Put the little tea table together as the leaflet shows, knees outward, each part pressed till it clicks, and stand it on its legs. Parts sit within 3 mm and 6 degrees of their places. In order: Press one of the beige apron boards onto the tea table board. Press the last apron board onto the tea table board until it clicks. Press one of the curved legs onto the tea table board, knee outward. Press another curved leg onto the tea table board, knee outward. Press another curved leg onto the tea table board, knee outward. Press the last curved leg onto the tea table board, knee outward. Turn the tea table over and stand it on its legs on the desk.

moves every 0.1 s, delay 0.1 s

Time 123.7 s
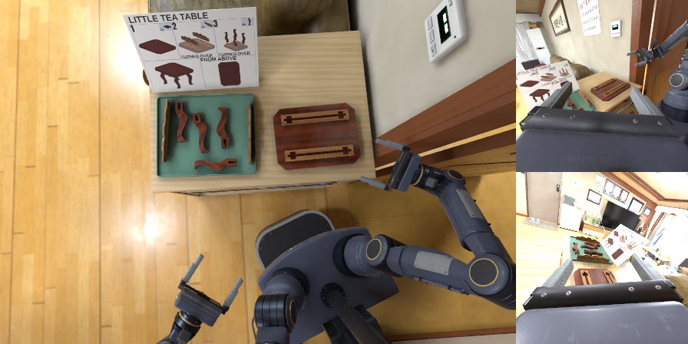C584 R584718282405507531525457587110e628659210 L479698207552507585582521447110e505681105

hold
R500497500 L500497500
R500492500e500492500 L500492500e500492500
R500484500e500483501 L500485500e500483500
R500478500e500478500 L501478500e500479500
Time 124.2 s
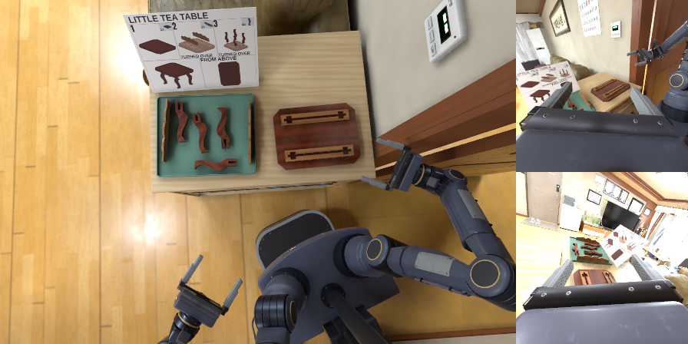C584 R584715282405507531525457587110e628658209 L479695207552507585583521447110e505680106

R501474500e499479496 L501473500e501479500
R501476500e499480497 L500476500e501480500
R500480500e500480500 L500480500e500480500
R500481500e500480500 L500480500e500480500
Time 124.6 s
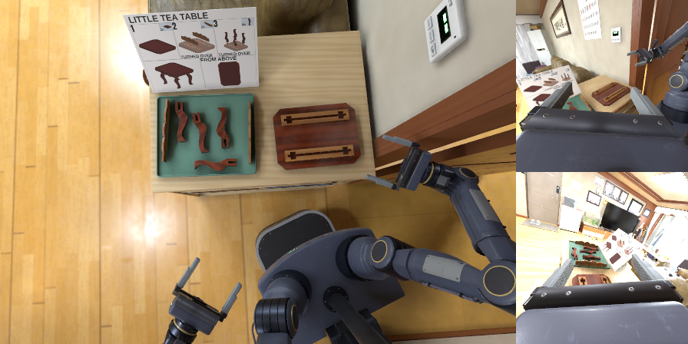C584 R584704282405507531525457587110e628648208 L479684207552507585583521447110e505670106

R500479500e500480499 L500479500e500480500
R500480500e500480500 L501480500e500480500
R500480500e500480501 L501480500e500480500
R501482500e501480502 L500482500e500480500
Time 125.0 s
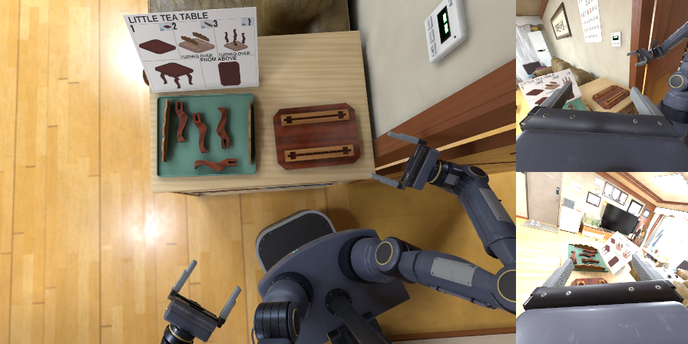C584 R584696282405507531525457587110e628640208 L479676207552507585582521447110e505662106

R501487500e502480506 L500487500e498480500
R500495500
R500499500 L500499500
hold
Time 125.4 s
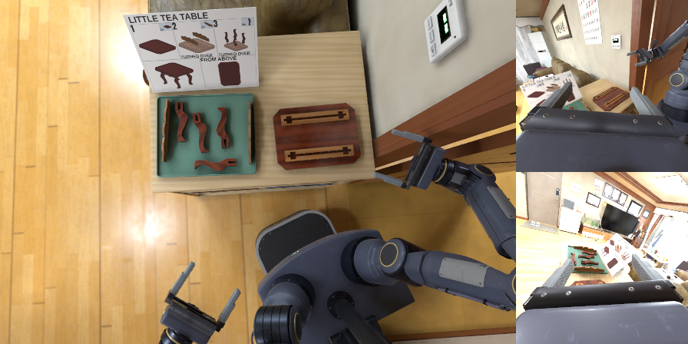C584 R584692282405507531525457587110e628632210 L479671208552507585583521447110e505654106

hold
hold
R505506493496500497500 L499493505499499500460
R510515485491501494500 L498489512497499500460
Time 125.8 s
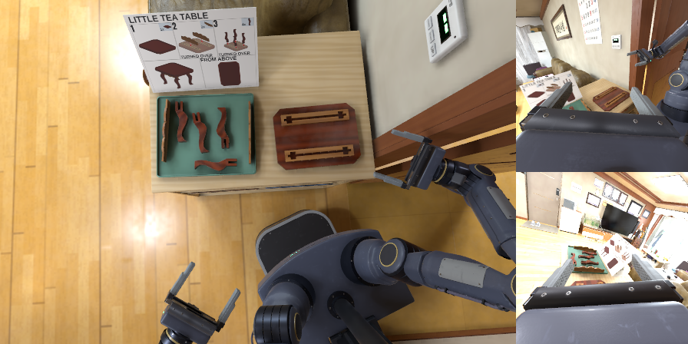C584 R584692282405508531525458587110e628632210 L479671208552507585583521447110e505655106

R517524476488502493500 L500499527493496500460
R523532468486502492500 L504513543488493500460
R527537463486502491500 L508524551486491500460
R530541459485503490500 L509530555485490501471
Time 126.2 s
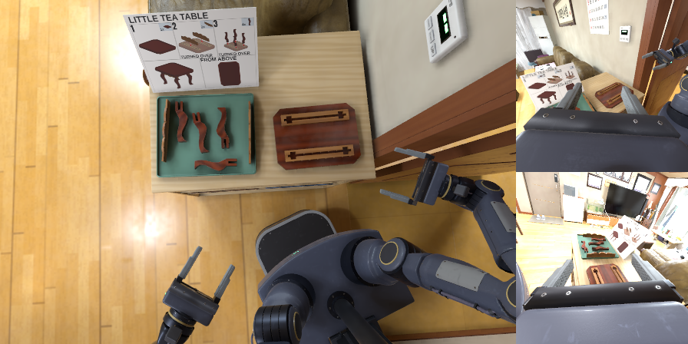C584 R593703270408524531524472593110e625632205 L479673222546519587586514451070e504649112

R530541458485504490500 L509533553486490501500
R529540458485504490500 L509535552487490500500
R527537461486504490500 L509536551488490500500
R524533467487504490500 L509537550488490501500
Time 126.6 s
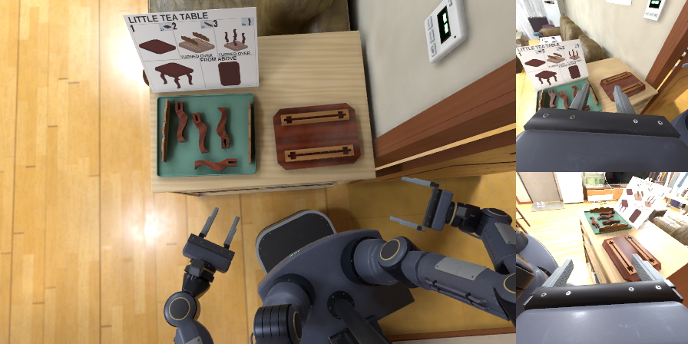C584 R605721252415543530527489596110e621631206 L483688245534537587592505462045e498641127

R518525474489503491500 L509538550488490501500
R512517483491503493500 L508538549489489500500
R507509491 L508540548490489501500
L509542548490490501500
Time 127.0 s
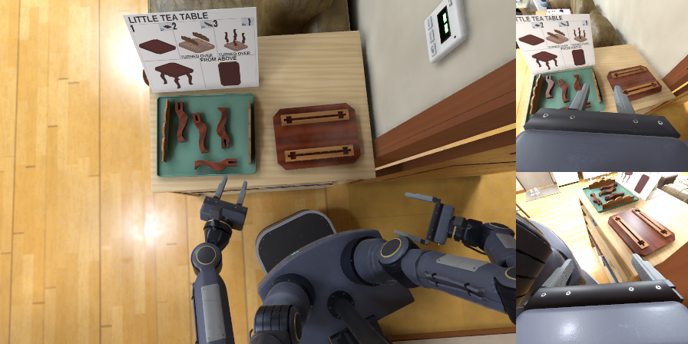C584 R612731242422557527532499595110e621631209 L487704267520552583597500476045e491635149

R501500499499500499500 L509542546491490501500
L508541544492490501500
L507543543492491501500
L507545542493492501500
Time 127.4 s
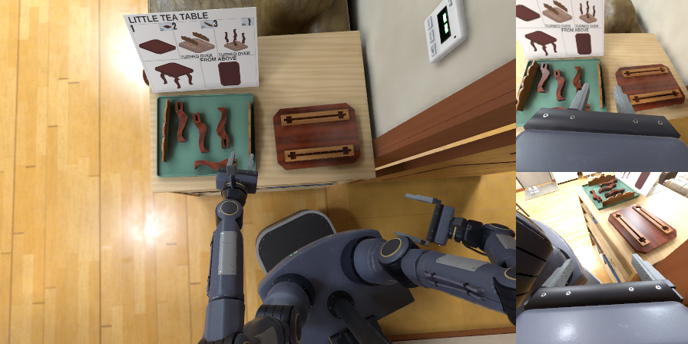C584 R613731242423558526532500595110e621631209 L490723288508564577599499490045e488636179

L507546540494492501500
L506548537494493501500
L506546532497496501500
L503540524
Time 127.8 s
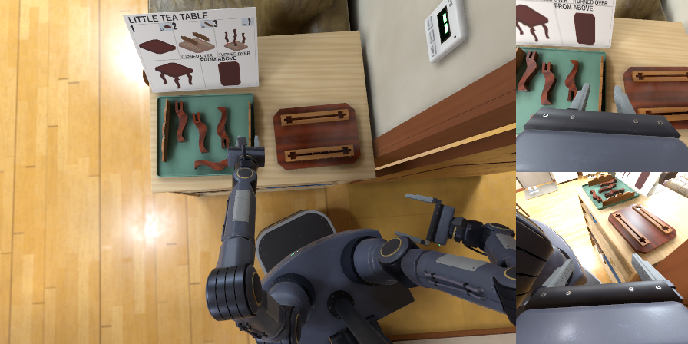C584 R613731242423558526532500595110e621631209 L494744306500571570600500500045e491645206

L499529515
L500518507
L500509502
L500503500
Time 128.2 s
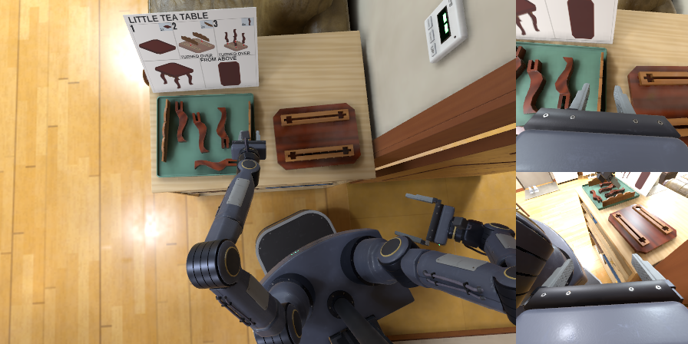C584 R613731242423558526532500595110e621631209 L494756312499571571600500501045e479659216

hold
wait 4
L500499498
hold
hold
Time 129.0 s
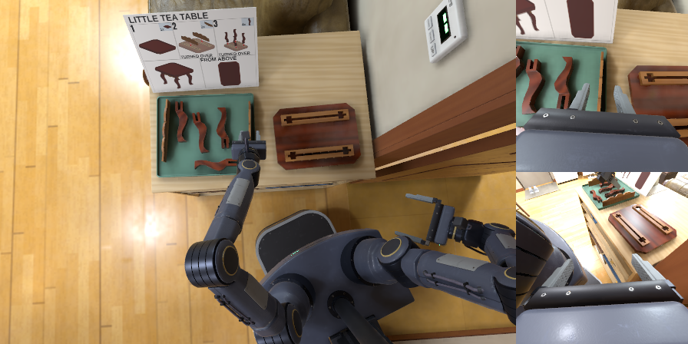C584 R613731242423558526532500595110e621631209 L494756312499570571600500501045e478660217

hold
L500508501
L499517504
L498524506
L499526506
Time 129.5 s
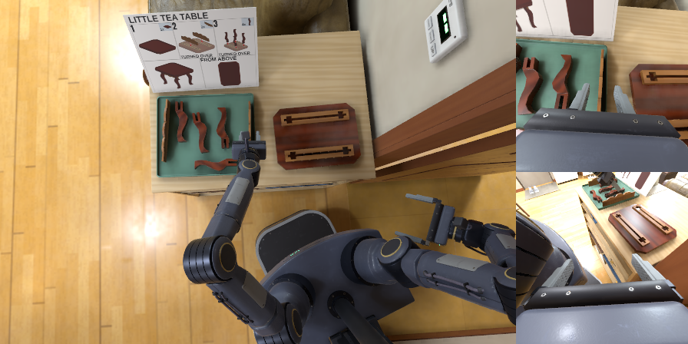C584 R613731242423558526532500595110e621631209 L494760313499571571600500501045e476663219

L500522505500500500500
L500518504
L500512503
L500508502
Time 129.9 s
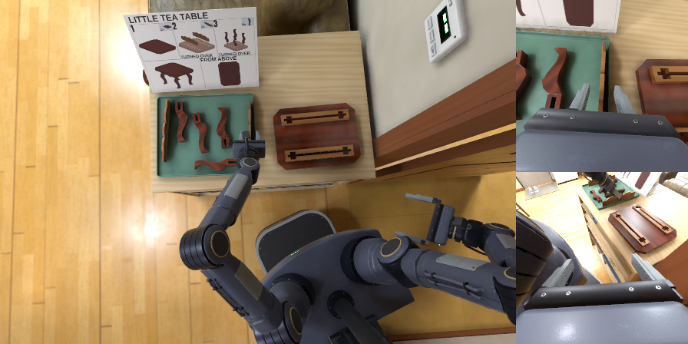C584 R613731242423558526532500595110e621631209 L494771315499571571600500501045e472673223

L500503500
hold
L500499499
L500499499500500500460
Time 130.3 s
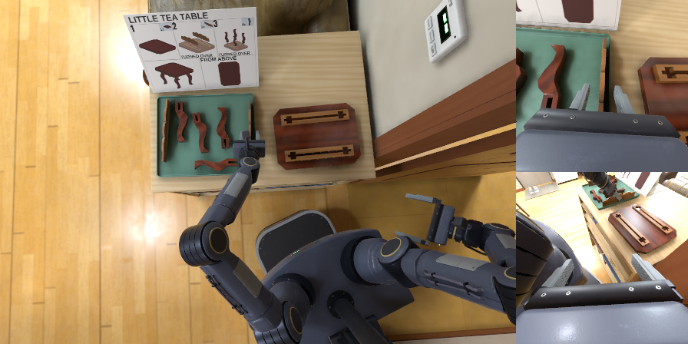C584 R613731242423558526532500595110e621631209 L494773316499571571600500501045e471676224

L500499499500500500460
L500499499500500500460
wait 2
L500499499500500500465
hold
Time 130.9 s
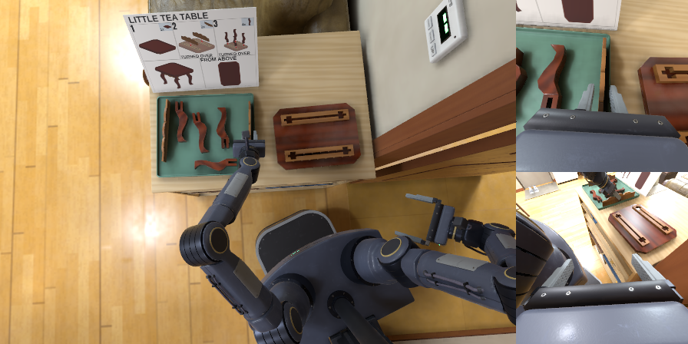C584 R613731242423558526532500595110e621631209 L494773316499571570600500501021e471676225

hold
hold
hold
L500492499
L500483499
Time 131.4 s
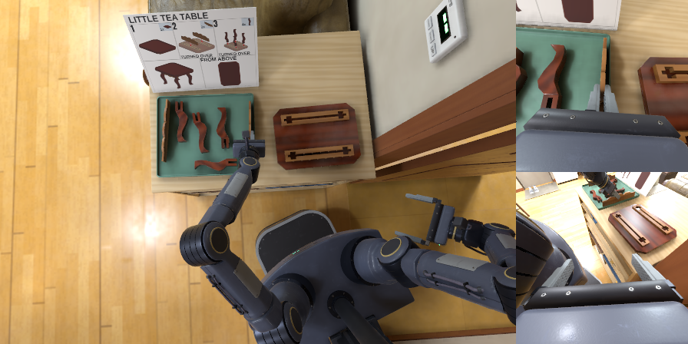C584 R613731242423558526532500595110e621631209 L494773316499571570600500501007e471675225

L500472499
L499464498
L496464491
L492467483
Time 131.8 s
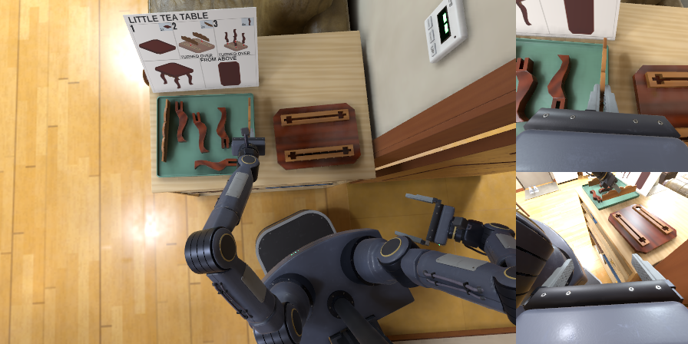C584 R613731242423558526532500595110e621631209 L493762316499571570600500501007e478665221

L484473470
L477479459
R499499498 L476487457
L478493460
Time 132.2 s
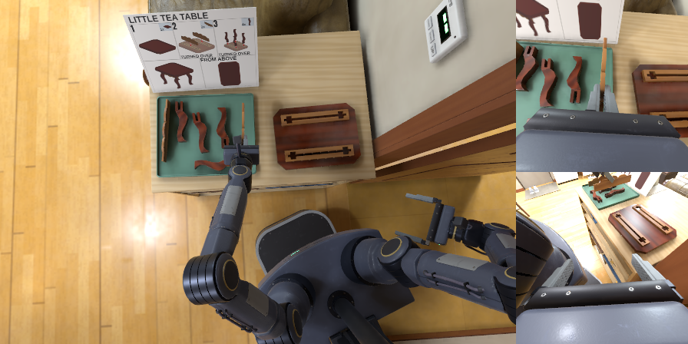C584 R613731242423558526532500595110e621631209 L487750304499571571600500501007e477653208

L483497469
L489498478
L495499488
hold
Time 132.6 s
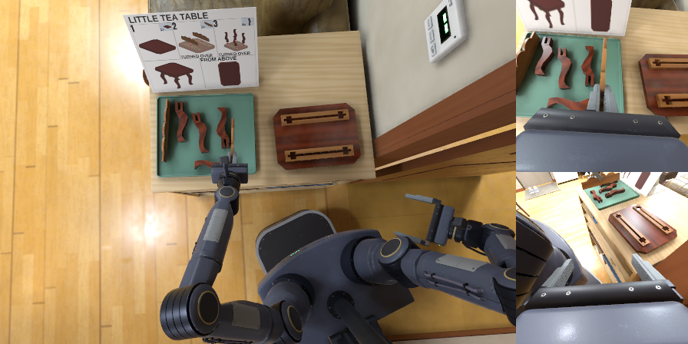C584 R613731242423558526532500595110e621631209 L479748290499571570600500501007e469651195

hold
hold
B500500498
B501502490
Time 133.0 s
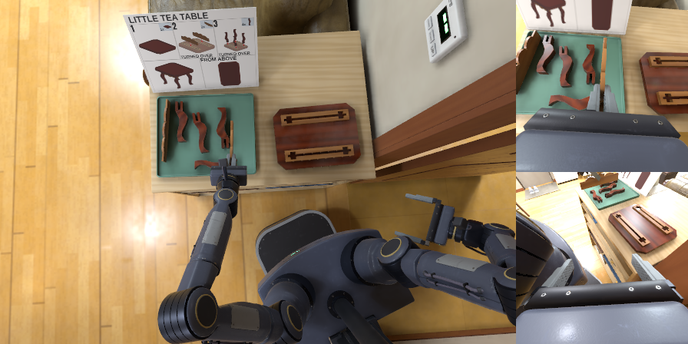C584 R613731242423558526532500595110e621631209 L479748289499571570600500501007e469651194

L500499499 B503504479
B504505468
B505506458
B506508449
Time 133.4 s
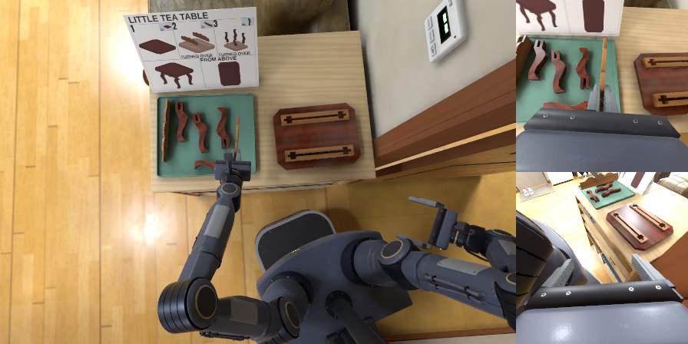C584 R615731240424558531538500593110e621631206 L484748295504571570600500495007e468651200

B508509440
B509510433
B509511429
B509511425
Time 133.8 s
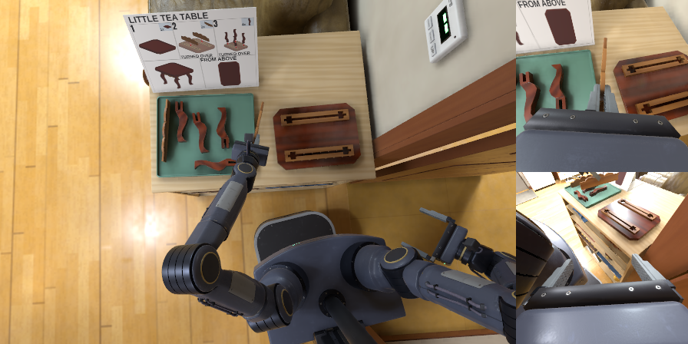C584 R621731232431558544554500584110e621631197 L502748309516571569597500478007e470651219

B509511422
B510512422
B510512424
B509511428
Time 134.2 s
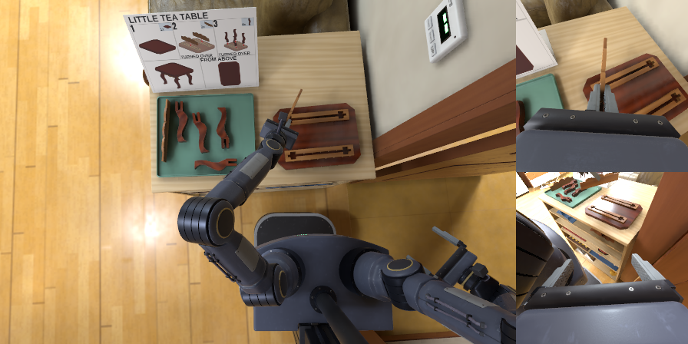C584 R627731219443558559572500569110e619631186 L530748322532571563589500455007e477651242

B508510431
B508509437
B507508445
B506507453
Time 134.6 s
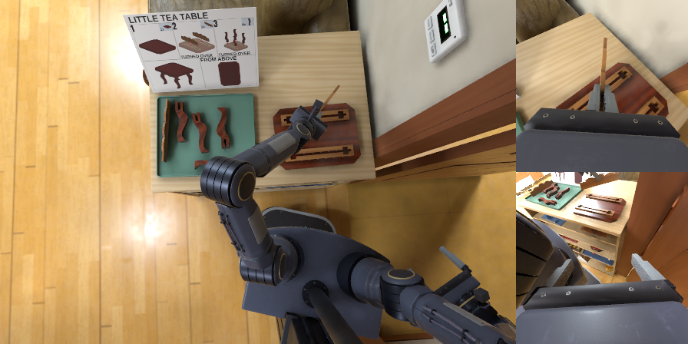C584 R630731207457558569585500553110e615631176 L556748329544571555578500437007e488651261

B505506462
B503505472
B501503485
hold
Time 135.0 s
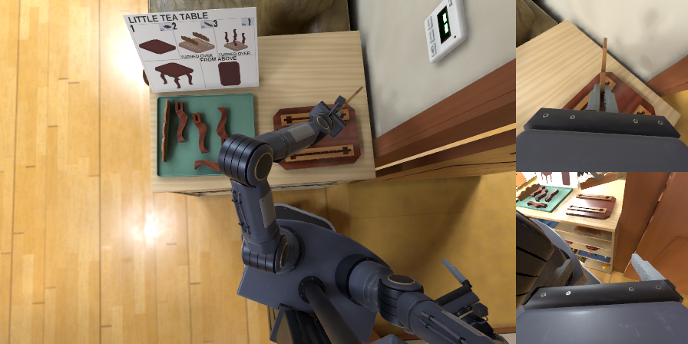C584 R630731201465558574591500542110e611631172 L572748330550571549570500429007e496651271

hold
hold
hold
L497500499500504500500
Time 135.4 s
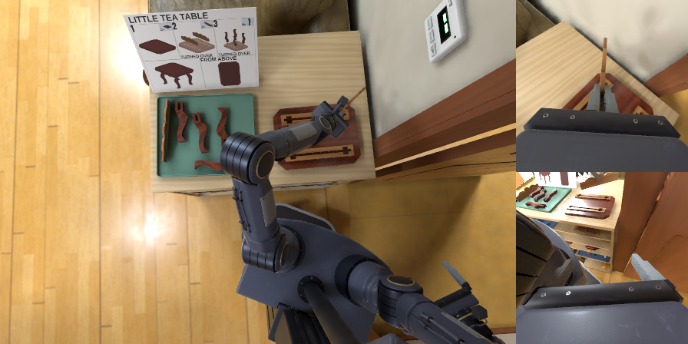C584 R630731200466558574591500541110e611631171 L573748330551571549569500428007e496651272

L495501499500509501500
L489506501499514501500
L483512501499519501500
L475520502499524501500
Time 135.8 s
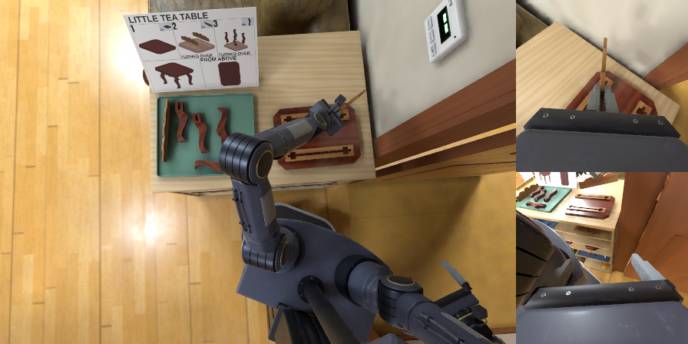C584 R630731200466558574591500542110e611631171 L570749330555572542560500420007e495651272

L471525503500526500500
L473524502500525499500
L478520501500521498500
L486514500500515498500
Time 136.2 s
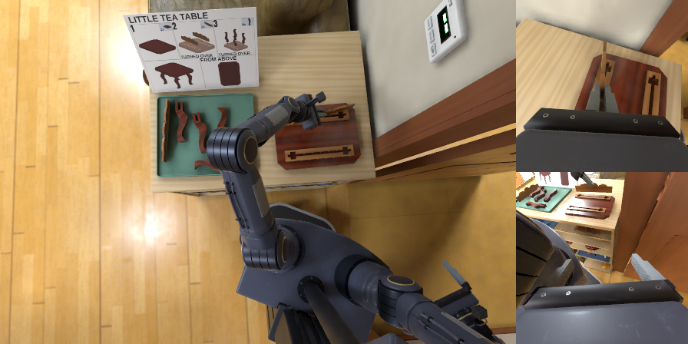C584 R630731200466558574591500542110e611631171 L559759331567572518526500404007e487660278

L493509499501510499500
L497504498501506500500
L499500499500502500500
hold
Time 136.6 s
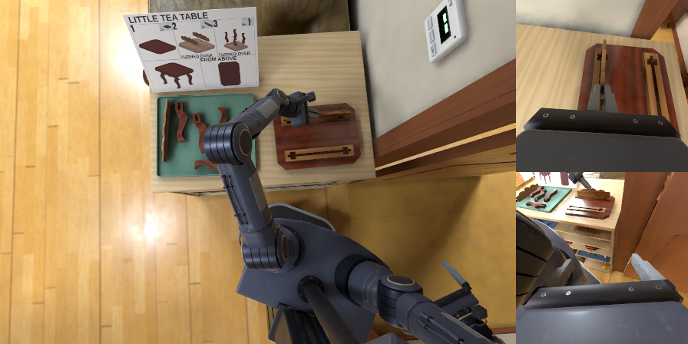C584 R630731200466558574591500542110e611631171 L555764332570571507510500400007e485665282

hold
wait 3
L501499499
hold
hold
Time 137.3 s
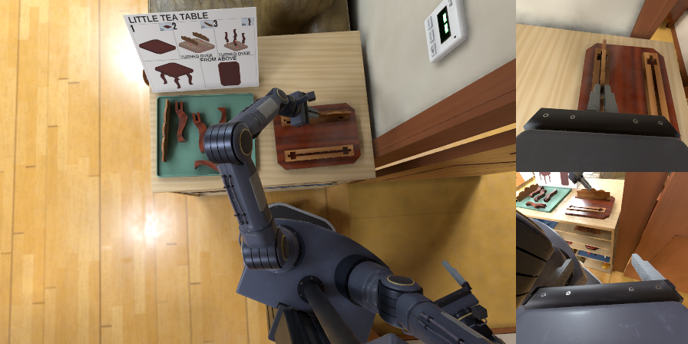C584 R630731200466558574591500542110e611631171 L555764332570571507510500400007e485665282

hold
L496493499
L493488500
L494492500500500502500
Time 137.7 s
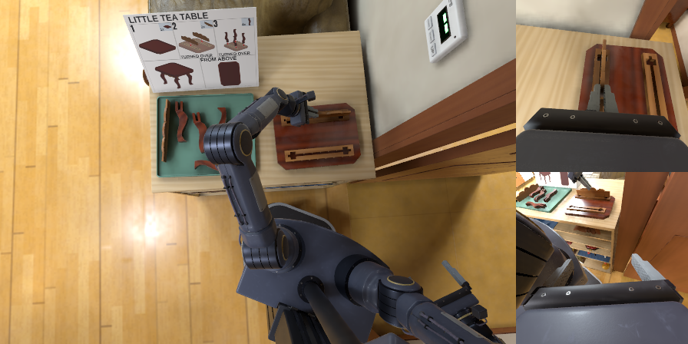C584 R630731200466558574591500542110e611631171 L554762332570571507510500400007e485665282

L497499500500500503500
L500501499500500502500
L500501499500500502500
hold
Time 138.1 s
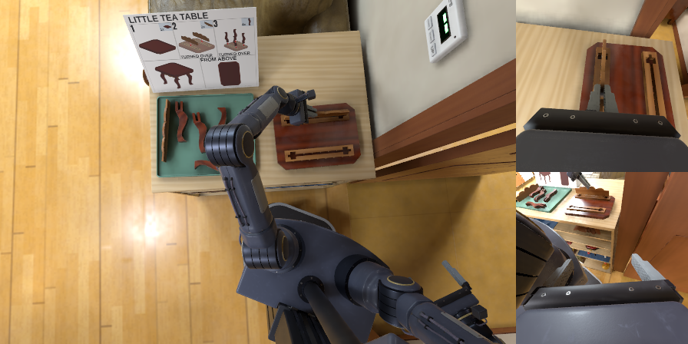C584 R630731200466558574591500542110e611631171 L553762332568573507510500400007e486663281

hold
L500499499
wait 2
L500501499500500499500
L499503499
L499504499
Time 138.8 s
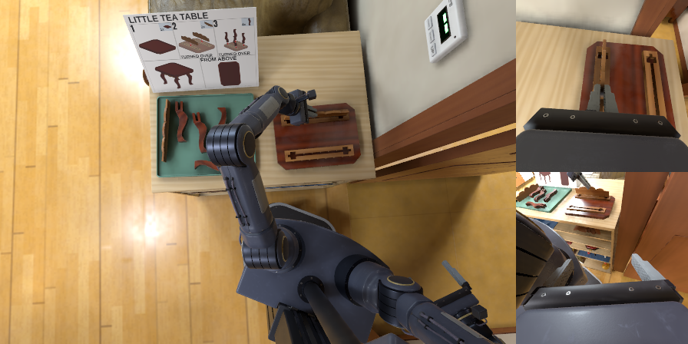C584 R630731200466558574591500542110e611631171 L553762332567574506510500400007e486663281

L500503499
L501502499
L501502499500500499500
L500503499500500498500
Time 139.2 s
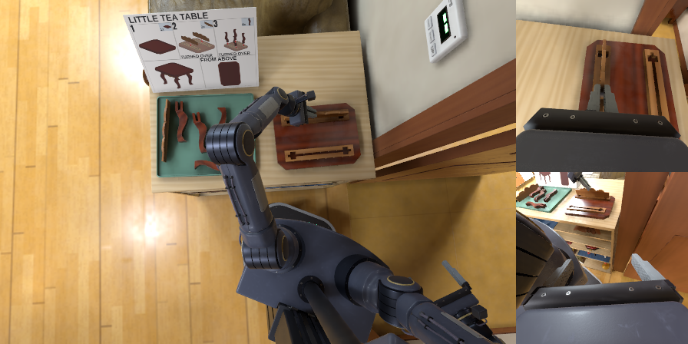C584 R630731200466558574591500542110e611631171 L554764332568573506510500400007e486664282

L499503499501500498500
L499503499501500498500
L499503499500500498500
hold
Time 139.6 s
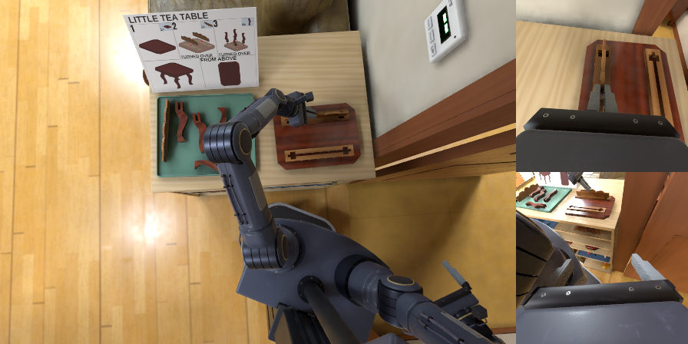C584 R630731200466558574591500542110e611631171 L553766332570571507510500400007e484666283

hold
hold
L499502499
L499506499
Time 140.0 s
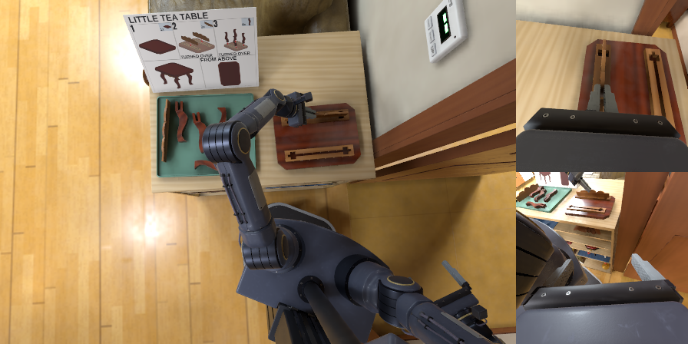C584 R630731200466558574591500542110e611631171 L553766332570571507510500400007e484667283

L500508499
L500510499
L500510499
hold
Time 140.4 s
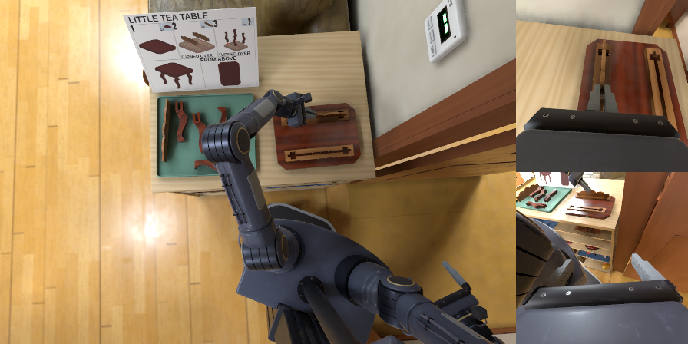C584 R630731200466558574591500542110e611631171 L553767332571570507510500400007e483668284

hold
L500509499
L500505499
L500500499
L500497499
L500495499
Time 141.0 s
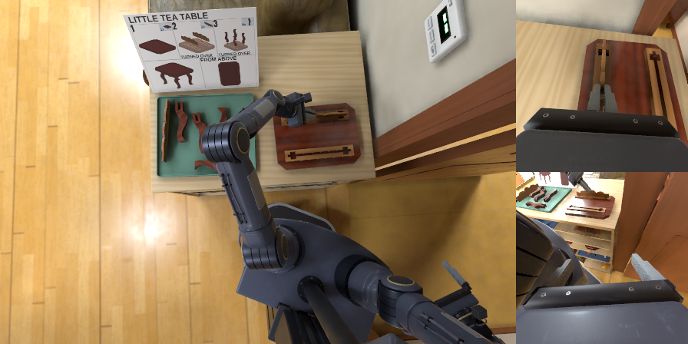C584 R630731200466558574591500541110e611631171 L553767332571570507510500400007e483668283

hold
hold
hold
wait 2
L500495499
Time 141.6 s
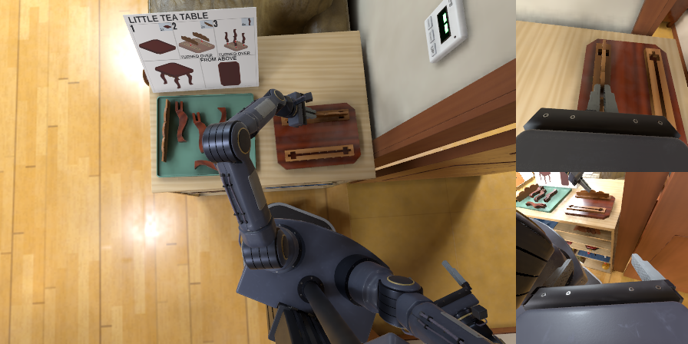C584 R630731200466558574591500542110e611631171 L553766332570571507510500400007e484667283

L501492499500501500500
L502492499500504500500
L502495499499508501500
L502496498499510501500
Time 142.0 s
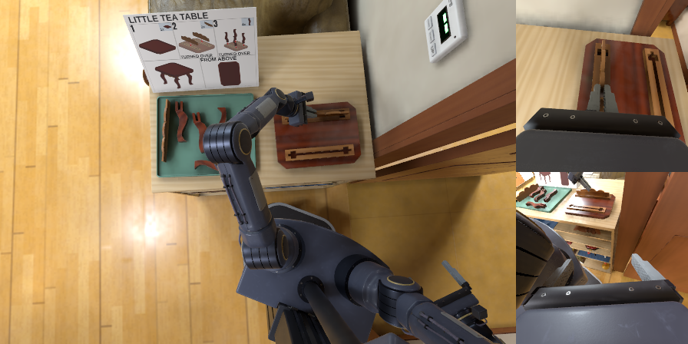C584 R630731200466558574591500542110e611631171 L554764332570571506507501400007e485666282

L502497498499511501500
L502497498499511501500
L502497498499511500500
L502497498500511500500
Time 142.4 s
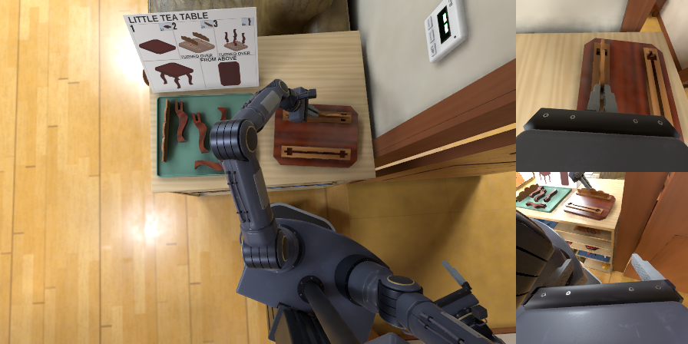C584 R630731200466558574591500542110e611631171 L555764332569572494491500400007e488668285

L502497498500511500500
L502498497499512500500
L502499498499511500500
L502499498499511500500
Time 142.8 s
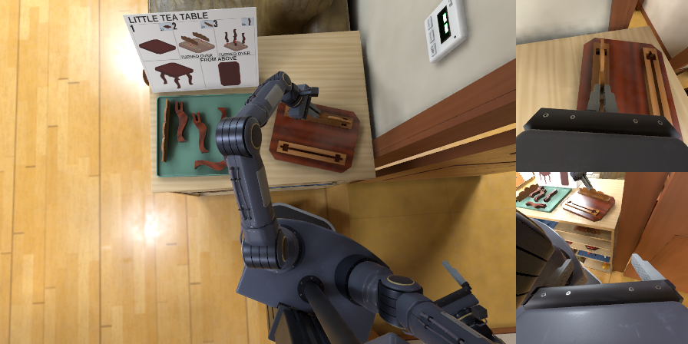C584 R630731200466558574591500542110e611631171 L556763332567572483474501403007e491671287

L501499498499511500500
L502500498499511499500
L502500499500511499500
L502502499500509499500
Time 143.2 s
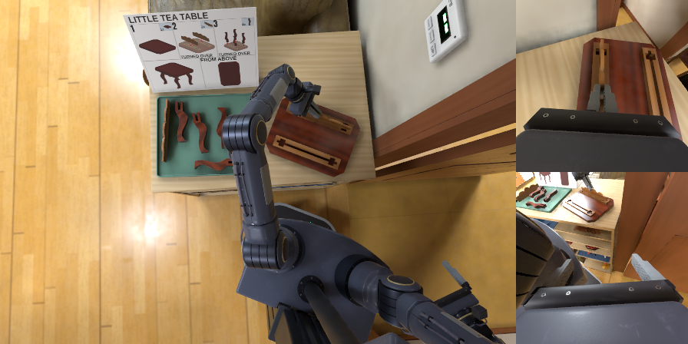C584 R630731200466558574591500542110e611631171 L557764331564571471458500409007e494675291

L502504500500507499500
L502505500
L501505500
hold
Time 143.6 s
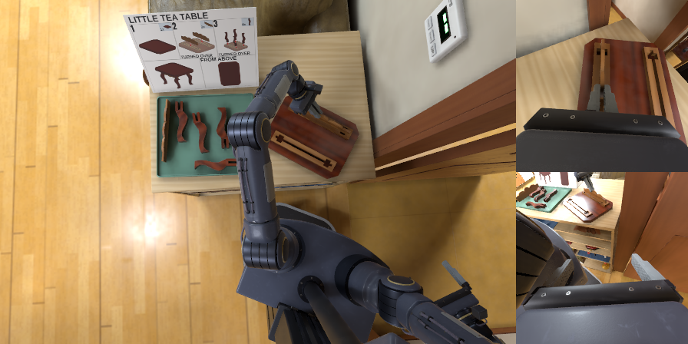C584 R630731200466558574591500542110e611631171 L558766332561571465450500413007e496680293

L499500499
hold
hold
hold
L500499499500501499524
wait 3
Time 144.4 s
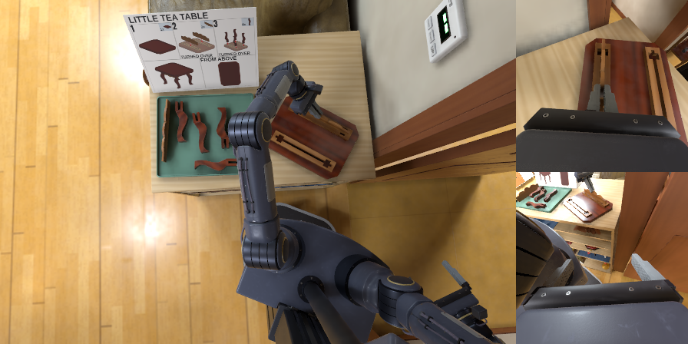C584 R630731200466558574591500542110e611631171 L559767332561571465450499413007e497680294

hold
hold
hold
hold
L497490500
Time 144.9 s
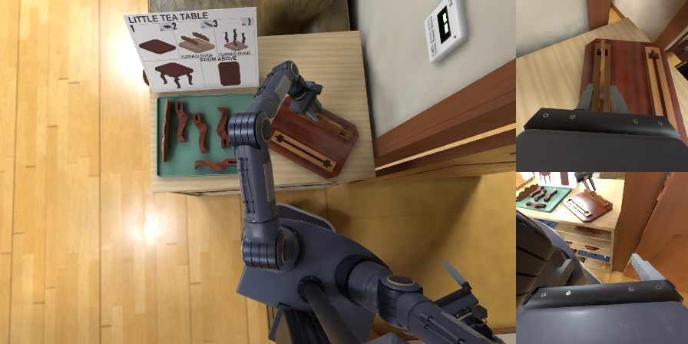C584 R630731200466558574591500542110e611631171 L559767332561571464450500414031e496681294

L495480502
L493470503
L491464503500499501515
L484466503501493504500
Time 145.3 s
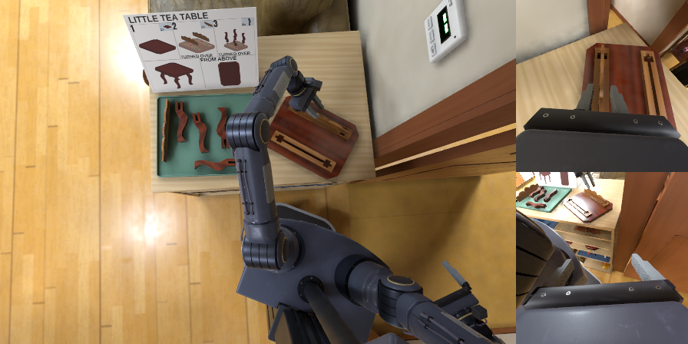C584 R630731200466558574591500542110e611631171 L557759333561570464450500414031e495677292

L475472501501486507500
L462478497501480509500
L450481493502477510500
L445486490502478509500
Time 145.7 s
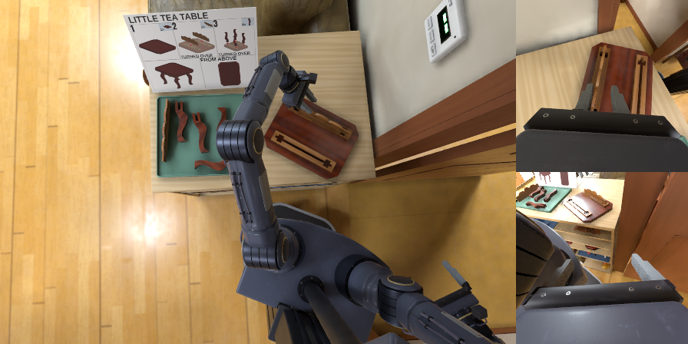C584 R630731200466558574591500542110e611631171 L546746333560577477468497405040e490662281

L444490490502478507500
L442493489502477506500
L441495488502477505500
L441496487503478504500
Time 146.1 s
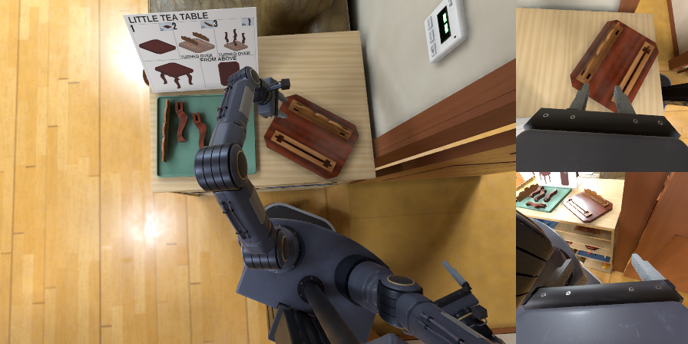C584 R630731200466558574591500542110e611631171 L521742329555584500502499400046e482649264

L440497487503478503500
L440498487503478503500
L440500488503478502500
L441501488504478500500
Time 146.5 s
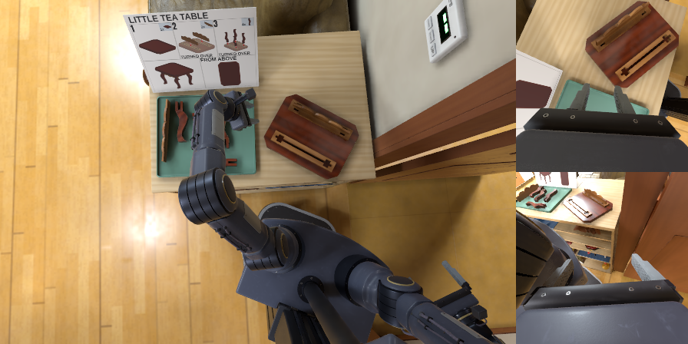C584 R630731200466558574591500542110e611631171 L495741323547586522536504407046e477642250

L440502488505478500500
L440503488505478499500
L441504488505478498500
L441505488506478497500
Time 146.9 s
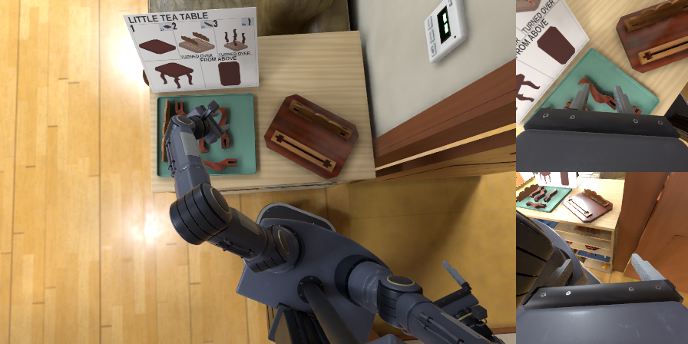C584 R630731200466558574591500542110e611631171 L469742318537583542565509424046e475641243

L442506488507479496500
L441508489508478496500
L441509490508478495500
L444512491509478493500
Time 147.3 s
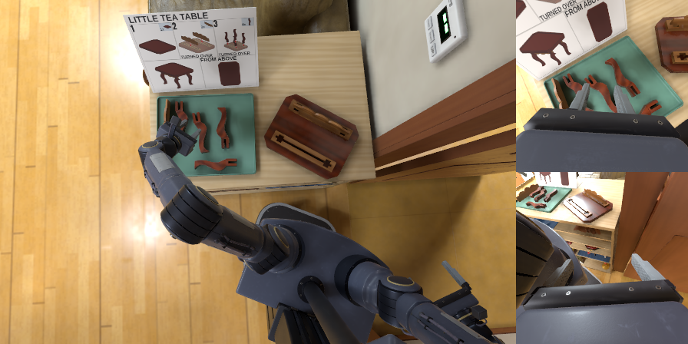C584 R630731200466558574591500542110e611631171 L442745313524576560587511451046e469643243

L448515494510478493500e472521507
L455518497510480493500
L465519499510483493500
L480517502508487495500
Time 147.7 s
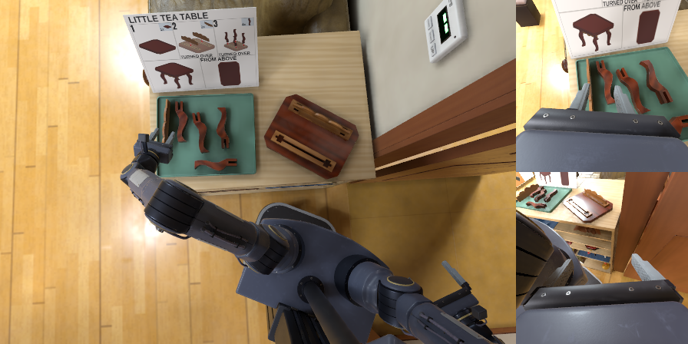C584 R630731200466558574591500542110e611631171 L419751310510564576598505483046e458652247

L491512504505491497500
L498506503503495498500
hold
L501499499500500500500
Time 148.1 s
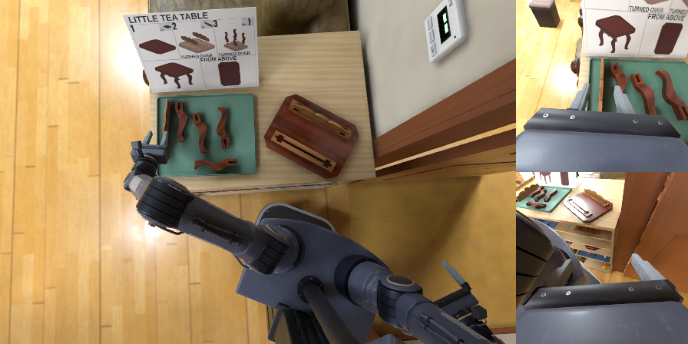C584 R630731200466558574591500542110e611631171 L413757311502557582600500497046e452658249

hold
L501499500
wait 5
L501499500
hold
hold
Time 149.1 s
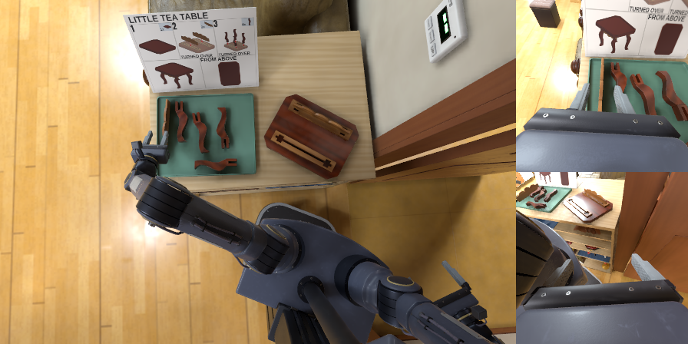C584 R630731200466558574591500542110e611631171 L413757312502557582600500497046e452658249

L501499500
hold
L501501500
L501508503
L501515506
L501522509
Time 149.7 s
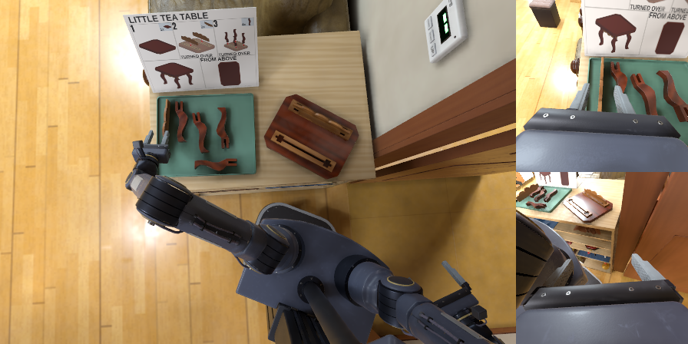C584 R630731200466558574591500542110e611631171 L413760313502557582600500497046e452659249

L501524510
L501522508
L501518506
L501511504
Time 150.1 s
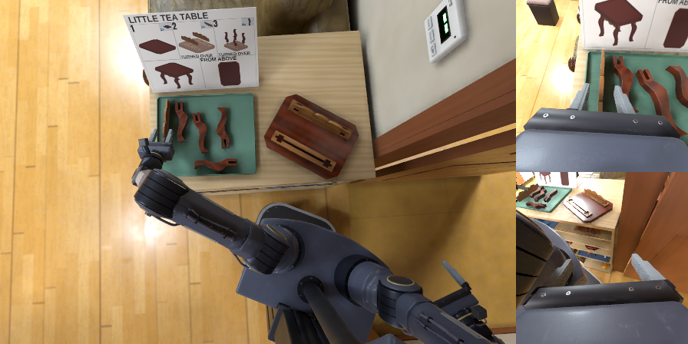C584 R630731200466558574591500542110e611631171 L413770317502557582600500497046e447667254

L501507503
L501503501
hold
hold
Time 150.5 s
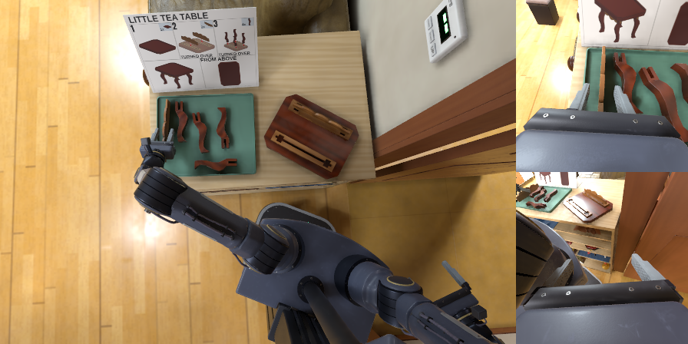C584 R630731200466558574591500542110e611631171 L413773318502557582600500497046e446670255

L500499499500500500460
L500499500500500500460
L501499500500500500460
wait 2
L500499499500500500470
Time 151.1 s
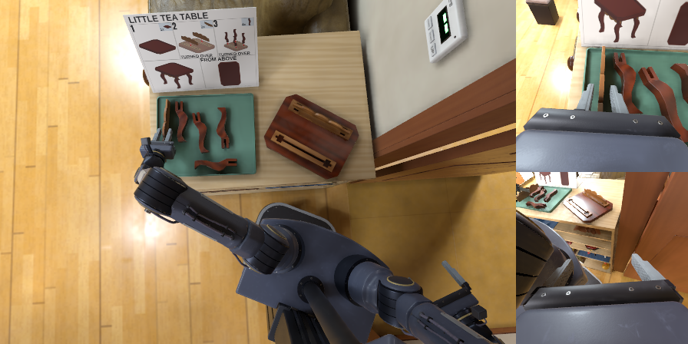C584 R630731200466558574591500542110e611631171 L414773318502557582600500497023e446670255

hold
hold
hold
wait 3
L504491499
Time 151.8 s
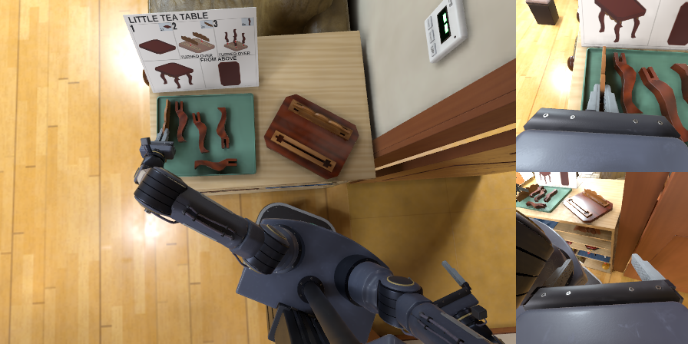C584 R630731200466558574591500542110e611631171 L413773318502557582600500497007e446670255

L508483499500501500500
L520477498498504501500
L532475496496508503500
L545476495493514505500
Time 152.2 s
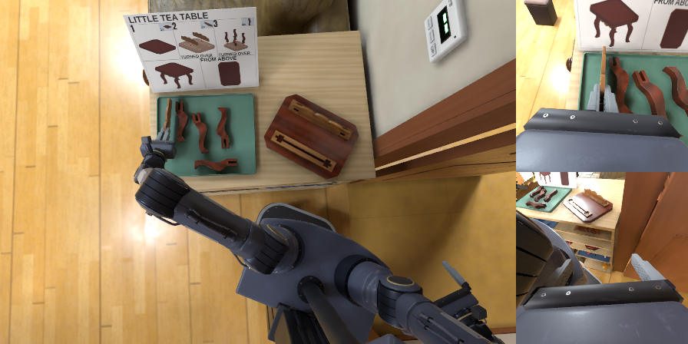C584 R630731200466558574591500542110e611631171 L418767318504558581600500495007e450664253

L553481493490521506500
L557484492489526506500
L557487492490527505500
L558490492491527504500
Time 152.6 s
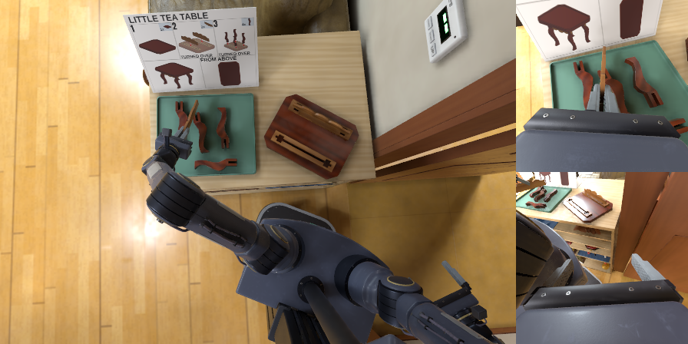C584 R630731200466558574591500541110e611631171 L439758315520569569594506466007e461651250

L559491491492528503500
L557493491493529502500
L558494490493529501500
L558494490494529499500
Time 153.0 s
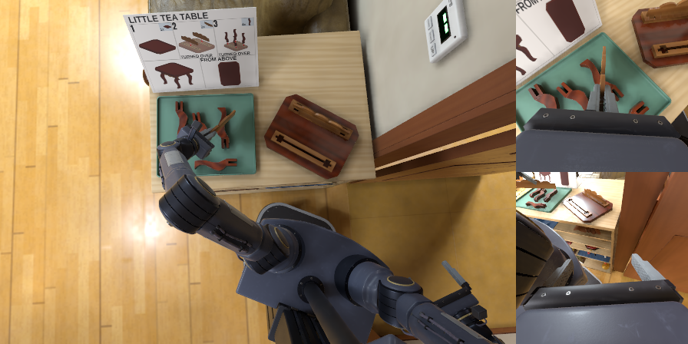C584 R630731200466558574591500541110e611631171 L465755312541578547572505430007e469645248

L557495491496529497500
L557497491497530496500
L556498490497529495500
L556498490498528494500
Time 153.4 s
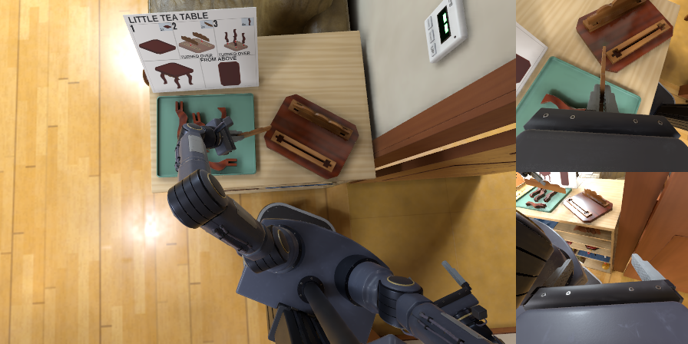C584 R630731200466558574591500542110e611631171 L490753308558579519534498406007e473645251

L557499490499528492500
L557500490499528490500
L555502490500527489500
L555506491500526488500
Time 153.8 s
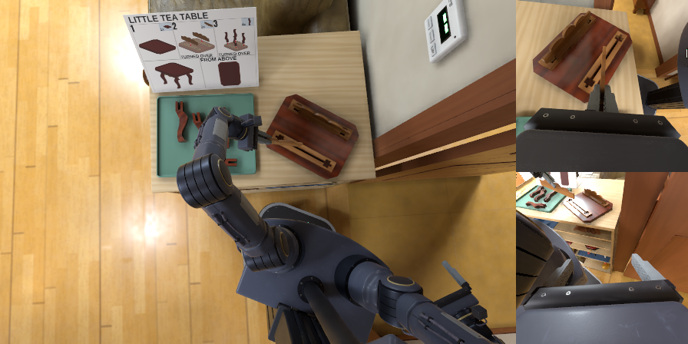C584 R630731200466558574591500542110e611631171 L515753304569572490491494401007e475649261

L552509491500524487500
L545513492500518490500
L537518494500510493500
L524519496500505496500e504521519
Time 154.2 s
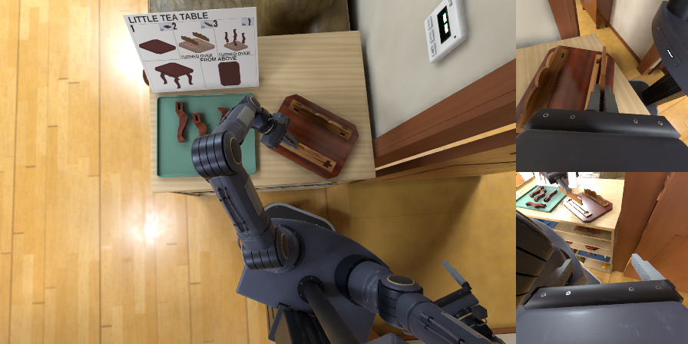C584 R630731200466558574591500542110e611631171 L537757300572560464456499410007e480660276

L511516498
L503509499
hold
hold
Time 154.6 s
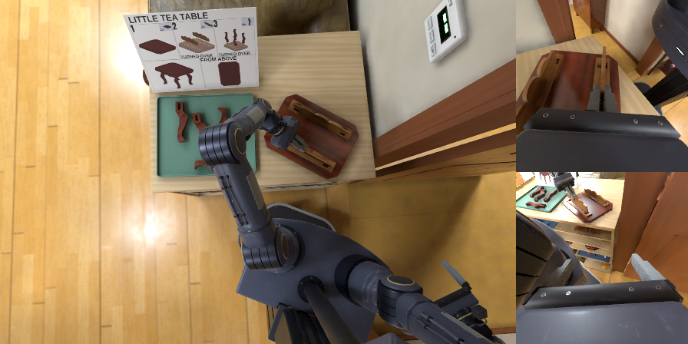C584 R630731200466558574591500542110e611631171 L545764299572557461452500412007e481667282

L500499499
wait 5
L499499498
hold
L499500499
hold
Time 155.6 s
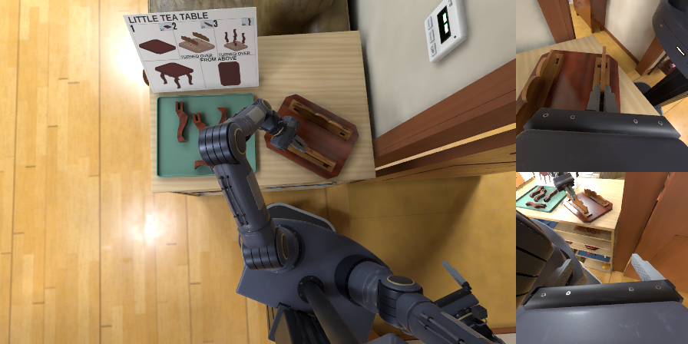C584 R630731200466558574591500542110e611631171 L544764299572557461452500412007e481667282

hold
L499500499501500502500
L499501500502500503500
L500502500502500503500
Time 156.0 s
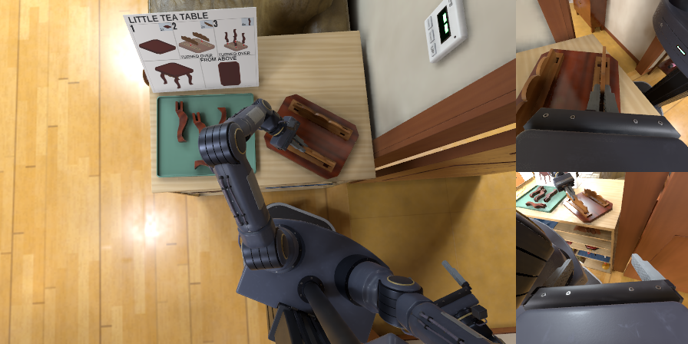C584 R630731200466558574591500542110e611631171 L544764299572558461452500412007e481666282

hold
L500500499
hold
hold
hold
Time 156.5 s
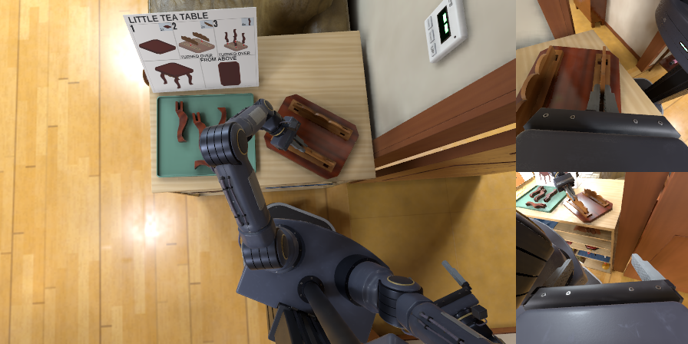C584 R630731200466558574591500542110e611631171 L544765299570561462452500412007e482666281

hold
L500501499
L501502499
L501503499
L500503499
L501503498
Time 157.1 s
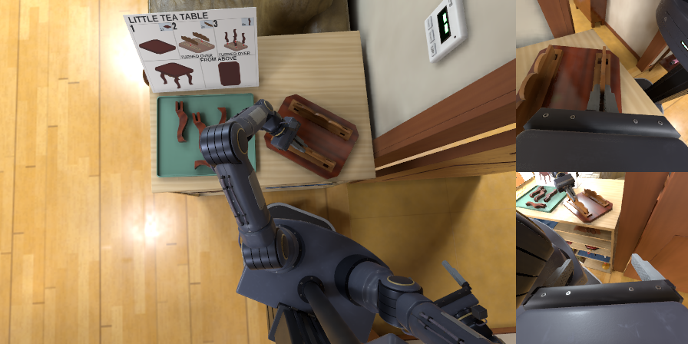C584 R630731200466558574591500542110e611631171 L544766299570561462452500412007e482666282

L501502498
L501502499500500499500
L499503499499500498500
L499504499499500498500
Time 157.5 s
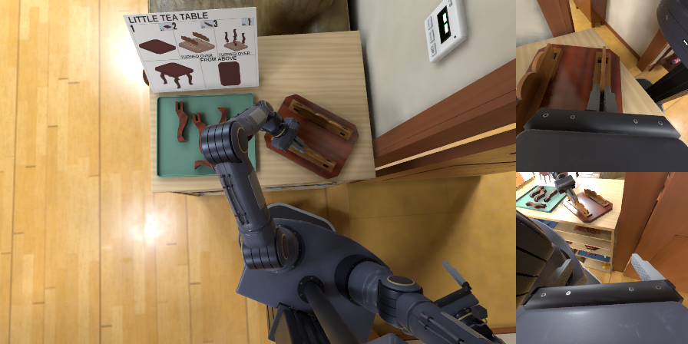C584 R630731200466558574591500542110e611631171 L545768299570560462452500412007e482668283

L499503500
L499501499500500499500
L499500499
hold
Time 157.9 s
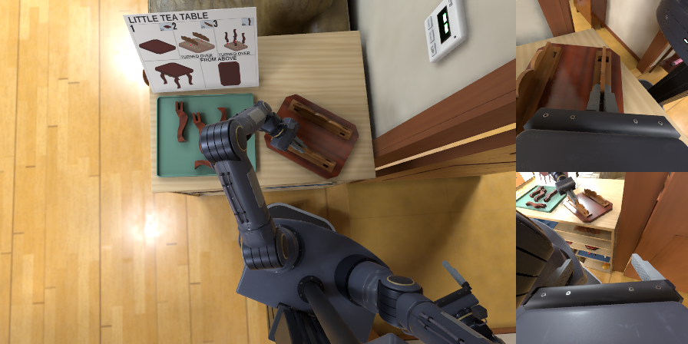C584 R630731200466558574591500542110e611631171 L544769299572558462452500412007e481670284

hold
L500502499
L500506499
L500508499
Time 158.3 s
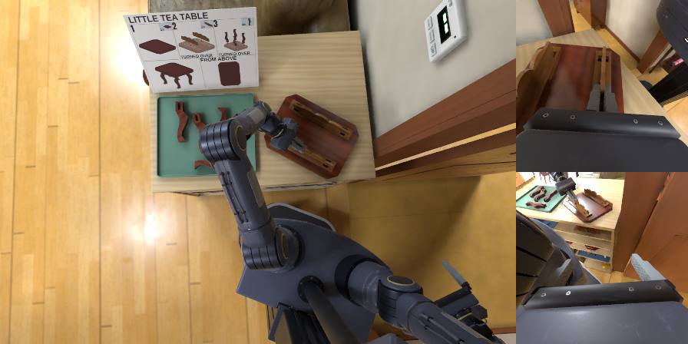C584 R630731200466558574591500542110e611631171 L545770299572557461452500412007e481670284

L499510499
hold
hold
hold
L500509499
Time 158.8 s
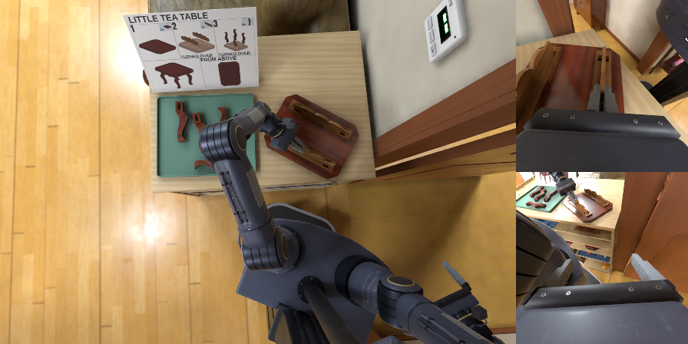C584 R630731200466558574591500542110e611631171 L544770299572557461452501412007e481671285

L500504499
L500500499
L500497499
L500495499
hold
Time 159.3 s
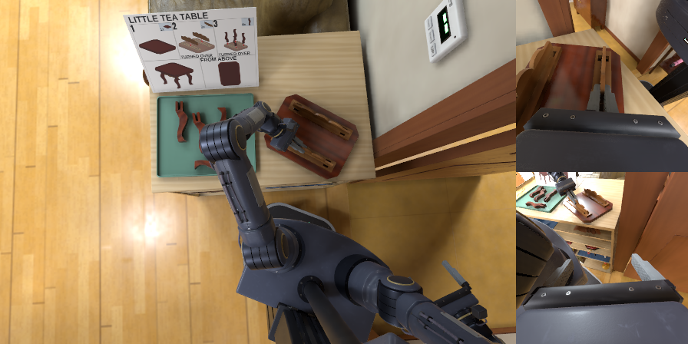C584 R630731200466558574591500542110e611631171 L545770299572557461452500412007e481671284

hold
L499497499
hold
hold
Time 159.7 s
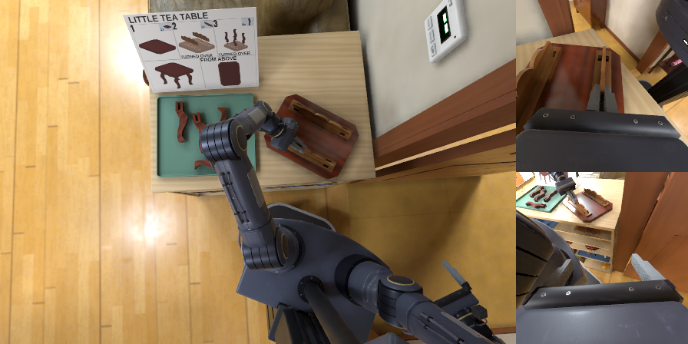C584 R630731200466558574591500542110e611631171 L544769299572558461452500412007e482670284

hold
L500500499
L500502499501500500523
hold
hold
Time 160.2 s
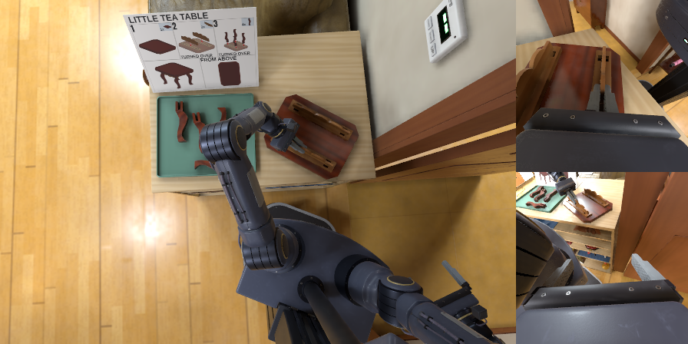C584 R630731200466558574591500542110e611631171 L544770299572558461453500412007e481670284

hold
hold
hold
L499500499500500500500
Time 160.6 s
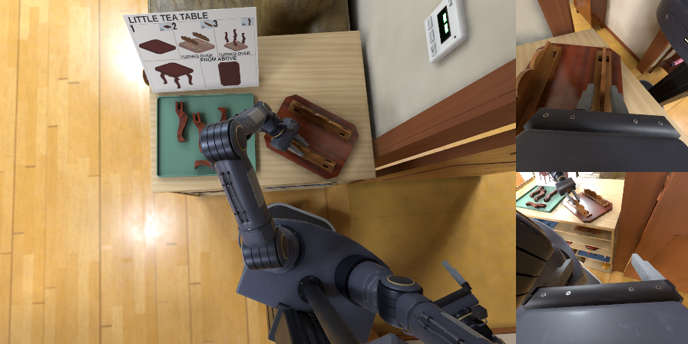C584 R630731200466558574591500542110e611631171 L545770299572558461452500412030e482670284

hold
hold
hold
L498491501
L495481502
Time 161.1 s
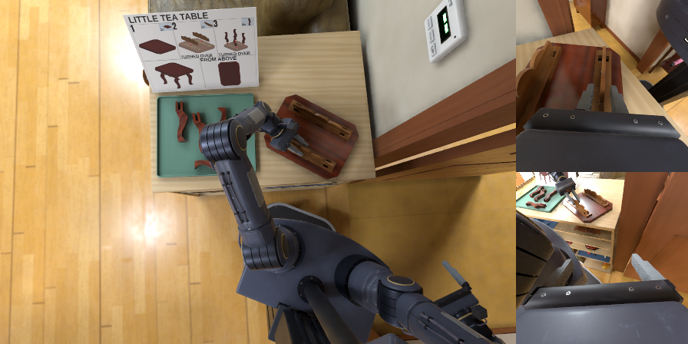C584 R630731200466558574591500542110e611631171 L544769299572558461452500412030e481670284

L492471503
L489465503500500500516
L481464503
L472467501500499500500
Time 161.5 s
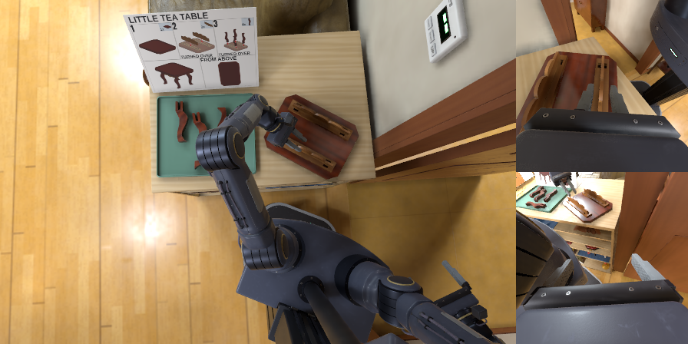C584 R630731200466558574591500542110e611631171 L540756301572558462453500412030e481663278

L459473499500497502500
L447478496501496504500
L440483493502494505500
L440489491501494506500
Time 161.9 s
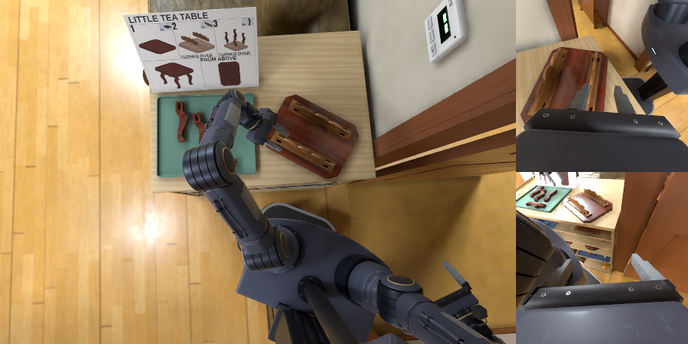C584 R630731200466558574591500542110e611631171 L520745301571562466457500410046e476654267

L438493491501493506500
L439497491502493506500
L439500491502493506500
L438503490502493506500
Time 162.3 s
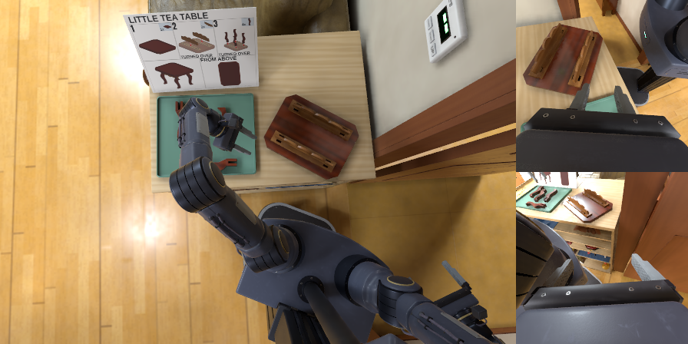C584 R630731200466558574591500542110e611631171 L493743297568569476468499405046e472649257

L438506490502493506500
L441509489501493506500
L441514489502492506500
L443518489502492505500
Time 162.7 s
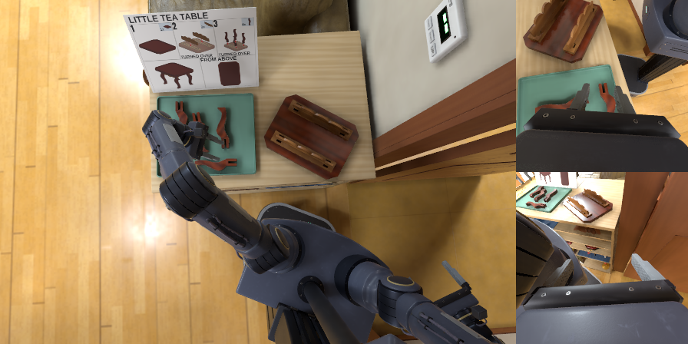C584 R630731200466558574591500542110e611631171 L466746292564575485479499402046e467650255

L453524489501494504500
L465528491501496503500
L482525495501498502500
L495519497
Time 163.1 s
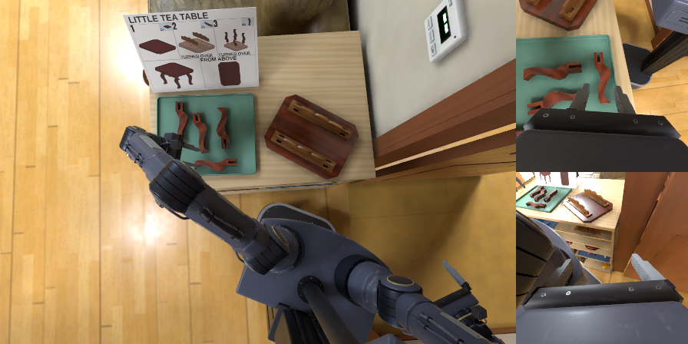C584 R630731200466558574591500542110e611631171 L447757288562578492487500401046e459658257

L500510498
L501503499
hold
hold
hold
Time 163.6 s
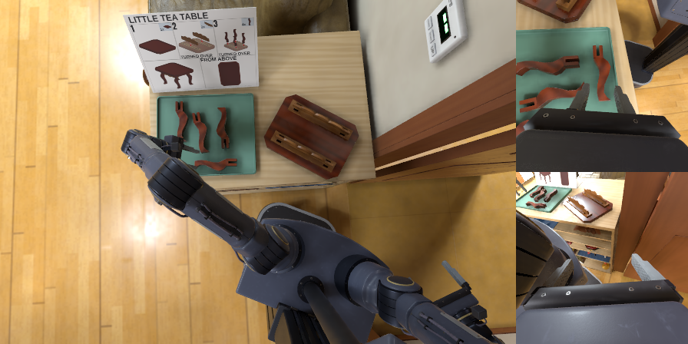C584 R630731200466558574591500542110e611631171 L447761288561579492487500401046e457661259

hold
hold
L501499500
hold
L501499500
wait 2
L503508499e496504499
L506518498
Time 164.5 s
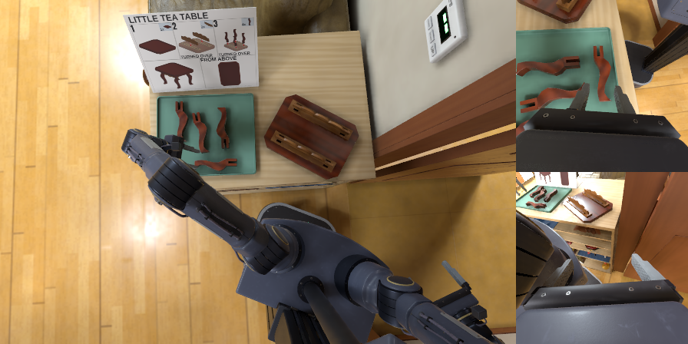C584 R630731200466558574591500542110e611631171 L447761288561579492487500401046e457661259

L508525498
L508527498
L507525498
L506520498
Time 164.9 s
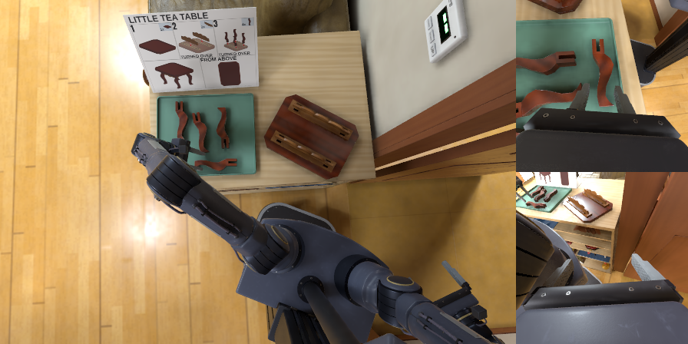C584 R630731200466558574591500542110e611631171 L450772288561579492487500401046e454665261

L505513499
L503508499
hold
L501501499
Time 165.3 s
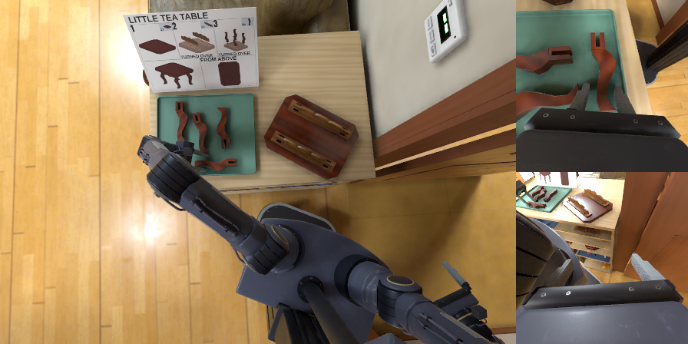C584 R630731200466558574591500542110e611631171 L452778287561579492487500401046e453669263

L501499500500500500460
L501499500500500500460
L500499499500500500460
hold
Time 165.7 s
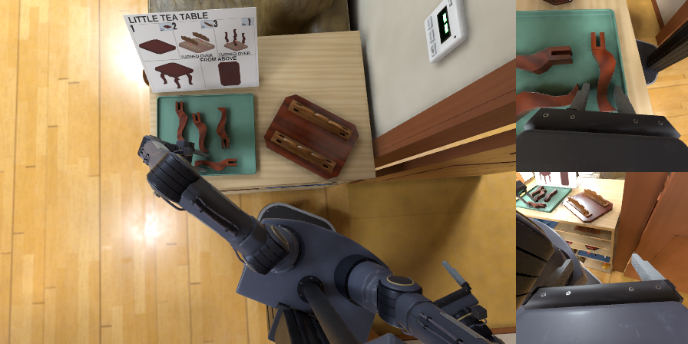C584 R630731200466558574591500542110e611631171 L452778287561579492487500401045e453669263

L500499499500500500462
hold
hold
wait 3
L501493500502500503500
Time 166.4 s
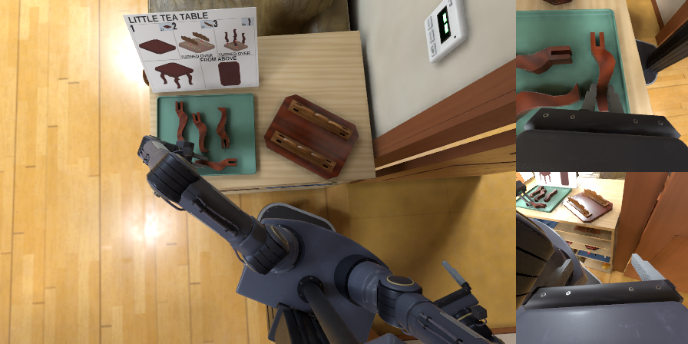C584 R630731200466558574591500542110e611631171 L452778287561579492487500401019e453669263

L503485501503501505500
L509477502505502509500
L515470504507502513500
L523465507508503517500
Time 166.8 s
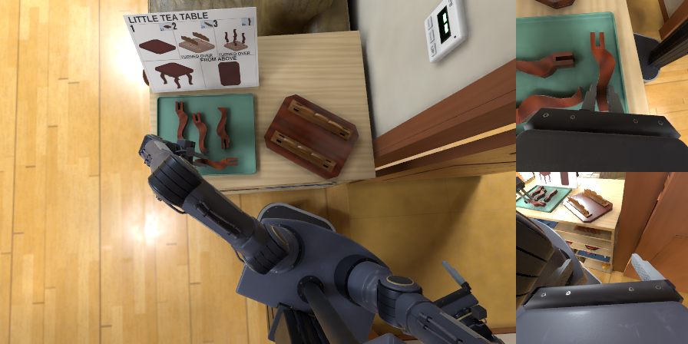C584 R630731200466558574591500542110e611631171 L454772288555583495486503401019e457661260

L530464509508504518500
L535465511508504519500
L537468511508504520500
L538469511507505520500
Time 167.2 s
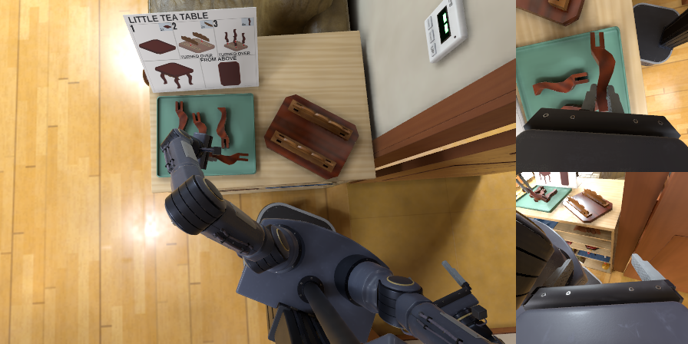C584 R630731200466558574591500541110e611631171 L466757292529596504479511403019e474642245

L540470512507505520500
L541472512507504520500
L542474512506504521500
L541476513505504522500
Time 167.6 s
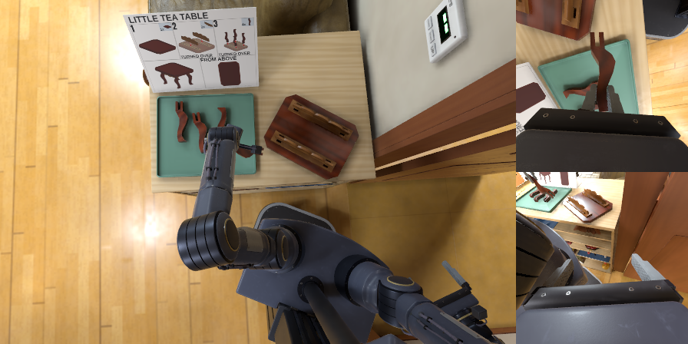C584 R630731200466558574591500542110e611631171 L483744298499599514468513406019e480635230

L541477514506504523500
L541479514505504523500
L542481513505504524500
L542486513504504525500
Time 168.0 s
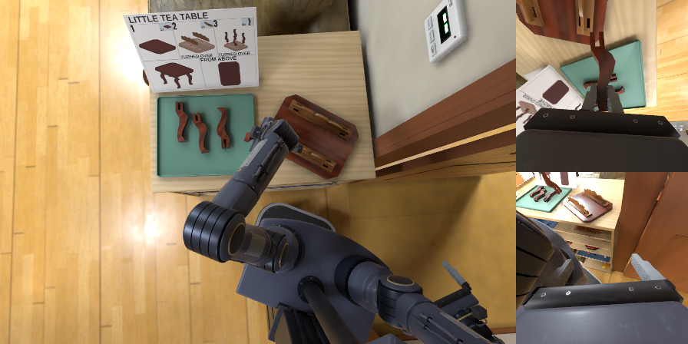C584 R630731200466558574591500541110e611631171 L502734303467592522458507410019e484636238

L540492512503504525500
L533500510503503523500
L523508507502502520500e545518538
L513512503501501515500
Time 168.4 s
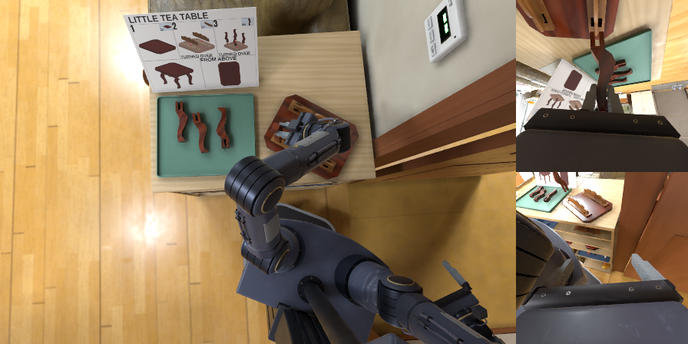C584 R630731200466558574591500541110e611631171 L519731309438573529452494412019e503641258

L505512501500501509500
L500507500500501504500
hold
hold
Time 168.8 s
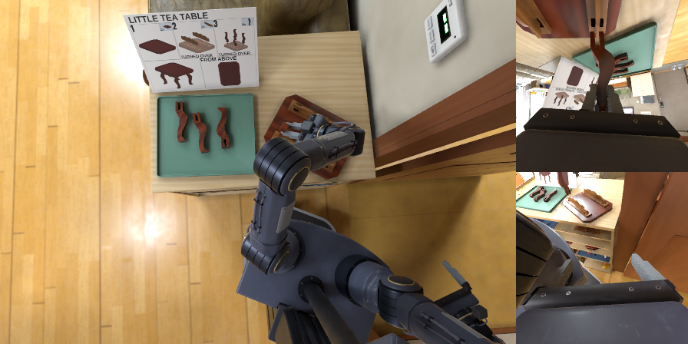C584 R630731200466558574591500542110e611631171 L523735310427561531452487413019e514646267

hold
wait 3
L498500498
hold
hold
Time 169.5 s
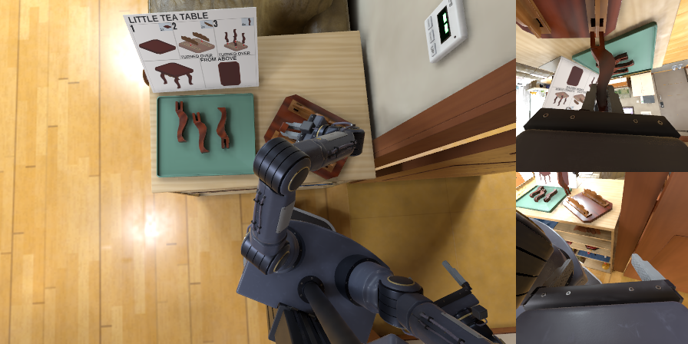C584 R630731200466558574591500542110e611631171 L523735310428562531452487413019e513646267

hold
L498503500500500501500
L496506500
L497506499
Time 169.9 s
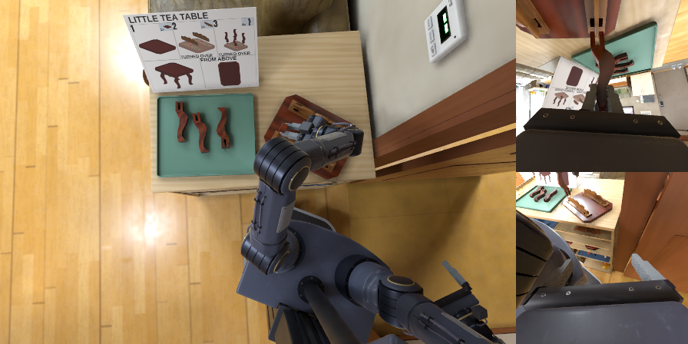C584 R630731200466558574591500542110e611631171 L522736310427561531452487413019e514646267

L499506499
L499506499
L499507499
L499508499
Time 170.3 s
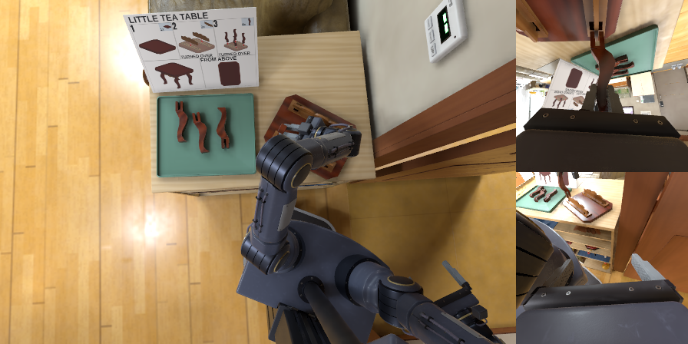C584 R630731200466558574591500542110e611631171 L522739310427561531452487413019e515648269

L499509499
L499505499499500500500
hold
hold
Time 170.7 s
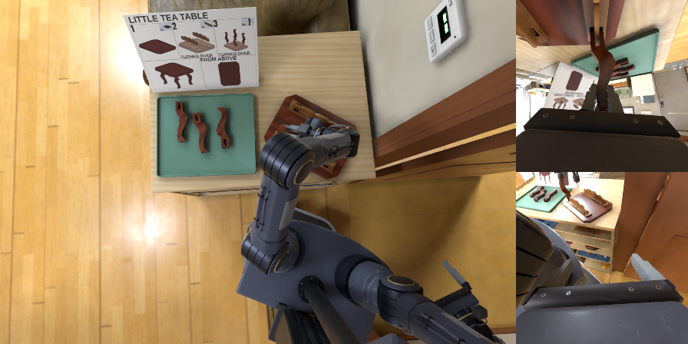C584 R630731200466558574591500542110e611631171 L522742310427561531452487413019e516649270

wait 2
L500502499
L501504499499501501500
L500504499
L499504499
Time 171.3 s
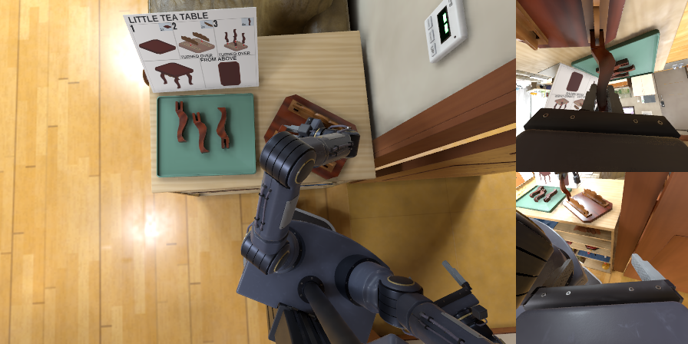C584 R630731200466558574591500542110e611631171 L522744310427561531452486414019e517650271

L499504499
L499505499
L500505499
L499504499
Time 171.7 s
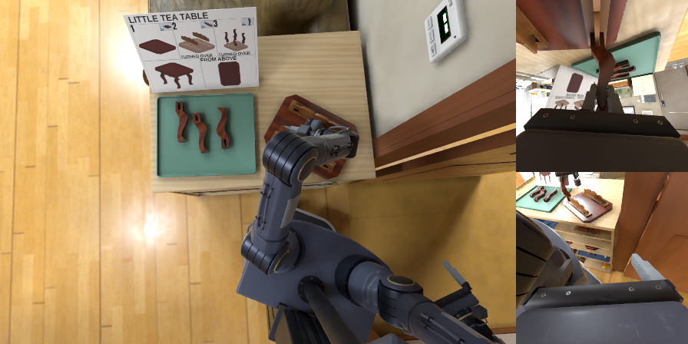C584 R630731200466558574591500542110e611631171 L522746310427560531452486414019e518651272

hold
hold
hold
L500503499
L500506499
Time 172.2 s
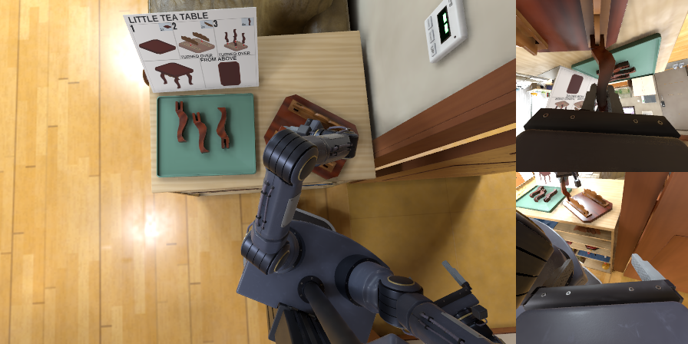C584 R630731200466558574591500542110e611631171 L522747310427561531452486414019e518651272

L500508499
L499511499
L499511499499500498500
hold
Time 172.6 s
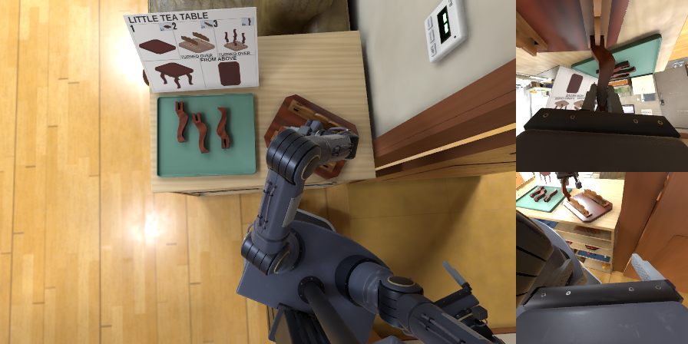C584 R630731200466558574591500542110e611631171 L522747310425559532452486413019e520652273

hold
hold
L499506499
L499500499
L499497499
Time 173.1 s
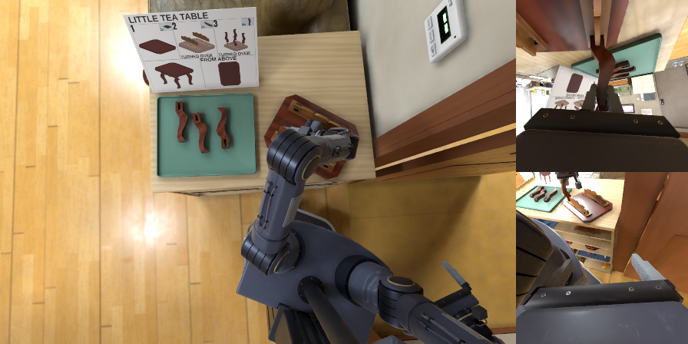C584 R630731200466558574591500542110e611631171 L522747310425559532452486413019e520653273

L499495499
hold
hold
hold
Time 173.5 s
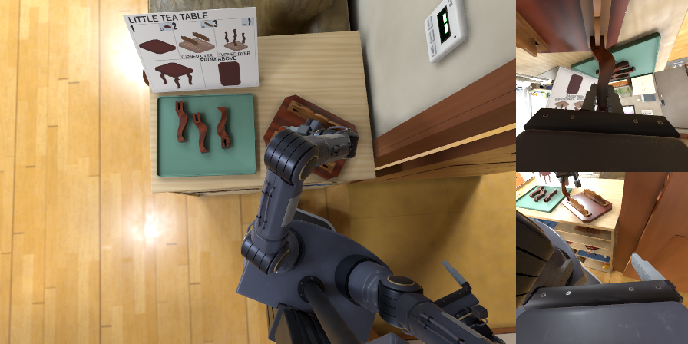C584 R630731200466558574591500542110e611631171 L522747310426560531452485414019e519652273

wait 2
L500500499
L500502499501500499540
L500501499501500499540
L501500499500500499540
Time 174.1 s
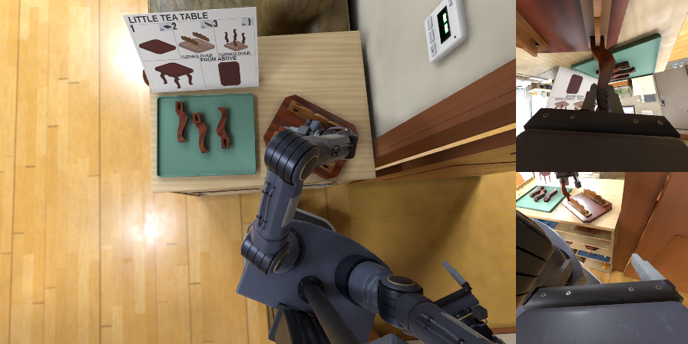C584 R630731200466558574591500542110e611631171 L522747310426560531452486414019e519652273

L501499499500500499539
L499500499
hold
hold
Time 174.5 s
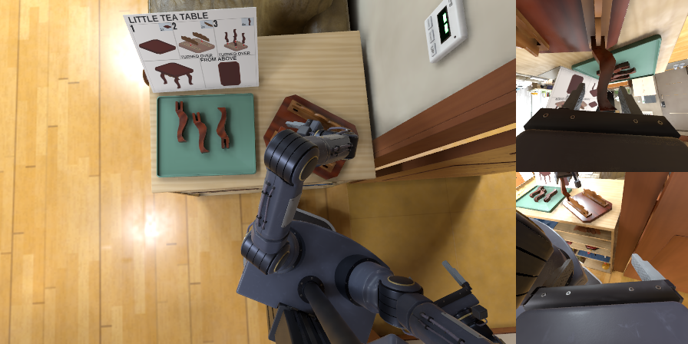C584 R630731200466558574591500542110e611631171 L522747310427561532451486414062e519651272

hold
L502490498
L505479497e493493492
L508468496e490489488
L507461495498500500494
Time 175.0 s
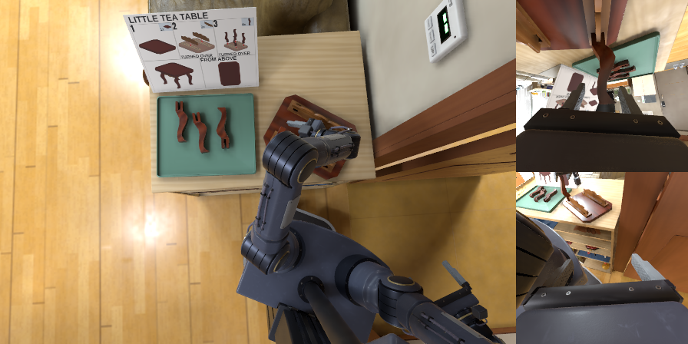C584 R630731200466558574591500542110e611631171 L523743310427561532451486414062e517650271

L503463497492502498500
L495472501486505495500
L482482508480509492500
L469492514476512490500
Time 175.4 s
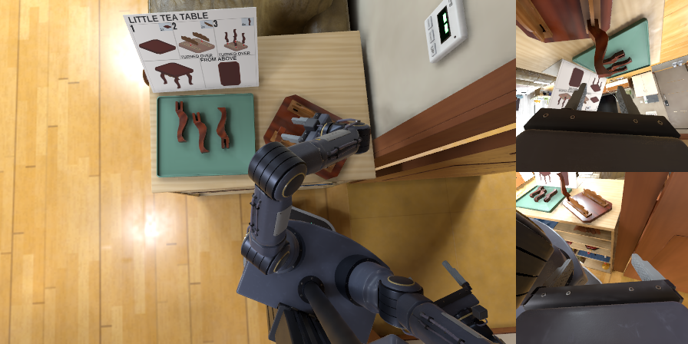C584 R630731200466558574591500542110e611631171 L525728309431567527448479418056e509643263

L461500518476513489500
L458506519478513488500
L458511520480513488500
L457514520481514488500
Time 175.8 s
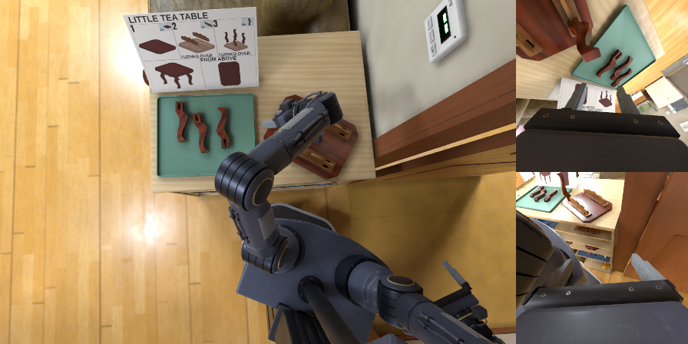C584 R630731200466558574591500542110e611631171 L509727316447584512429464440056e494642259

L458517520483515487500
L459520519484515486500
L458523518485515486500
L460525517486515486500e477525521
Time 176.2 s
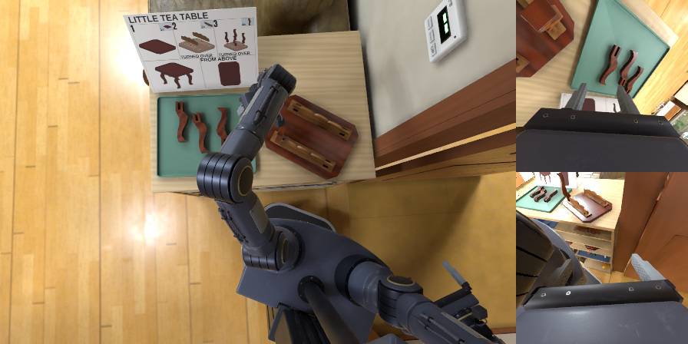C584 R630731200466558574591500542110e611631171 L491735326466594496412467467056e485646262

L462529517487516485500
L464532515488515484500
L471533510490514485500
L479532506492512487500
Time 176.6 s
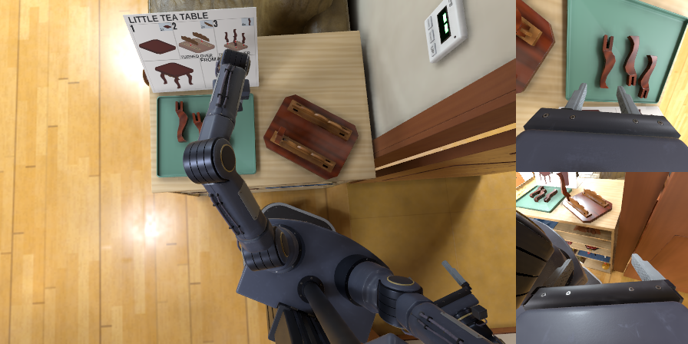C584 R630731200466558574591500542110e611631171 L474748333486597482401485493056e475659272

L489525502495508491500
L495518500498505495500
L499509498499503498500
L500502498
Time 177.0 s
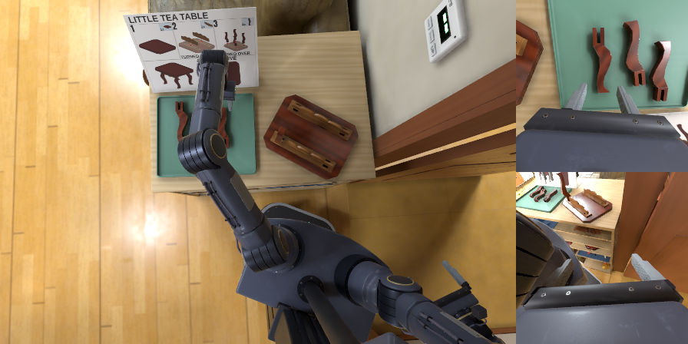C584 R630731200466558574591500542110e611631171 L468760335498597475400500507056e469671278

hold
hold
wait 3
L501498499
hold
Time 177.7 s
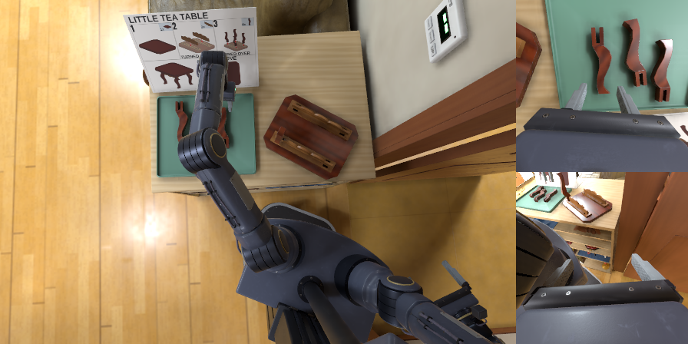C584 R630731200466558574591500542110e611631171 L468760335498597474400500508056e469671279

hold
hold
L501509498
L501519497
L500527496
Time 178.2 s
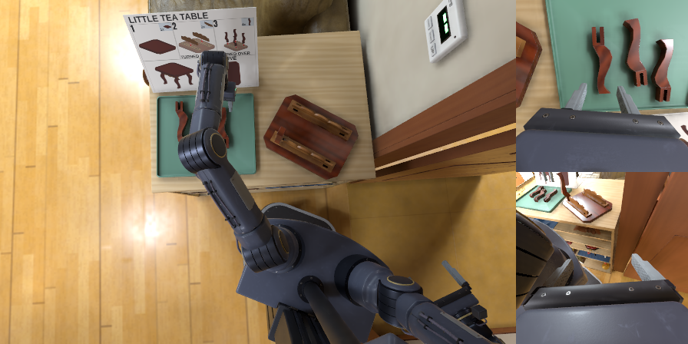C584 R630731200466558574591500542110e611631171 L468762335498597474400500508056e469672279

L500529495
L501526496
L501520497
L501514497
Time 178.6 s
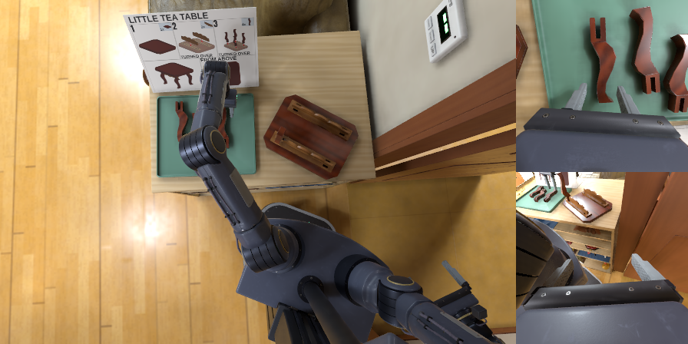C584 R630731200466558574591500542110e611631171 L468774334498597474400500508056e468676282

L500509498
hold
hold
L500498499501500500460
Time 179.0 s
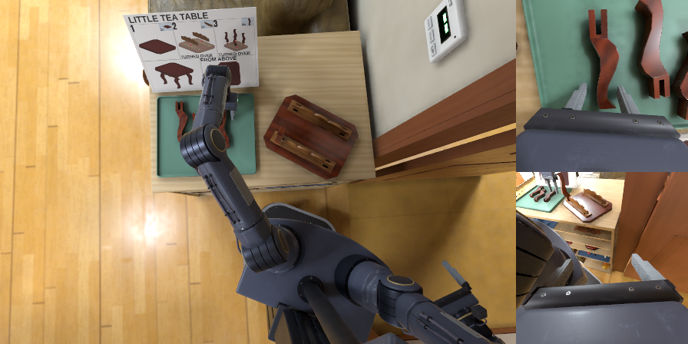C584 R630731200466558574591500542110e611631171 L468779333498597474400500508056e468679283

L500499498500500500460
L500499499500500500460
Le496502499
L500499499500500500460
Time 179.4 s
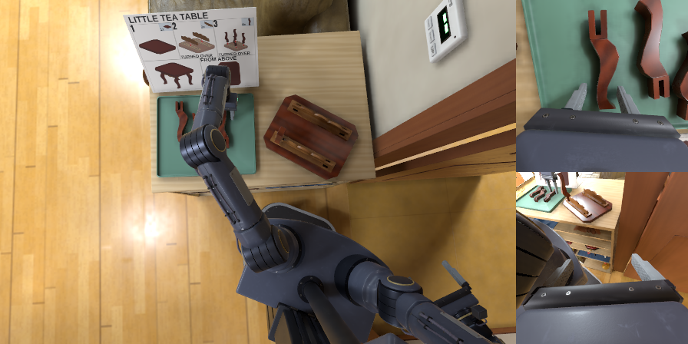C584 R630731200466558574591500542110e611631171 L468779333498597474400500508052e468679283

L500499498500500500462
hold
hold
hold
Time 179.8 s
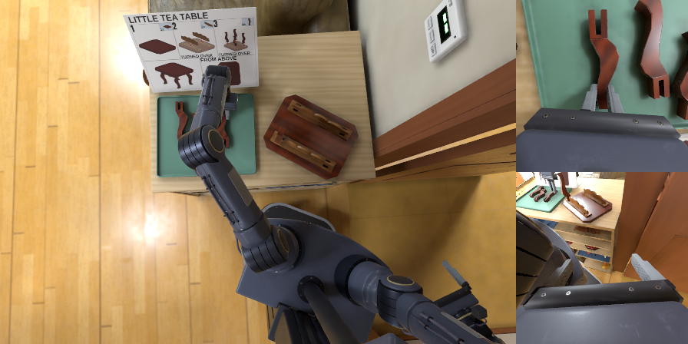C584 R630731200466558574591500542110e611631171 L468779333498597474400500508018e467679282

hold
L500493495500503498500
L501485491499506495500
L506475486498509491500
L513467482497512488500
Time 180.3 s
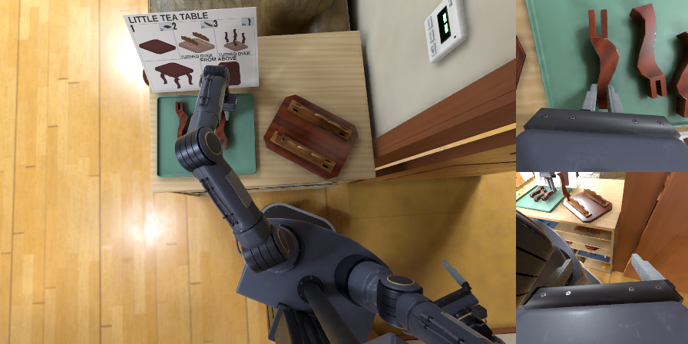C584 R630731200466558574591500542110e611631171 L469774330501596473401505514018e466677280

L522458481497516485500
L530453481497518483500
L535453482498518482500
L539454483499518481500
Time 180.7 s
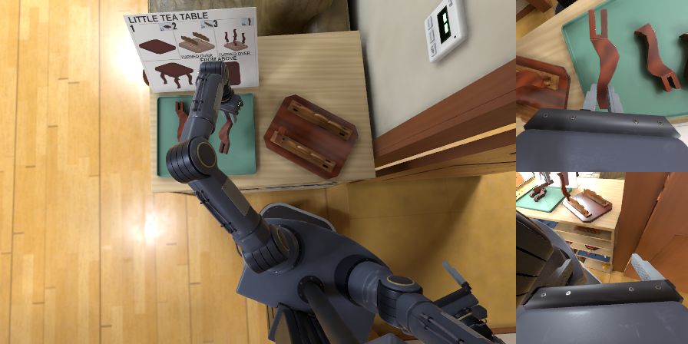C584 R630731200466558574591500542110e611631171 L479756323516593468411528537018e464668273

L541455485500517481500
L543455486501517480500
L546457488502517480500e499493491
L547459489503517480500
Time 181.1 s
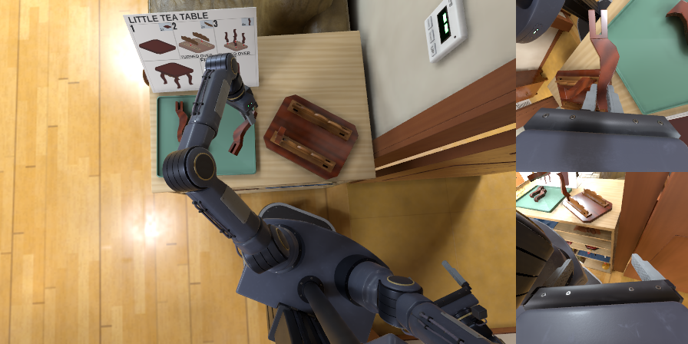C584 R630731200466558574591500542110e611631171 L497737317533587463435549558018e464661266

L547461489504516479500
L548463490505515479500
L549465491506515478500
L551466492507515478500
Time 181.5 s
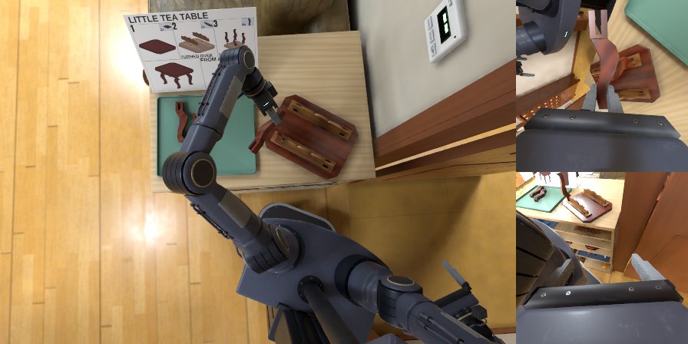C584 R630731200466558574591500542110e611631171 L519720313549577459469559574018e465659264

L552470494509514477500
L553473495510513477500
L553477496511513476500
L554481497512512476500e501518519
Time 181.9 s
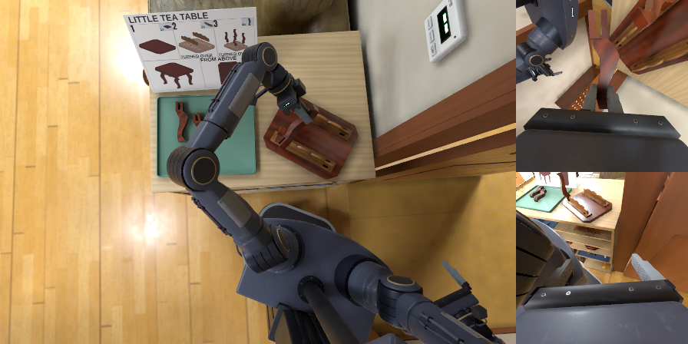C584 R630731200466558574591500542110e611631171 L541708311564563456506552585018e466660267

L554489499512511475500e502523522
L552498501513509475500e505527525
L550510503514508476500
L546521506515507477500
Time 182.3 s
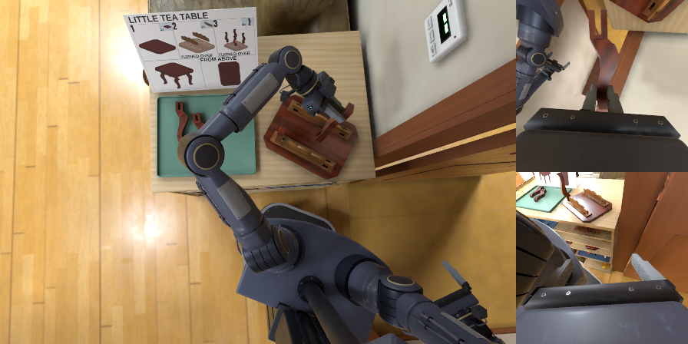C584 R630731200466558574591500541110e611631171 L565705311577546455536527589018e468670277

L539535509514505479500
L531546510512503481500
L520547510509502486500
L512544509507501491500
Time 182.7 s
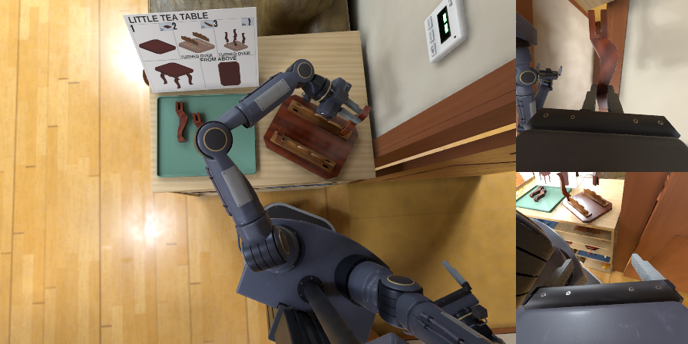C584 R630731200466558574591500542110e611631171 L581720315585529456547497588018e472690289

L506533506505500495500
L503523504503500497500
L501511501
hold
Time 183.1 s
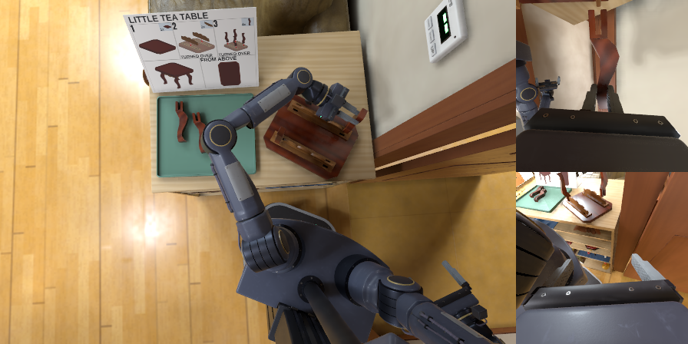C584 R630731200466558574591500542110e611631171 L584733318587525457547488587018e474703294

hold
hold
hold
L500503500
L500507500501499500500
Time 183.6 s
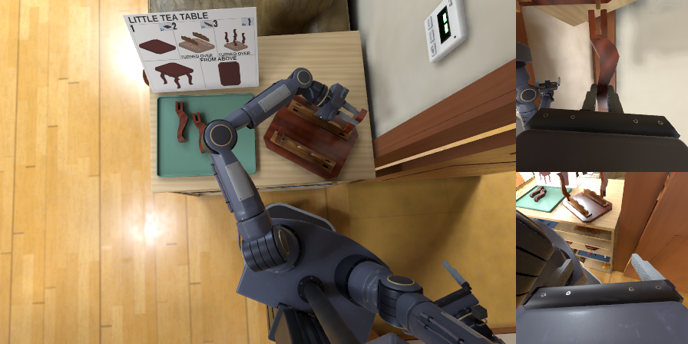C584 R630731200466558574591500542110e611631171 L584734318586526457547488587018e474704294

L500507499
L499506499
L499506499
L499507500
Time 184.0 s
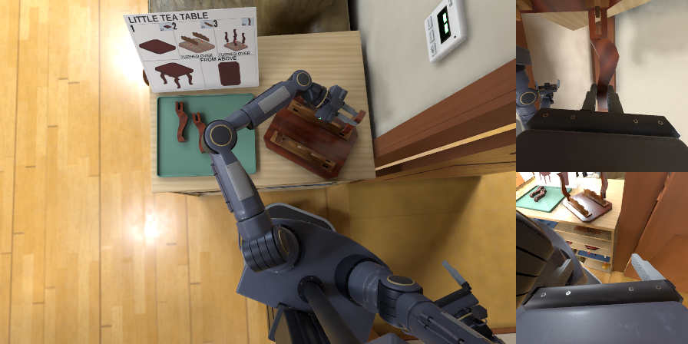C584 R630731200466558574591500542110e611631171 L584737318587526458547487588018e474705294

L500508499
L500508499
L500505499
hold
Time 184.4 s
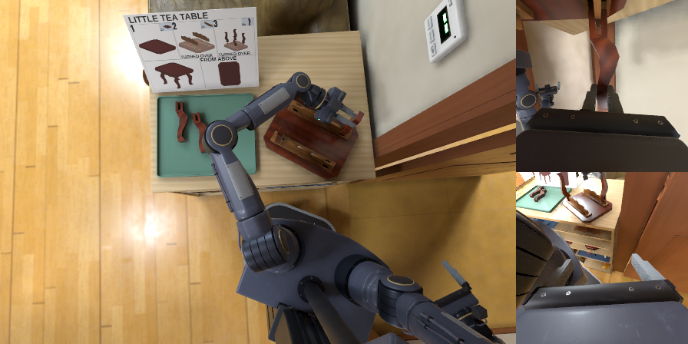C584 R630731200466558574591500542110e611631171 L584741318587526458547487588018e474708294

hold
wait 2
L499502499
L499504499
L500505500
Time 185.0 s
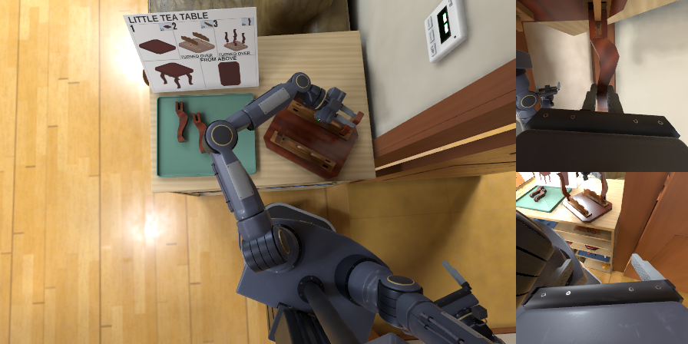C584 R630731200466558574591500542110e611631171 L584741318587526458547487588018e474708294

L500504499
L500504499
L500505499
L500504499
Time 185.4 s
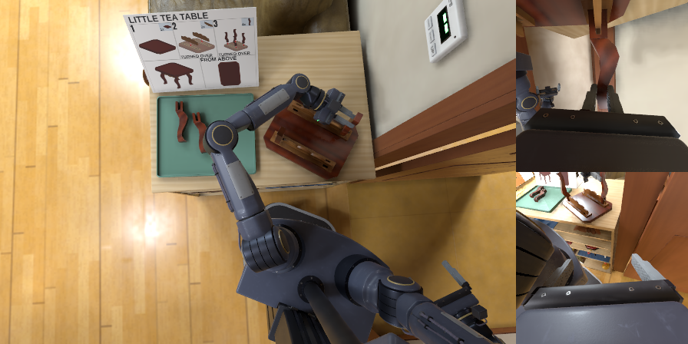C584 R630731200466558574591500542110e611631171 L584744318587526458547487588018e474709294

L500503499
L499502499
hold
hold
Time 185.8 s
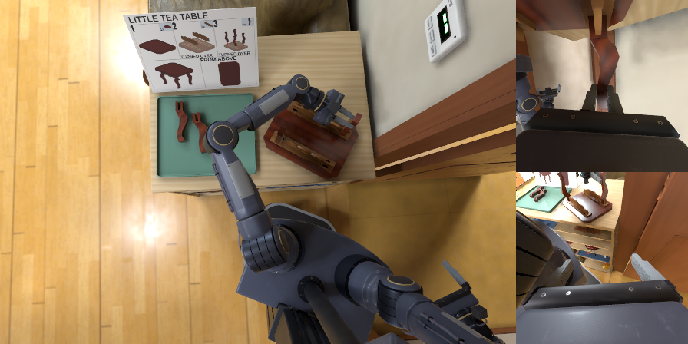C584 R630731200466558574591500542110e611631171 L584746318587526458547487588018e474711295

hold
L500502499
L500506499
L500508499
L500512499
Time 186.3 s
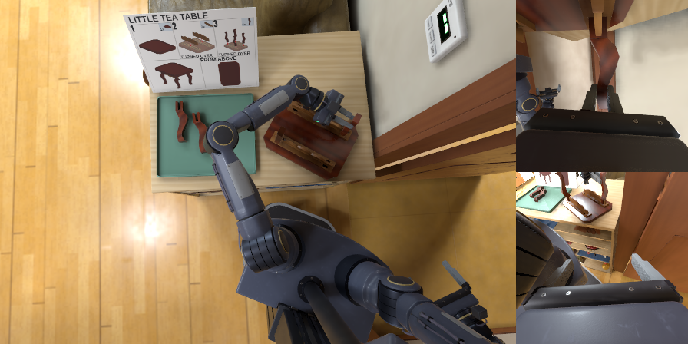C584 R630731200466558574591500542110e611631171 L584746318587525458546487588018e474711295

L500512499
hold
hold
L500511499
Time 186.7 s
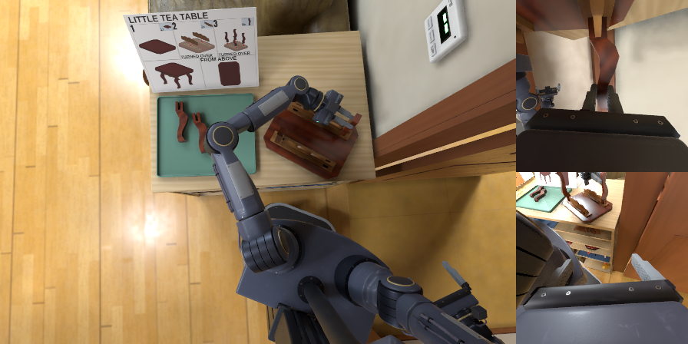C584 R630731200466558574591500542110e611631171 L584746318588523458546486588018e474713295

L500506499
L500501499
L500498499
L500496499
L500495499
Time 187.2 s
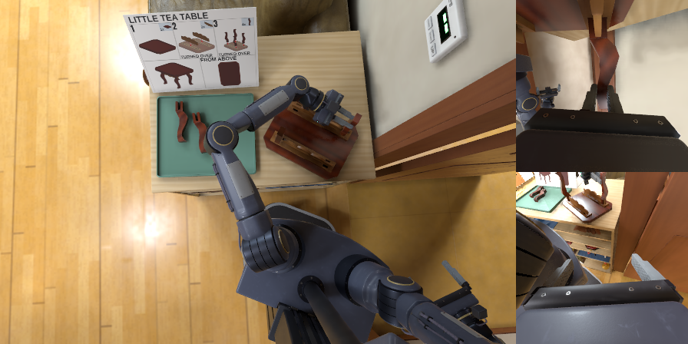C584 R630731200466558574591500542110e611631171 L584746318587525458546487588018e474712295

hold
hold
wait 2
L500500499
L500502499499500501540
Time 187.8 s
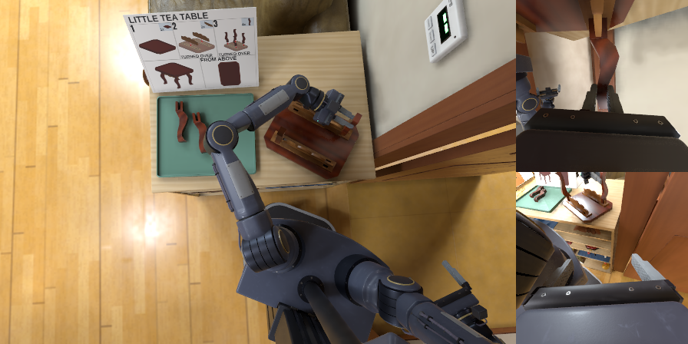C584 R630731200466558574591500542110e611631171 L584745318587525458546486587018e474711295

L499502499499500500540
L499500499500500500540
L499499499500500500540
L499500499500500500528
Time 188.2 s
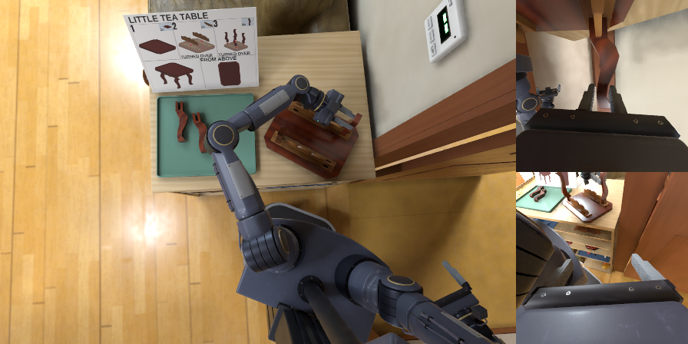C584 R630731200466558574591500542110e611631171 L584746318587525457547487587034e474711295

hold
hold
hold
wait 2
L497491500
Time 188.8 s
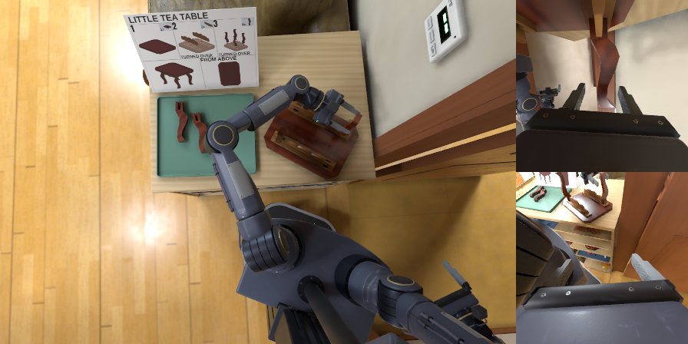C584 R630731200466558574591500542110e611631171 L584746318587525457547487587062e474711295

L494481502
L490471504
L488466504499499501494
L486472504494495506500
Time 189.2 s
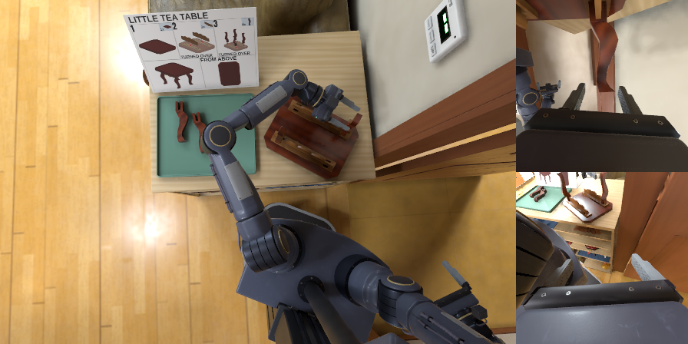C584 R630731200466558574591500542110e611631171 L580737320587526458546487588062e473707294

L485482503487490511500
L479487502482485513500
L472490500480482515500
L467493499479481515500
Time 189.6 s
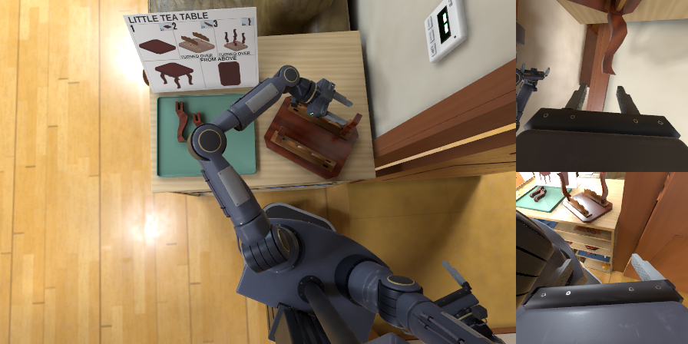C584 R630731200466558574591500542110e611631171 L572729321589532467530514594056e467694288

L465495498478480514500
L464497498478479513500
L463498497479479512500
L461500496479478510500
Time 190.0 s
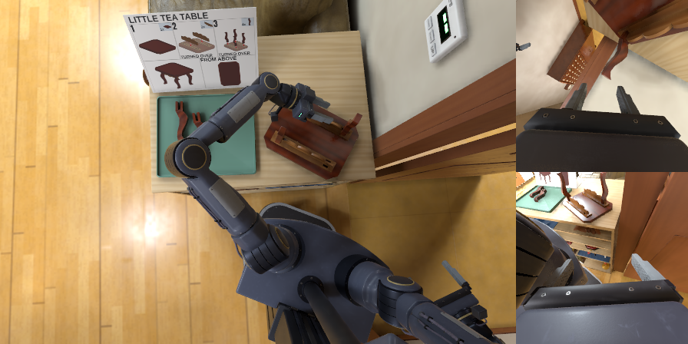C584 R630731200466558574591500542110e611631171 L557727321589543483494548588056e459677275

L460501496478477509500
L460502496479477508500
L461503496480477506500
L459504495479476505500
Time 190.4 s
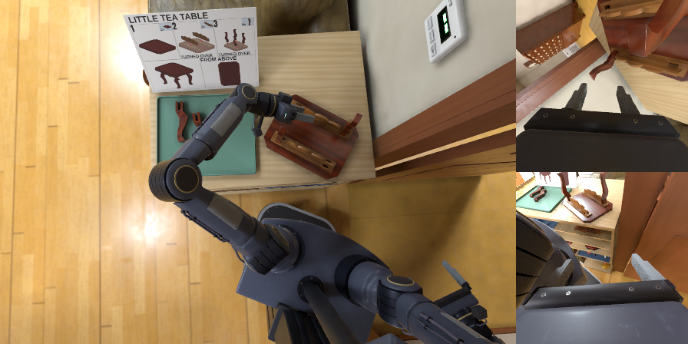C584 R630731200466558574591500542110e611631171 L539728319586551499459569560056e456663261

L459504495480476504500
L459504496481475503500
L459505496481474502500
L460506495482475501500
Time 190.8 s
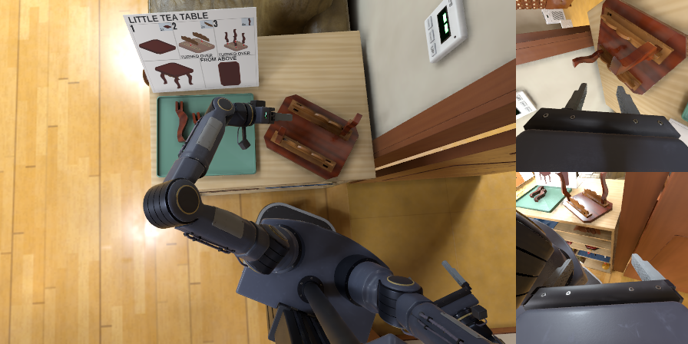C584 R630731200466558574591500542110e611631171 L520730318580558515440579516056e458653248

L459507495483474500500
L458507496483473498500
L457507496483473497500
L458508496484473496500
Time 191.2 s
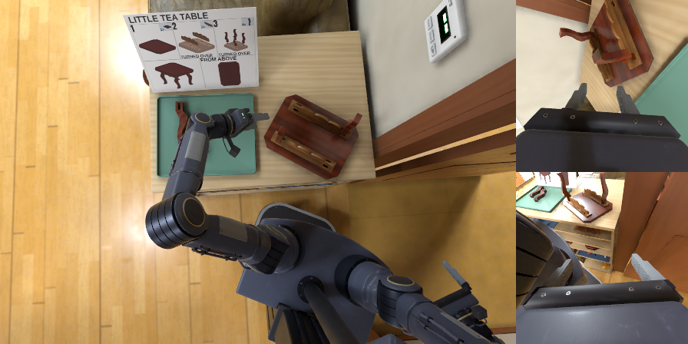C584 R630731200466558574591500542110e611631171 L502734316572562530445578471056e462646240

L459508495485472496500
L459508495486472495500
L458509496486471493500e498499492
L458510496487471492500
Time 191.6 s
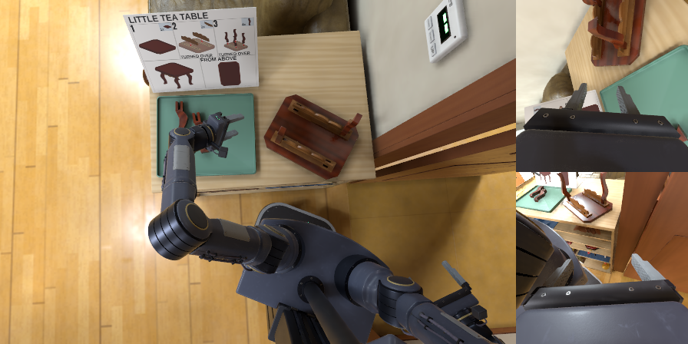C584 R630731200466558574591500542110e611631171 L484737314561566544471570435056e465644236

L458510496489471491500
L460510496490472490500
L460511496490472489500
L461511497491472488500
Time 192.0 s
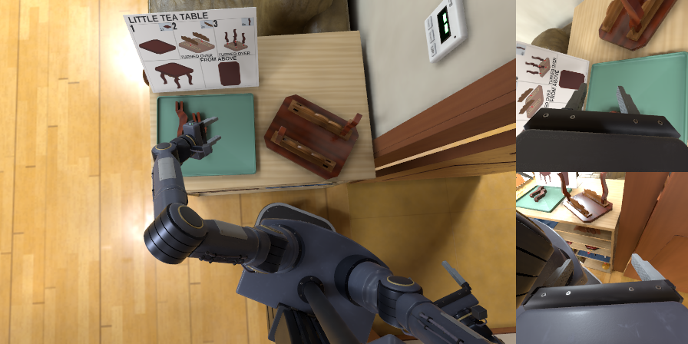C584 R630731200466558574591500542110e611631171 L465742312549566557514558420056e462644234

L462511497493471488500
L462512497494471487500
L462513497494471486500
L464514499495472485500
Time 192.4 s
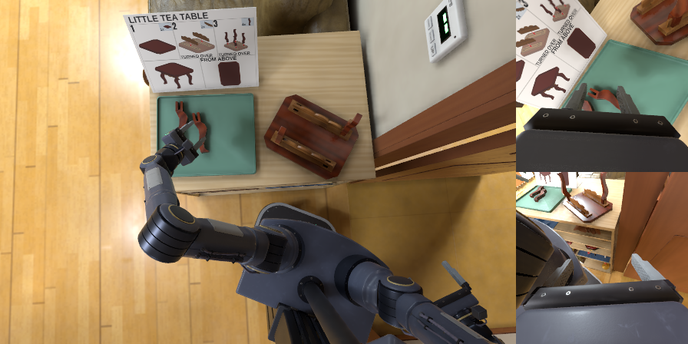C584 R630731200466558574591500542110e611631171 L448747311535565568558542430056e459647234

L465514499497471484500
L469516500498471483500
L472517500499472483500e482515497
L478517502500476485500
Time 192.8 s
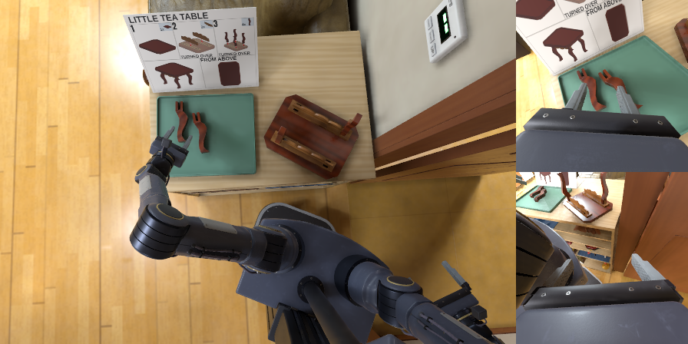C584 R630731200466558574591500542110e611631171 L433754311519561577590520462056e452652234

L483516503501479486500
L491512504502484489500
L496508503501490494500
L499504501500495497500
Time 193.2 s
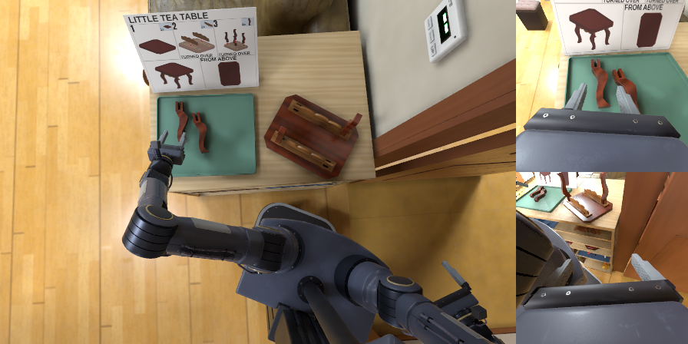C584 R630731200466558574591500542110e611631171 L427761312508557581599501489056e445659233

hold
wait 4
L501499500
L501499501
hold
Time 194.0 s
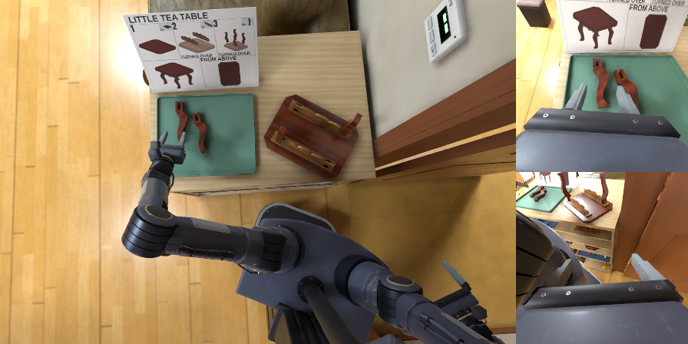C584 R630731200466558574591500542110e611631171 L427762313507557582600500492056e445660234

hold
hold
L501508503
L502517507
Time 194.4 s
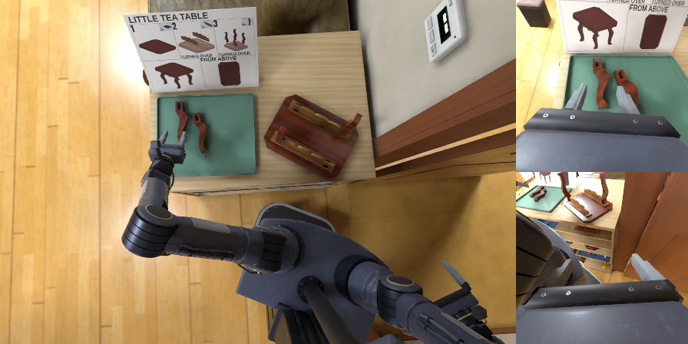C584 R630731200466558574591500542110e611631171 L427762313507557582600500492056e445660234

L502523510
L501524511
L501522509
L502517507
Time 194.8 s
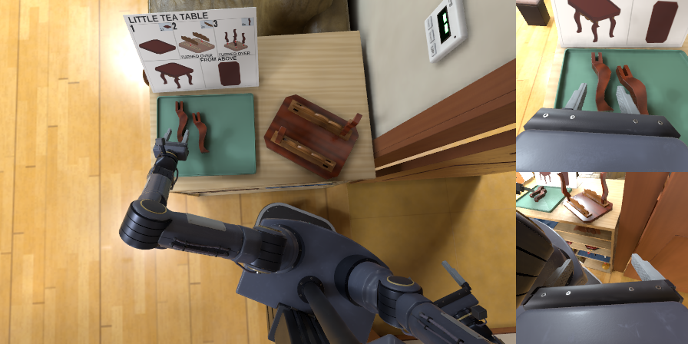C584 R630731200466558574591500542110e611631171 L427772318507557582600500492056e439668237

L501511504
L501507502
L501503501
hold
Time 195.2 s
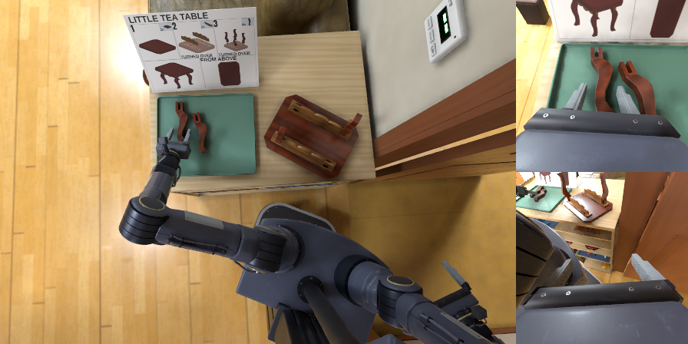C584 R630731200466558574591500542110e611631171 L427777319507557582600500492056e436673238

hold
L500499499500500500460
L500499499500500500460
L500499500501500500460
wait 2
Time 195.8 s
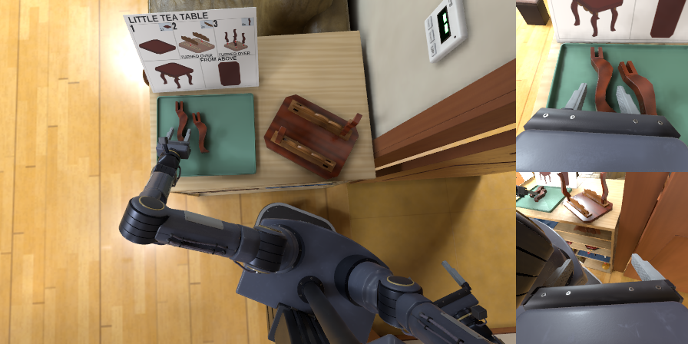C584 R630731200466558574591500542110e611631171 L427777320507557582600500492049e436674239

L501499499500500500460
hold
hold
hold
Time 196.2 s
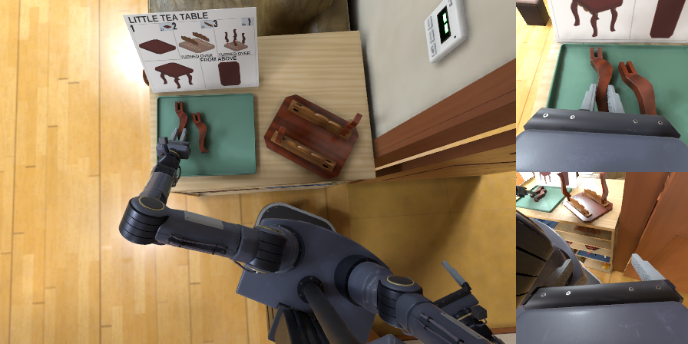C584 R630731200466558574591500542110e611631171 L427777320507557582600500492021e436674238

hold
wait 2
L501496500499503504500
L503492500499507507500
L506486500498511511500
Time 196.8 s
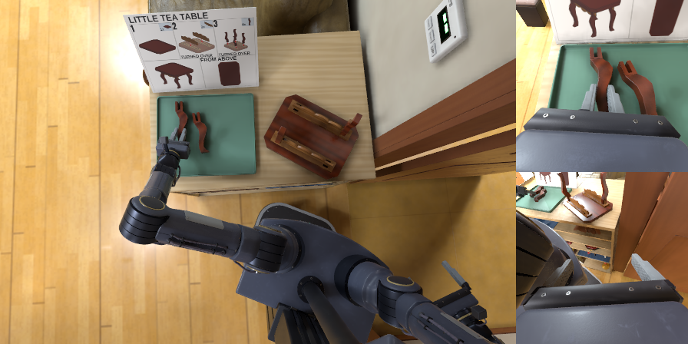C584 R630731200466558574591500542110e611631171 L427776320507558581599503489020e437673239

L510482501498515516500
L515480503498520520500
L520479503498524522500
L523478504498526522500
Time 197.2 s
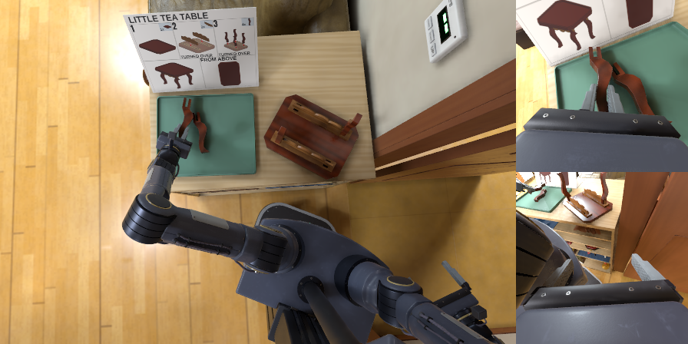C584 R630731200466558574591500542110e611631171 L433769320512563577589527463020e442665240

L525480505498526521500
L528480506499527521500
L528481506500527521500
L528483505501527520500
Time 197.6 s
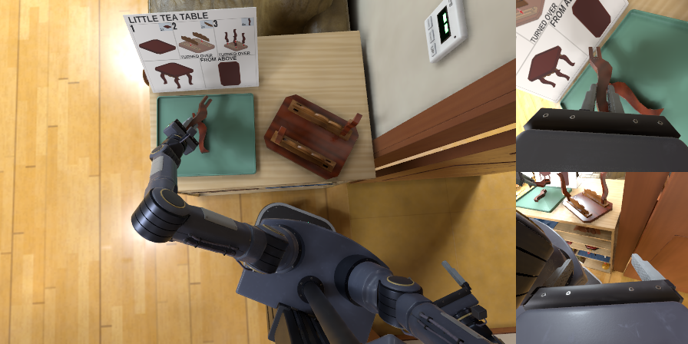C584 R630731200466558574591500541110e611631171 L444760323520570569554550433020e451656242

L530483506501528519500
L531483506501529518500
L531483506502529517500
L531484506503529516500
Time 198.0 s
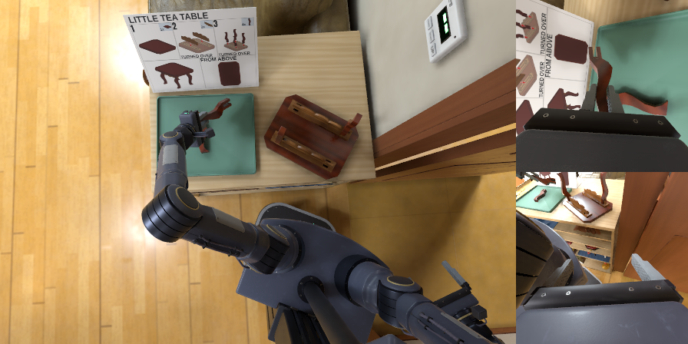C584 R630731200466558574591500542110e611631171 L457753326526576560505561421020e459650243

L531485506503529516500
L532485506504530515500
L532485506504531514500
L531486506505531513500
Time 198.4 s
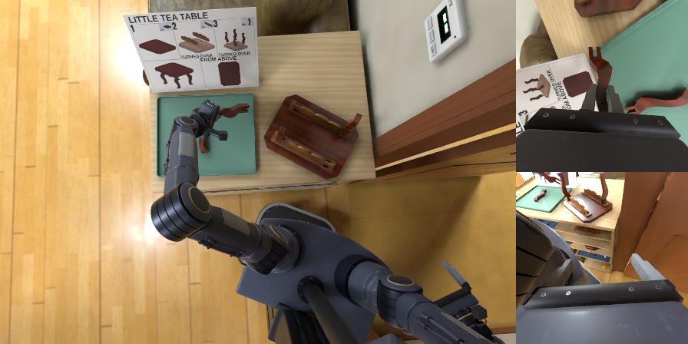C584 R630731200466558574591500542110e611631171 L470747329533580550456560433020e465646244

L532487507505531513500
L532487507506531512500
L533488506506531511500e500503506
L532489506506531509500
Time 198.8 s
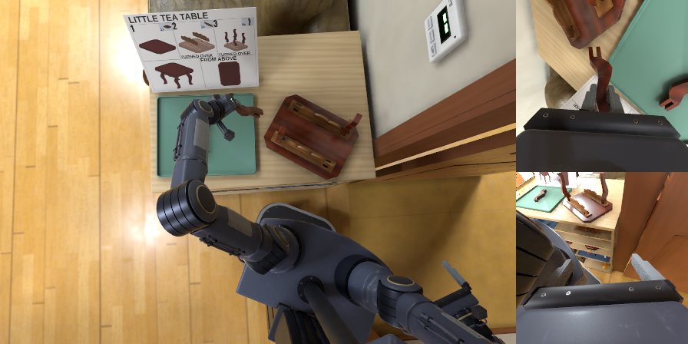C584 R630731200466558574591500542110e611631171 L484741332538583540420552468020e467645246

L531489506507531508500
L532488506508533508500
L532489506508532508500
L531490506508532506500
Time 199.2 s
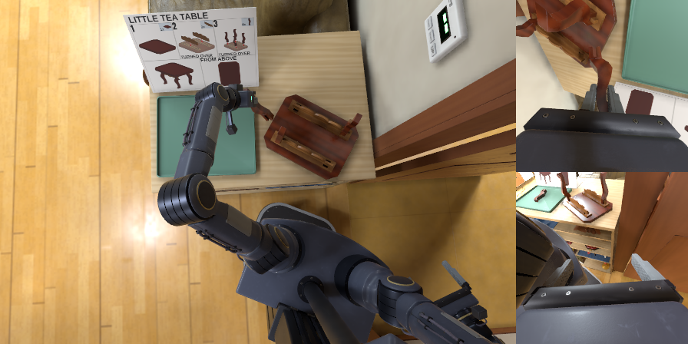C584 R630731200466558574591500542110e611631171 L498737335544585528410541516020e467647250

L531491506508532505500
L531492506509532504500
L530493505510531503500
L530493505510533502500
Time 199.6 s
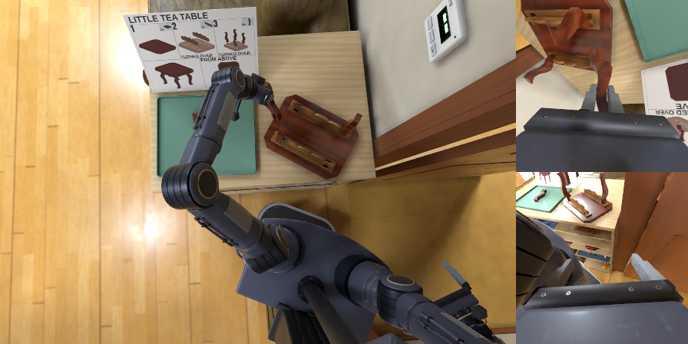C584 R630731200466558574591500542110e611631171 L512733338548586517427529561020e467651257

L529494505510533502500
L528495505510532501500
L527496504511532499500
L526499504511532498500
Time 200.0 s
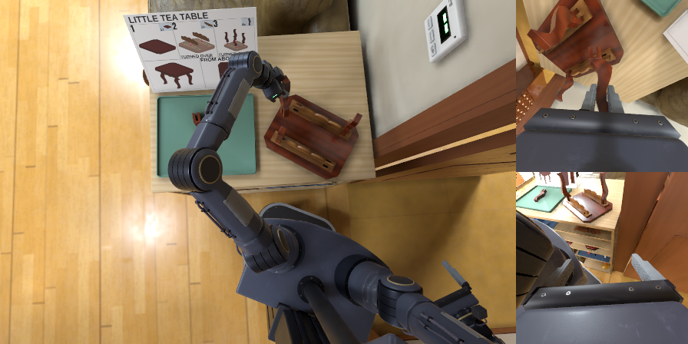C584 R630731200466558574591500542110e611631171 L524731341552586505466515593020e468658266

L525501504511532497500
L523503503512531496500
L520505502512531496500
L516507501511528496500
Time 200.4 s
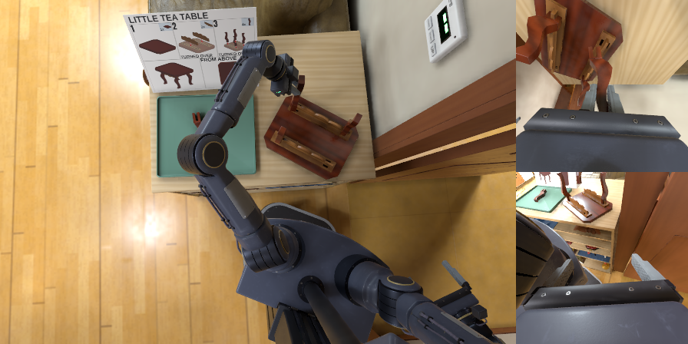C584 R630731200466558574591500542110e611631171 L535732343555583493515499599020e470666276

L511509500509523495500
L505509500506516496500e499518511
L502507499504511498500
L501504499502506499500
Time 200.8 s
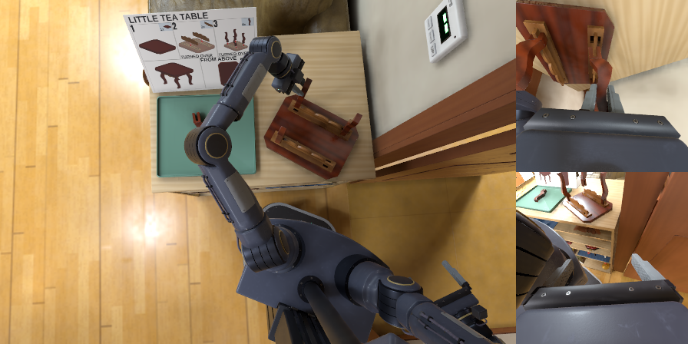C584 R630731200466558574591500542110e611631171 L539736343556581485544486589020e471675283

hold
L500499499
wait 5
L499499498
hold
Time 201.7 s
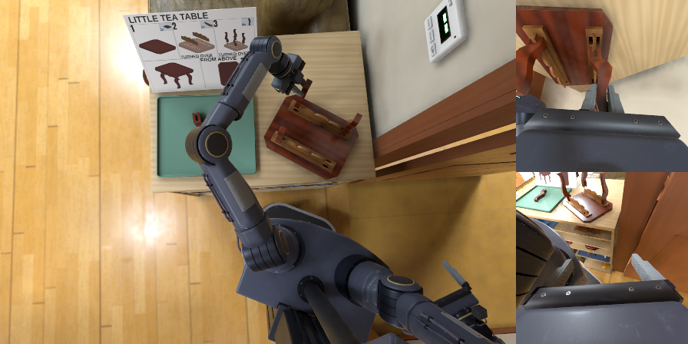C584 R630731200466558574591500542110e611631171 L539737343556581484547485587020e471677284

hold
hold
L499503499501501498500
L499506498502501497500
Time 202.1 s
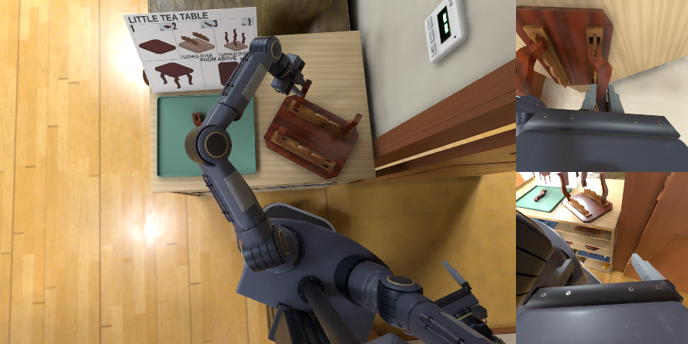C584 R630731200466558574591500542110e611631171 L539737343556581484547484587020e471677283

L499506498
L500505499501500499500
L500506499
L500507499
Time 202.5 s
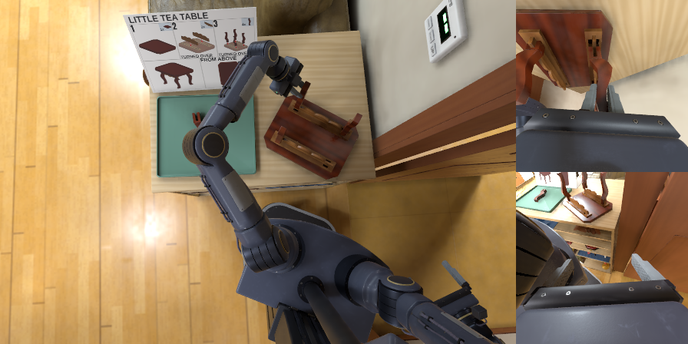C584 R630731200466558574591500542110e611631171 L539740343559580485547481586020e469678283

L500508499
L500508499
L500505499
hold
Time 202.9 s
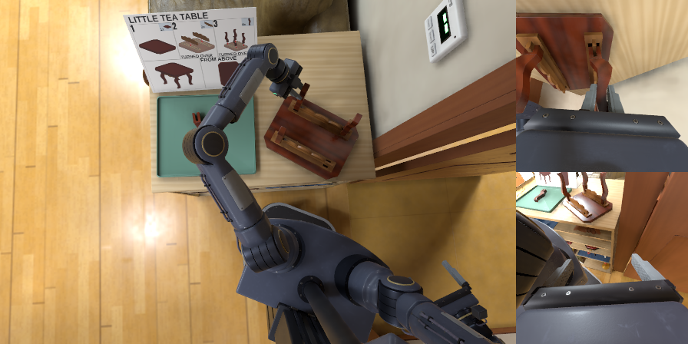C584 R630731200466558574591500542110e611631171 L539744343559580485547481586020e469680284

hold
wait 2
L500501499499501500500
L500504499
L500505499
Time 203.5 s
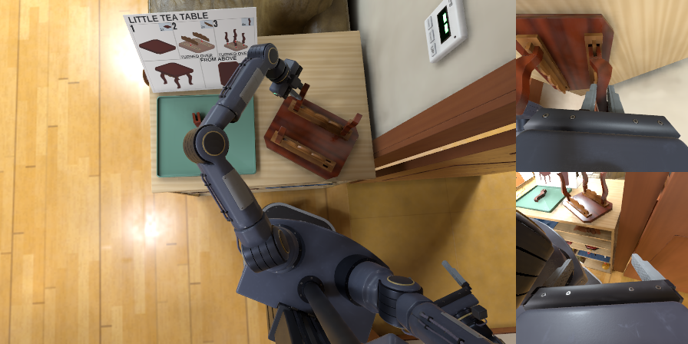C584 R630731200466558574591500542110e611631171 L539745343559579484548482586020e469680284

L499504499
L499504499
L500504499500501500500
L500504499
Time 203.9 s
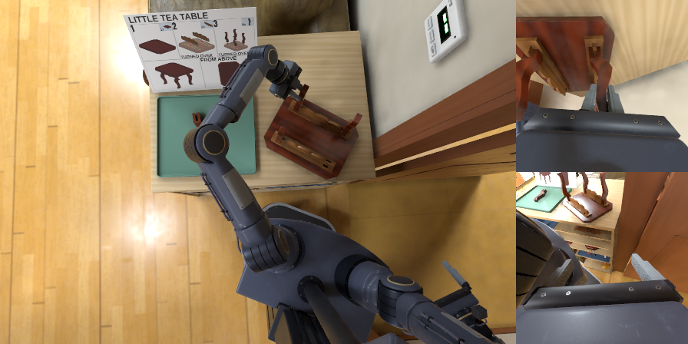C584 R630731200466558574591500542110e611631171 L539747343559579484548482586020e469682285

L500504499
hold
hold
hold
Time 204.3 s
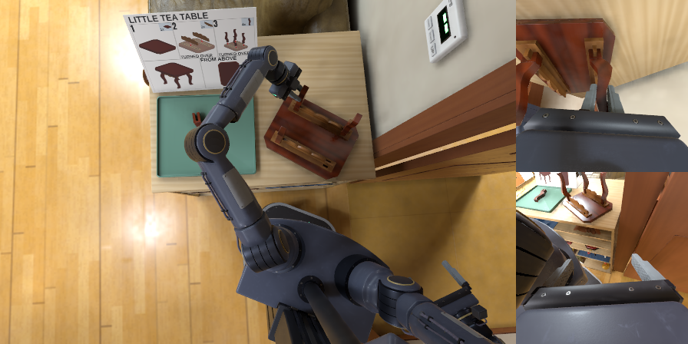C584 R630731200466558574591500542110e611631171 L539749343559579484549482585020e469683286

L500502499
L500506499
L500509499
L499513498
L499513498
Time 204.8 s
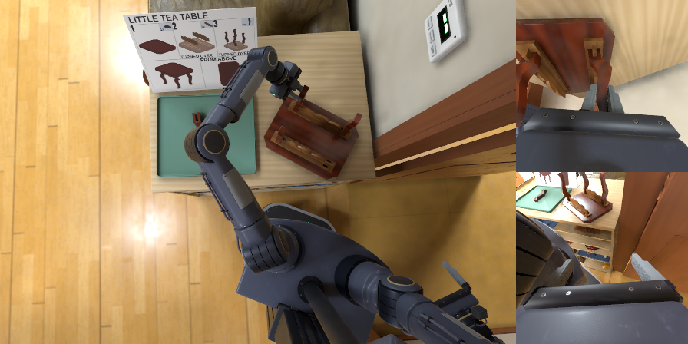C584 R630731200466558574591500542110e611631171 L539749343559579484549481585020e469683286

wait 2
L500512499
L500506499
L499501499
L500498499
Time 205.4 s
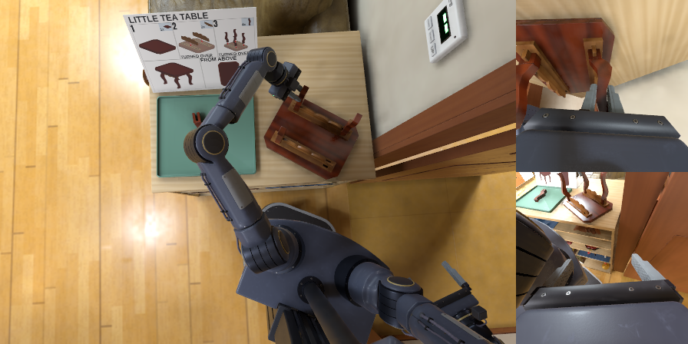C584 R630731200466558574591500542110e611631171 L539749343560578484548480585020e469684286

L500496499
L500495499
hold
hold
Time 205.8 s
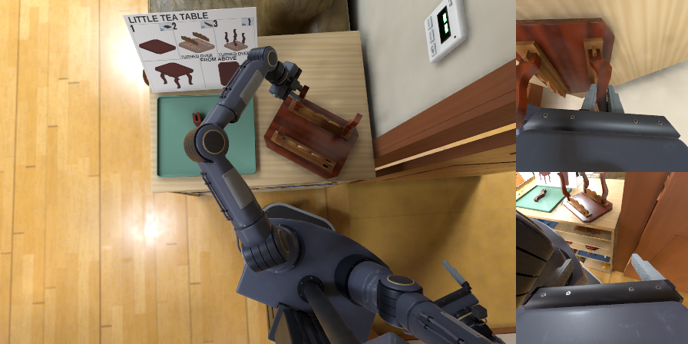C584 R630731200466558574591500542110e611631171 L539749343559579484549480585020e469683285

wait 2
L499498498
hold
L499499498
L499501499499499501540
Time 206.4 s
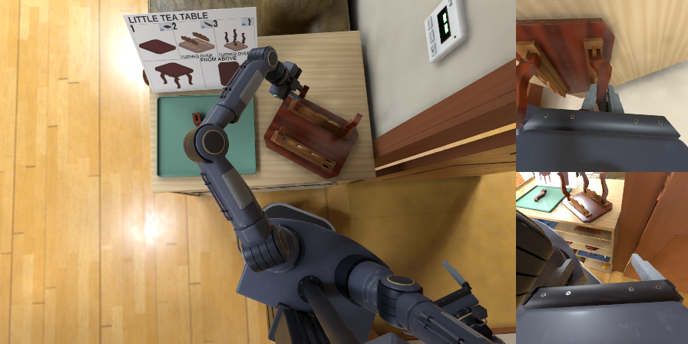C584 R630731200466558574591500542110e611631171 L539749343559579484549480585020e469683285

L499501499499499501540
L500500498499500501540
L500499498499500501540
L500499499499500502536
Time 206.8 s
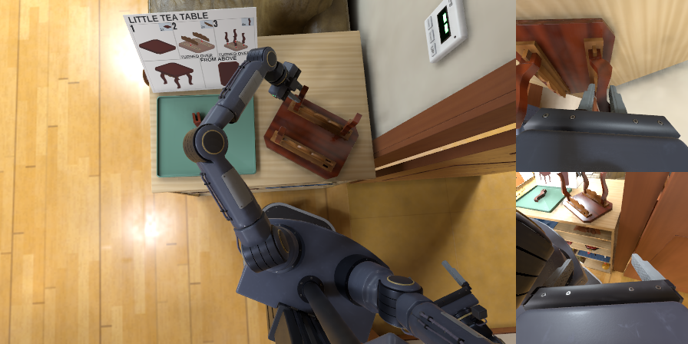C584 R630731200466558574591500542110e611631171 L539749343560579484548481585034e468683285

L500500499
hold
hold
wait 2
L498489500
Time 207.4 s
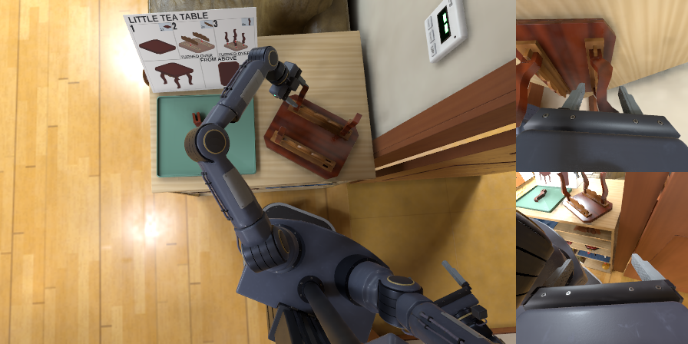C584 R630731200466558574591500542110e611631171 L539749343558580484549482585063e469683286

L496477500
L493465500
L492458501
L495458501
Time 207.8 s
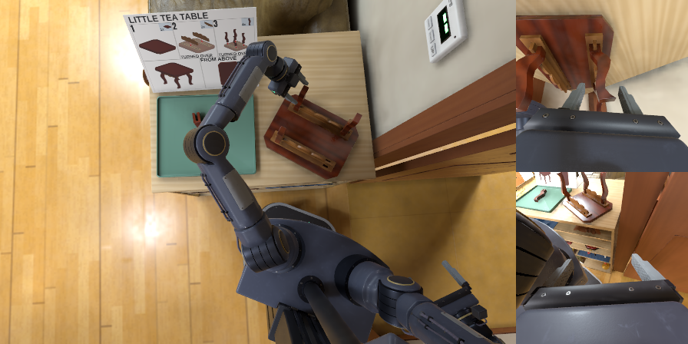C584 R630731200466558574591500542110e611631171 L537741343558580484549482585063e469679284

L499464499
L501470498
L501478499
L500487499
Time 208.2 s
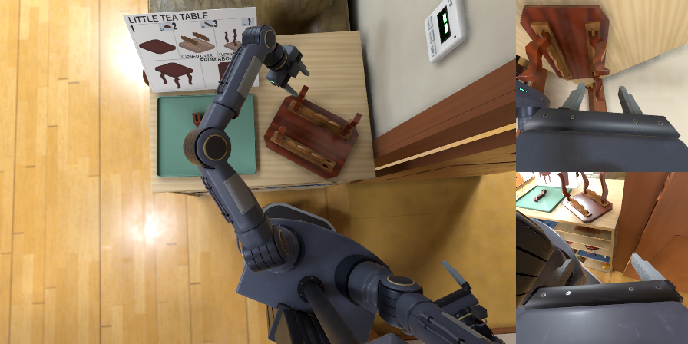C584 R630731200466558574591500542110e611631171 L536725344558580484549482585063e471673281

hold
L500499498
hold
hold
B500494505
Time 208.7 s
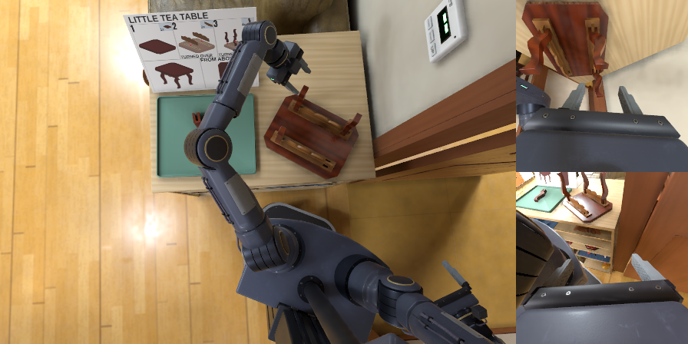C584 R630731200466558574591500542110e611631171 L536721344558580484549482585063e472672281

B500483514
B500470525
B500459534
B501450542
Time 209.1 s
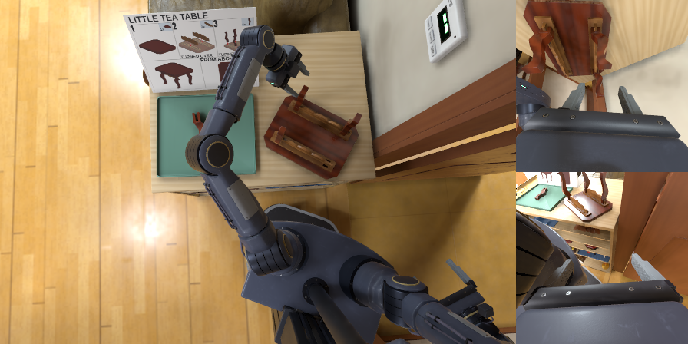C584 R635731201463558573589500545110e619631171 L535722341559579486545482587063e475672275

B501444548
B501438553
L501499499 B502437553
B502437553
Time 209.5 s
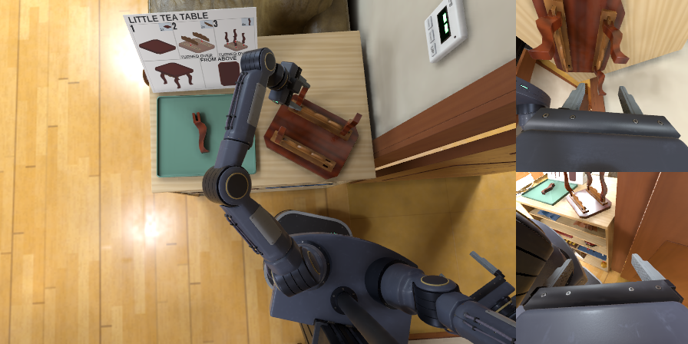C584 R656731206453558567582500557110e643631174 L537721330560580495532482593063e486672256

B501440551
B501445548
B501453540
B501462533
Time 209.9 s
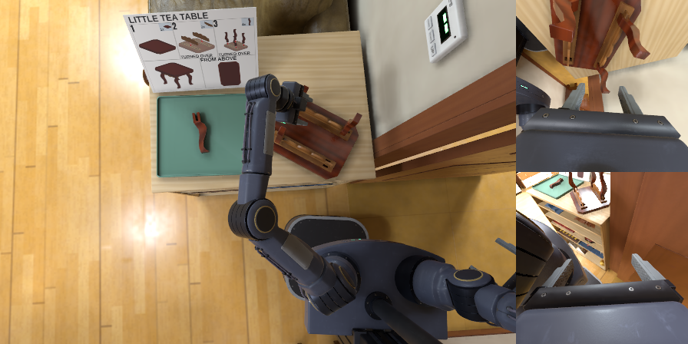C584 R677731214443558559572500569110e668631181 L540721318560580504518482597063e500672238

B500474523
B500486512
hold
hold
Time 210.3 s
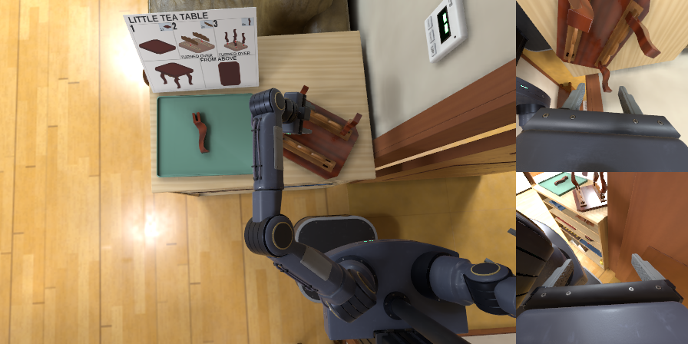C584 R686731219439558554567500575110e680631186 L542721313560580508510482598063e508672230

hold
hold
hold
L498494499497494500494
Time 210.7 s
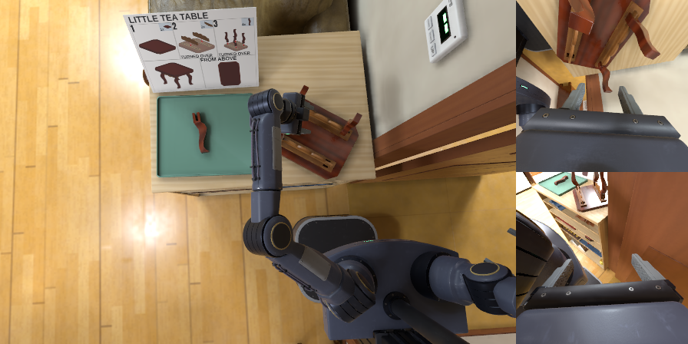C584 R685731219439558554567500575110e680631186 L541721314560580508510482598063e508672230

L495490499494487500500
L491488498492481500500
L487489497490477499500
L482491496488473499500
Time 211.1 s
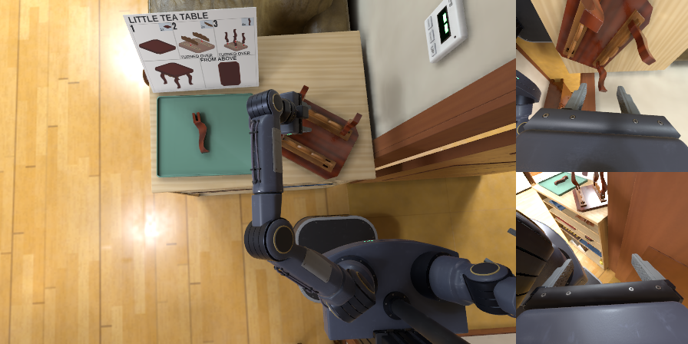C584 R685731219439558555567500575110e680631186 L539718313558580512493490599057e509668228

L479494496487470498500
L478497495488469497500
L477499495488469496500
L476501494488469495500
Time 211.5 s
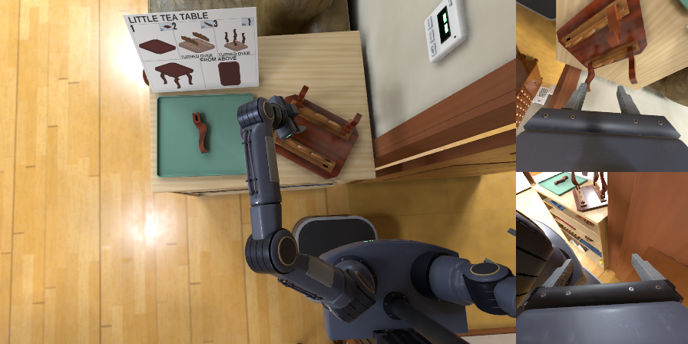C584 R685731219439558554567500575110e680631186 L530716312553582522451509587057e510663222

L475503494489469494500
L475504494489468494500
L475504495489468493500
L476505495491470492500
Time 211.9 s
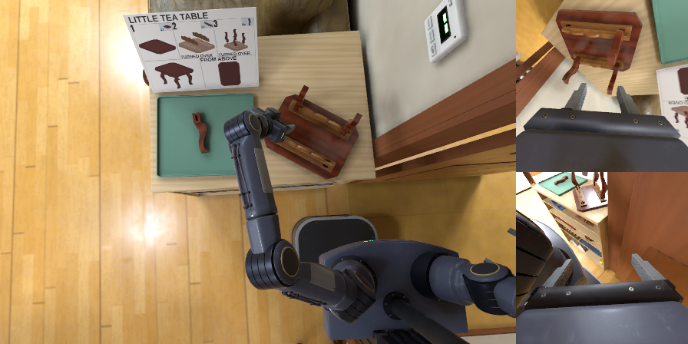C584 R685731219439558554567500575110e680631186 L519717310547582532418527551057e510658216

L474507494491470492500
L474508494491470491500
L475508495492469490500
L474509494493469489500
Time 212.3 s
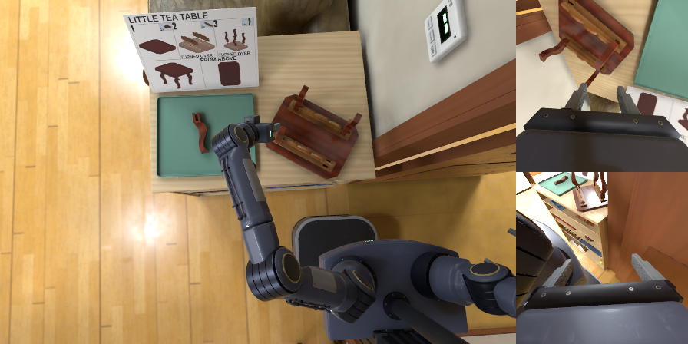C584 R685731219439558555567500575110e680631186 L508720308541582541410543505057e511656212

L474510494493469489500
L474510495494471488500
L474511495495470487500
L475511495495471487500e495503495
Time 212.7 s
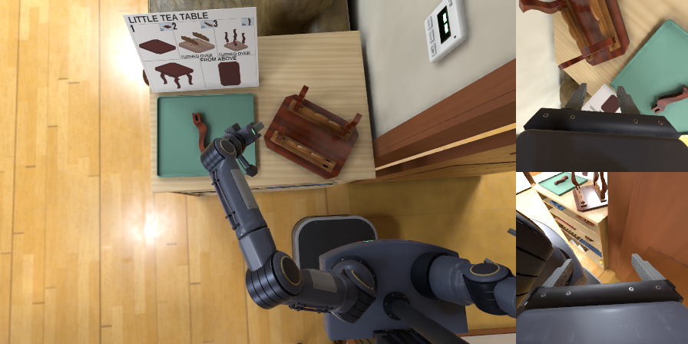C584 R685731219439558555567500575110e680631186 L496725306534580550428556460057e510656210

L474511494495471486500
L474512495496471485500
L475513495497471485500
L475514495498471484500
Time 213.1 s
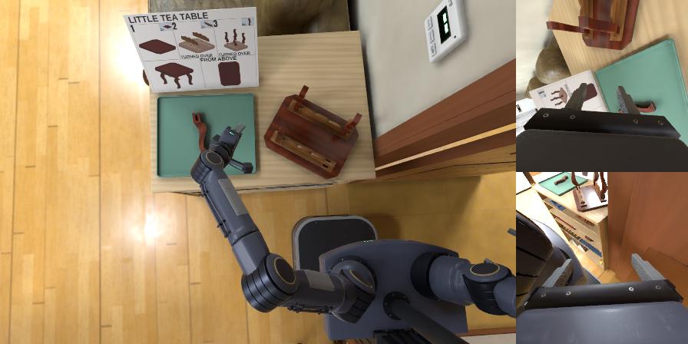C584 R685731219439558555567500575110e680631186 L485730304527577558466564431057e508657208

L475513496498471483500
L474514496498471482500
L476515496499472482500
L476515496500473482500
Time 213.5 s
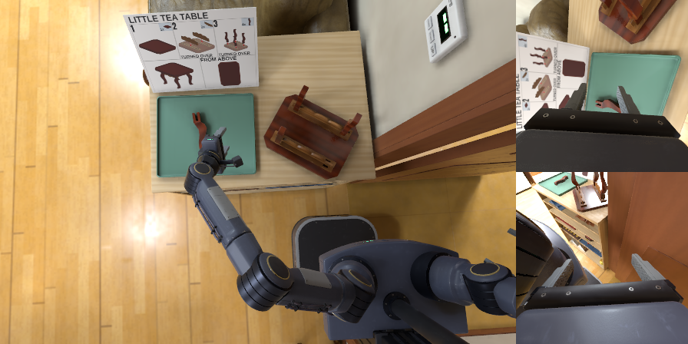C584 R685731219439558555567500575110e680631186 L473737302519573565516563424057e505660208

L476515496501473482500
L477516497502473481500
L477517497502473480500
L478517498502474479500
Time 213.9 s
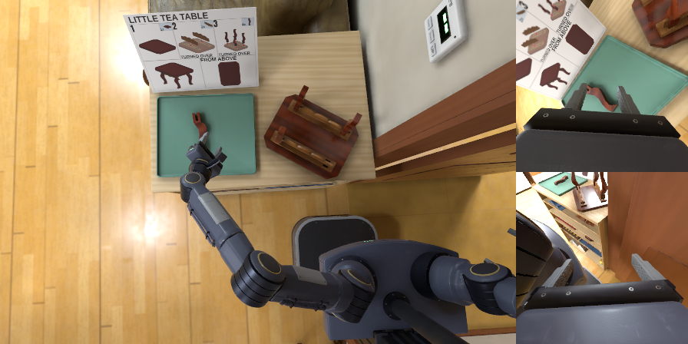C584 R685731219439558555567500575110e680631186 L463744301511568572562552442057e502664208

L480518499503475479500
L481519500504475479500
L483519501505476480500
L488519503505478481500
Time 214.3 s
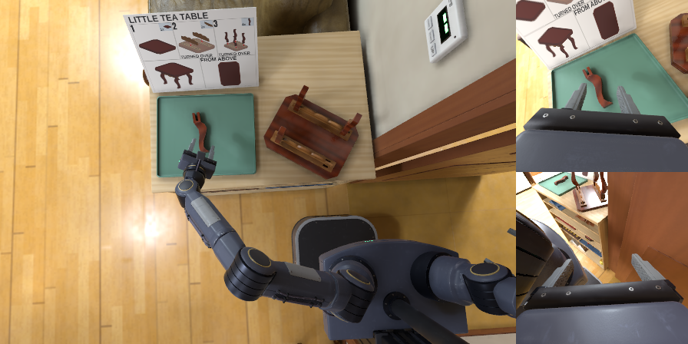C584 R685731219439558555567500575110e680631186 L453753301503563578593528474057e497672209

L491517503504482483500
L495512503503487488500
L498508502502491492500
L500504501502496496500
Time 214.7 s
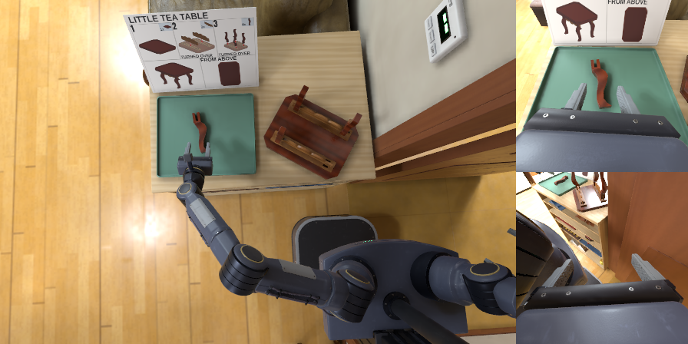C584 R685731219439558555567500575110e680631186 L448761302496558581600504502057e494678210

L500500500501499499500
hold
hold
hold
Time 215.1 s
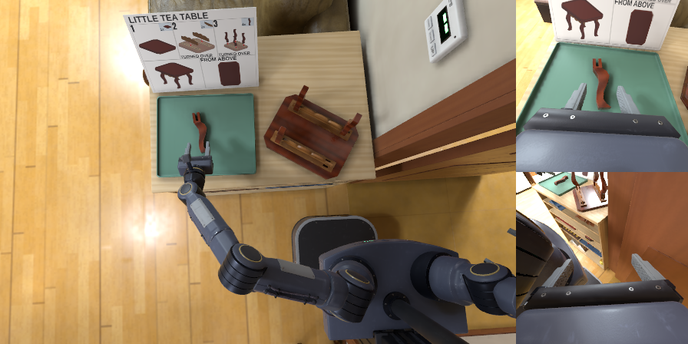C584 R685731219439558555567500575110e680631186 L448762303495557582600500506057e493679210

L501507502
L500516506
L500523509
L500524510
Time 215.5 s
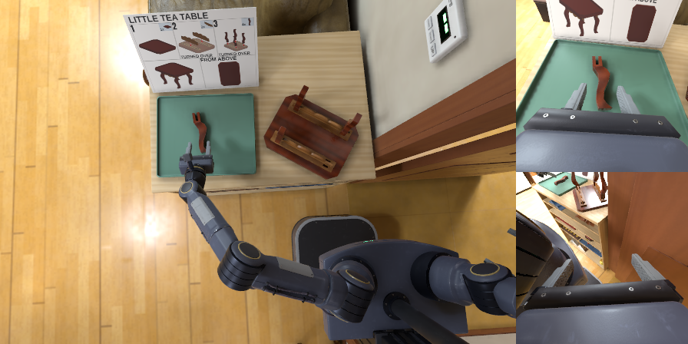C584 R685731219439558555567500575110e680631186 L448767305495557582600500506057e492682211

L500521508
L501516506
L501510504
L501506502
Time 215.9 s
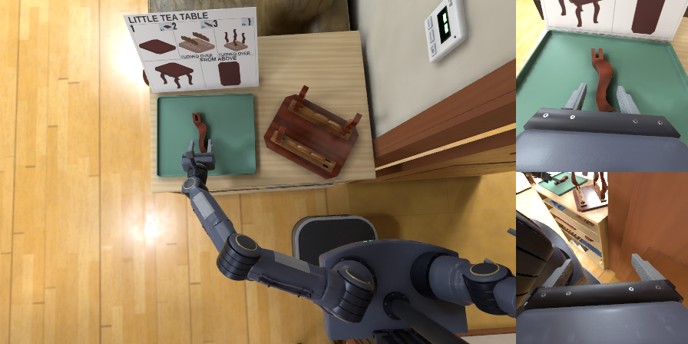C584 R685731219439558555567500575110e680631186 L448776308495557582600500506057e490691215

hold
L500500500
hold
L501499499500500500460
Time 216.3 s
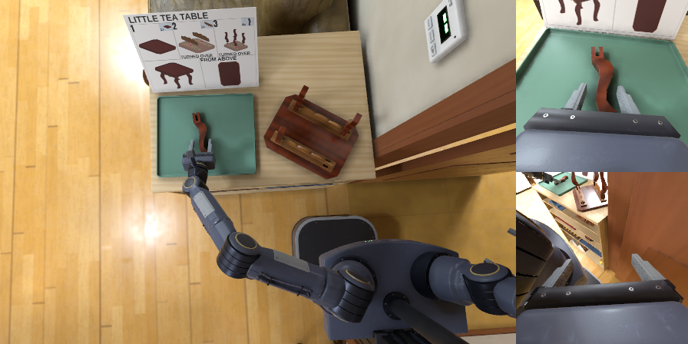C584 R685731219439558555567500575110e680631186 L447777309495557582600500506057e490693216

L501499499500500500460
L501498499500500500460
L501498499500500500460
L501499499500500500463
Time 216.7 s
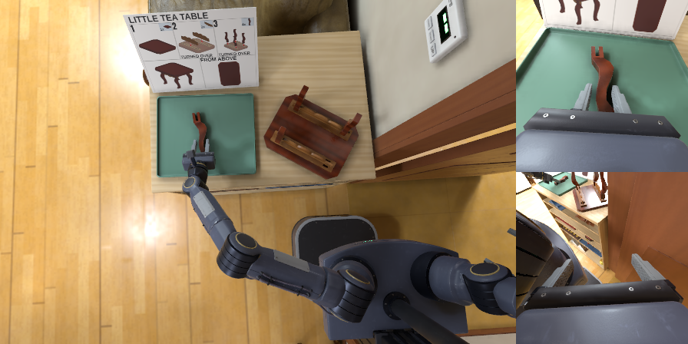C584 R685731219439558555567500575110e680631186 L447777309495557582600500506030e490693216

hold
hold
hold
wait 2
L501491499500500501500
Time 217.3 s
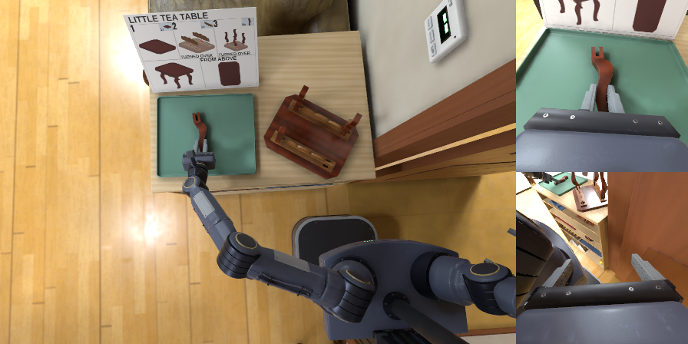C584 R685731219439558555567500575110e680631186 L447777309495557582600500506021e490693216

L502481499499501503500
L504467499498502506500
L506456498498503508500
L510446497497505510500
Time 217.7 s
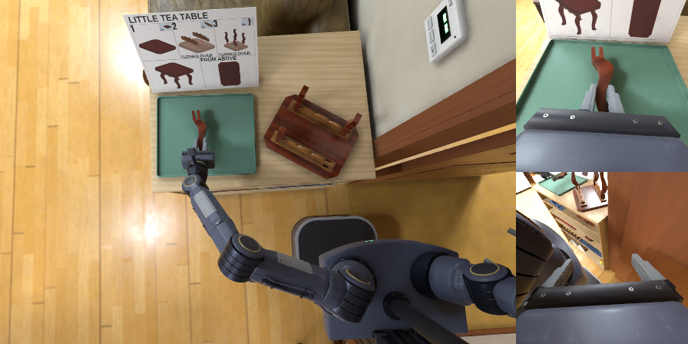C584 R685731219439558555567500575110e680631186 L448768308493559581600506504021e492686215

L516440496495506513500
L523440496494507515500
L529442494493508517500
L533449493492509518500
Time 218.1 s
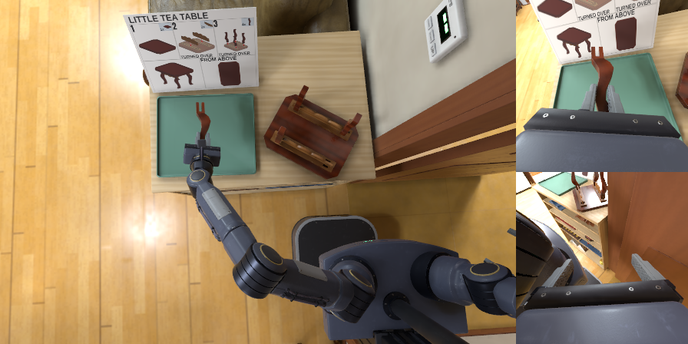C584 R685731219439558555567500575110e680631186 L456743307488563577596527493021e503665212

L537451493491510519500
L540456492490510519500
L544459491489511519500
L544466491489512518500
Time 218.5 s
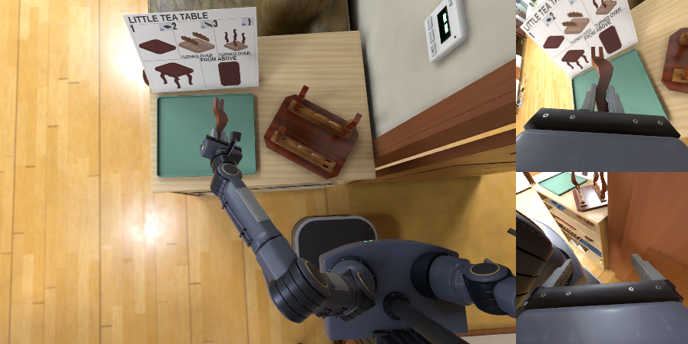C584 R685731219439558555567500575110e680631186 L473722304480569570582550474020e522646208

L546470491489512518500
L547474491488512518500
L548477491487513518500
L550481490486513518500
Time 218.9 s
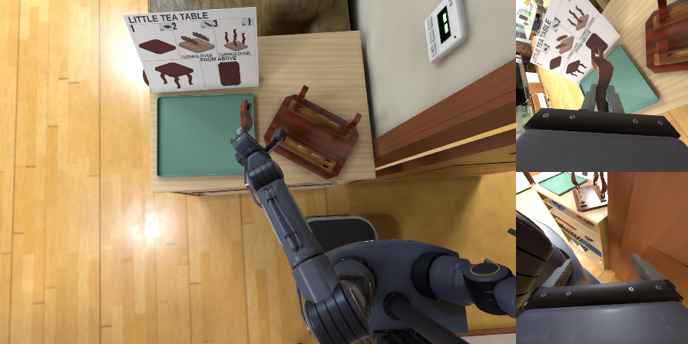C584 R685731219439558555567500575110e680631186 L493710300473574562559564451020e537636199

L552484490485514518500
L554487490484515519500
L554491489483515518500
L553496490483515517500
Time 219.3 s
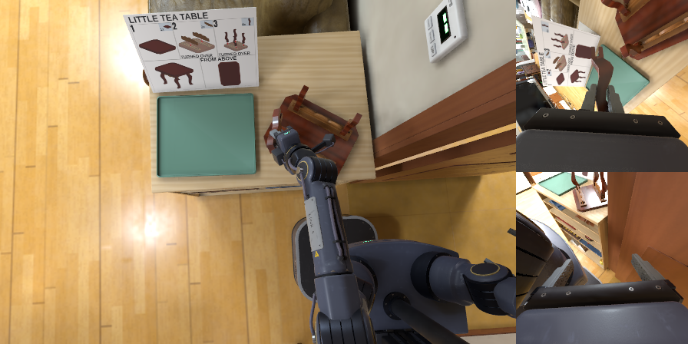C584 R685731219439558555567500575110e680631186 L516704296464578552528562427020e540634191

L556500490482516517500
L555506489481517516500e511499519
L553511489480517515500
L551518490480517514500
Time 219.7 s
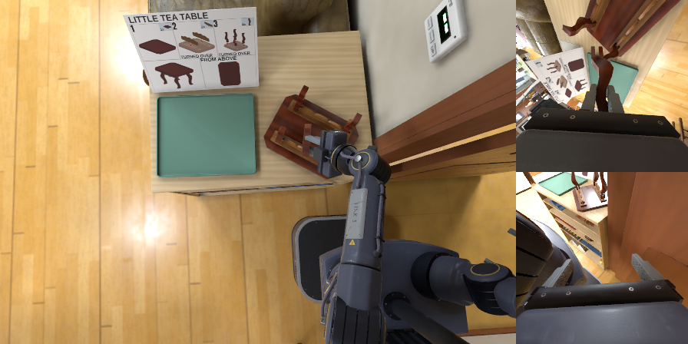C584 R685731219439558555567500575110e680631186 L539705291456580540494542409020e544633195

L549524490480516512500
L544533490480516511500
L538541492480515510500
L527544493483513508500
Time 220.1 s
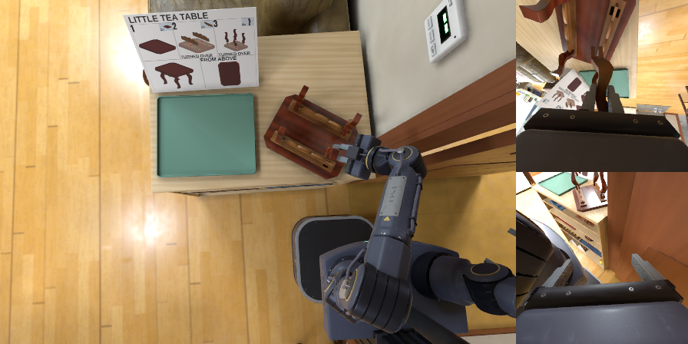C584 R685731219439558555567500575110e680631186 L560717287449582527466510406020e554634208

L517543495487510506500
L508534497492507503500
L503525498495505502500
L501514498497502501500
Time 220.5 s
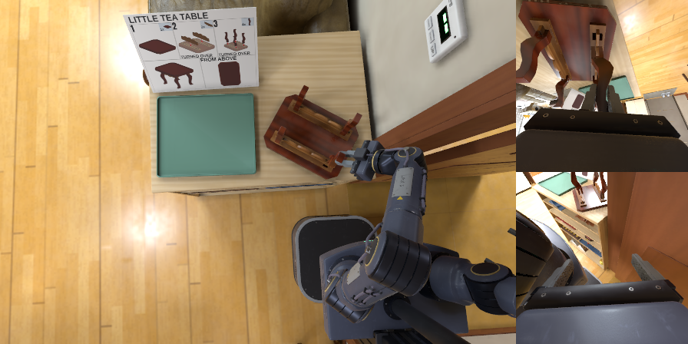C584 R686731220439558555567500575110e680631186 L566734286445581520454490412020e565638222

hold
L499500499500500499500
L499499499
hold
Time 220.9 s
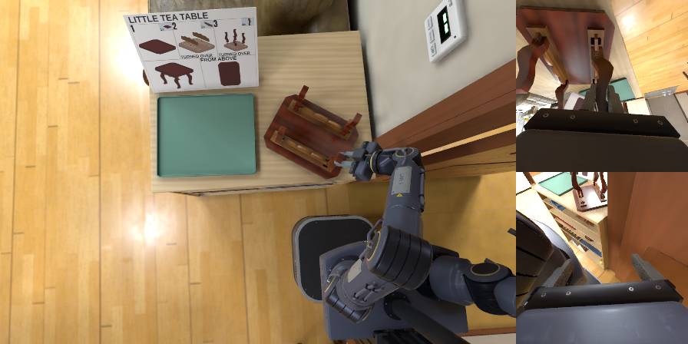C584 R686731219439558555567500575110e680631186 L566737286445581518453488413020e566639224

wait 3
L499499499
L498499499
hold
hold
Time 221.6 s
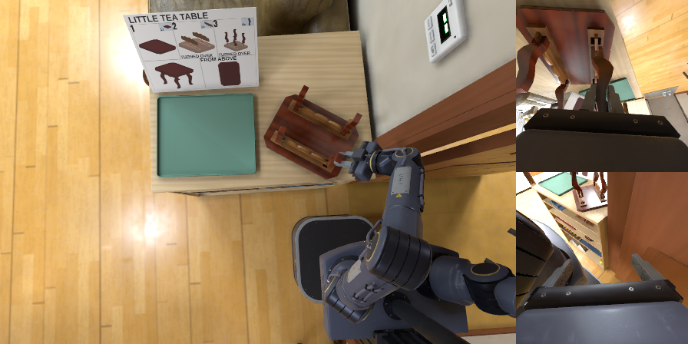C584 R686731219439558555567500575110e680631186 L566737286445581519453488413020e566639224

hold
L500502500500501501500
L500505500500502502500
L500507500500501502500
L499506499
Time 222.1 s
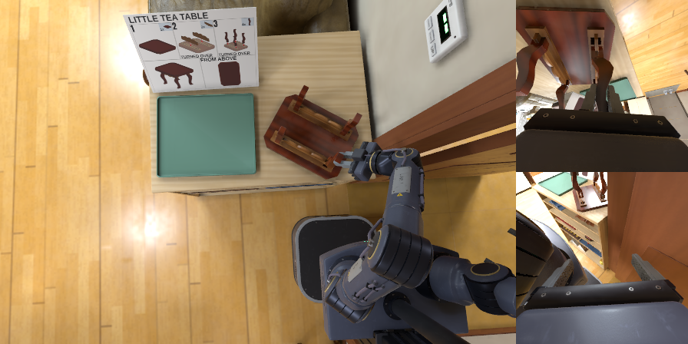C584 R685731219439558555567500575110e680631186 L566738286444580519452487413020e567639225

L499506499
L499507499
L499508499
L499508499
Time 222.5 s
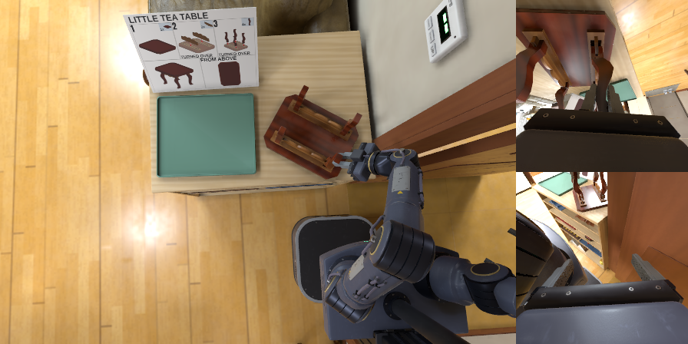C584 R685731219439558555567500575110e680631186 L566741286443580519452487413020e569640227

L500505499
hold
hold
L499499499
hold
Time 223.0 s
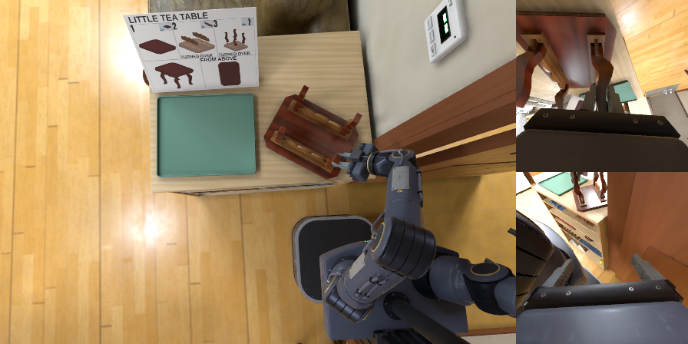C584 R686731219439558555567500575110e680631186 L566743286443580519452487413020e570641228

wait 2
L500502499
L500504499
L500505499
L500504499
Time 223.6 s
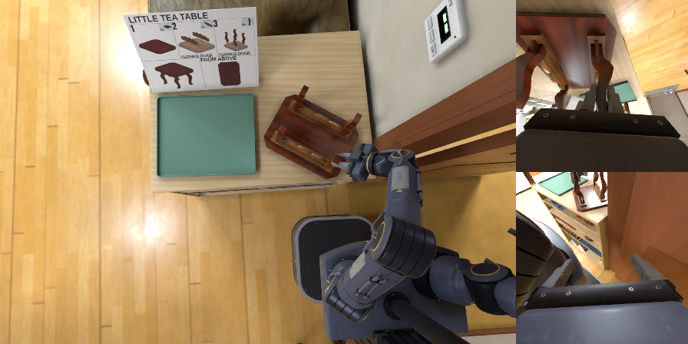C584 R686731219439558555567500575110e680631186 L566744286443580519452487413020e570641229

L499504499
L499504499
L500505499
L500504499
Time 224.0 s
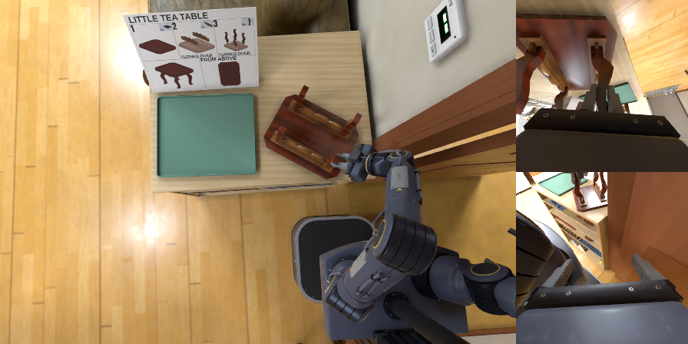C584 R686731219439558555567500575110e680631186 L566747286443580519452487413020e571642230

hold
hold
hold
L499503499
L499507499
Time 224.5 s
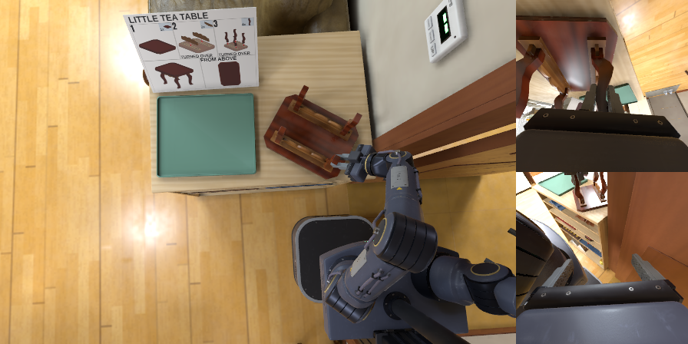C584 R686731219439558555567500575110e680631186 L566748286443580519452487413020e571643231

L500509499
L500512499
L499512499
hold
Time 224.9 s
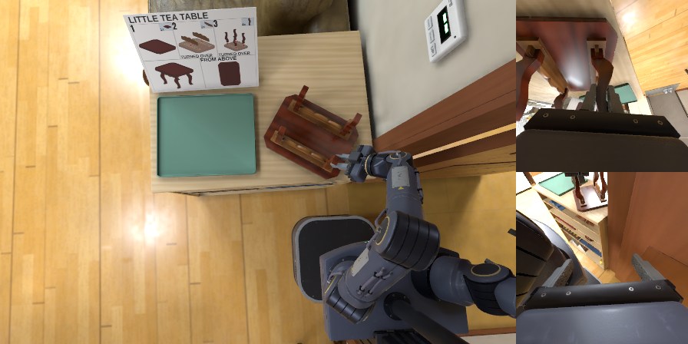C584 R686731219439557555567500575110e680631186 L566749286442579520452486413020e573643232

hold
L499511499
L499505499
L499499499
L499496499
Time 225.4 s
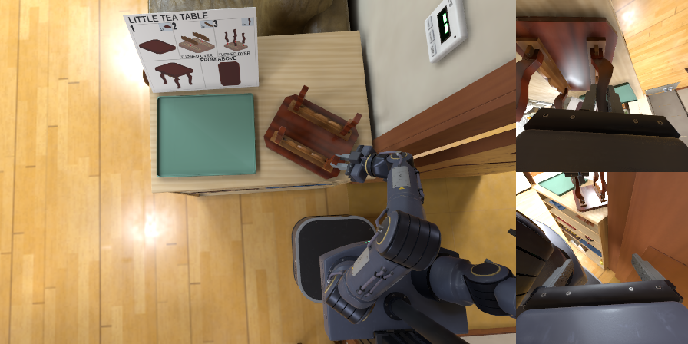C584 R686731219439558555567500575110e680631186 L566749286442579520452486414020e573644232

L500494499
L500495499501499498500
hold
hold
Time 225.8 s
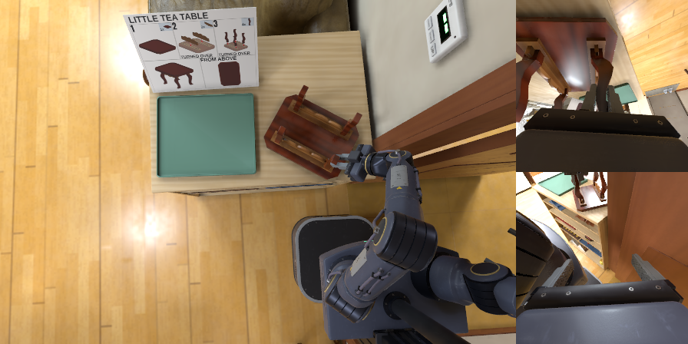C584 R685731220439558554567500575110e680631185 L566748286443580518452485414020e571643231

hold
hold
L500500499
L500501499502499499540
L500501499501499499540
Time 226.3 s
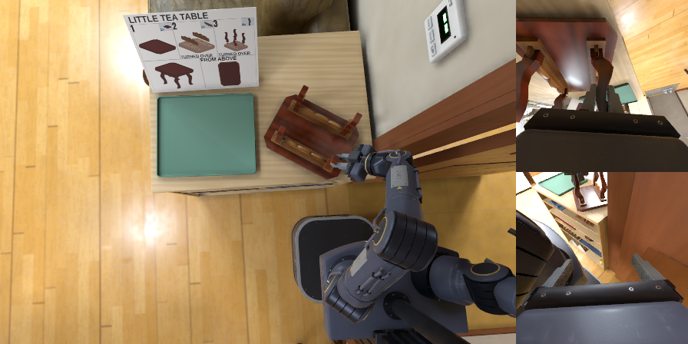C584 R686731219439558555567500575110e680631186 L566748286443580519452485414020e572643231

L500500499501499498540
L499499499501499498540
L499500499501500499530
hold
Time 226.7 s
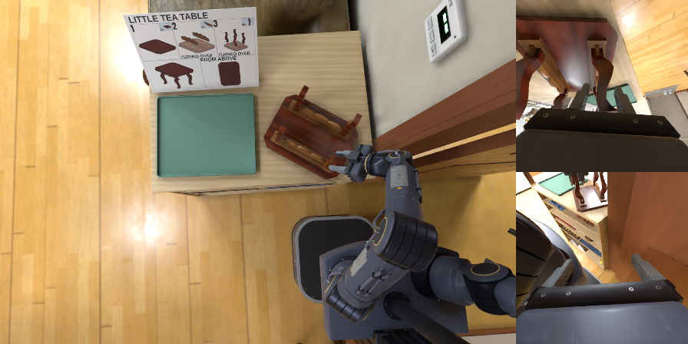C584 R685731219439558555567500575110e680631186 L566748286443580519452487413054e572643231

hold
hold
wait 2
L501489498
L504477497
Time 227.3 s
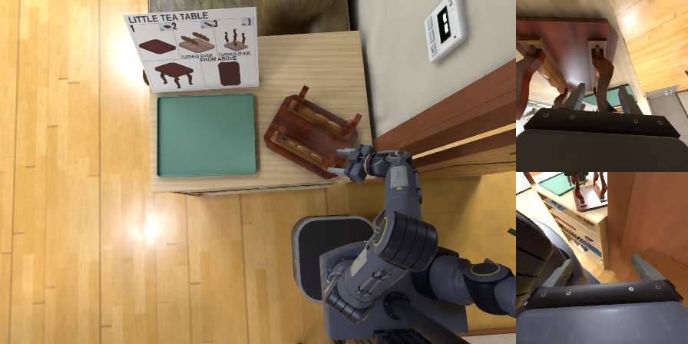C584 R686731219439558554567500575110e680631186 L566748286443580519452487413063e572643231

L506465497
L505459496
L498462497
L488468498
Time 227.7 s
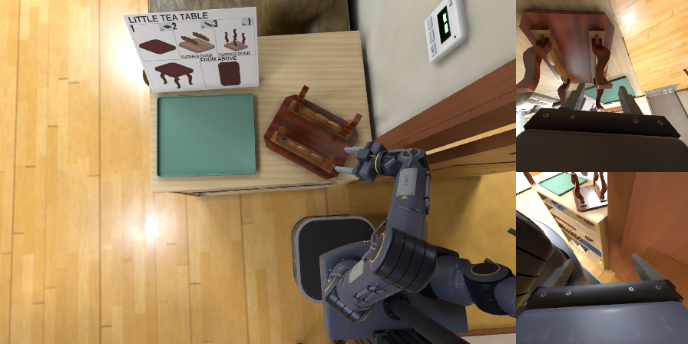C584 R686731219439558554567500575110e680631186 L569733285444580520452487413063e568638223

L473474498
L461479497
L458486497
L462491497
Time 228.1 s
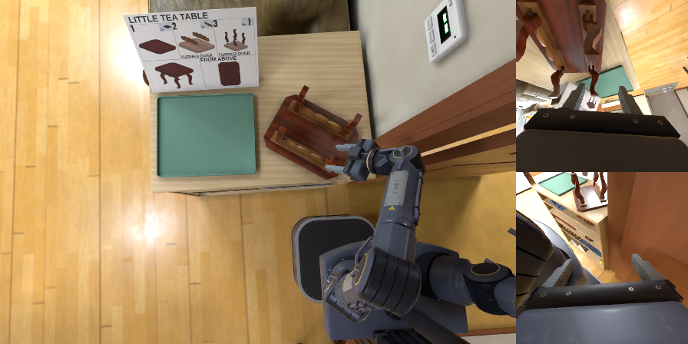C584 R685731219439558554567500575110e680631186 L556722284444580519452487413063e559635215

L471495497
L478498498
L488499499
hold
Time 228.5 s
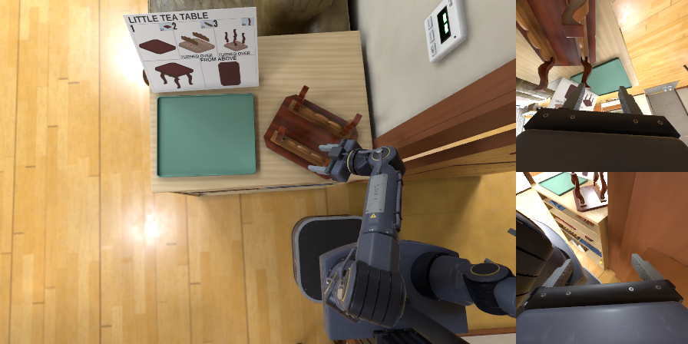C584 R685731219439558555567500575110e680631186 L544721284444580519452487413063e552634210

hold
hold
B499499504
B497494517
B495489533
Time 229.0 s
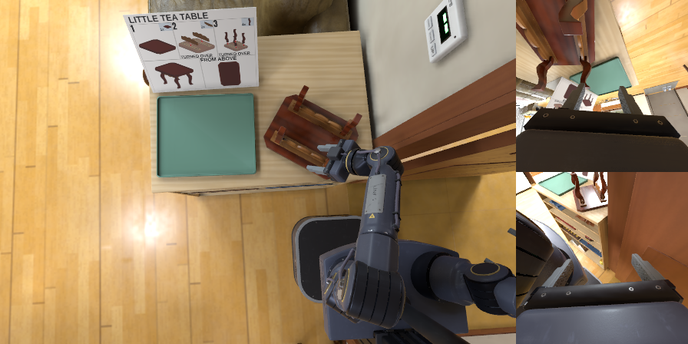C584 R685731220439558554566500575110e680631186 L544721283444580519452487413063e552634209

B492484547
B491480558
B490478564
B490478564
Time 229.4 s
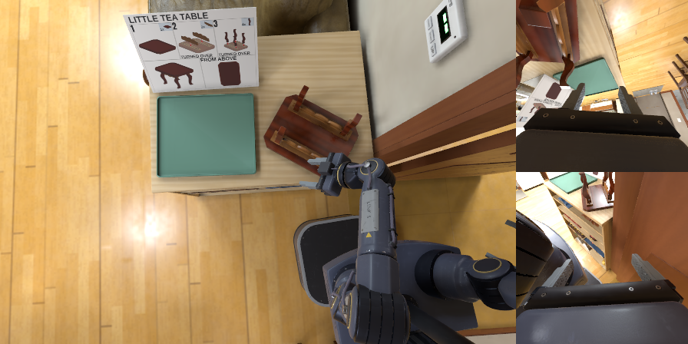C584 R685731226432558546556500583110e684631191 L536720270442580511464487407063e555634197

B490479559
B492483551
B494488536
B497494519
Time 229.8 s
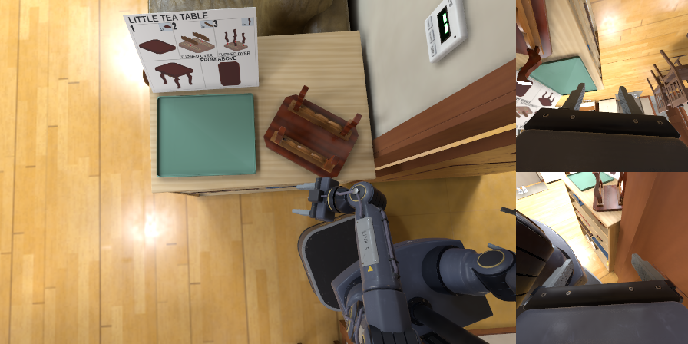C584 R685731234425557533540500592110e689631200 L530720251440580501482487403063e561634183

hold
hold
hold
hold
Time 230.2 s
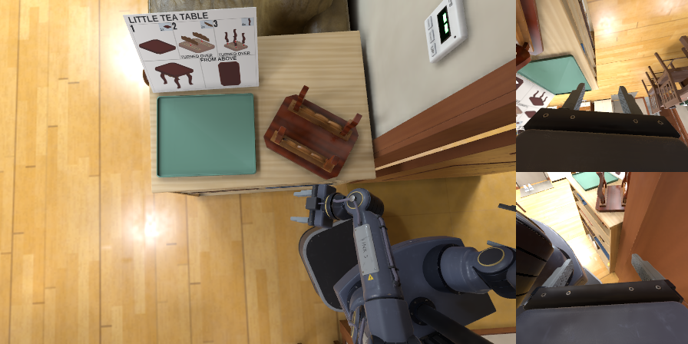C584 R684731235424558530537500593110e690631202 L529720247440580499485487402063e562634180

L500498500501500500488
L499493506506499498500
L497489514512497496500
L494490521518495493500
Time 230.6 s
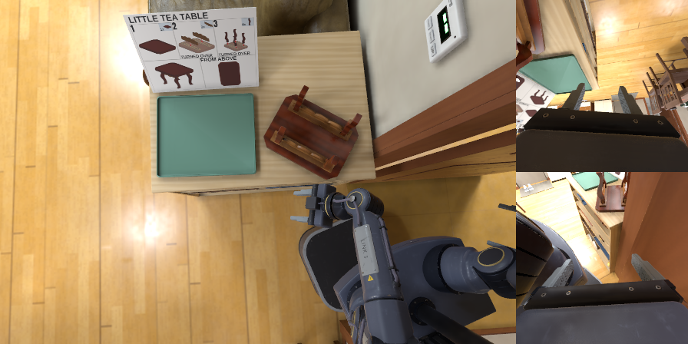C584 R684731235424558530537500593110e690631202 L529719248441581501485491402062e562634179

L491493526524494490500
L488500528528493487500
L486507528528493485500
L486512528528493482500
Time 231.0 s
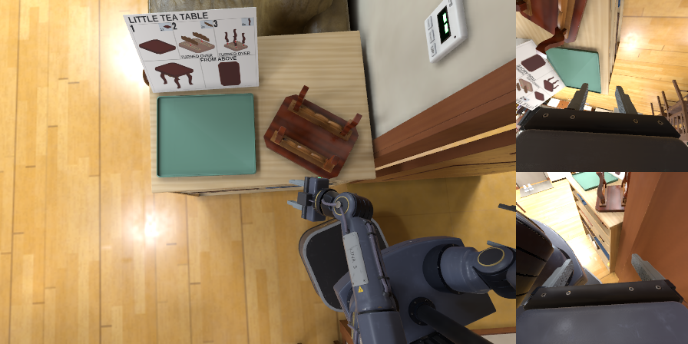C584 R684731235424558530537500593110e690631202 L525717259452584524496525403051e559634175

L487516526527493480500
L487519524526494478500
L487519522524495478500
L489516517519495481500
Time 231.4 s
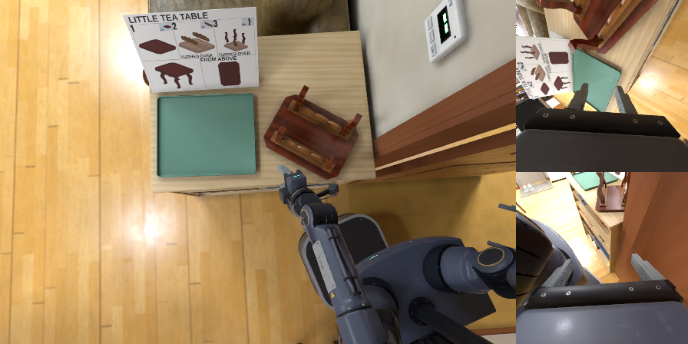C584 R684731235424558530537500593110e690631202 L519724271473580554519559422051e553636175

L490515514515496483500
L493514512513497484500e460523495
L493515512513498484500e455529492
L494515513513498482500e449539488
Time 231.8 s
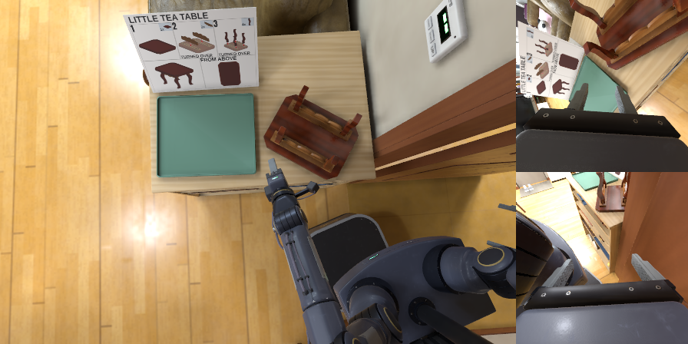C584 R684731235424558530537500593110e690631202 L515731278489570571541568439051e538644175

L493515512512499481500e447547484
L493518513513499478500e444562482
L492521516515500474500e444579482
L492524516515501470500
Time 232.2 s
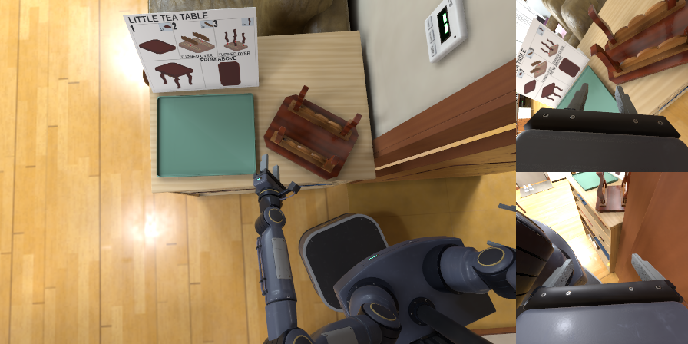C584 R684731235424558530537500593110e690631202 L512738285505557582562563453051e516664170

L494525515514502469500
L498526515513504468500
L502525514511506468500
L506522511509507470500
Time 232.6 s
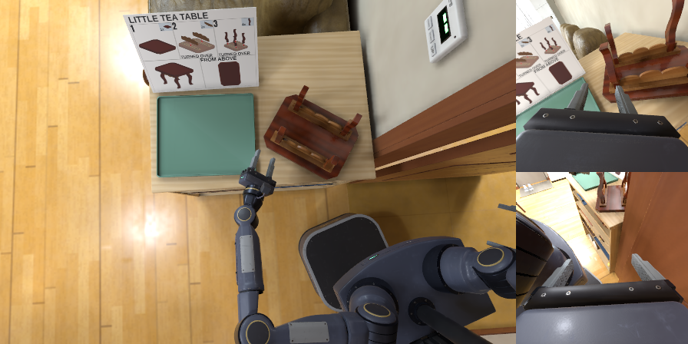C584 R683731235424558530537500593110e690631202 L508749292528530591585537461051e500701166

L511518509507507473500
L513514507505507479500
L513508504503505486500
L509503501502503492500
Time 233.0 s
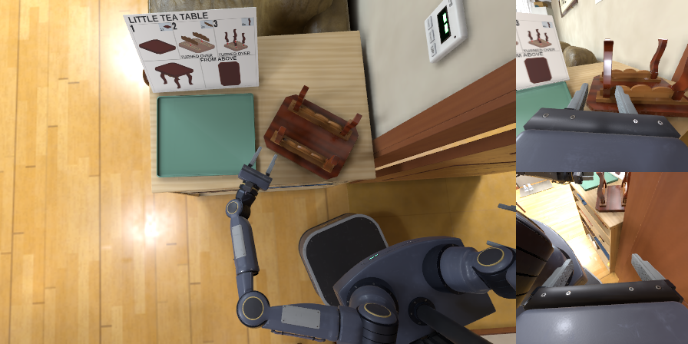C584 R683731235424558530537500593110e690631202 L512758296545505589589506455051e500723174

L505500500
hold
hold
hold
hold
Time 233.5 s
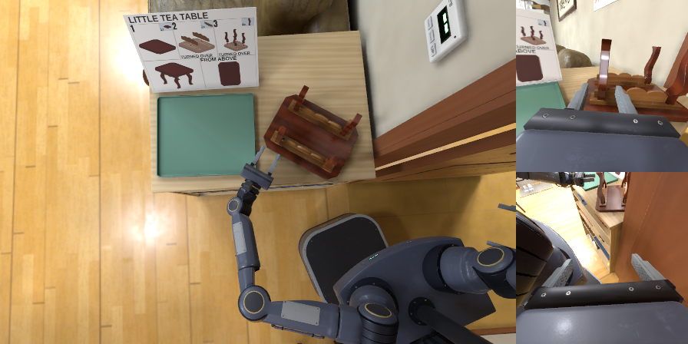C584 R683731235424558530537500593110e690631202 L514759297548500588588500452051e501727175

L506500507
L512500516
L515501522
L516500524
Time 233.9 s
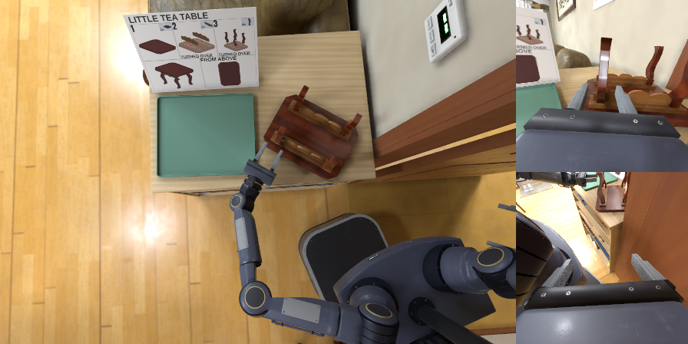C584 R683731235424558530537500593110e690631202 L517759301548500588588500452051e501727178

L514500522500500500500
L511500517
L508499512
L505499508
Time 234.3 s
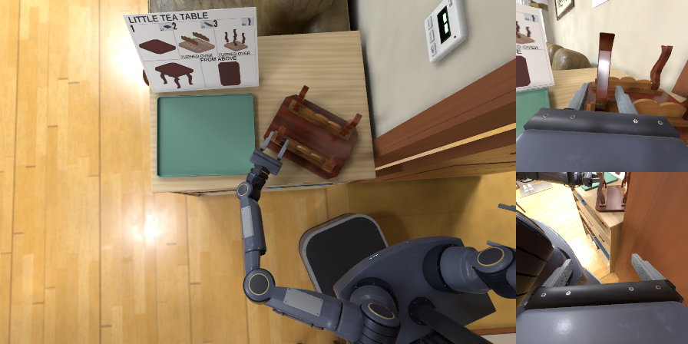C584 R683731235424558530537500593110e690631202 L522760311548500588588500452051e504729187

L502499503
L502499500
L501499499500500500460
L501499499500500500460
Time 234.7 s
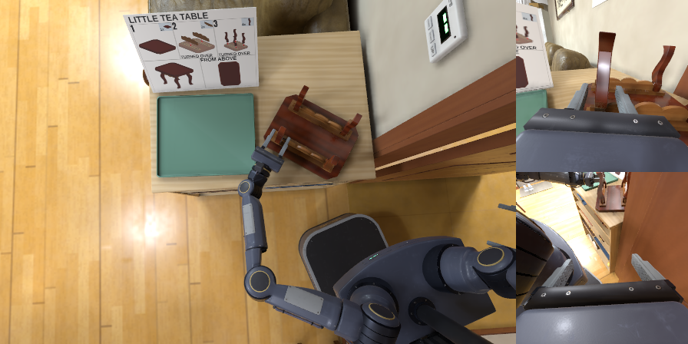C584 R684731235424558530537500593110e690631202 L523760312548500588588500452051e505730189

L501499499500500500460
hold
hold
L500499500500500500462
hold
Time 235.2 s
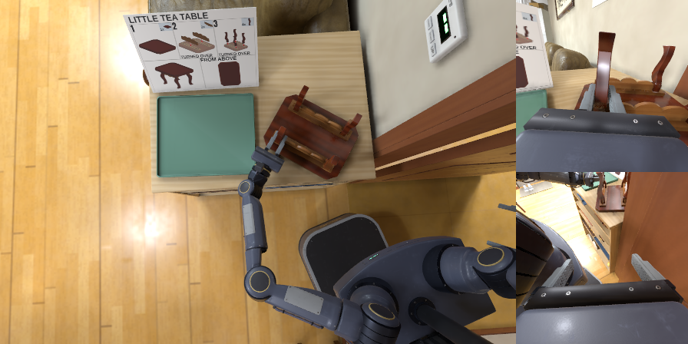C584 R683731235424558530537500593110e690631202 L523760312548500588588500452020e505729189

hold
hold
hold
L501499499
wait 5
L502499499
hold
hold
L504492498501500503500
L506484497503500506500e497496493
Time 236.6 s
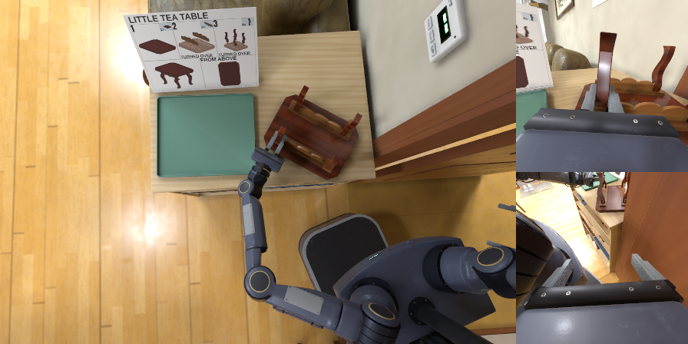C584 R683731235424558530537500593110e690631202 L523760312548500588588500452020e505729189

L509475495506501509500
L513468493507501512500
L517462491509501514500
L520458489510501516500
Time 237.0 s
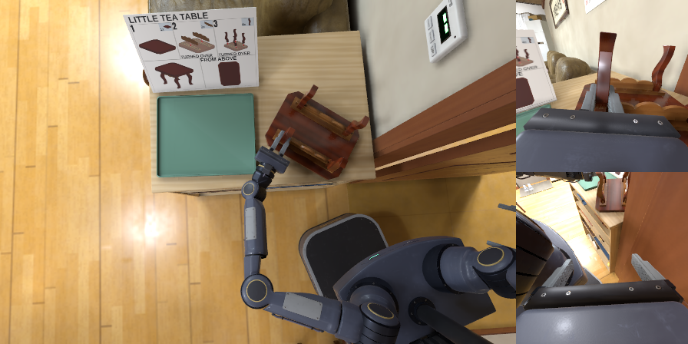C584 R683731235424558530537500593110e690631202 L527749310548501588586517453020e503725184

L520456488511499518500
L518456489512498519500
L512460493512495520500
L508461495512493521500
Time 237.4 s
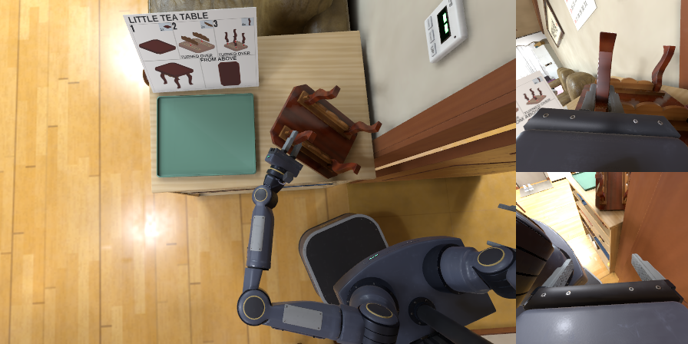C584 R684731235424558530537500593110e690631202 L536731305546501589578548459020e500717177

L506465496511491521500
L507469497511490522500
L507475497510489523500
L507479497509489523500
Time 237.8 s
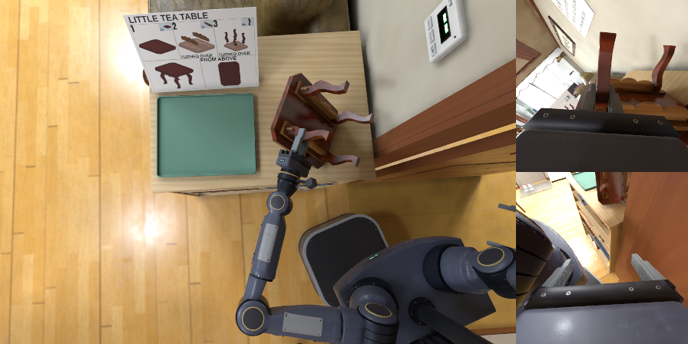C584 R683731235424558530537500593110e690631202 L538717304531501595561577479020e500714173

L508482498508489524500
L506482498507489525500
L494476498506491523500
L480471497506493520500
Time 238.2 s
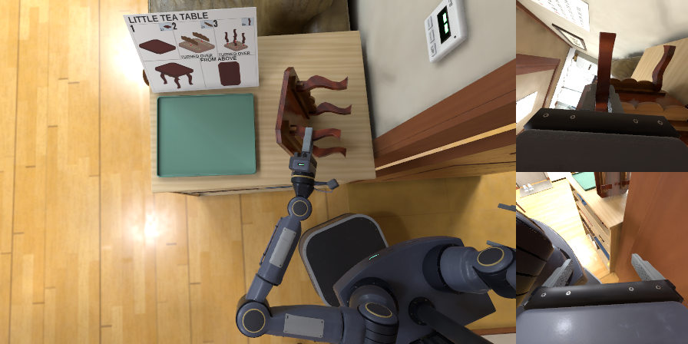C584 R683731235424558530537500593110e690631202 L540711303513503599530595493020e500710174

L466477496506495517500
L455489495505496515500
L449497495504497513500
L451502495504497514500
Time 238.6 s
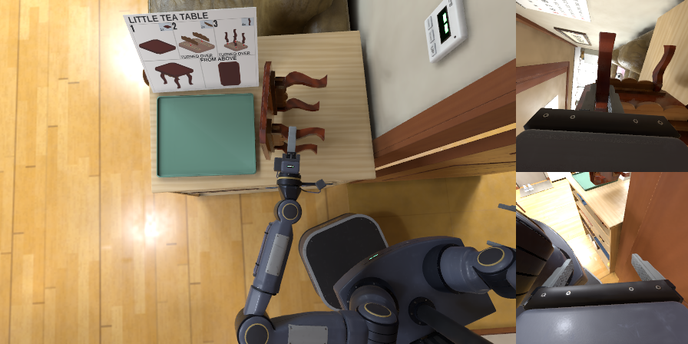C584 R683731235424558530537500593110e690631202 L523704302506502600506600498020e500700168

L458512496504498516500
L469523496504498517500
L490528496504499517500
L510527497504499516500
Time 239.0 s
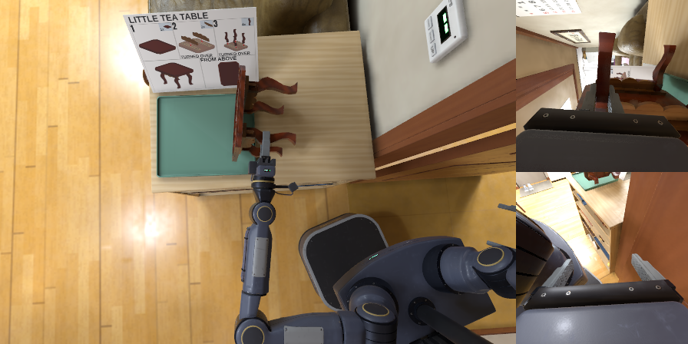C584 R683731235424558530537500593110e690631202 L506712300503501600484599500020e499708164

L522520498503500514500
L524514499503501512500
L521508500503501510500
L518507499503501509500
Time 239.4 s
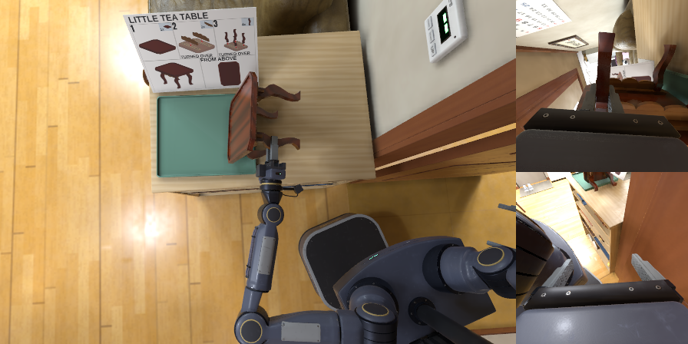C584 R683731235424558530537500593110e690631202 L514722300503501600467594500020e499717164

L513503499503501508500
L510501499503500507500
L507500499503500506500
hold
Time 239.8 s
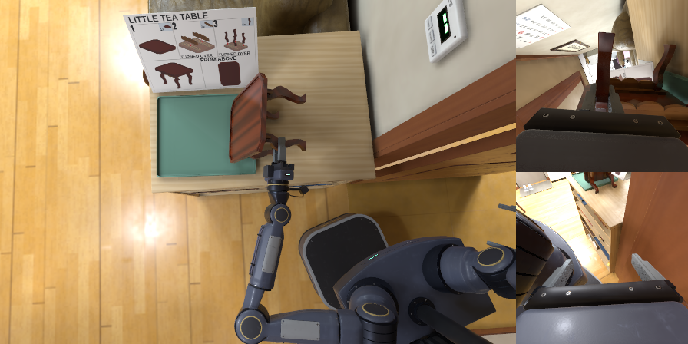C584 R683731235424558530537500593110e690631202 L519725300503500600460592501020e499720165

hold
hold
L505500500502501505500
L511500500502501508500
L518500499502501511500
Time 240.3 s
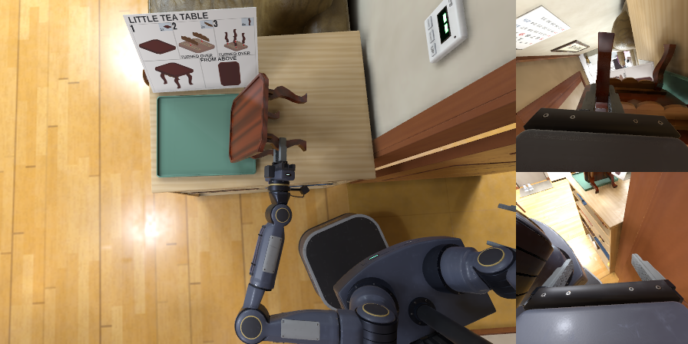C584 R683731235424558530537500593110e690631202 L519725300503500600458591501020e499720165

L523501499502500513500
L529501499502500515500
L534501499503501516500
L539503499503501517500
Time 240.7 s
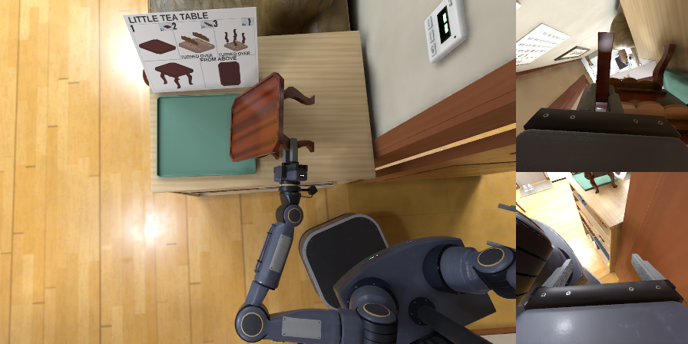C584 R683731235424558530537500593110e690631202 L529725299502500600444583501020e499716168

L544504498502501518500
L546505498502502518500
L545507498502502518500
L542511498503501519500
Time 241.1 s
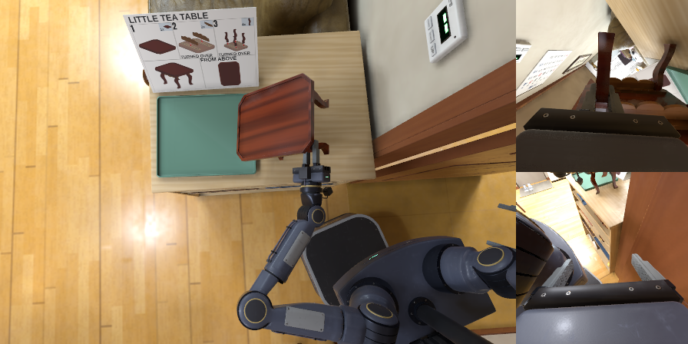C584 R683731235424558530537500593110e690631202 L546729299502500600426567501020e501710179

L541515498503501520500
L538519499502501520500
L536522499502501519500
L533526498502502519500
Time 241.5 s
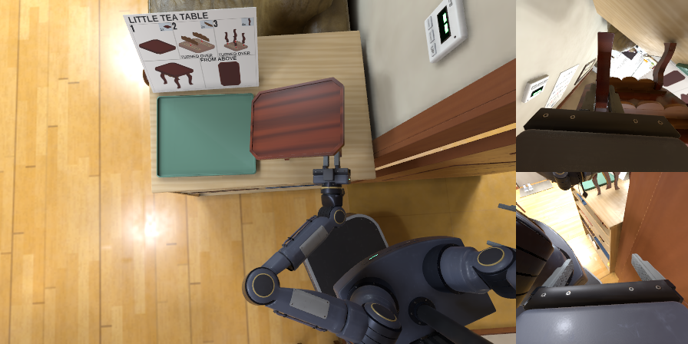C584 R684731235424558530537500593110e690631202 L563737298502500600411545502020e505710194

L530529498501502519500
L525528499501501518500
L520526499501501516500
L515522499500501513500
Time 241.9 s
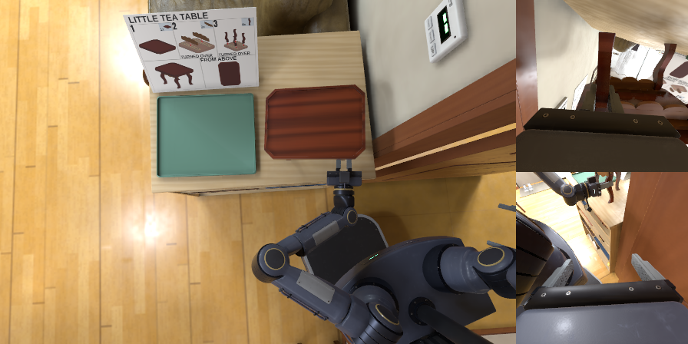C584 R684731235424558530537500593110e690631202 L576749298502498600402517502020e512716208

L511518499500501510500
L507512499500501507500
L505507499500501504500
L503503499500501502500
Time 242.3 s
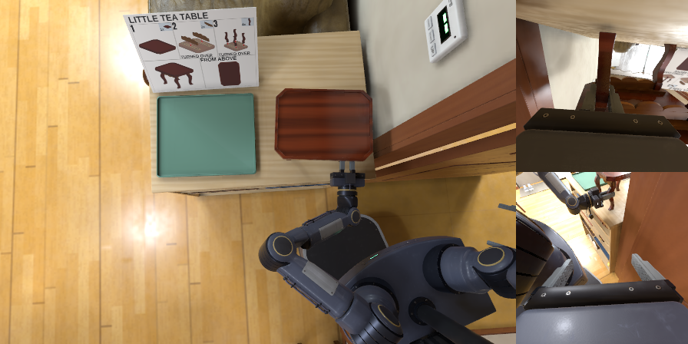C584 R684731235424558530537500593110e690631202 L581758298502499600400501502020e517720214

hold
hold
L500499499498501499540
hold
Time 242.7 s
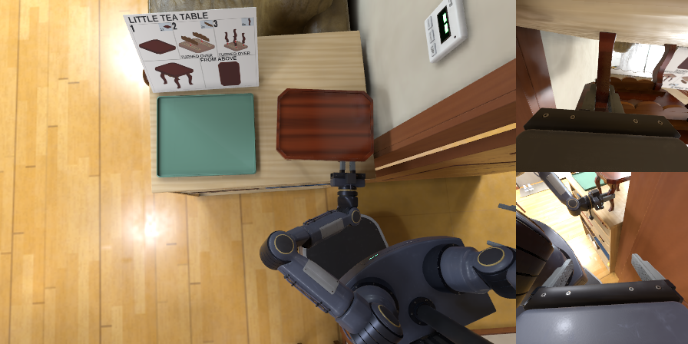C584 R684731235424558530537500593110e690631202 L582759298502498600400499502020e517721215

hold
hold
hold
L500500499
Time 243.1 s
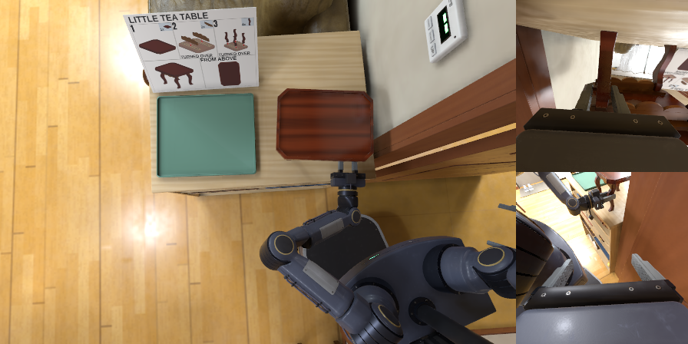C584 R684731235424558530537500593110e690631202 L582759298503499600400500503041e517720215

hold
hold
L500499497
L500499491
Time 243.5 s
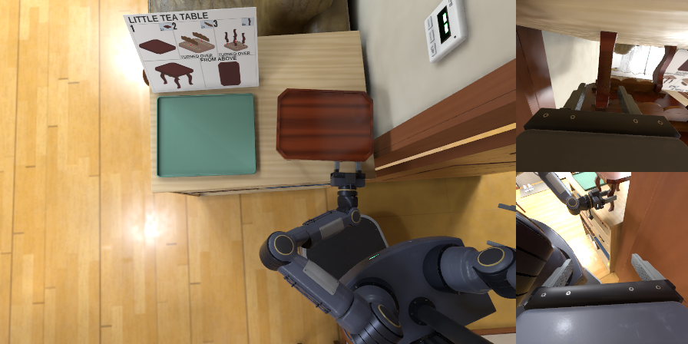C584 R684731235424558530537500593110e690631202 L582759298503500600400500503060e517720214

L500499482
L499499470
L499500460
L498500457
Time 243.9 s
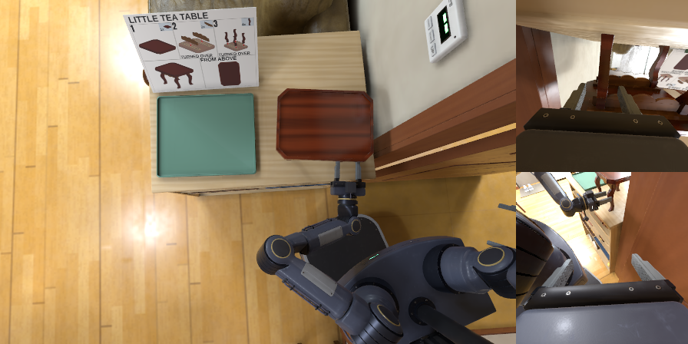C584 R684731235424558530537500593110e690631202 L581759288503500600400500503060e515720212

L498499457e489509481
L499499467e492509485
L500499477e496505492
L501499489
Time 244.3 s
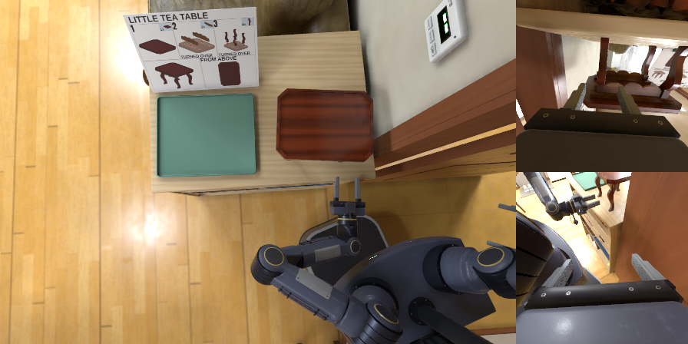C584 R684731235424558530537500593110e690631202 L581759272503500600400500503060e510723204

L500500496
L500500499
hold
hold
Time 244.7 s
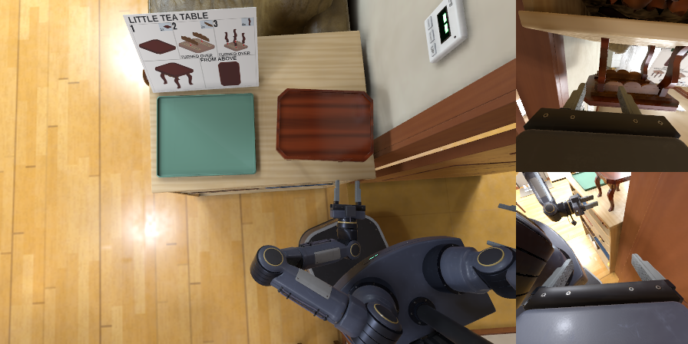C584 R684731235424558530537500593110e690631201 L581759270503500600400500503060e510723204

hold
hold
hold
hold
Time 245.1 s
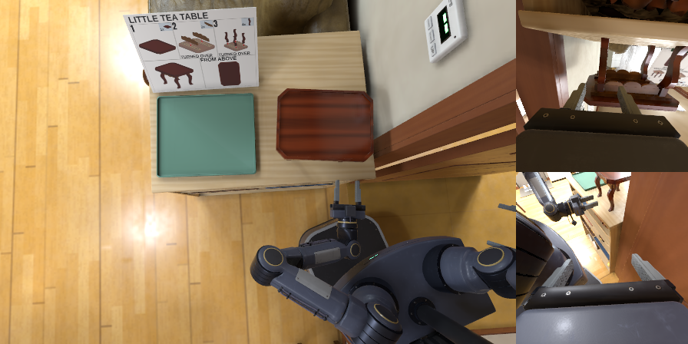C584 R684731235424558530537500593110e690631201 L581759270503500600400500503060e510723204

hold
hold
hold
hold
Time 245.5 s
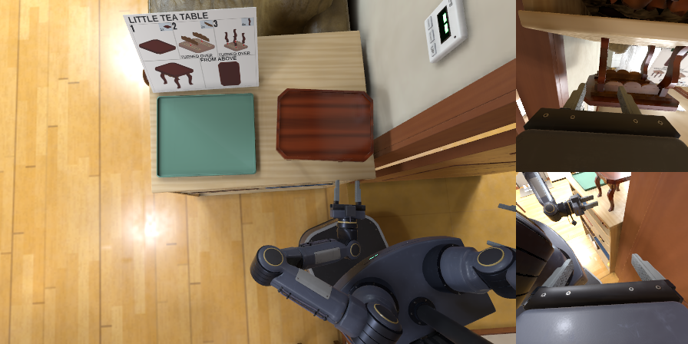C584 R684731235424558530537500593110e690631201 L581759270503500600400500503060e510723204

done
